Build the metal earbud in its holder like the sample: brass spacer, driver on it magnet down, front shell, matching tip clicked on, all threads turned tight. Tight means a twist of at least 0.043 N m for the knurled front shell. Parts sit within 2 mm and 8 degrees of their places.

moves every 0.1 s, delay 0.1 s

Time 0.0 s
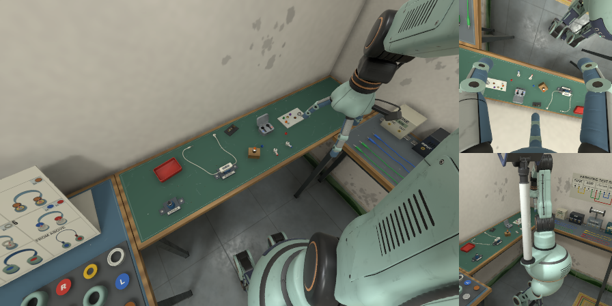C558 R573611334500600500405500468142t500418647i571541647m429541647e546509262

hold
B501498501
B502493504
B504487508
B507480511
B509475514
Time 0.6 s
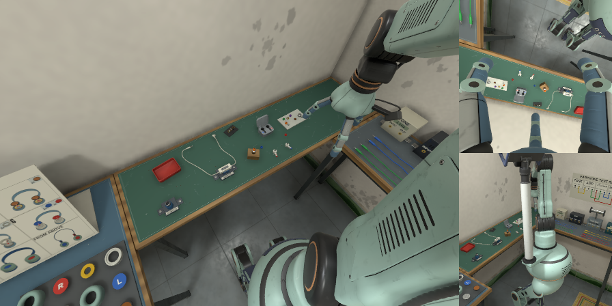C558 R573611335500600500405500468142t500418647i571541647m429541647e546509261

B510471517
B512468519
B512466520
B512466520
B512467519
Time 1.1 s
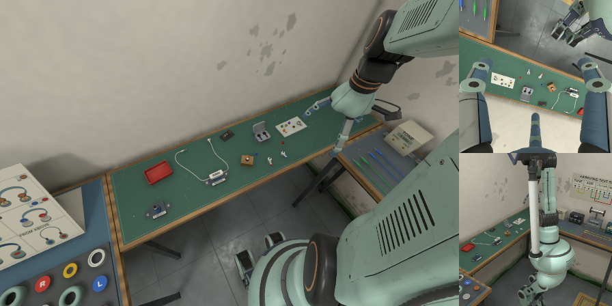C558 R573611334500600500405500468142t500418647i571541647m429541647e545509260

B511470518
B509474515
B507479512
B505485509
B503491506
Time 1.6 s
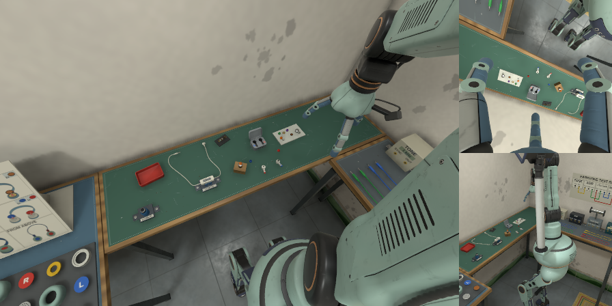C558 R573612334500600500405500468142t500418647i571541647m429541647e545509261

hold
hold
B500500500
hold
hold
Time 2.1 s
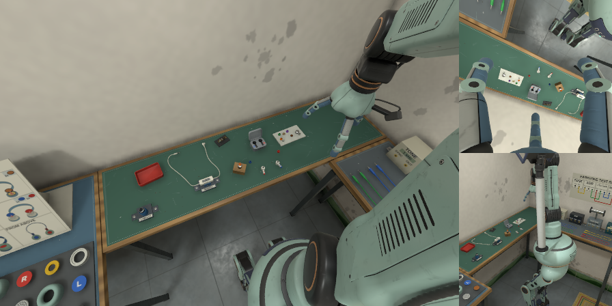C558 R573611335500600500405500468142t500418647i571541647m429541647e547509262

hold
hold
hold
hold
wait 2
R499504507500502500500t500502500i498499500m502499500
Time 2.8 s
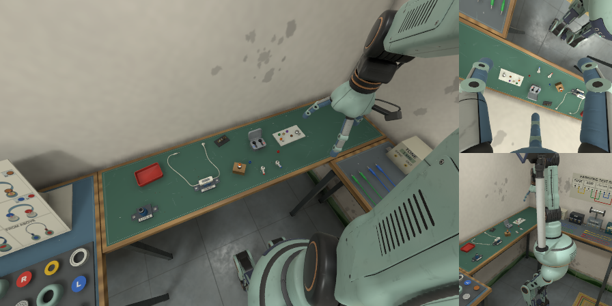C558 R573611334500600500405500468142t500418647i571541647m429541647e546509261

R498508514500504500500t500512500i490494500m510494500
R497511520500505500500i490494500
R496512523500505500500t500510500i491495500m509495500
R495513524500505500500t500507499i491495499m509495499
R496513523500505500500t500506500i491495500m509495500
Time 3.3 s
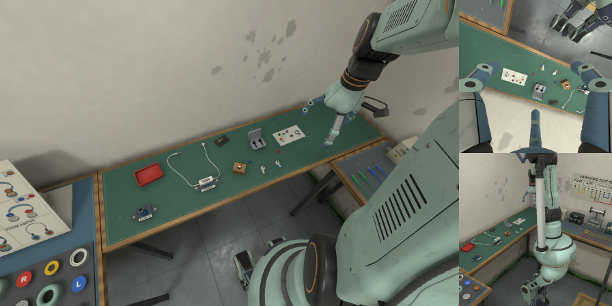C558 R571616342500600500403500475124t500430647i560535647m439535647e549511270

R496513523501505500500t500505500i491495500m509495500
R496513524501505500500t500506500i490494500m510494500
R496513523500505500500t500507500i490494500m510494500
R496513524500505500500t500508500i490494500m510494500
R496513524501505500500t500508500i490494498m510494498
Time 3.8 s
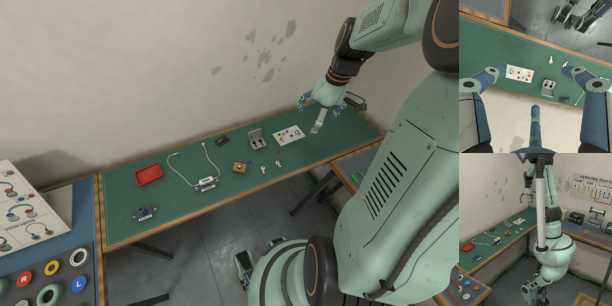C558 R569623355500600500401500484097t500439647i547527647m453527647e551516283

R496513523501505500500t500508500i490494494m510494494
R496513523501505500500t500508500i490494490m510494490
R496513523500504500500t500508500i489494488m511494488
R496513524500504500500t500511495i490494491m510494491
R497513524501505500500t500512491i490495495m510494495
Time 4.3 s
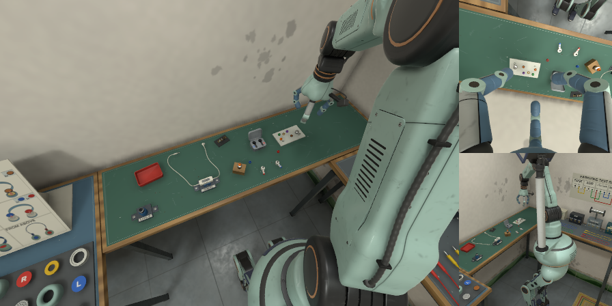C558 R567630368500600500400500493064t500452647i531518638m469518638e552523296

R496514523501505500500t500512488i491495498m509495498
R496515522500505500500t500513490i495497499m505497499
R497517522500505500500t500510494i495497500m505498500
R497519520501505500500t500508497i496498500m504498500
R497521516501505500500t500505499
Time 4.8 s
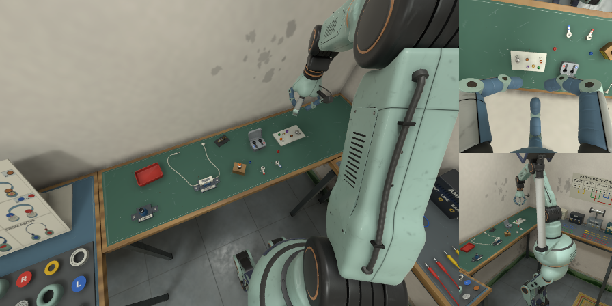C558 R565638381500600499400500502034t500471633i520512632m480511632e553531307

R497522513501505500500t500504500i498499500
R498524511501505500500t500504500
R499526508500505500500t500503499i498499499m502499499
R500527505500505500500t500507497i493496495m507496495
R500527502500505500500t500501500i498498499m502499499
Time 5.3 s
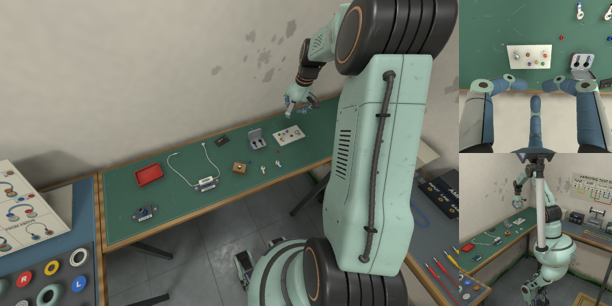C558 R564651388500600500401500512025t500478632i517510633m483510632e553540316

R500525500501505500500t500505498i494496496m506496496
R500523500501505500500t500500502i504502503m496502503
R500518500500505500500
R500512500500504500500
R500506500
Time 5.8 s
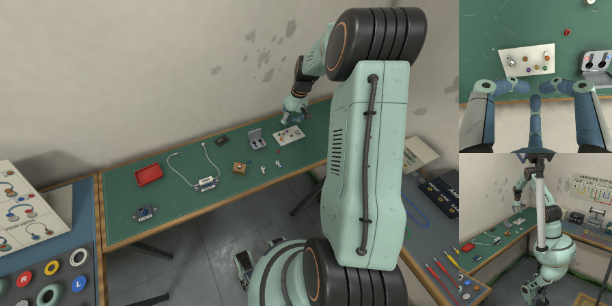C558 R564664388500600500402500522018t500482632i514508631m486508631e554547321

hold
R500500500
hold
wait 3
R500504497t500502499i498499499m502499499
R499509495t500505498i495497497m505497497
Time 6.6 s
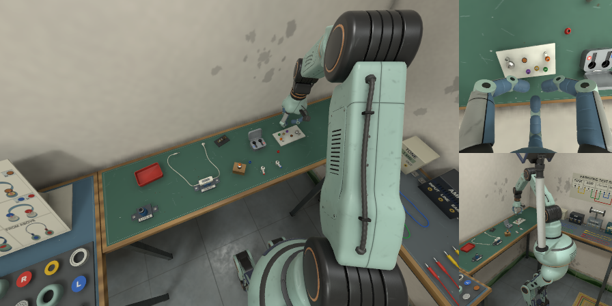C558 R564665388500600500403500523022t500481633i516509633m484509633e554548322

R499516496t500502499i498499499m502499499
R499522498t500504498i495497497m505497497
R500523500500501500500t500499502i501501502m499501502
R500520500
R500515500
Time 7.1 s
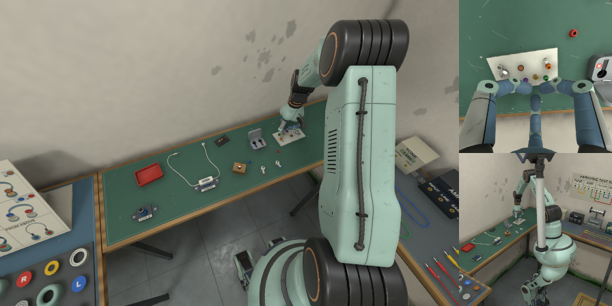C558 R563675387500600500403500524014t500485632i513507631m487507631e554552325

R500510500t500499500
hold
R500502500
R500500500
hold
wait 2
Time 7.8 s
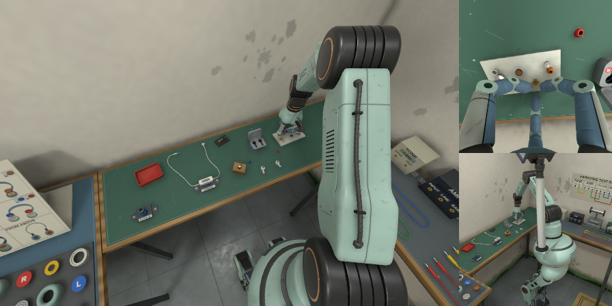C558 R563679387500600500403500524017t500483633i514508633m486508633e555555327

hold
R500503500
R500506500
R499508500
R499508500
R500507500
R500505500
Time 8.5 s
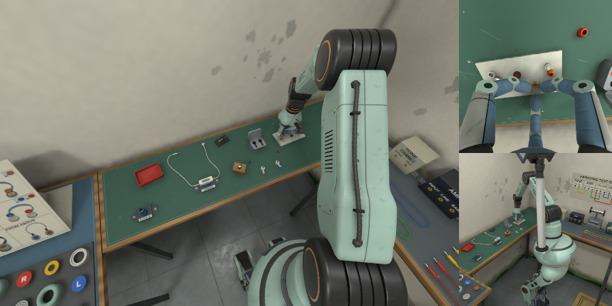C558 R563682387500600500403500524017t500483632i514508633m486508633e555557328

R500504500
R500504500
hold
hold
Rt500505500i496497500m504497500
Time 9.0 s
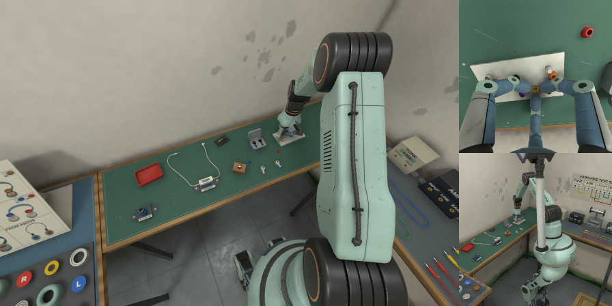C558 R563684387500600500403500524017t500483632i514508633m486508633e555558328

hold
Rt500505500i495497500m504497500
Rt500505500i495497500m505497500
Rt500504500i495498500m505498500
Rt500500499i499500499m501500499
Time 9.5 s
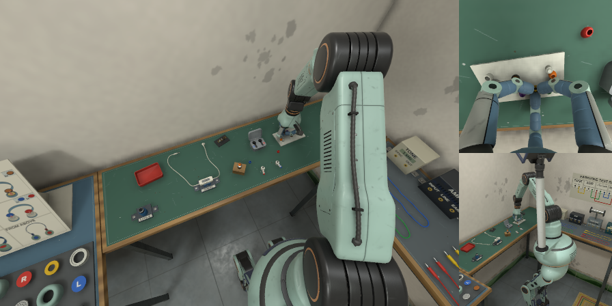C558 R563684387500600500403500524007t500489633i510505633m490506633e555558328

Rt500501497i496498496m503498496
Rt500501498
hold
Ri497499498m503499498
hold
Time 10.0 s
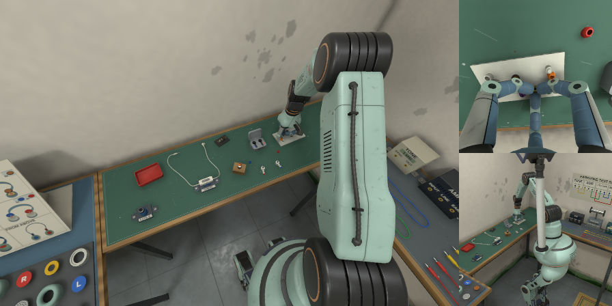C558 R563684387500600500403500524006t500488633i509505633m490505632e555558328

hold
R500497500
R500493500
R500487500
R500480500
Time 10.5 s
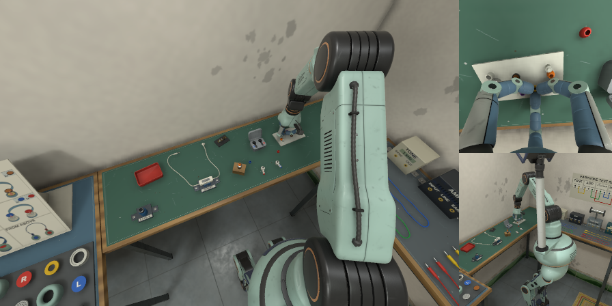C558 R563683387500600500403500524006t500488633i509505633m490505632e555557328

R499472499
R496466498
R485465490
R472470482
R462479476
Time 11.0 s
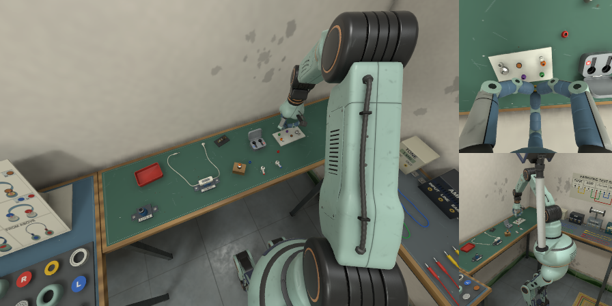C558 R560668385500600500403500524006t500488633i509505633m490505632e552546321

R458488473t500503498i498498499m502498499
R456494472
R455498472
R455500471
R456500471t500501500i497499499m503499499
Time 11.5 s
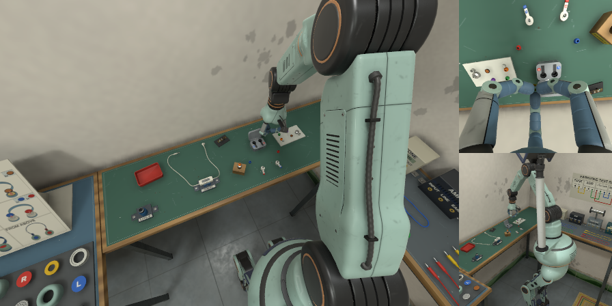C558 R538661371500600500403500524004t500490632i508504632m491504632e541535311

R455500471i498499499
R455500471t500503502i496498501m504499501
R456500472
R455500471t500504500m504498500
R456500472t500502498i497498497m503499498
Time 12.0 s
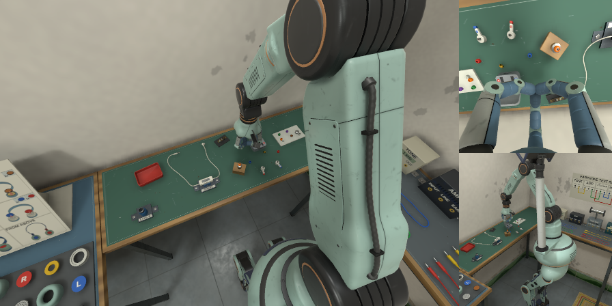C558 R513661355501600500403500524000t500492633i507504634m493504633e530531303

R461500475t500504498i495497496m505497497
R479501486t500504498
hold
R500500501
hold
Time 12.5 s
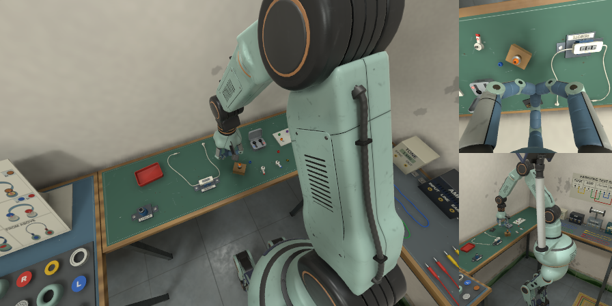C558 R498661345500600500403500524000t500493634i507503634m493504634e523529299

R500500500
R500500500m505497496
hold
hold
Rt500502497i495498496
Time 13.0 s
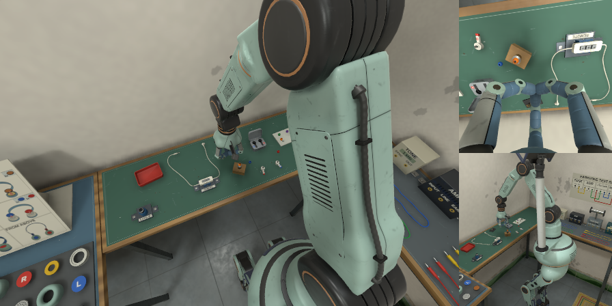C558 R498661345500600500403500524000t500493633i507503634m493504634e523529299

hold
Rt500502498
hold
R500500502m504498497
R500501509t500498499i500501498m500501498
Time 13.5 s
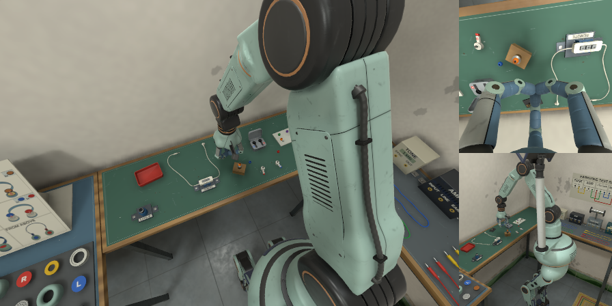C558 R498661345500600500403500524000t500492633i507503634m493503634e523529299

R501502517t500492500i507505499m494504499
R502503525t500488501i510507499m491506499
R502503529t500490500m491505500
R502504528
R502503524t500499499i502501500
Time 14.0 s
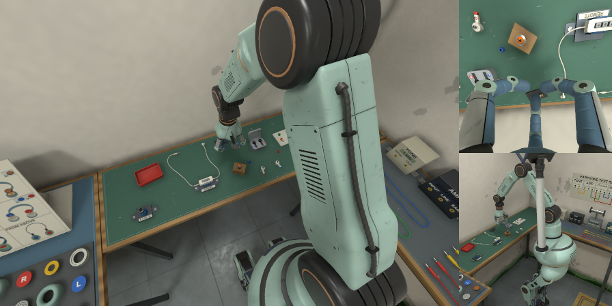C558 R498662357500600500403500524020t500481633i515509632m485509632e523534305

R501502518
R501501512
hold
R500500501
hold
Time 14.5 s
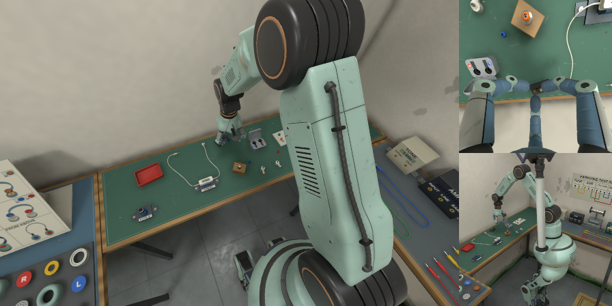C558 R499663364500600500403500524022t500481632i516510632m484509633e523538309

hold
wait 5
R507499504
R514497508
R522494512
R528493515
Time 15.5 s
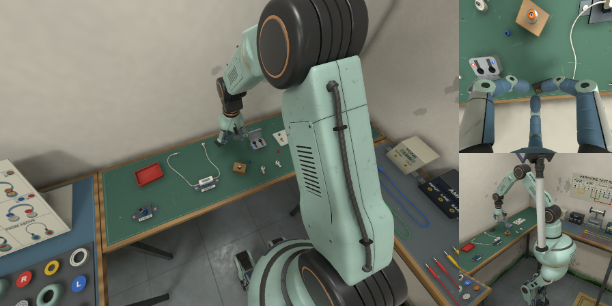C558 R502663365500600500403500524022t500481632i516510632m484509633e525538310

R536493519
R542494522
R545496523
R547497524
R547498524
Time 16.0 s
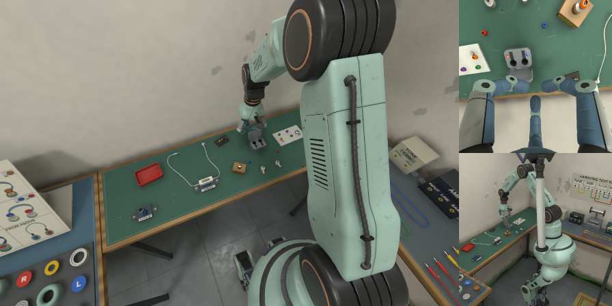C558 R522659376500600500403500524022t500481632i516510632m484509633e535538313

R546499524
R544500523
R543500523
R539500520
R534500518
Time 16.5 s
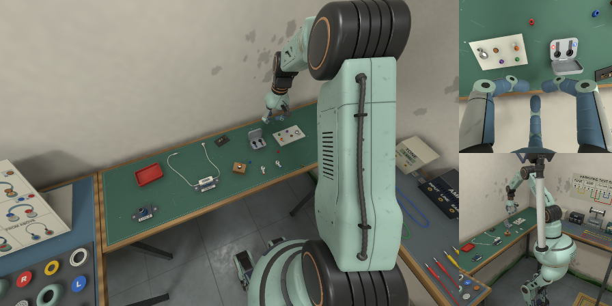C558 R547659389500600500403500524022t500481632i516510632m484509633e546544319

R527500515
R522500511
R516500508
R511500506
R505500503
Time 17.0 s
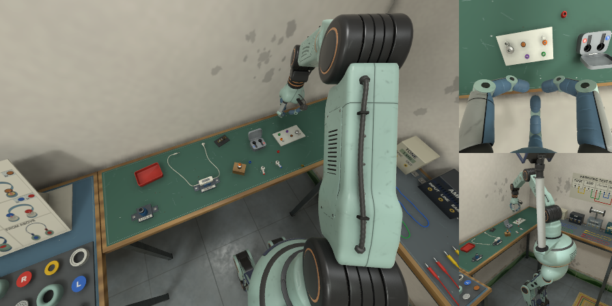C558 R561659396500600500403500524022t500481632i516510632m484509633e553549323

hold
hold
hold
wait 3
R502500491500496500500
R505501481500492500500
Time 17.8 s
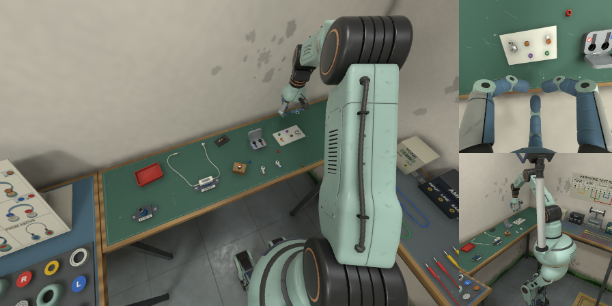C558 R562659397500600500403500524022t500481632i516510632m484509633e554550324

R508501472500490500500
R510501465500490500500
R512502457500490500500
R513503450499490500500
R514503447499490500500
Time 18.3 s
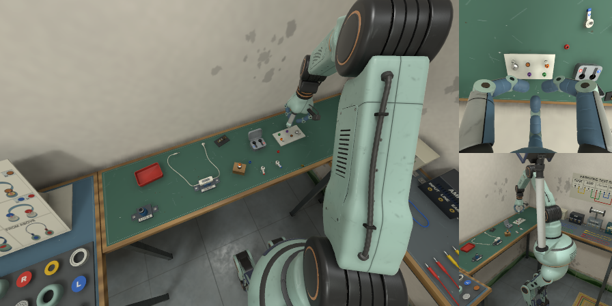C558 R567660380500600501400500507022t500481632i516510632m484509633e555540316

R514505448500489500500
R514510450499489500500
R513515453499490500500
R510521463499490500500
R507526474499491499500
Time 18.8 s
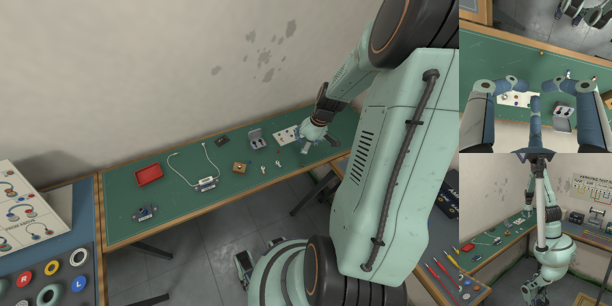C558 R574664353500600501401500487022t500481632i516510632m484509633e558530306

R504528486500493499500
R501525495500495500500
R500520499
R500513501
R500506501
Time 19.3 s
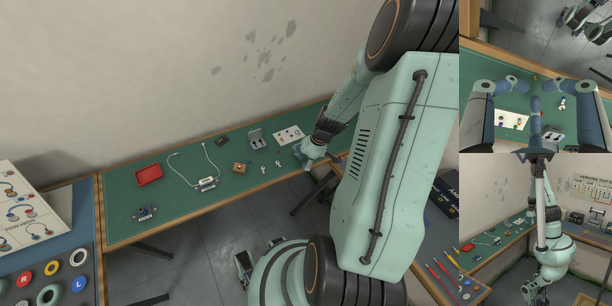C558 R576677345500600500403500475022t500481632i516510632m484509633e562536311

R500502500
hold
hold
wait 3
R501503500
R502506501
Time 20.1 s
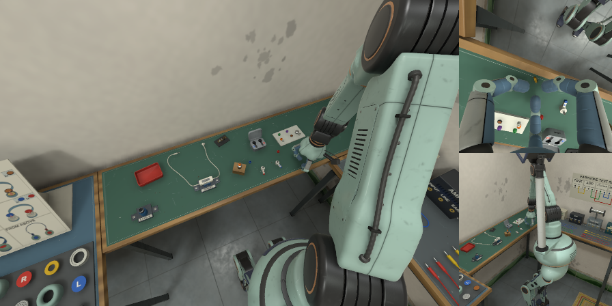C558 R576679346500600500403500475022t500481632i516510632m484509633e562537313

R502508501
R501508500
R501507500
R500506500
R500505500
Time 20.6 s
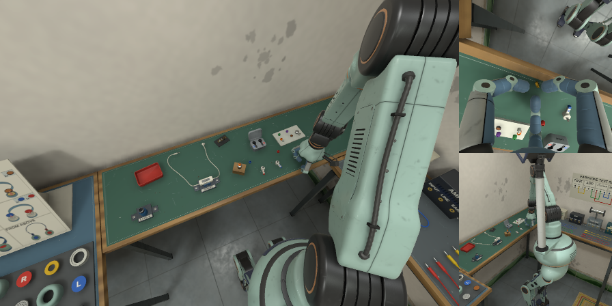C558 R577683346500600500403500475022t500481632i516510632m484509633e563540315

R500504500
R500502501
R501501502
R501500502
R501500502
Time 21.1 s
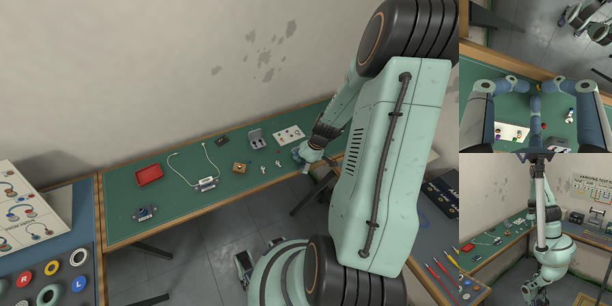C558 R577685346500600500403500475022t500481632i516510632m484509633e563542316

R500500503
R500500503
R501500502
R501500502
R501500502
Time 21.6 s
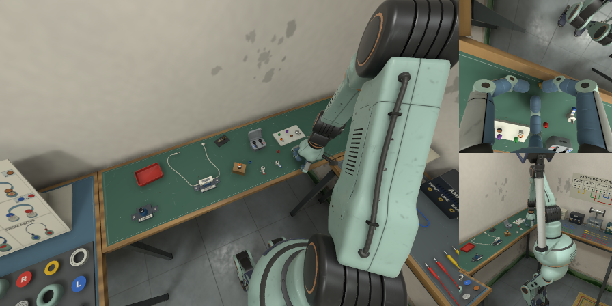C558 R578685348500600500403500475022t500481632i516510632m484509633e564542317

R501500502
R500499502
R500498500
R500496498
R500494497
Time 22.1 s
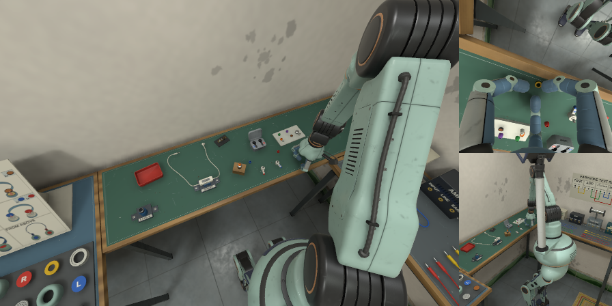C558 R578684348500600500403500475022t500481632i516510632m484509633e564542317

R500494496
R500495495
R500497497
hold
hold
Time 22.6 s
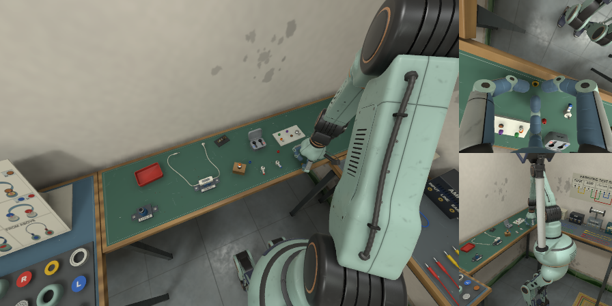C558 R578682347500600500403500476022t500481632i516510632m484509633e563540314

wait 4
R500503501
R500507501
R500508501500499500500
R500507500
R500506500
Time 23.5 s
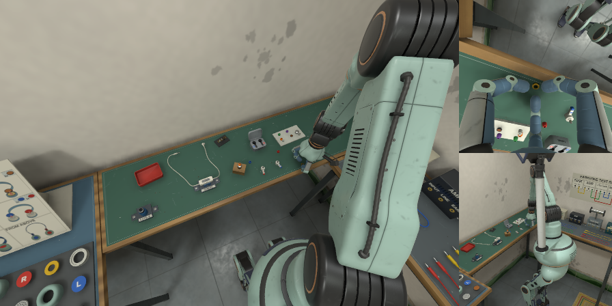C558 R578684347500600500403500475022t500481632i516510632m484509633e564541316

R500505500
hold
hold
Rt500505500i496497500m504498500
hold
Rt500505500m504498500
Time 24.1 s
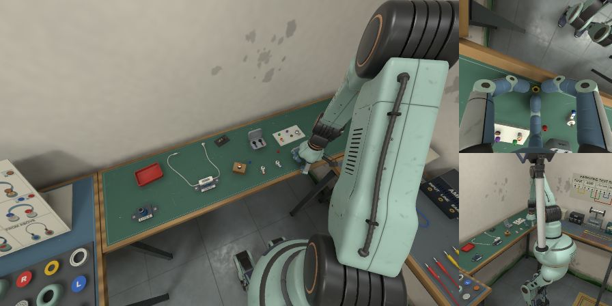C558 R578686347500600500403500475021t500481632i516509632m484509633e564543317

Rt500504500i496498500m504497500
Rt500504500i496498500m504497500
Rt500504500i496498500m504497500
Rt500504500i496498500m505498500
Rt500499500i499500500m501500500
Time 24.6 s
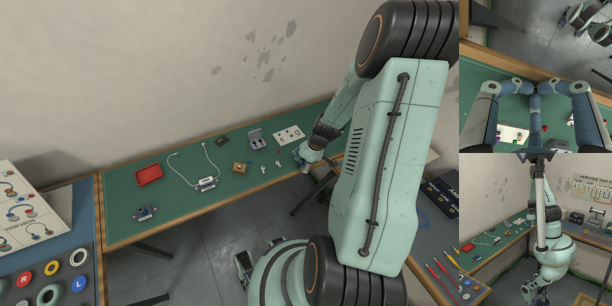C558 R578686347500600500403500475007t500489632i510506633m490505633e564543317

Rt500501498i497498497m503498497
hold
Rt500503498i496498497m504498497
Rt500503499
hold
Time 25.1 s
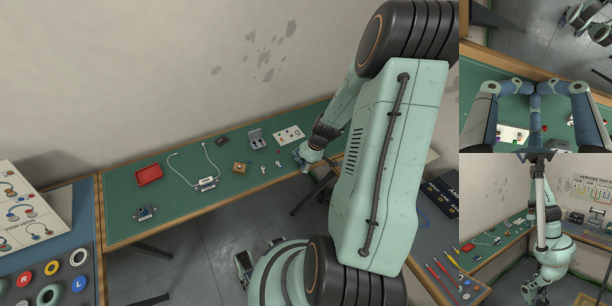C558 R578686347500600500403500475006t500488632i510506633m491505633e564543317

hold
R500498500
R500495500
R500490500
R499486501
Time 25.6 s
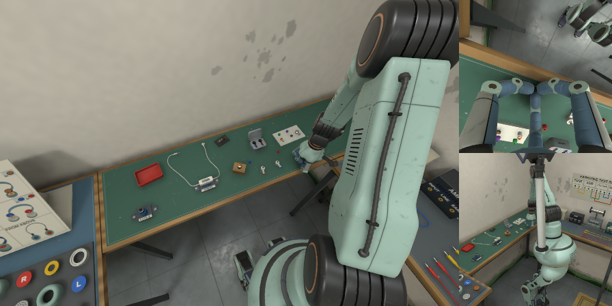C558 R578685347500600500403500475006t500489633i510506633m491505633e564542316

R495482503
R489480506
R482479511
R475479515
R470479518
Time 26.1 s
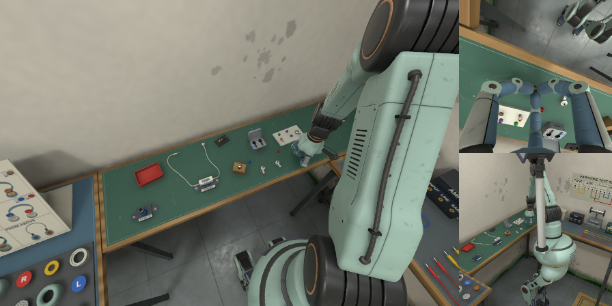C558 R573675350500600500403500475006t500489633i510506633m491505633e559536311

R465479519
R459480517
R455482512i497497498m503497498
R452486504
R451491495
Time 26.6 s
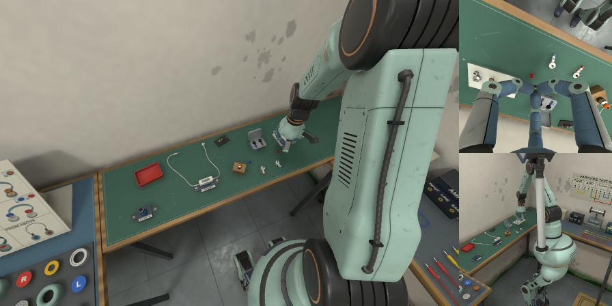C558 R553664358501600500403501475006t500489633i510506633m491505633e548531307

R451495488
R451498484
R452499483
R452499481
R452500481
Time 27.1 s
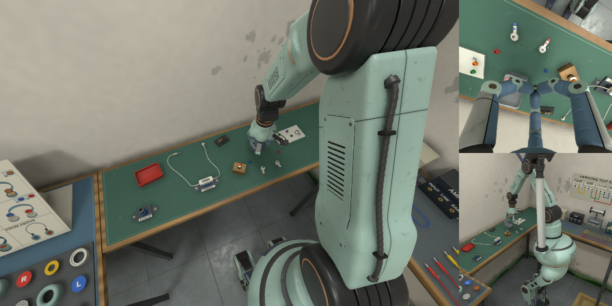C558 R526661352501600500403501475006t500488633i510505633m490505633e536528302

R453500480
R453500480
R452500481
R453501481
R453501480
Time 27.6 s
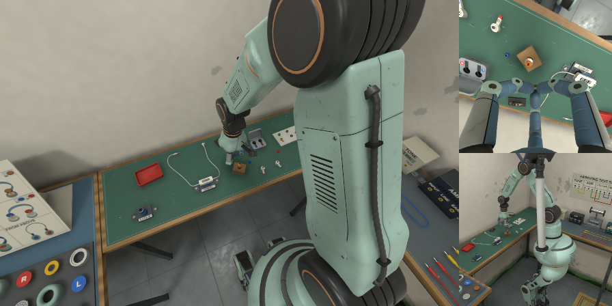C558 R500661341501600500403501475006t500488633i510505633m490505633e524528297

R453500480
R452500480
R453500479
R453500479
R454500477
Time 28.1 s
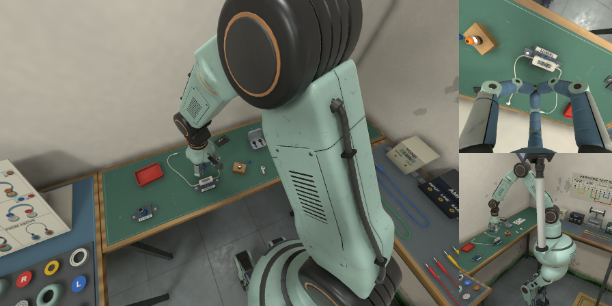C558 R474661330501600500403501475006t500488633i510505633m490505633e512530293

R454500475
R455500474
R457500474
R458500472
R460501472
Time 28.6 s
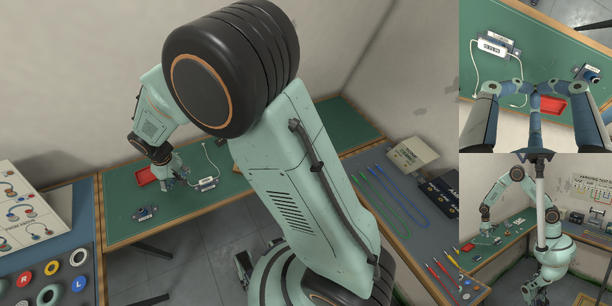C558 R449661317501600500403501475006t500488633i510505633m490505633e499534288

R464501473
R467502474
R470503477
R474505480
R478508483t500504497m502498498
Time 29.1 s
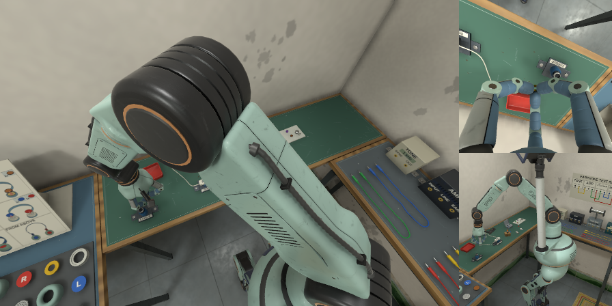C558 R429662302501600500403500475006t500488633i510505633m490505633e489540281

R482511487
R488513491
R494514496
R498512498
R500509500
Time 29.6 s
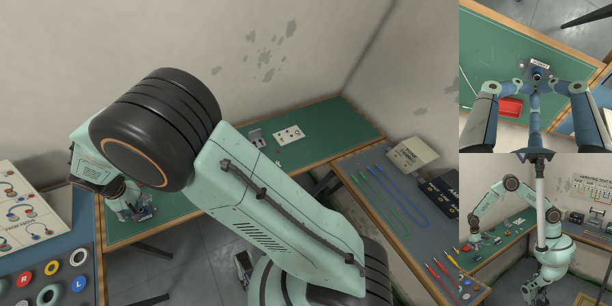C558 R421668296500600500403500475006t500489632i510505633m490505633e482546279

hold
R500501500
hold
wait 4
R500504500
R500508499
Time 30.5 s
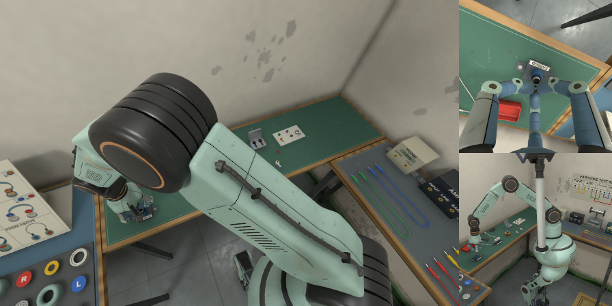C558 R421670296500600500403500475006t500489632i510505633m490505633e481547279

R499509499t500503499m504498498
R499508499
R499507500
R500506500
R500505500
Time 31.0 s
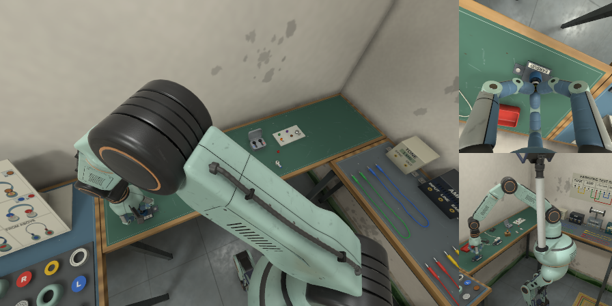C558 R421675295500600500403500475006t500489633i510505633m490505634e479550280

R500504500
hold
R500501500t500502498i497499498m503498498
Rt500501499i499500499m501499499
Rt500499500i501501500m499501500
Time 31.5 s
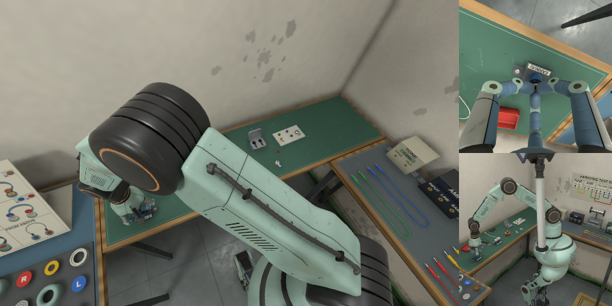C558 R421676295500600500403500475006t500489633i510505633m490505633e478551280

Rt500497500i503502500m497502500
Rt500494500i505503500m495503500
Rt500492500i506504500m492505500
Rm495504500
Rt500497500m497502500
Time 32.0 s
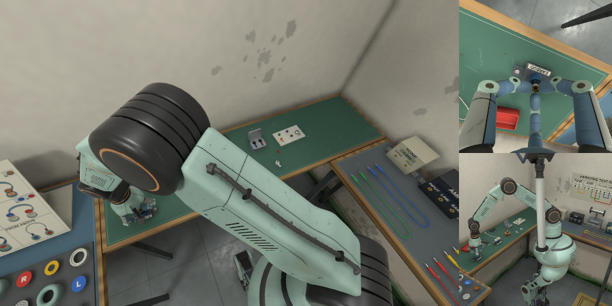C558 R421676295500600500403500475016t500484633i514508633m486507633e478551280

hold
hold
Rm501500500
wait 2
R500497500
R500493500
R500487500500502500500
R502480501500503500500
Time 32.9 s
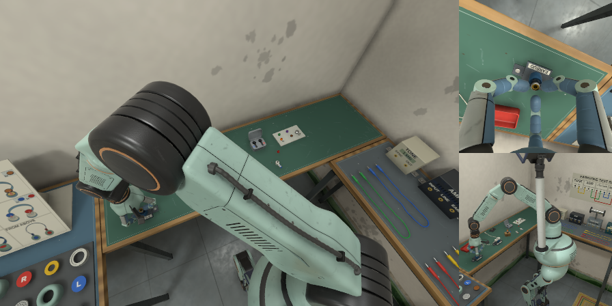C558 R421675295500600500403500475022t500481633i517509633m484509633e479550280

R510476506500504500500
R520475512500505500500
R532480519500506500500
R541486524500506499500
R546492527500505499500
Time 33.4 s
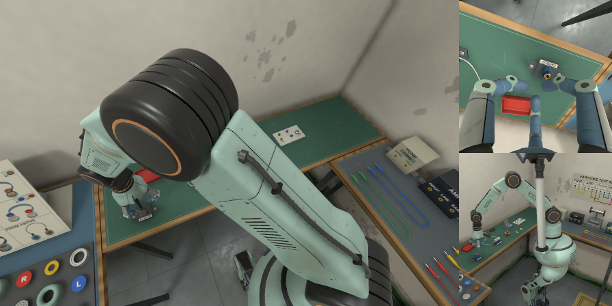C558 R429663300499600500401499483022t500481633i517509633m484509633e488540281

R547496528500505500500
R547499528500506500500
R547500527500506499500
R546500527500505499500
R546500527500505499500
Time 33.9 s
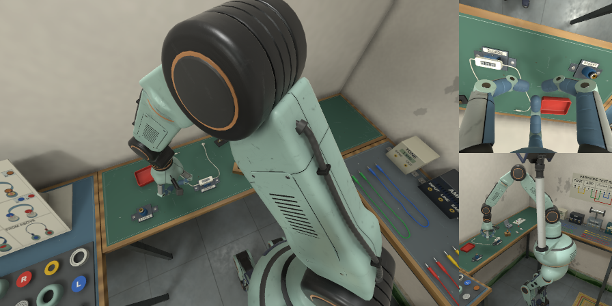C558 R454661315499600500400499493022t500481633i517509633m484509633e503532287

R547499528501505499500
R547499527501505499500
R547500527500506500500
R547500528500506500500
R546500528500505499500
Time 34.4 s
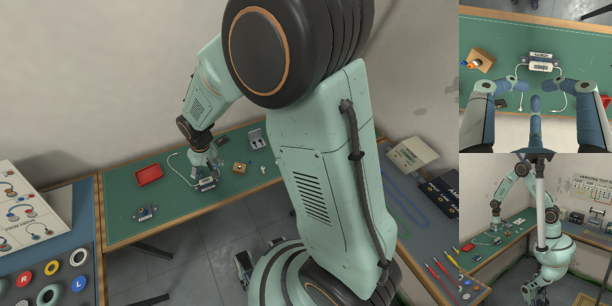C558 R480661330499600500400499503022t500481633i517509633m484509633e516528293

R546500527500505499500
R546500527501505499500
R546500527501505499500
R546500527500506499500
R547500528500506499500
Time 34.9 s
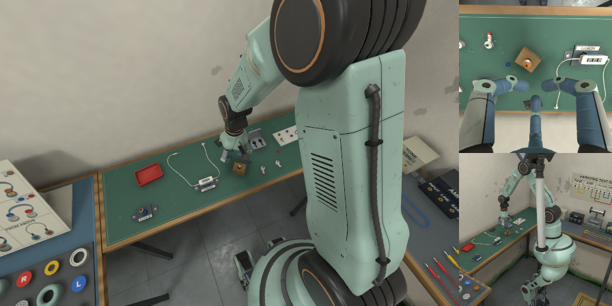C558 R506661345499600500401500513022t500481633i517509633m484509633e527528299

R547500528500505499500
R546500527501505500500
R546500527501506500500
R547500527500506499500
R546500528500505499500
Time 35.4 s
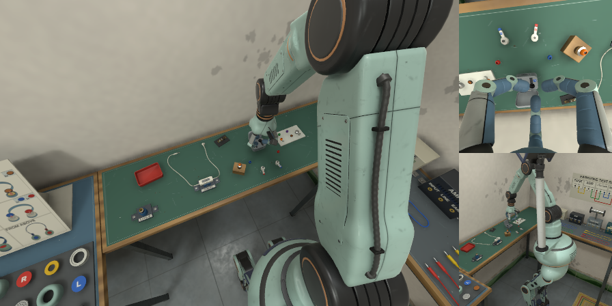C558 R531661360499600500403499524022t500481633i517509633m484509633e539531306

R546501527500505499500
R546502527501505499500
R546504527501506499500
R544508526500506500500
R540514524500505500500
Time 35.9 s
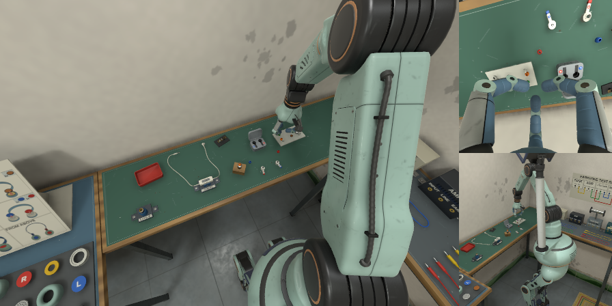C558 R557662375500600500406500534022t500481633i517509633m484509633e550538314

R530521518501505499500
R520526512501505499500
R510526506501504499500
R503523502
R500517500500501500500
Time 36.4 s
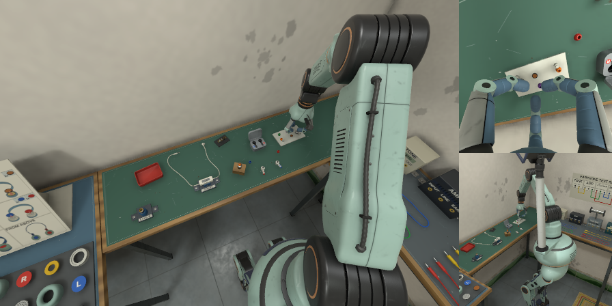C558 R572673384500600500409500542022t500481633i517509633m484509633e558550323

R499511499
R500505500
hold
hold
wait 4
R500504500
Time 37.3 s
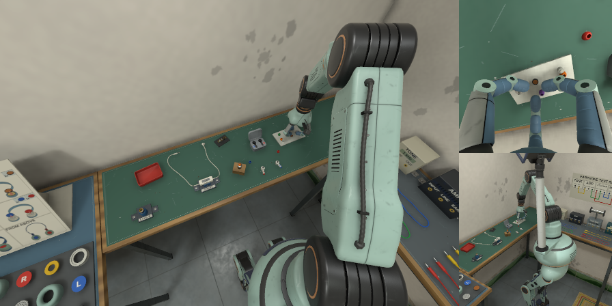C558 R572678384500600500410500543022t500481633i517509633m484509633e559553325

R500507500
R500508500
R500508500
R500507500
R500506500
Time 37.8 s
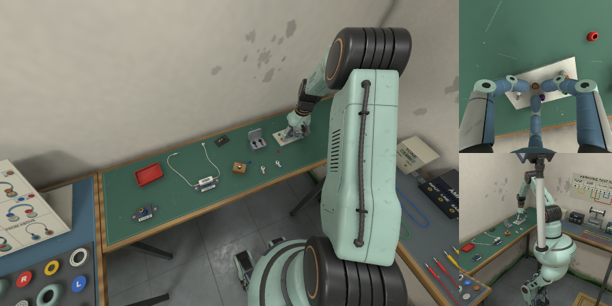C558 R572682384500600500410500543022t500481633i517509633m484509633e559555327

R500506500
R500505500
hold
hold
Rt500505500i495497500m505497500
hold
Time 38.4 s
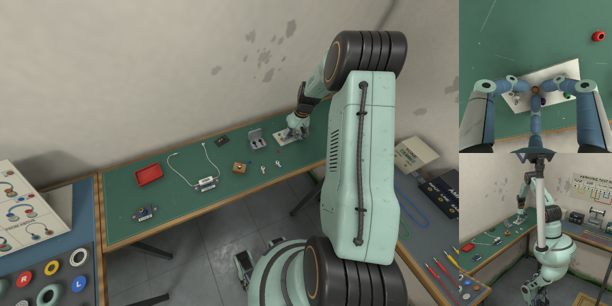C558 R572684384500600500410500543022t500481633i517509633m484509633e559557327

Rt500505500
Rt500505500i495497500m505497500
Rt500504500i495497500m505497500
Rt500505500i495497500
Rt500501499i498499498m502499498
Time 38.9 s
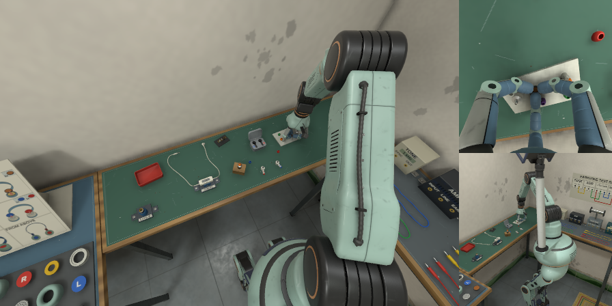C558 R572684384500600500410500543008t500488633i511506633m490506633e559557327

Rt500502498i497499497m503498497
hold
hold
hold
hold
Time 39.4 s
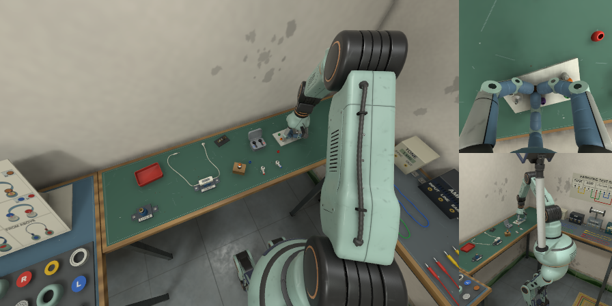C558 R572684384500600500410500543007t500488633i510506633m491506633e559557327

hold
R500498500
R500494500
R500486500
R500479500
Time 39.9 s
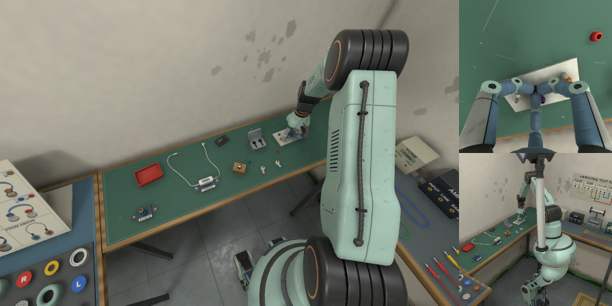C558 R572683384500600500410500543007t500488633i510506633m491506633e559556327

R499470499
R495465497
R482465490
R468471481
R458480476i498498499
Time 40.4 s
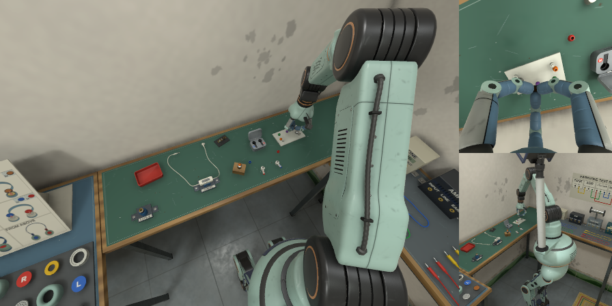C558 R568667382500600500410500543007t500488633i510506633m491506633e556545320

R454489474
R454496473
R453499472
R453500472
R453500472
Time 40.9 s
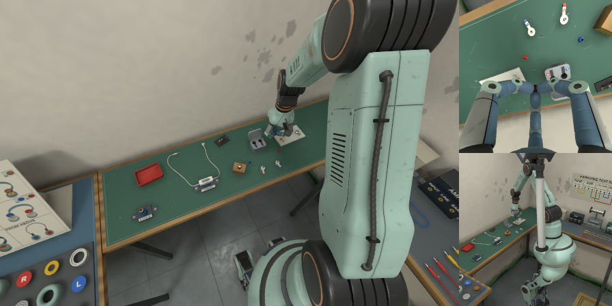C558 R544661368500600500410500543006t500488633i510505633m491505633e544534310

R453500473
R453500473
R454499473
R454500473
R453500472
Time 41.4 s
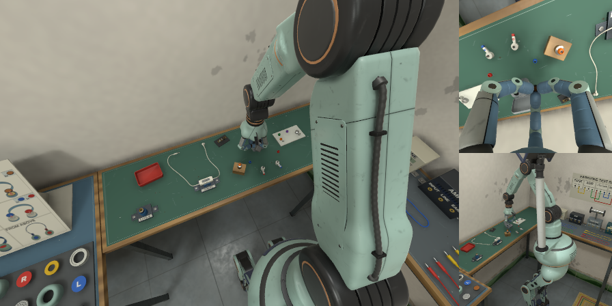C558 R518661352501600500410501543006t500488633i510505633m491505633e532529302

R453500472i497498497m502498498
R453500473
R453500473
R453500473
R453500473
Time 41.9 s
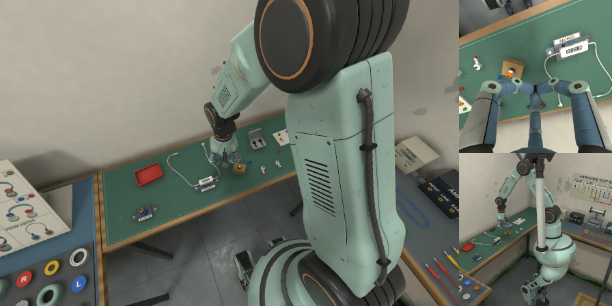C558 R492661337501600500410501543007t500488633i510505633m491505633e521528296

R453501472
R453500473
R453500473
R453500473
R453500472
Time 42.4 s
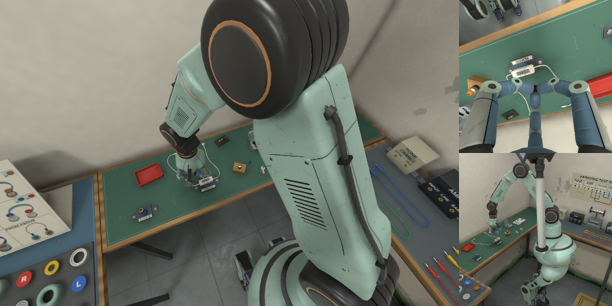C558 R466661322501600500410501543007t500488633i510505633m491505633e508530290

R454501473
R453501473
R453501473
R455502473
R457504475
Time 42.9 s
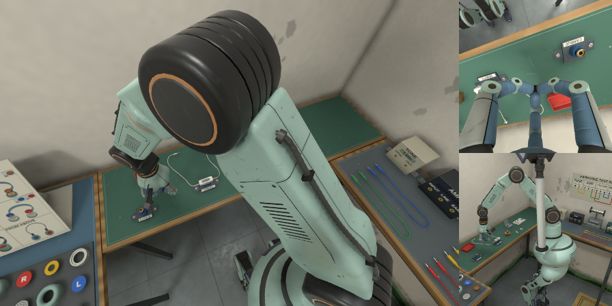C558 R441661307501600500410501543007t500488633i510505633m491505633e495536284

R462507478
R469510482
R479514488
R488517493
R495515497
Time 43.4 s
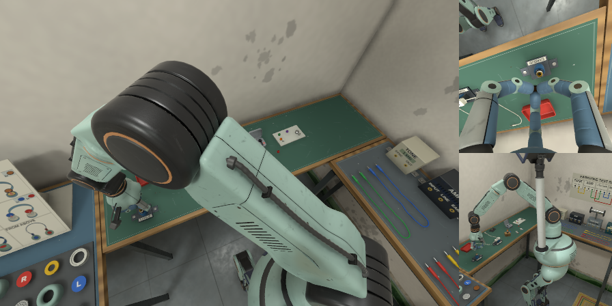C558 R422666296501600499410501543007t500488633i510505633m491505633e483544279

R498510499
R500505500
R500501500501500500500t500502498i498498499m503500499
hold
R500500500
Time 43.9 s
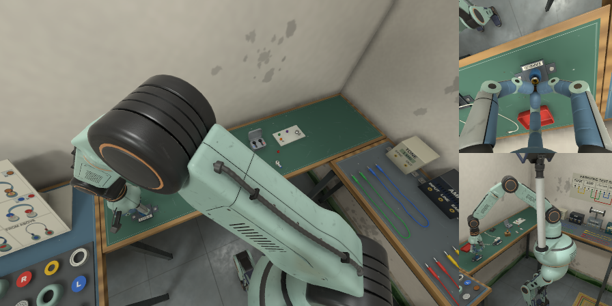C558 R420671295500600500410500543007t500488633i510505633m491505633e480548279

hold
hold
Ri497498498m502498498
hold
hold
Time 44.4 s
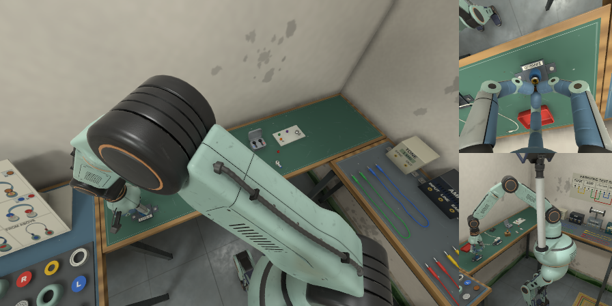C558 R420671295500600500410500543007t500489632i511505633m491506633e480548279

R501504500
R501507500
R501508500
R500508501
R500507500
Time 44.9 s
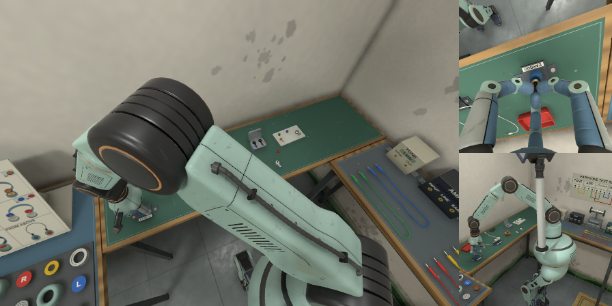C558 R421673295500600500410500543007t500488632i510505633m491506633e480549279

R500506500
R500504500
R500503500
hold
Rt500501499i497499498
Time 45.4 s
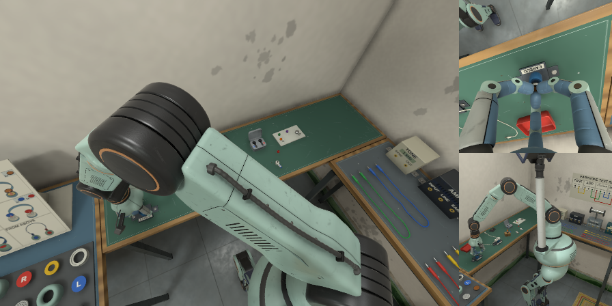C558 R421676295500600500410500543007t500488632i510505633m491506633e478551280

Rt500501500i499500500m501499500
Rt500499500i501501500m499501500
Rt500497500i503502500m497502500
Rt500494500i505503500m495503500
Rt500494500i506504500m493504500
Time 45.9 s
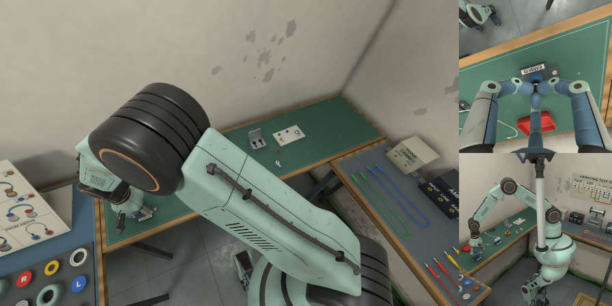C558 R421676295500600500410500543008t500487632i511505633m490506633e478551280

hold
Ri502502500m497501500
hold
hold
R500497500
R500494500
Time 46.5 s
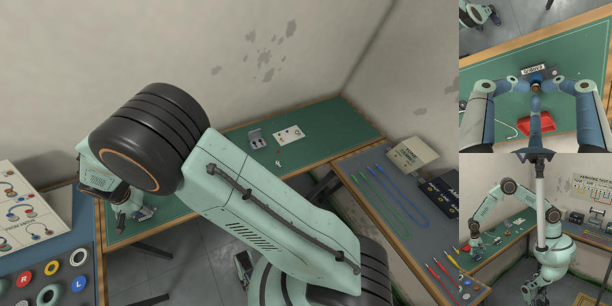C558 R421676295500600500410500543021t500481632i516509633m484509633e478551280

R500487500500499500500
R502481501500497500500t500497501i502501500m498501500
R510476506500496500500
R520475512500496500500
R532479519500496500500t500499500
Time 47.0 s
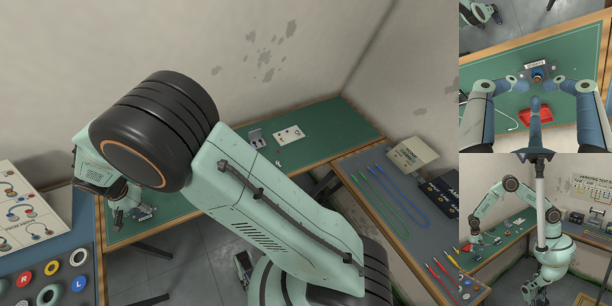C558 R423668296500600500408500540024t500479633i517510633m483510633e483545279

R540486524500496500500
R544492527499496500500
R546497527500496499500
R546499527500496499500
R546499527500496499500
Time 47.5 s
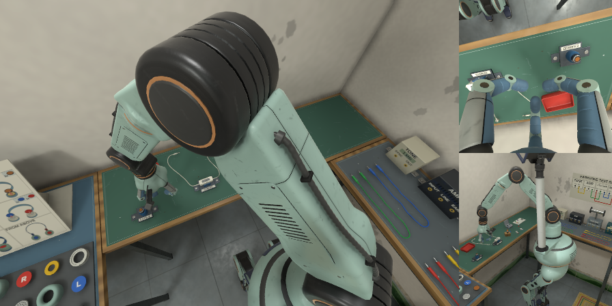C558 R444661309499600500405499533026t500479633i518510633m482510633e497534284

R546500527500496499500
R545500527500496499500
R545500527500496500500
R546500527500496500500
R546500527501496499500
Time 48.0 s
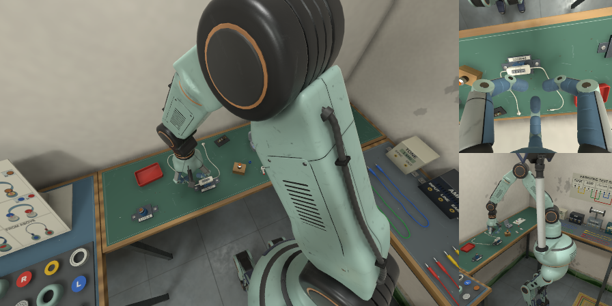C558 R469661324499600499403500525026t500479633i518510633m482510633e510530291

R546500527501495499500
R546500527500495499500
R545500527500496499500
R545500527500496499500
R546500527501496500500
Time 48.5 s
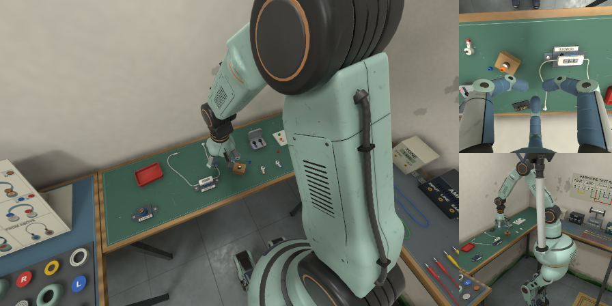C558 R495661339500600499401500517026t500479633i518510633m482510633e522528297

R546500527501496500500
R546500528500496499500
R545500528500496499500
R546500527500496499500
R546500527501496499500
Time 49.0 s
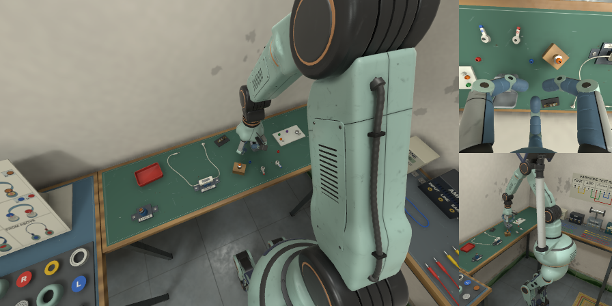C558 R520661354499600499400499509026t500479633i518510633m482510633e533530303

R546500527501496499500
R546500527500496500500
R546500527500496500500
R545500528501496499500
R545501527501496499500
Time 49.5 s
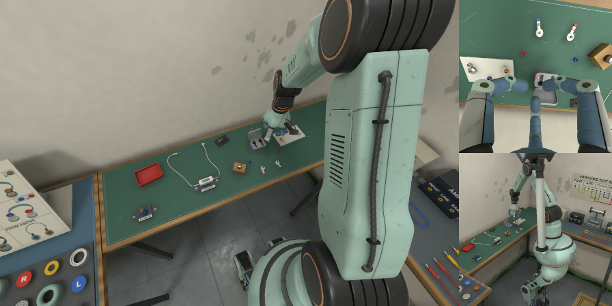C558 R545661369499600499400499501026t500479633i518510633m482510633e545534311

R545502527500496499500
R546504527500496499500
R544509526500496500500
R539515523501496500500
R529521517501496499500
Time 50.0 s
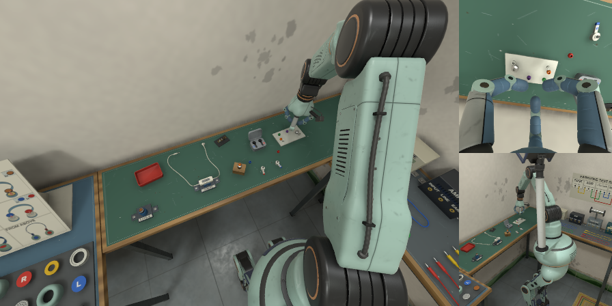C558 R570663384499600499400499493026t500479633i518510633m482510633e557544319

R518525511501496499500
R509526506501497500500
R503523502500498500500
R500516500
R499511499
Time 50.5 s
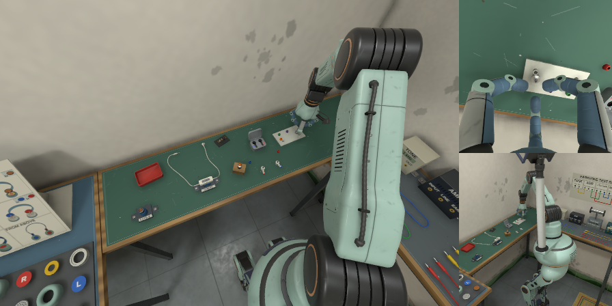C558 R580676389500600500401500487026t500479633i518510633m482510633e563556326

R499505500
R500502500
hold
hold
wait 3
R499503500
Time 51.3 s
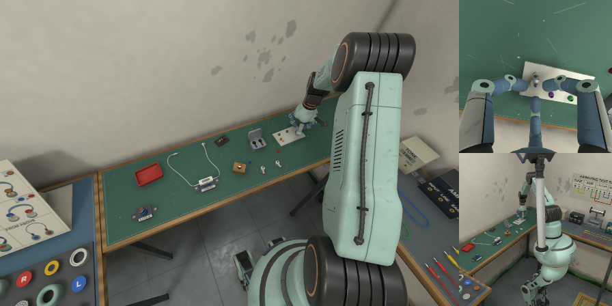C558 R579679389500600500401500487026t500479633i518510633m482510633e563558327

R499507500
R500509500
R500509500
R500507500
R500506501
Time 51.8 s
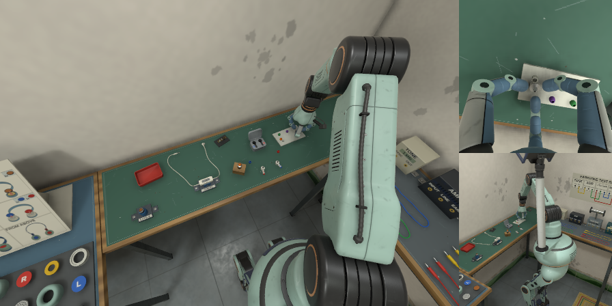C558 R579683389500600499401500487026t500479633i518510633m482510633e563560328

R500505501
R500504500
R500502500
R500501500
Rt500506500i495497500m505497500
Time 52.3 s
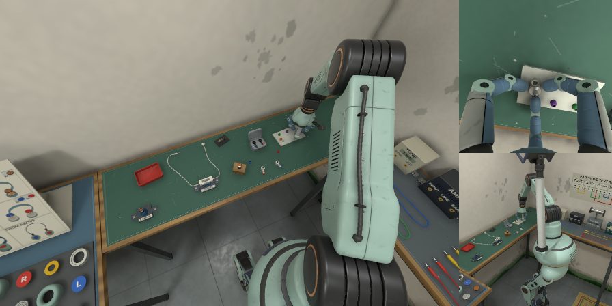C558 R579685389500600500401500487026t500479633i518510633m482510633e563562329

hold
hold
Rt500504500i495497500m505497500
Rt500500499i498499499m502499499
Rt500502498i495497497m505498497
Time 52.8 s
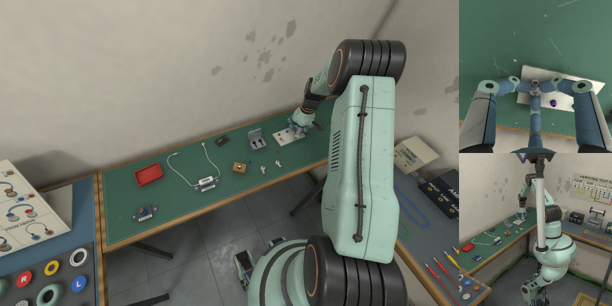C558 R579685389500600500401500487015t500484633i514508634m486508634e563562329

Rt500504496i492496493m508496493
Rt500506496i491495493m509495493
hold
hold
R500497500m508496495
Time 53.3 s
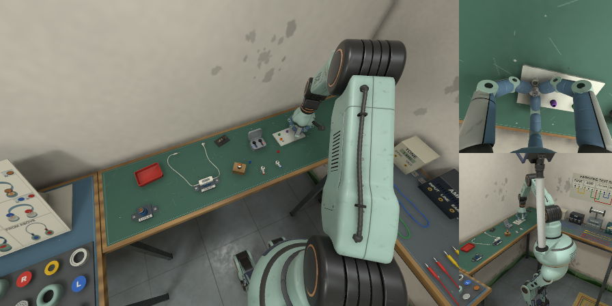C558 R579685389500600500401500487013t500485632i513507632m488507632e563562329

R500493500
R500487500
R500480500
R499470499500497500500
R496464497500494500500
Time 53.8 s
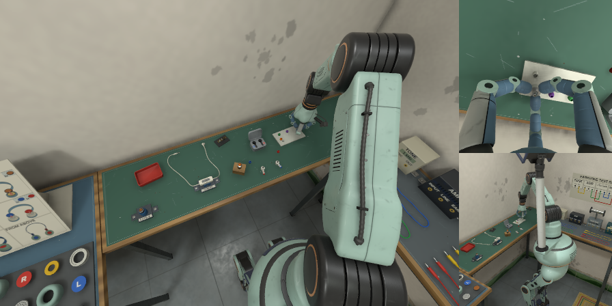C558 R579677389500600500401500486013t500485632i513507632m488507632e563558327

R484464490500489500500
R470470482500484500500
R460480477500482500500
R455489474499482500500
R453495473499481500500
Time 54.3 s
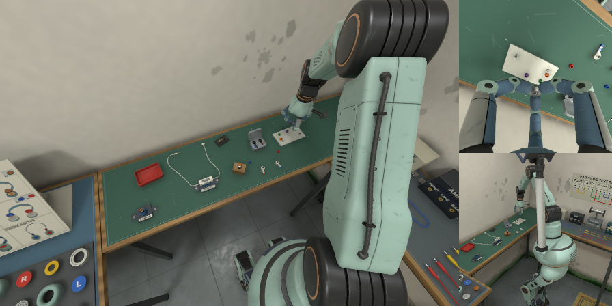C558 R565662381500600501408501461013t500485632i513507632m488507632e556542318

R453498472499481500500
R454499472499482501500
R454500472500482501500
R453500472500482501500
R453500473499482500500
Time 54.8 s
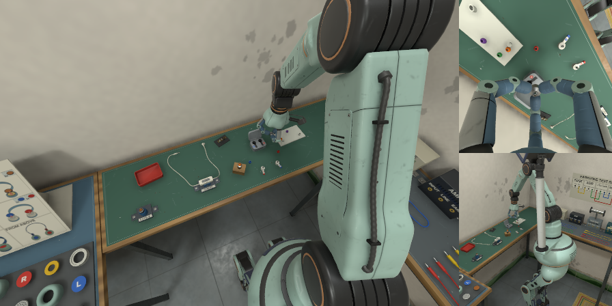C558 R540661366500600501427501432013t500485632i513507632m488507632e543533310

R454500473499482500500
R454500472500482501500
R454499472500482501500
R454500473499482501500
R454500473499482500500i492495495m507495495
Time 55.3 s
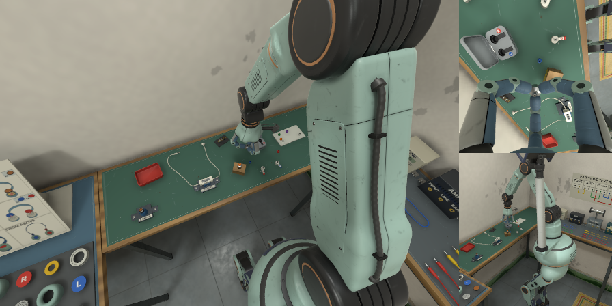C558 R514661351500600500454501411013t500485632i513507632m488507632e532529302

R454500473500482500500
R453500473500482501500
R454500473499482501500
R454501472499482501500
R454501472500482501500
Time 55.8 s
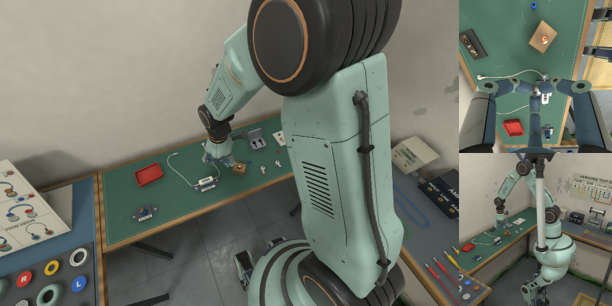C558 R489661336501600500487500401013t500485632i512507632m487506632e520528296

R453500472500482501500
R453499473499482500500
R454500473499482500500
R453501473500482501500
R454500472500482501500
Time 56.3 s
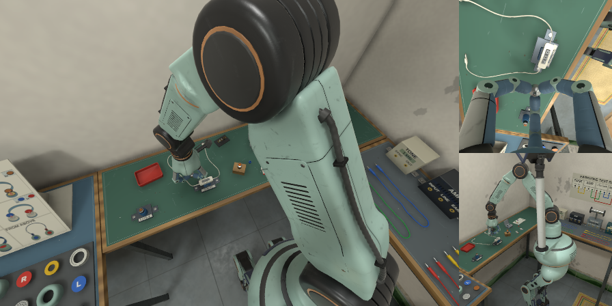C558 R463661320501600500522500402013t500485632i512507632m487506632e508530290

R454500472499482501500
R454500473499482501500
R454501473500482500500
R455503474500482500500i493494495
R458505475499482501500
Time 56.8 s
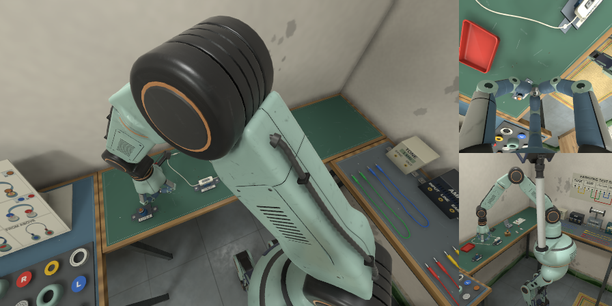C558 R438661305501600501553500415013t500485632i512507632m487506632e495535283

R464507478499482501500
R470510482500482501500
R479515488500482501500
R488517493500482500500
R495514498500482500500
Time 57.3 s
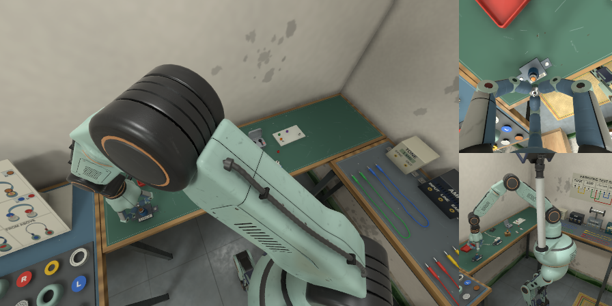C558 R422667296501600500579500439013t500485632i513506632m487506632e483544279

R499510500500483501500
R501506500500490501500
hold
R500500500
hold
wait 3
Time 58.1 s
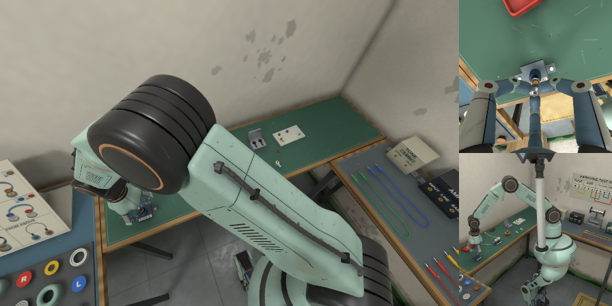C558 R421671295500600500589500455013t500485632i513506632m487506632e480547279

R500504500
R500507500
R500508500
R500508500
R500508500
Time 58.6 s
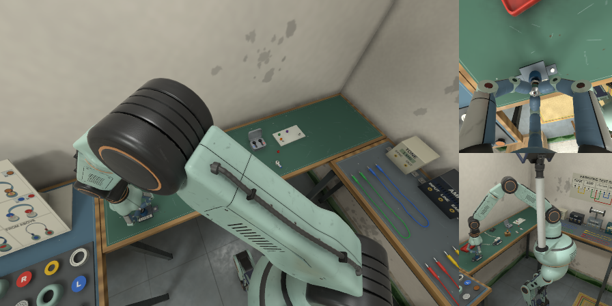C558 R421674295500600500589500455013t500485632i513506632m487506632e480549279

R500506500
R500504500
R500504500
hold
R499501500500503500500
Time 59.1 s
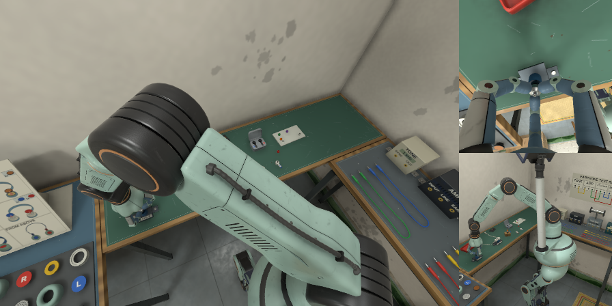C558 R421677295500600500589500455013t500485632i513506632m487506632e478551280

R499500500500523500500
R500500500500544500500
R500500500500554500500
R500500500500555500500
R500500501500555500500
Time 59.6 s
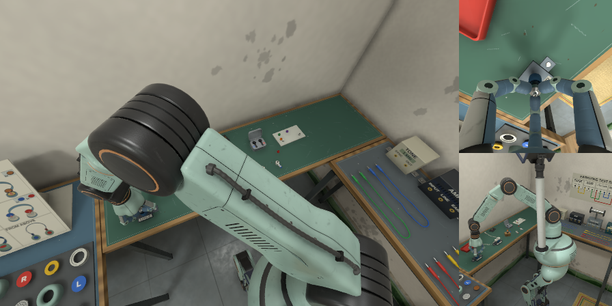C558 R421677295500600500543500410013t500485631i513506632m487507632e478551280

R500500501500555500500
R500500500500555500500
R500500500500556500500i492495494m507495496
R500500501500556500500
R500500501500555500500
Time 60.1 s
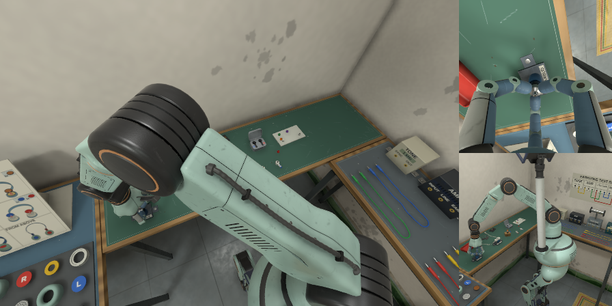C558 R421677295500600500444500417013t500485631i513506632m487507632e478551280

R500500500500556500500
R501500500500556500500
R501500500500555500500
R501500500500556500500
R501500500500556500500
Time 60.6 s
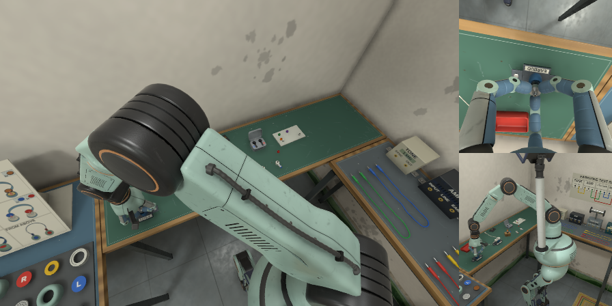C558 R421677295500600500400500507013t500485631i513506632m487507632e478551280

R501500500500555500500
R501500500500555500500
R501500500500555500500
R500500500500556500500
R500500499501556500500
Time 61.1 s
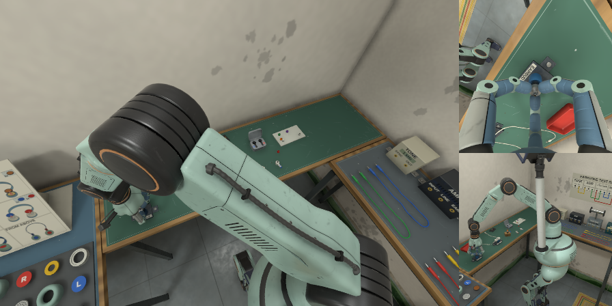C558 R421677295500600500456500590013t500485631i513506632m487507632e478551280

R500500499501555500500
R500500499500555500500
R500500500500556501500
R500500500501556500500
R500500499500556500500
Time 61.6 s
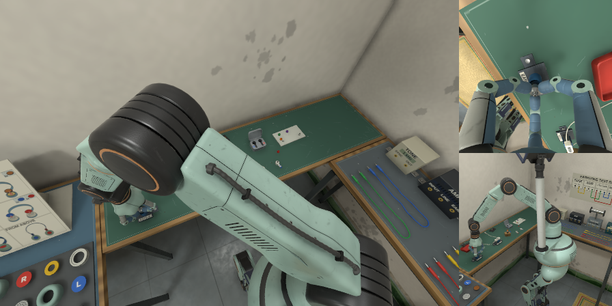C558 R421677295500600500556500583013t500485632i513506632m487506632e478551280

R500500499500555500500
R500500500500556500500
R499500500501551500500t500504498i494497496m505496496
R499500500501532500500t500501499i498499499m502499499
R499500500500511500500t500499500i501500500m499501500
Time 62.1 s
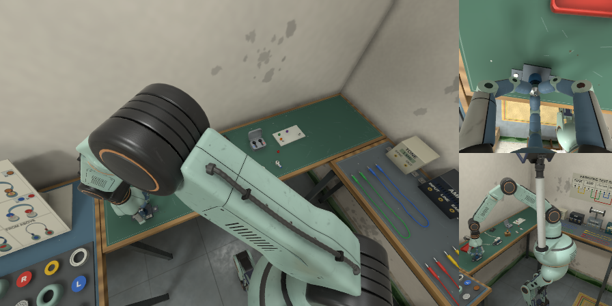C558 R421677295500600500600500500013t500485632i513507632m487507632e478551280

Rt500497500i503501500m497501500
R500500500t500496500i503501500m497501500
R500500500500500500500
Rt500499500i502501500m498502500
Ri501501500
Rt500500501i501501500
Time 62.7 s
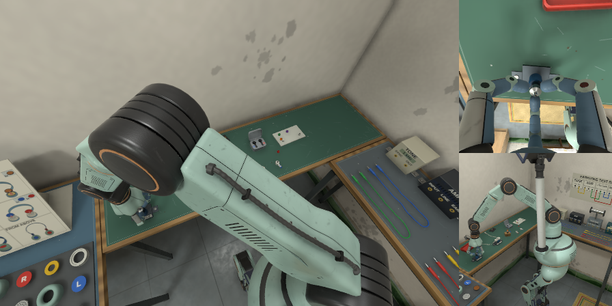C558 R421677295500600500600500495022t500481632i517508632m484509633e478551280

R500502500i500501500
R499504500t500499501i500501500
hold
hold
hold
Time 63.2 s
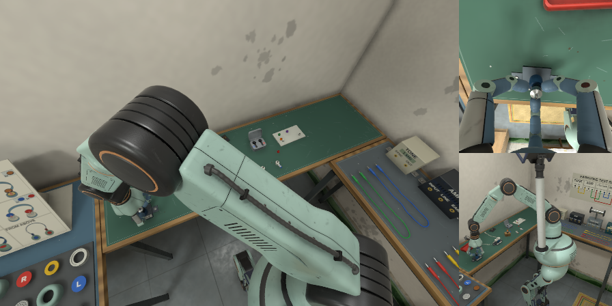C558 R420678295500600500600500496023t500480633i517510632m483510633e478552280

R500500500500477500500
R500500500500454500500
R500500500500445500500
R500500500500444500500
R500500500500444500500
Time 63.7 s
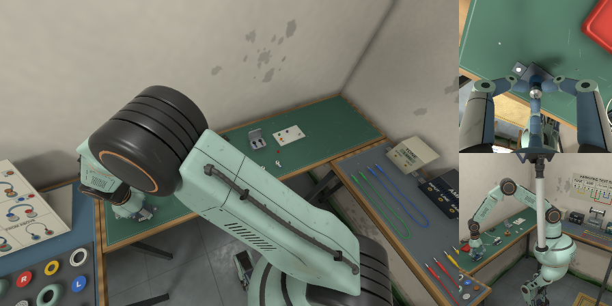C558 R420678295500600500582500557023t500480633i517510632m483510633e478552280

R500500500500445500500
R500500500499445500500
R500500500499444500500
R500500500500445500500
R500500500500444500500
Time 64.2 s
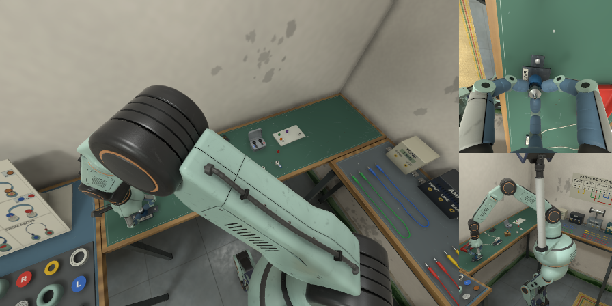C558 R420678295500600500491500600023t500480633i517510632m483510633e478552280

R500500500500445500500
R500500500500445500500
R500500500500445500500
R500500500500444500500
R500500500500444500500
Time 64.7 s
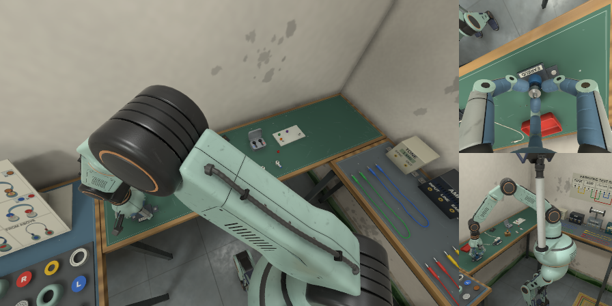C558 R420678295500600500410500543023t500480633i517510632m483510633e478552280

R500500500500445499500
R500500500500445499500
R500500500500444500500
R500500500500444500500
R500500500500445500500
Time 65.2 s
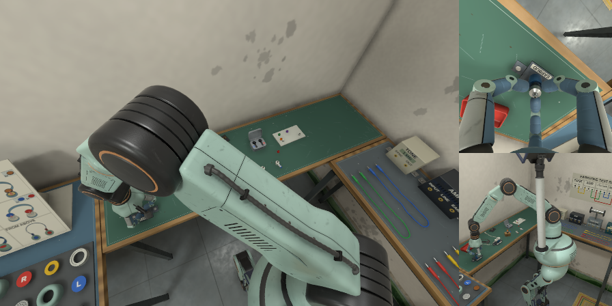C558 R420678295500600500418500443023t500480633i517510632m483510633e478552280

R500500500500444500500
R500500500500444500500
R500500500500445500500
R500500500500445500500
R500500500500445500500
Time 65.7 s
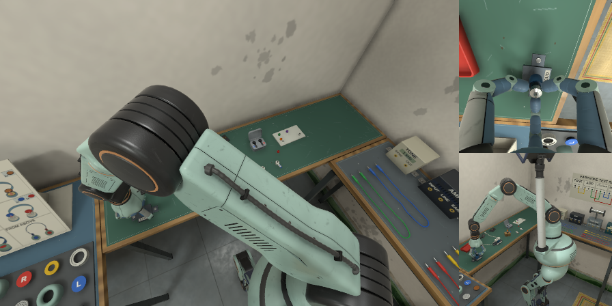C558 R420678295500600500509500400023t500480633i517510632m483510633e478552280

R500500500500445500500
R500500500500445500500
R500500500500448500500
R500500500500467500500
hold
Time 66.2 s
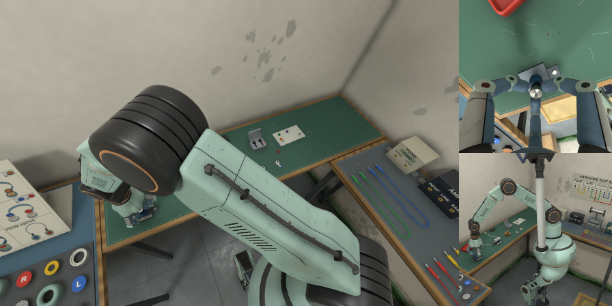C558 R420678295500600500587500451023t500480633i517510632m483510633e478552280

hold
R500500500500500500500t500505500i496498500m505497500
hold
Rt500505500i496498500
Rt500504500i499500500m501500500
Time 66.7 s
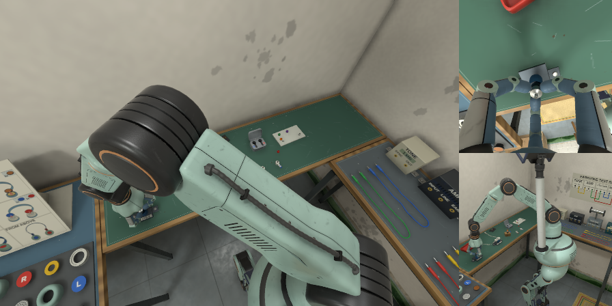C558 R420678295500600500589500455016t500484633i515508633m486508633e478552280

Rt500500499i499499499m502499499
Rt500503497i494496496m507496495
Rt500506494i489493492m512493491
Rt500509494i486492490m514492489
R500500501500504500500
R500499501500523500500m512493491
R500499501500544500500
R500499500500554500500
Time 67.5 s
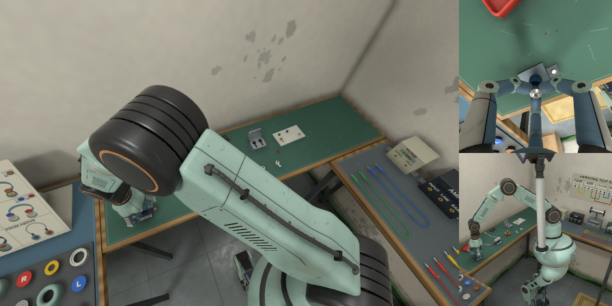C558 R421678295500600500577500436013t500486631i513507632m488508632e478552280

R499499500500556500500i487495491m512491491
R499499500500555500500
R500500500500556500500
R500500500500556500500
R499499500500556500500
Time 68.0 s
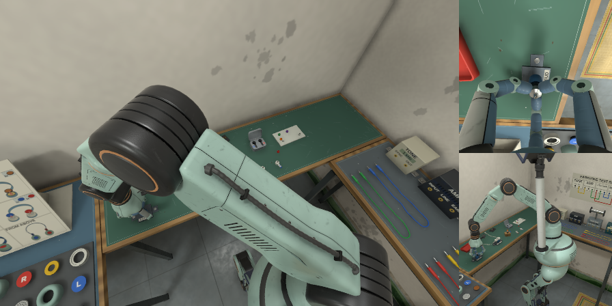C558 R421678295500600500482500402013t500486632i513506632m489508632e478552280

R499499500500555500500i487496491m511490491
R500500500500555500500
R500500500500556500500
R499499500500556500500
R500499500500556500500
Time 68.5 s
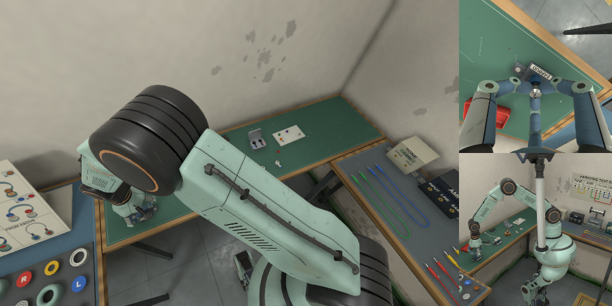C558 R421678295500600500406500466013t500485632i512508632m488506632e478552280

R500500500500556500500
R500500500500556500500
R499499500500555500500
R499499500500556500500
R499500500500556500500i489493492m512493491
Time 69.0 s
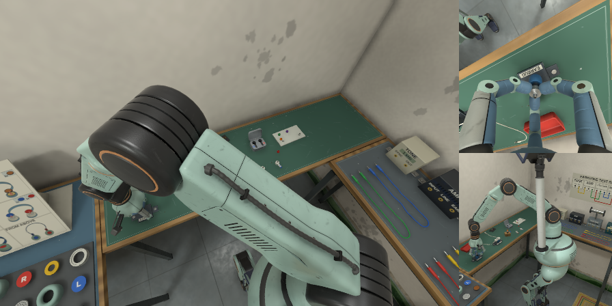C558 R421678295500600500423500564013t500485632i512508632m487506632e478552280

R499500500500555500500
R500499500500556500500
R499499500500556500500
R499499500500555500500
R499500500500556500500
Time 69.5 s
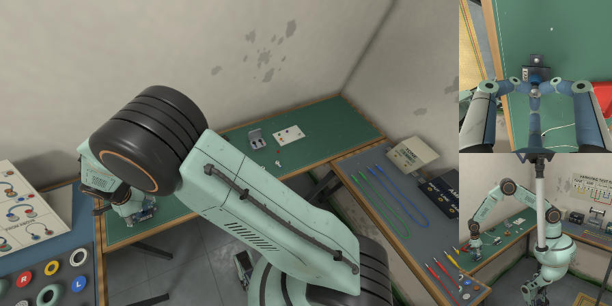C558 R421678295500600500517500598013t500485632i512507632m487506632e478552280

R499500500501556500500
R499499500501556500500
R499499500500555500500
R499499500500555500500
R499500500501552500500t500506496i492495494m510493493
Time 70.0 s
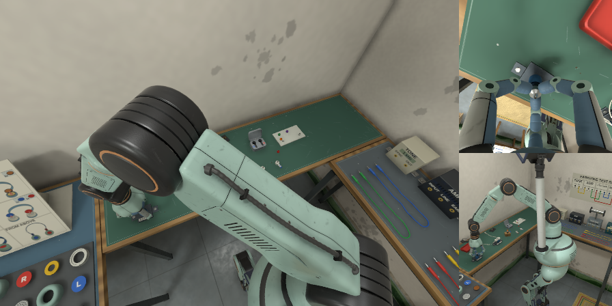C558 R421678295500600499594500534013t500486632i512507632m488508633e478552280

R499500500501533500500t500502499i497498498m504497498
Rt500499500i501500500m499500500
Rt500496500i502502500m497501500
R500500500500500500500t500495500i503502500m496501500
R500500500
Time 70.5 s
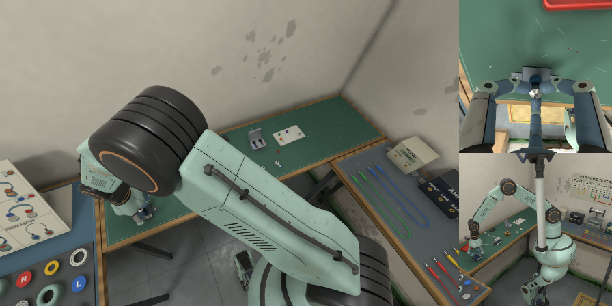C558 R420678295500600500600500496017t500483632i514508632m485509633e478552280

Rt500499500
Rt500499500i501501500m499501499
Ri501501500
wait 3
R500500500500477500500t500500501
R500500500500453500500
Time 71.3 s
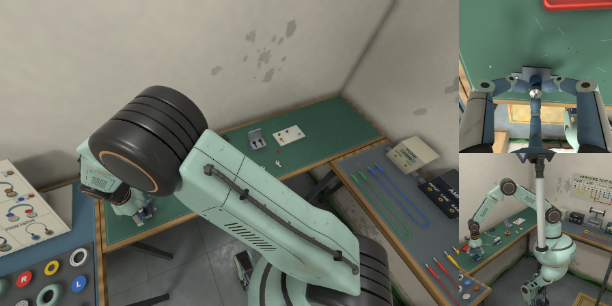C558 R420678295500600500600500499023t500480632i517510632m483510632e478552280

R500500500500444500500
R500500500499445500500
R500500500499444500500
R500500500500444500500
R500500500500445500500
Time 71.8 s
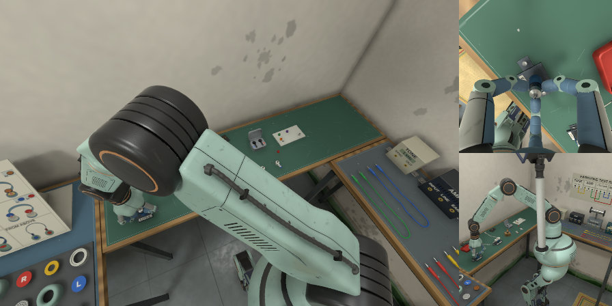C558 R420678295500600500551500586024t500480633i517510632m483510632e478552280

R500500500500445500500
R500500500500445500500
R500500500499445500500
R500500500499444500500
R500500500500444500500
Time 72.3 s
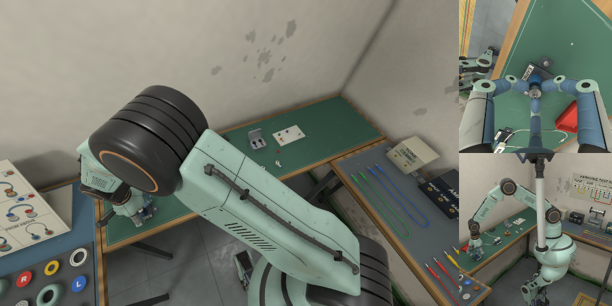C558 R420678295500600500452500588024t500480633i517510632m483510632e478552280

R500500500500445500500
R500500500500444500500
R500500500500444500500
R500500500500445500500
R500500500500444500500
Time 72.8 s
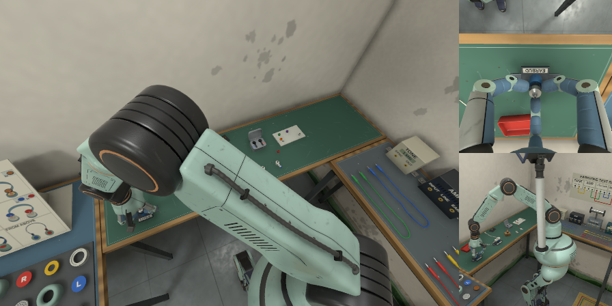C558 R421678295500600500400500502024t500480633i517510632m483510632e478552280

R500500500500445500500
R500500500500445500500
R500500500500444500500
R500500500500444500500
R500500500500445500500
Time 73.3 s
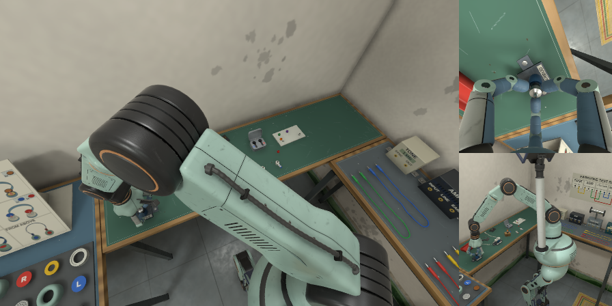C558 R421678295500600500448500414024t500480633i517510632m483510632e478552280

R500500500500445500500
R500500500500444500500
R500500500500444500500
R500500500500444500500
R500500500500444500500
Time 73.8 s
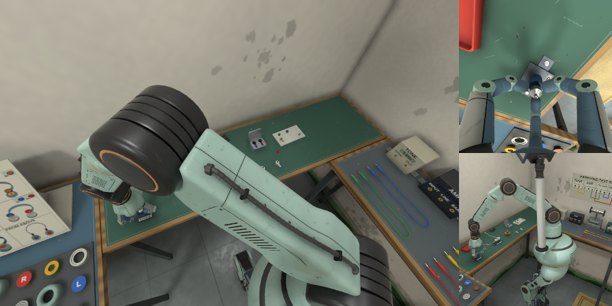C558 R421678295500600500548500412024t500480633i517510632m483510632e478552280

R500500500500448500500
R500500500500468500500
hold
hold
Rt500505500i496498501m504498501
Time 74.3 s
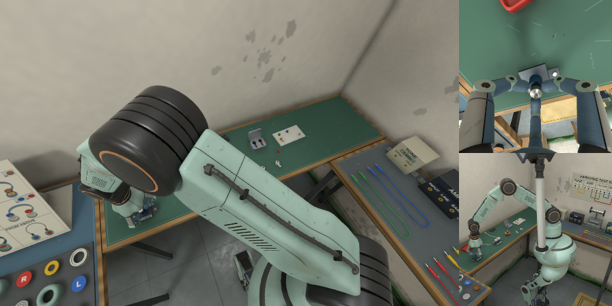C558 R420678295500600500589500455024t500480633i517510632m483510632e478552280

hold
Rt500505500i496498500m504497500
Rt500504500i495497500m505497500
Rt500500499i498499499m501499499
Rt500503497i494496496m506497496
Rt500507494i489494491m511494491
Rt500509493i486492489m514492489
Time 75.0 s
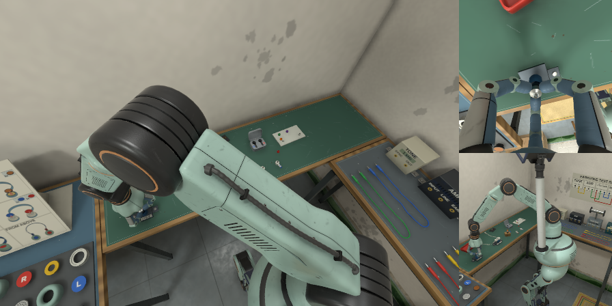C558 R421678295500600500589500455014t500485632i513507633m487508633e478552280

R499499500500503500500t500509494i487493490
R499499500500523500500t500508495m512493491
R500499500501544500500
R500499500501554500500
R500499500500555500500
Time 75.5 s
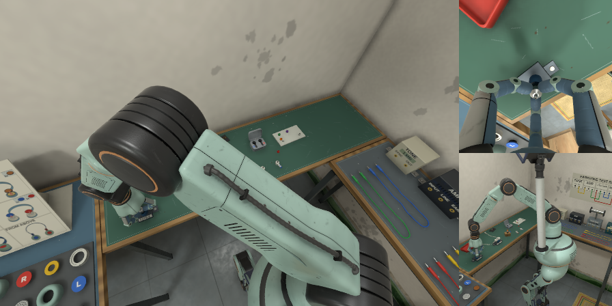C558 R421678295500600500562500421013t500486631i514506632m488508632e478552280

R500499500500556501500
R500499500500556500500
R499499500500556500500i485496490
R499499500500556500500
R499499500500555500500
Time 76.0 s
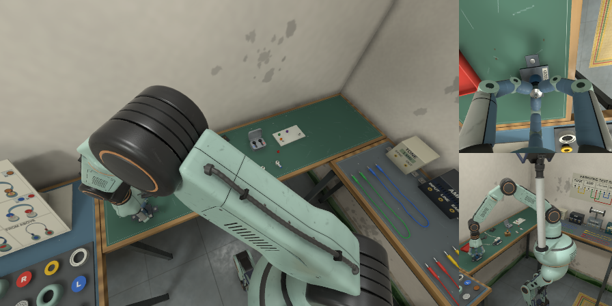C558 R421678295500600500462500407013t500486632i514506632m488507632e478552280

R499499500501555500500
R499499500501555500500
R499499500500555500500
R499499500500556500500
R499499500500556500500
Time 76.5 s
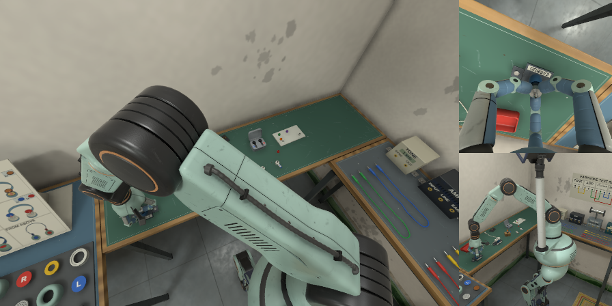C558 R421678295500600500401500486013t500486632i513506632m488507632e478552280

R499499500500556500500
R499499500501556500500
R499499500501556500500
R499499500500556500500
R499499500500556500500
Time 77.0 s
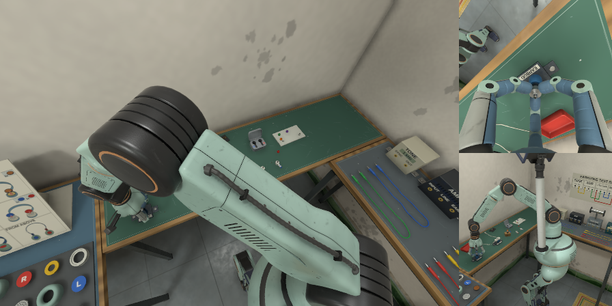C558 R421678295500600500438500579012t500486632i512506632m487507632e478552280

R500499500500556500500
R500499500501556500500
R499499501501556500500
R499499500500556500500
R500499500500556501500i487496491
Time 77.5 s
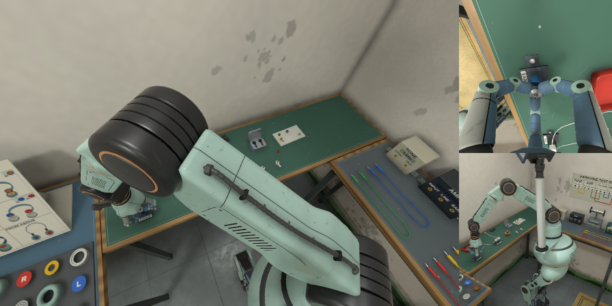C558 R421678295500600500538500593012t500486632i512507632m487507632e478552280

R500499500500555500500
R500499500500555500500
R500499500501556500500
R500499500501552500500t500506496i490496493m510495493
R500499500500532500500t500502499i496498498m504498498
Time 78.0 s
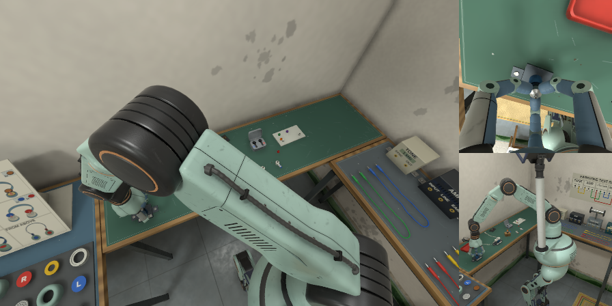C558 R421678295500600500599500515012t500486632i512507632m487507632e478552280

R500499500500512500500t500499500i501500500m499500500
Rt500497500i502501500m497501500
Rt500496500i503502500m497502500
Ri502502499
hold
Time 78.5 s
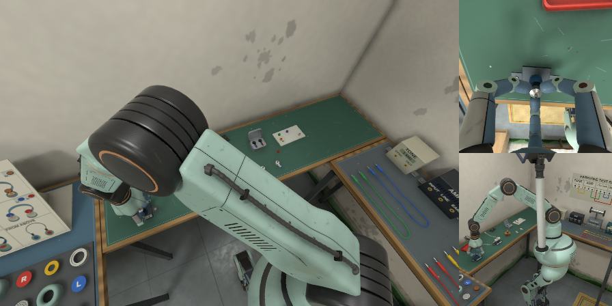C558 R420678295500600500600500495019t500483632i515509632m484509632e478552280

Rt500498500i501501500
Ri501501500
Ri501500501
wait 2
R500500500500477500500
R500500500499453500500
R500500500499445500500
R500500500500445500500
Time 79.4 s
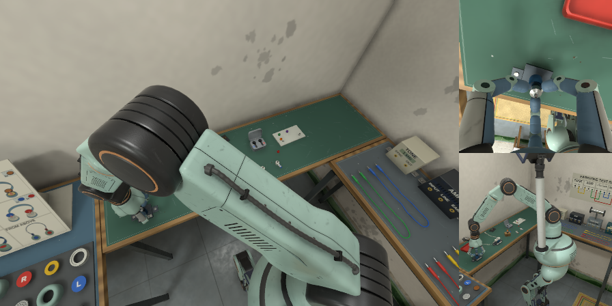C558 R420678295500600500596500529023t500480632i517510633m483509633e478552280

R500500500500445500500
R500500500500445500500
R500500500500445500500
R500500500500444500500
R500500500500444500500
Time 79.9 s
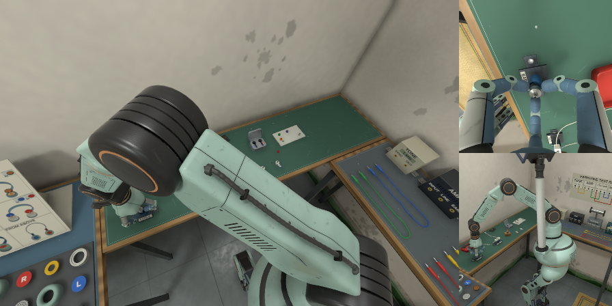C558 R421678295500600500523500597023t500480632i517510633m483509633e478552280

R500500500499445500500
R500500500499445500500
R500500500500444500500
R500500500500444500500
R500500500500444500500
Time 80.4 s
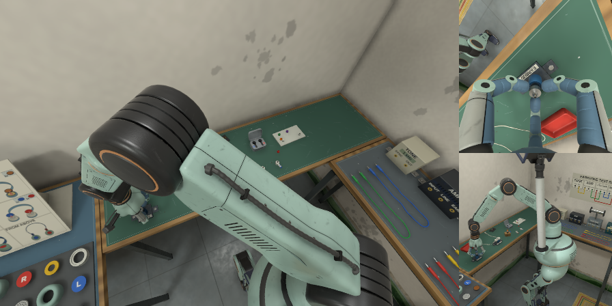C558 R421678295500600500427500569023t500480632i517510633m483509633e478552280

R500500501500445500500
R500500500500444500500
R500500500500444500500
R500500500500445500500
R500500500500445500500
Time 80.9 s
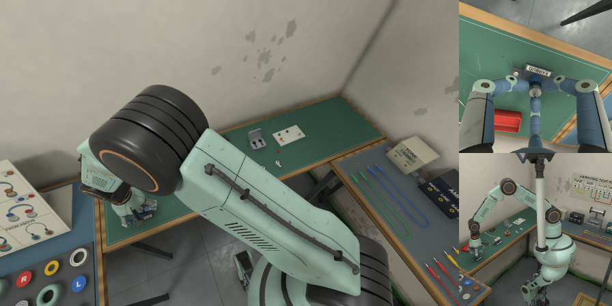C558 R421678295500600500404500471023t500480632i517510633m483509633e478552280

R500500500500445500500
R500500500500444500500
R500500500500445500500
R500500500500445500500
R500500500500445500500
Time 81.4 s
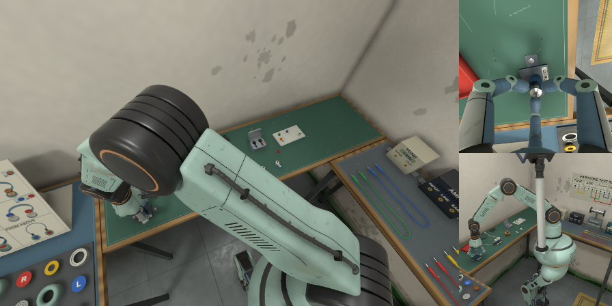C558 R421678295500600500477500403023t500480632i517510633m483509633e478552280

R500500500500444500500
R500500500500445500500
R500500500500445500500
R500500500500448500500
R500500500500468500500
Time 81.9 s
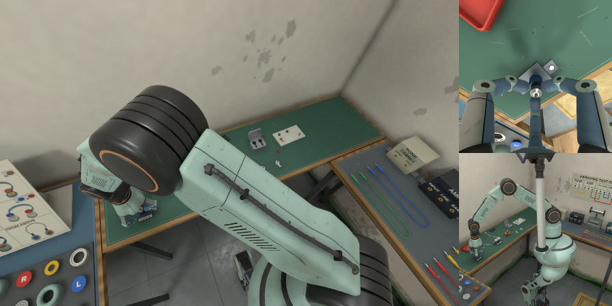C558 R421678295500600500573500432023t500480632i517510633m483509633e478552280

R500500500500488500500
hold
Rt500505501i495497500m504498500
hold
Rm504498500
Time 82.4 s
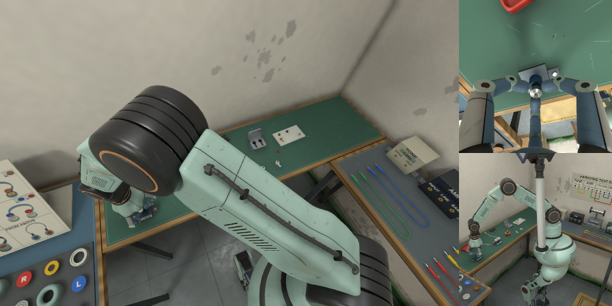C558 R421678295500600500589500455022t500481632i516509633m484509633e478552280

Rt500504500i499500500
Rt500501499i497498498m503498498
Rt500505496i491495494m508496494
Rt500508494i487493490m512493491
Rt500506495i490494492m510495493
R500500500500504500500t500505496i490495493m509495494
R500499500500523500500
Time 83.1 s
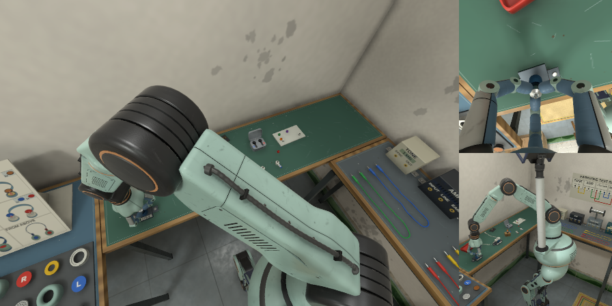C558 R421678295500600500589500455013t500486632i513507632m487507632e478552280

R500499500500544500500t500505497i490496494
R499499500501553500500m510495494
R499499500501555500500t500507496i488495493m511494493
R499499500500556500500t500508495i487494491m512494492
R499499500500556500500i486493490m512493491
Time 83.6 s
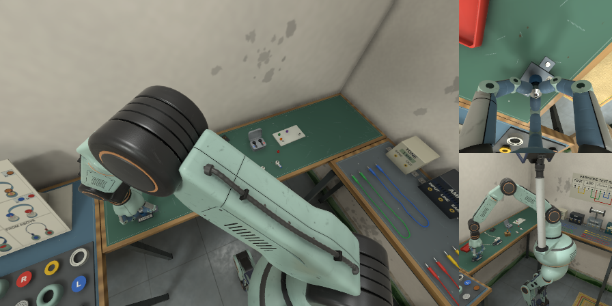C558 R421678295500600500534500406013t500486632i513507632m487507632e478552280

R499500500500556500500
R499499500500556500500
R499499500501556500500i485495490
R499499500501556500500
R499499500500556500500
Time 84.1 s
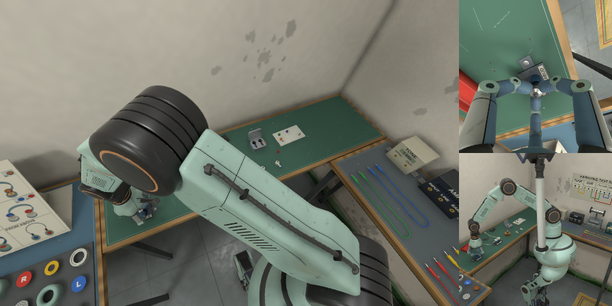C558 R421678295500600500436500423013t500486632i514506632m488507632e478552280

R499499500500555501500
R499499500500556500500
R499499500500555500500
R499500500501555500500
R499499500501556500500
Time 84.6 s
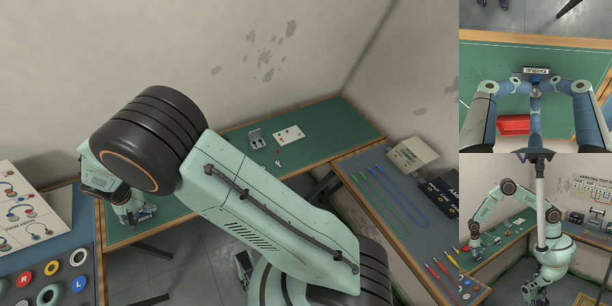C558 R421678295500600500402500517013t500486632i513506632m487507632e478552280

R499499500500556500500
R499499500500555500500
R499499500500556500500
R500499500500556500500
R500499501501555500500
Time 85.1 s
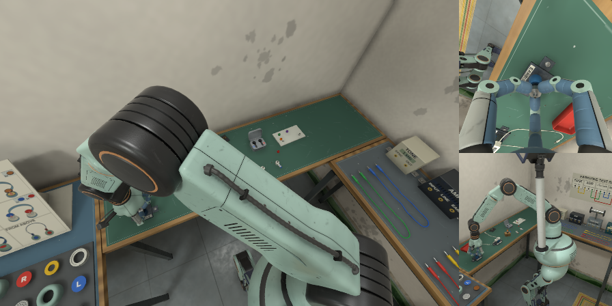C558 R421678295500600500466500594013t500486632i512506632m487507632e478552280

R500499500501556500500
R500499500500555500500
R500500500500556500500
R500499500500556500500
R500499500500556500500i485497491
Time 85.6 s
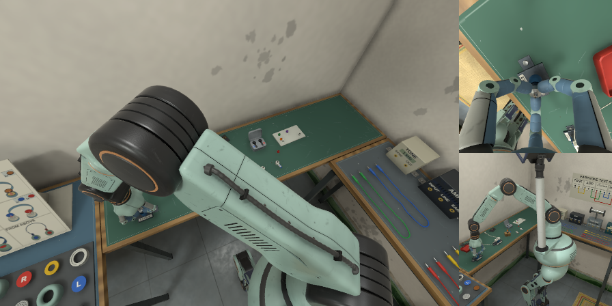C558 R421678295500600500564500577013t500486632i513505632m488509632e478552280

R500500500501555500500i484499491m510489491
R500500500501552500500t500506496i489497493m508492493
R500500499500533500500t500502499i496501498m502495498
R500500499500512500500t500499500i501503500m498498500
Rt500496500i503504500m495499500
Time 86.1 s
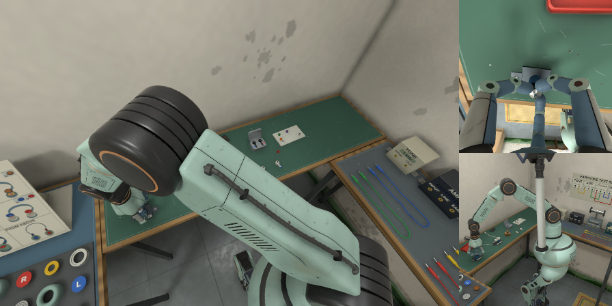C558 R420678295500600500600500498014t500486632i514500632m492515632e478552280

Rt500495500i504505500m494500500
Rm495500500
Rm497500500
Ri501503501m498498501
Rt500499501i500504501m498497501
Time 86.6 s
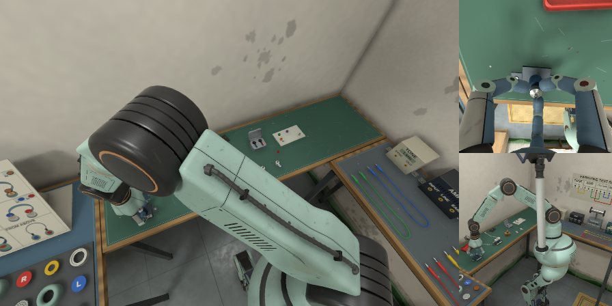C558 R420678295500600500600500496022t500481632i518505632m485514632e478552280

hold
Rm499498500
Ri500501500
Ri500501500
R500500500500497500500
R500500500500478500500
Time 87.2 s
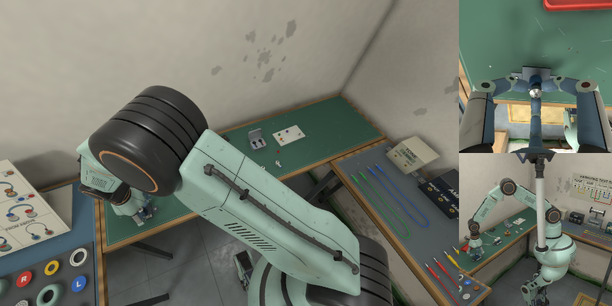C558 R420678295500600500600500496024t500480633i518509632m483511633e478552280

R500500500500458500500
R500500500499449500500
R500500500499447500500
R500500500500447500500
R500500500500447500500
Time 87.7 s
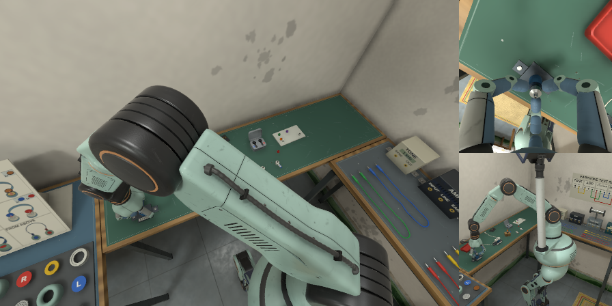C558 R420678295500600500578500563024t500480633i517510633m483511633e478552280

R500500500500447500500
R500500500500448500500
R500500500500447500500
R500500500499447500500
R500500500499448500500
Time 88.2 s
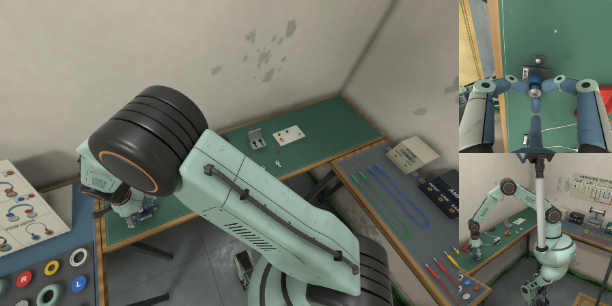C558 R420678295500600500489500599024t500480633i517510633m483511633e478552280

R500500500500447500500
R500500500500447500500
R500500500500447500500
R500500500500447500500
R500500500500447500500
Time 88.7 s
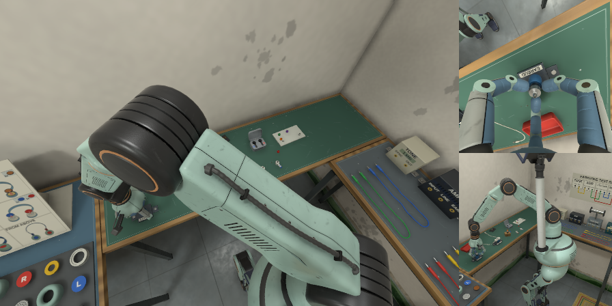C558 R421678295500600500411500545024t500480633i517510633m483511633e478552280

R500500500500447500500
R500500500500450500500
R500500500500469500500
R500500500500489499500
hold
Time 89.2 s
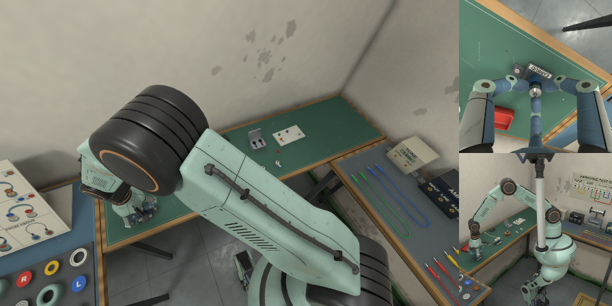C558 R421678295500600500408500462024t500480633i517510633m483511633e478552280

R500500500500500500500t500505500i496498500m504497500
hold
Rt500505500i496498500m504497500
Rt500502500i496498500m504497500
Rt500500499i499500499m501499499
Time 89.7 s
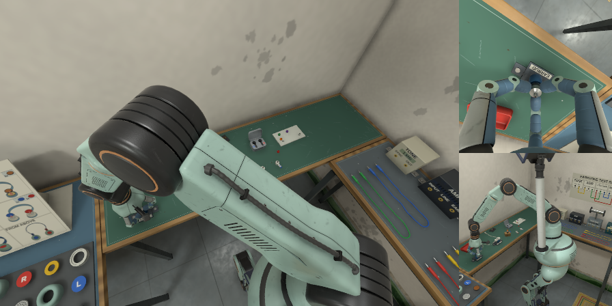C558 R421678295500600500408500460016t500484633i514508633m487508633e478552280

Rt500504497i494497496m506497496
Rt500508494i490494492m510494492
Rt500510493i487492490m513493490
R500499500500504500500t500509494i488493491
R500499500500522500500
R500499500500542500500
R500499500500551500500
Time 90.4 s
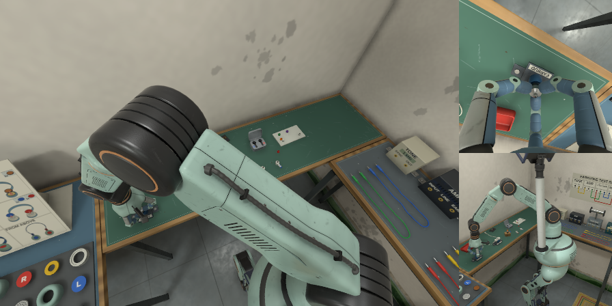C558 R421678295500600500404500474013t500485632i513507632m489508632e478552280

R500499500501552500500m509491492
R499499499501553500500i485498492m508489492
R499499500500553500500
R500499500500554500500i485501492m507486491
R500500501500554500500
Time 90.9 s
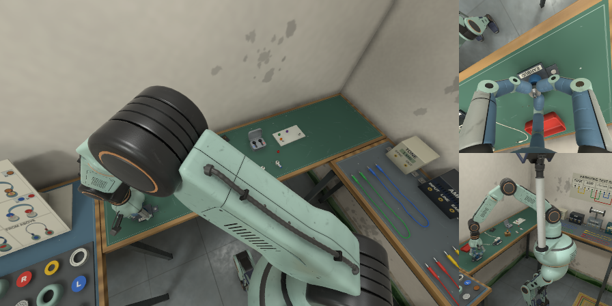C558 R420678295500600500424500565013t500485632i514502631m491512632e478552280

R501500501500553500500i487503492m505482490
R502499501500553500500
R502499500500554500500i489502494m502480491
R503499500500554500500
R503499499500553500500
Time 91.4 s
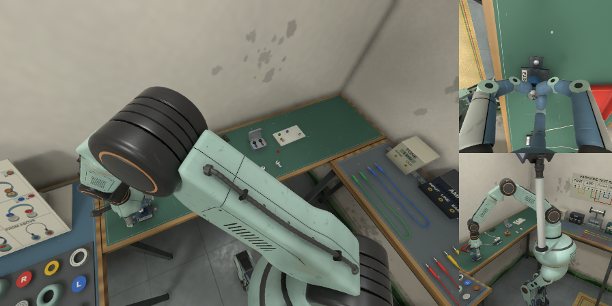C558 R420678295500600500514500599010t500485632i510504630m496513630e478552280

R503499498500553500500t500510493i493500496m499480493
R503499497501554500500
R503499496501554500500t500513492i494498497m499480494
R503498494501553499500t500511494i492494495m503488494
R502500493500550499500t500508496i494497497m504494496
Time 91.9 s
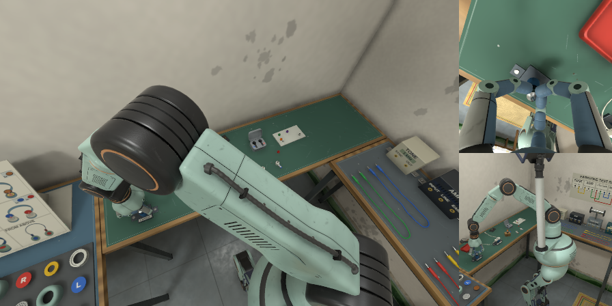C558 R420678296499600500591501542006t500486632i507504628m499511628e478552280

R501501493500532500500t500502498i497500499m499497499
Rt500498499i499503500m496501500
Rt500495499i500503500m493502501
R500502495501500499500t500494500i502504500m492502502
Rt500493501i503506501m485505505
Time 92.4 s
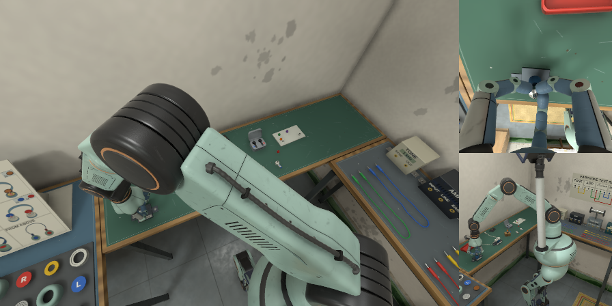C558 R420677296499600499600501495011t500485632i513503630m502513626e478551280

Rt500497501i504507502m480501507
Ri505507503m478500508
Rt500501500m486496504
R500500500i501501501m497496501
Ri500499501m502497500
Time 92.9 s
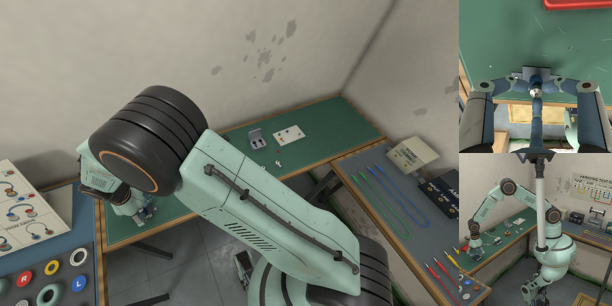C558 R421678295500600500600500495027t500480633i517511632m480514633e478552280

hold
Rm502499500
hold
R500497500
R500493500
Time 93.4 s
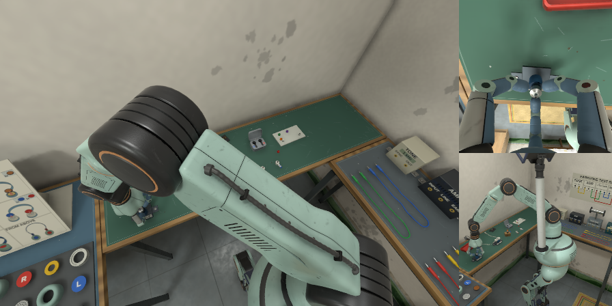C558 R421678295500600500600500495025t500480633i517510633m482510633e478552280

R500487500500498500500
R502481501500496500500
R508474505500494500500
R517472511500491500500
R530477518500489500500
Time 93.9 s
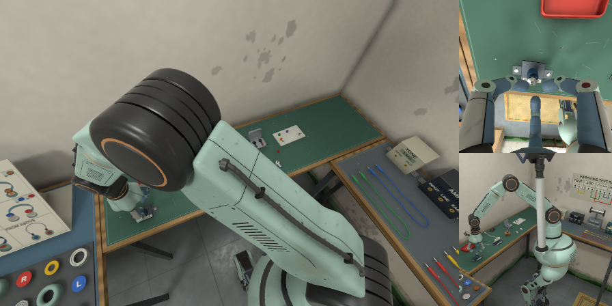C558 R423668297500600500600500503025t500480633i517510633m482510633e482546279

R540484524499489500500
R545490527499490499500
R546495528500490499500
R546499528500489499500
R547500529500489500500
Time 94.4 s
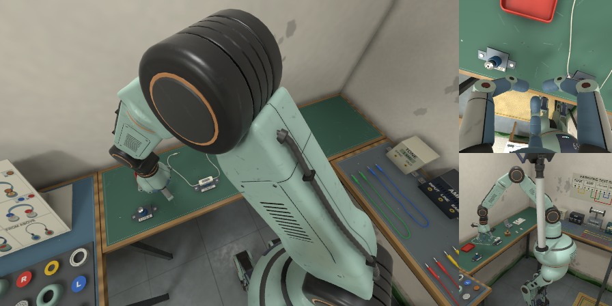C558 R445661310500600500597500523025t500480633i517510633m482510633e496535284

R547500528500489500500
R546500528500490499500
R546500528501490499500
R546500527501489499500
R546499528500489499500
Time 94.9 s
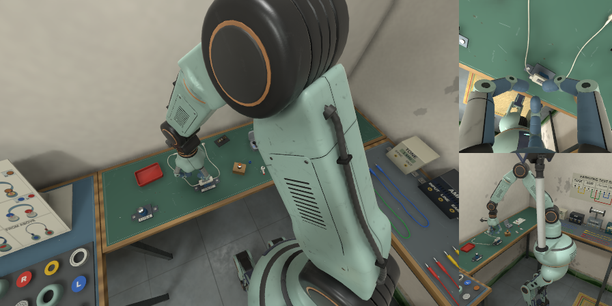C558 R471661326500600500591500542024t500480633i517510633m482510633e510530291

R546500528500490499500
R546500528500489500500
R546500528500489500500
R546500528501489499500
R546500528501489499500
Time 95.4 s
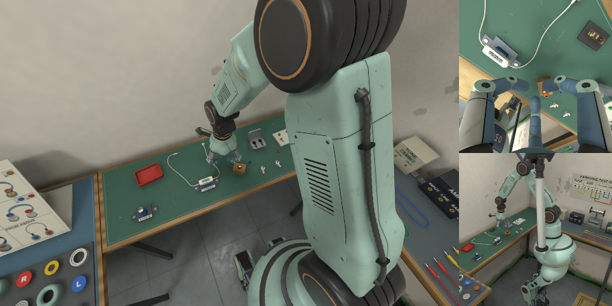C558 R496661341499600499581501559024t500480633i517510633m482510633e522528297

R547500529500489499500
R546500528500490499500
R546500528500490500500
R546500528500489500500
R546500528501489499500
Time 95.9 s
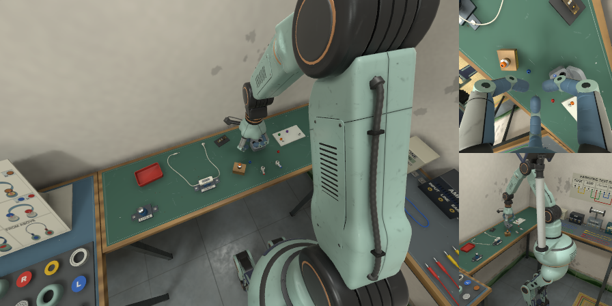C558 R522661357499600499567501574024t500480633i517510633m482510633e533530304

R546500528501489499500
R547502528500489499500
R546505528500490499500
R543509527500490500500
R539514524500489500500
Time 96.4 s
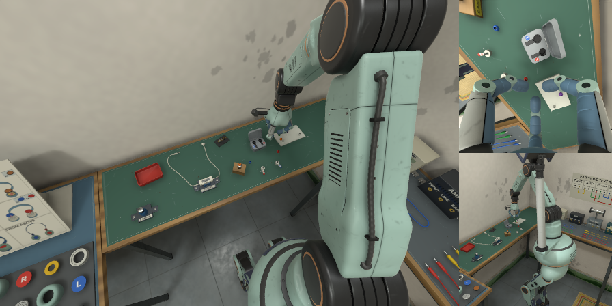C558 R547662372500600500551501586024t500480633i517510633m482510633e545536312

R531521518501489499500
R520526512501490499500
R509527506501493500500
R502524501500496500500
R500517500
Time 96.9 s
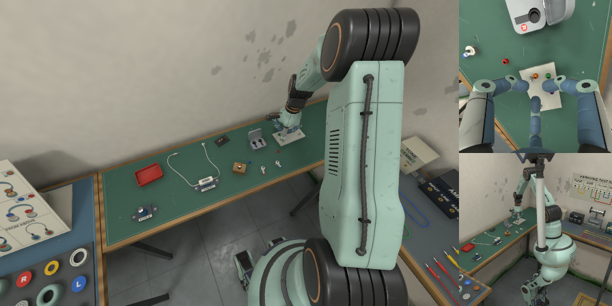C558 R559675379500600500535500594024t500480633i517510633m482510633e552547321

R500511500
R500506500
hold
hold
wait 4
R499503500500498500500
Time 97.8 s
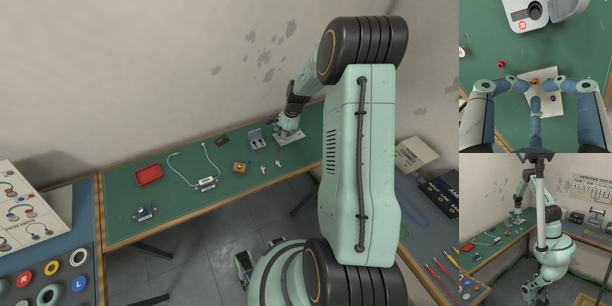C558 R559679379500600500535500594024t500480633i517510633m482510633e552550324

R498507500500497500500
R498508501500497500500
R498508501
R499508500
R500507500
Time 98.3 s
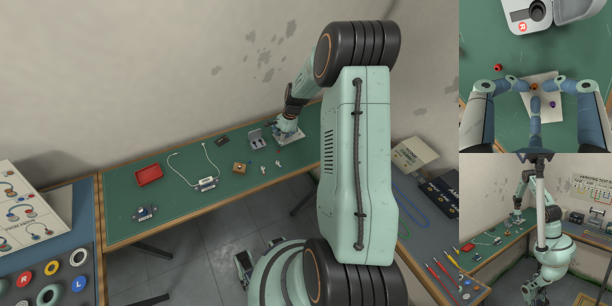C558 R559683380500600499531501595024t500480633i517510633m482510633e552552325

R500505500
R500504500
hold
hold
Rt500504500i495497500m505497500
hold
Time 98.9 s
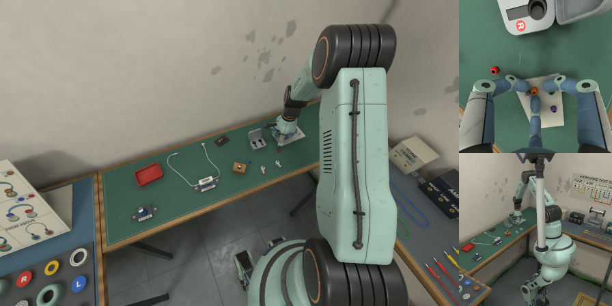C558 R559685380500600500531500595024t500480633i517510633m482510633e552554326

Rt500504500
Rt500504500i495497500m505497500
Rt500504500i495497500m505497500
Rt500504500m505497500
Rt500504500i495497499m505497499
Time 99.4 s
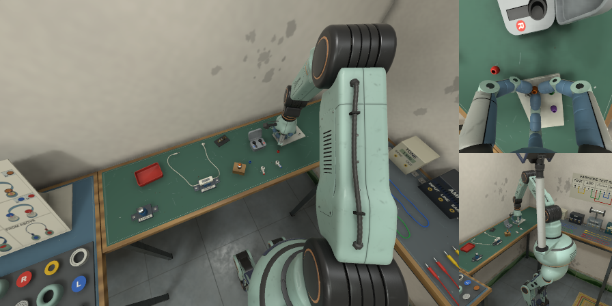C558 R559685380500600500531500595010t500486633i511507633m489506633e552554326

Rt500500499i498499499m502499499
Rt500502498i496497496m504498496
Rt500504496i494496494m506496494
Ri493496494m507496494
Rt500505497
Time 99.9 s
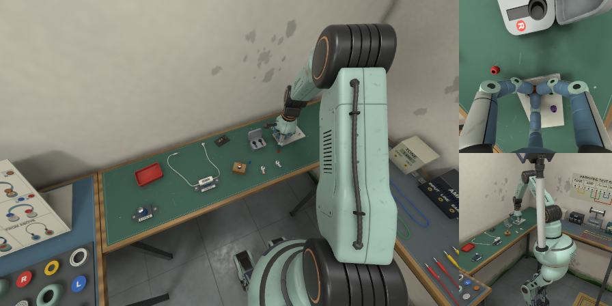C558 R559685380500600500531500595006t500487632i509505633m491505632e552554326

Rm506496495
hold
hold
R500497500
R500493500
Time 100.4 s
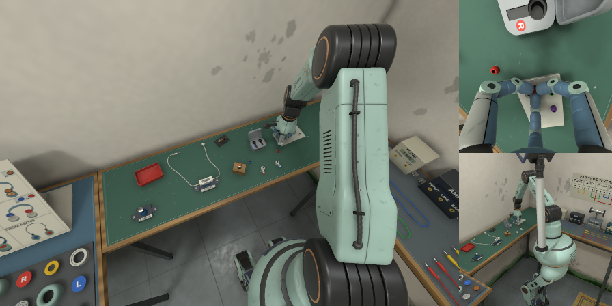C558 R559685380500600500531500595005t500488632i508505632m491505632e552554326

R500487500
R500480500
R499470500
R496464497
R484465490
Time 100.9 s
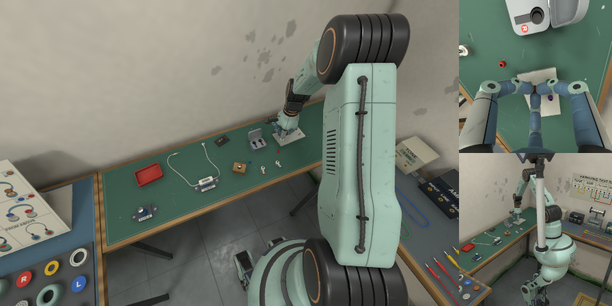C558 R558675380500600500531500595005t500488632i508505632m491505632e552548322

R470470482
R460479476
R456489474500500500500
R455495473
R454498472
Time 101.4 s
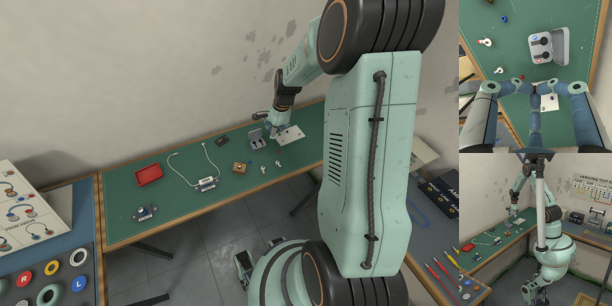C558 R542662370500600500531500595005t500488632i508505632m491505632e543535311

R454499472
R454500472
R454500472
R453500472
R454500472
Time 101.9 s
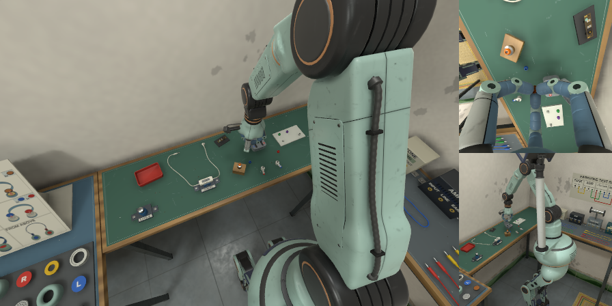C558 R517661354501600500531500595005t500488632i508505632m491505632e532530303

R454500472
R454500473
R454500472
R454500472
R454500472
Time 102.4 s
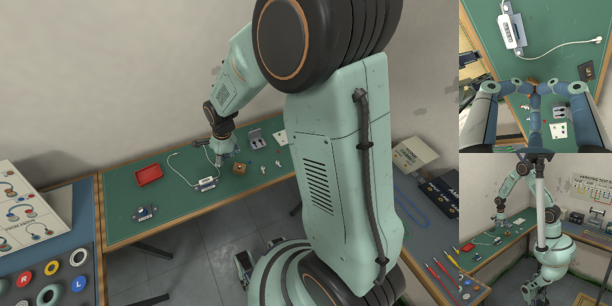C558 R491661339501600500531500595005t500488632i508505632m491505632e520529297

R454500472
R454500472i494495495
R454501472
R454501472
R454500473
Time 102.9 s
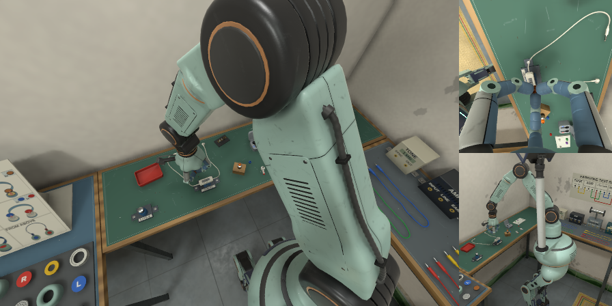C558 R466661323501600500531500595005t500488632i508505632m491505632e508530290

R454500472
R454500472
R454501472
R456502474
R457503475
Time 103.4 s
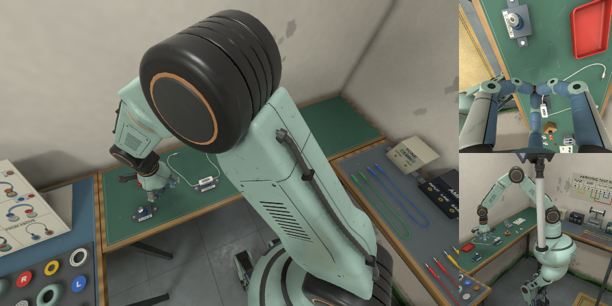C558 R441661308501600500531500595005t500488632i508505632m491505632e495536284

R462506477
R469508480
R478511487
R486514491
R493514496
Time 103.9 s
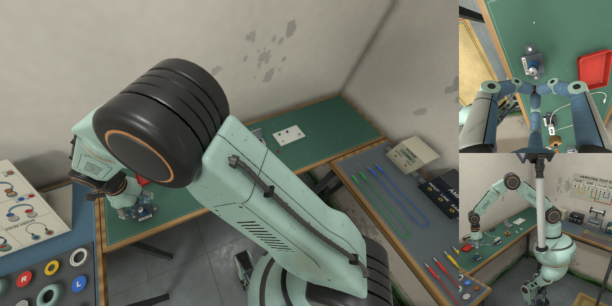C558 R422665297500600500531500595005t500488632i508505632m491505632e484544279

R498510499
R501505500
hold
R500500500
hold
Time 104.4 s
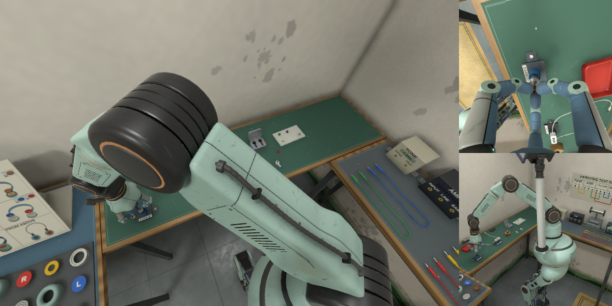C558 R420670296500600500531500595006t500488632i509505632m491505632e481547279

hold
hold
Rt500505497m505495496
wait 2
R500503500
R501506500
R501508500
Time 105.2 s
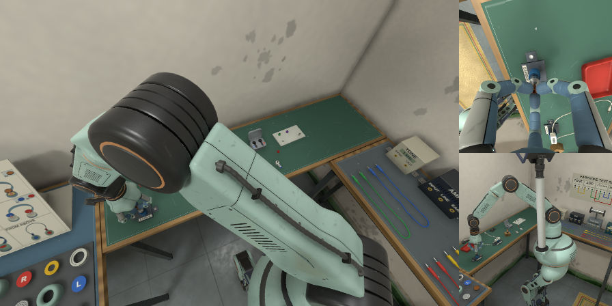C558 R420670296500600500531500595006t500487632i509505632m490504633e481547279

R501508500
R500507500
R500506500
R500507500
R500507500
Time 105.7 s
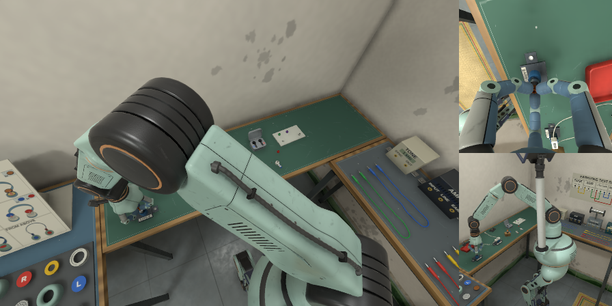C558 R421673296500600500531500595006t500487632i509505632m490504633e479549280

R500506500
R500505500i494496496m507496495
R500504500
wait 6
R500503500
R500501500
R500500500
R500499500
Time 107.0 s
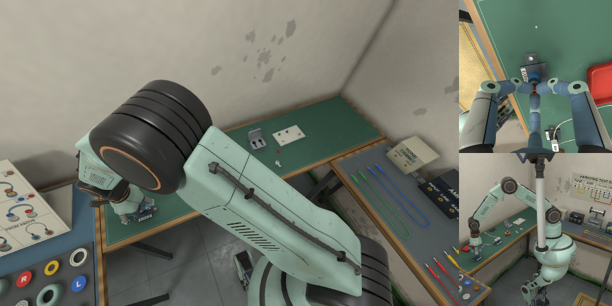C558 R421675296500600500531500595006t500487632i509505632m490504632e479550280

hold
R500499500
Rt500506496m507497496
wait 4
Rt500503498i497498498m504498498
Rt500501500i499500500m501500500
Rt500498500i502501500m498501500
Rt500495500i504502500m496502500
Rt500492500i508504499m492504499
Rt500494500i507504500
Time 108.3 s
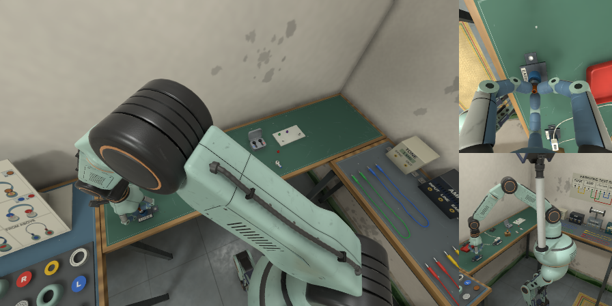C558 R421674296500600500531500595012t500484632i511506633m488506633e479549280

Rt500498500m496503500
Ri502501500
R500496500
R500489500
R500480500t500488501i510506500m490506500
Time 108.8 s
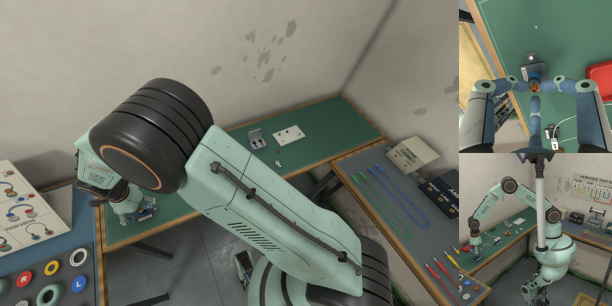C558 R421673296500600500531500595022t500481632i517509632m483509632e480549280

R500472500t500484505i516510507m484510507
R500465500t500484506m485509507
R500463500t500491505
R500466500
R500471500
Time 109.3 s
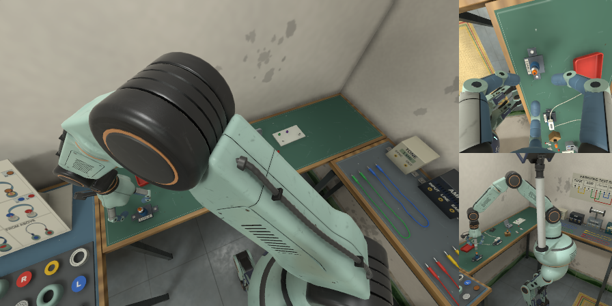C558 R421656296500600500531500595058t500463639i532519639m468519639e486540277

R500478500t500499500
R499484500
R500491500
Rt500499500
Rt500500501
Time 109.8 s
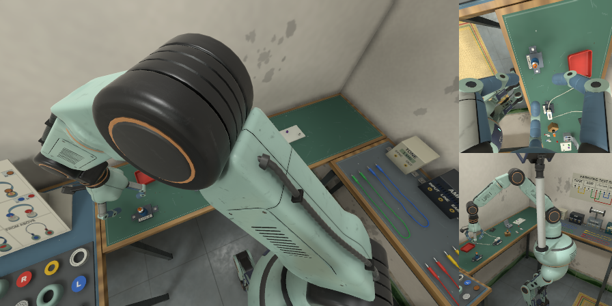C558 R421647296500600500531500595059t500462639i532519639m467519639e490536276

R500500500t500500501
hold
hold
hold
hold
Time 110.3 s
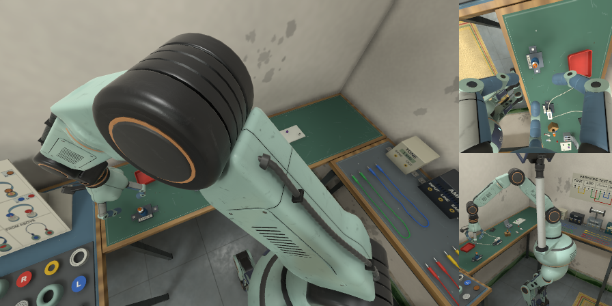C558 R421647296500600500531500595059t500462640i532519639m467519639e490536276

hold
hold
hold
hold
hold
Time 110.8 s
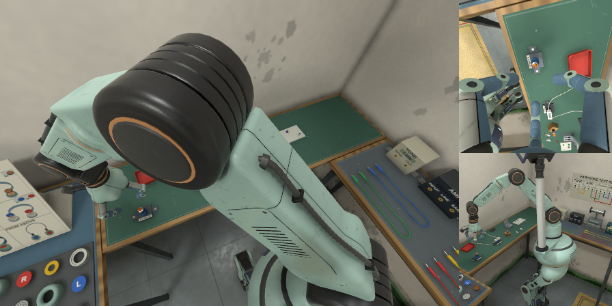C558 R421647296500600500531500595059t500462640i532519639m467519639e490536276

done
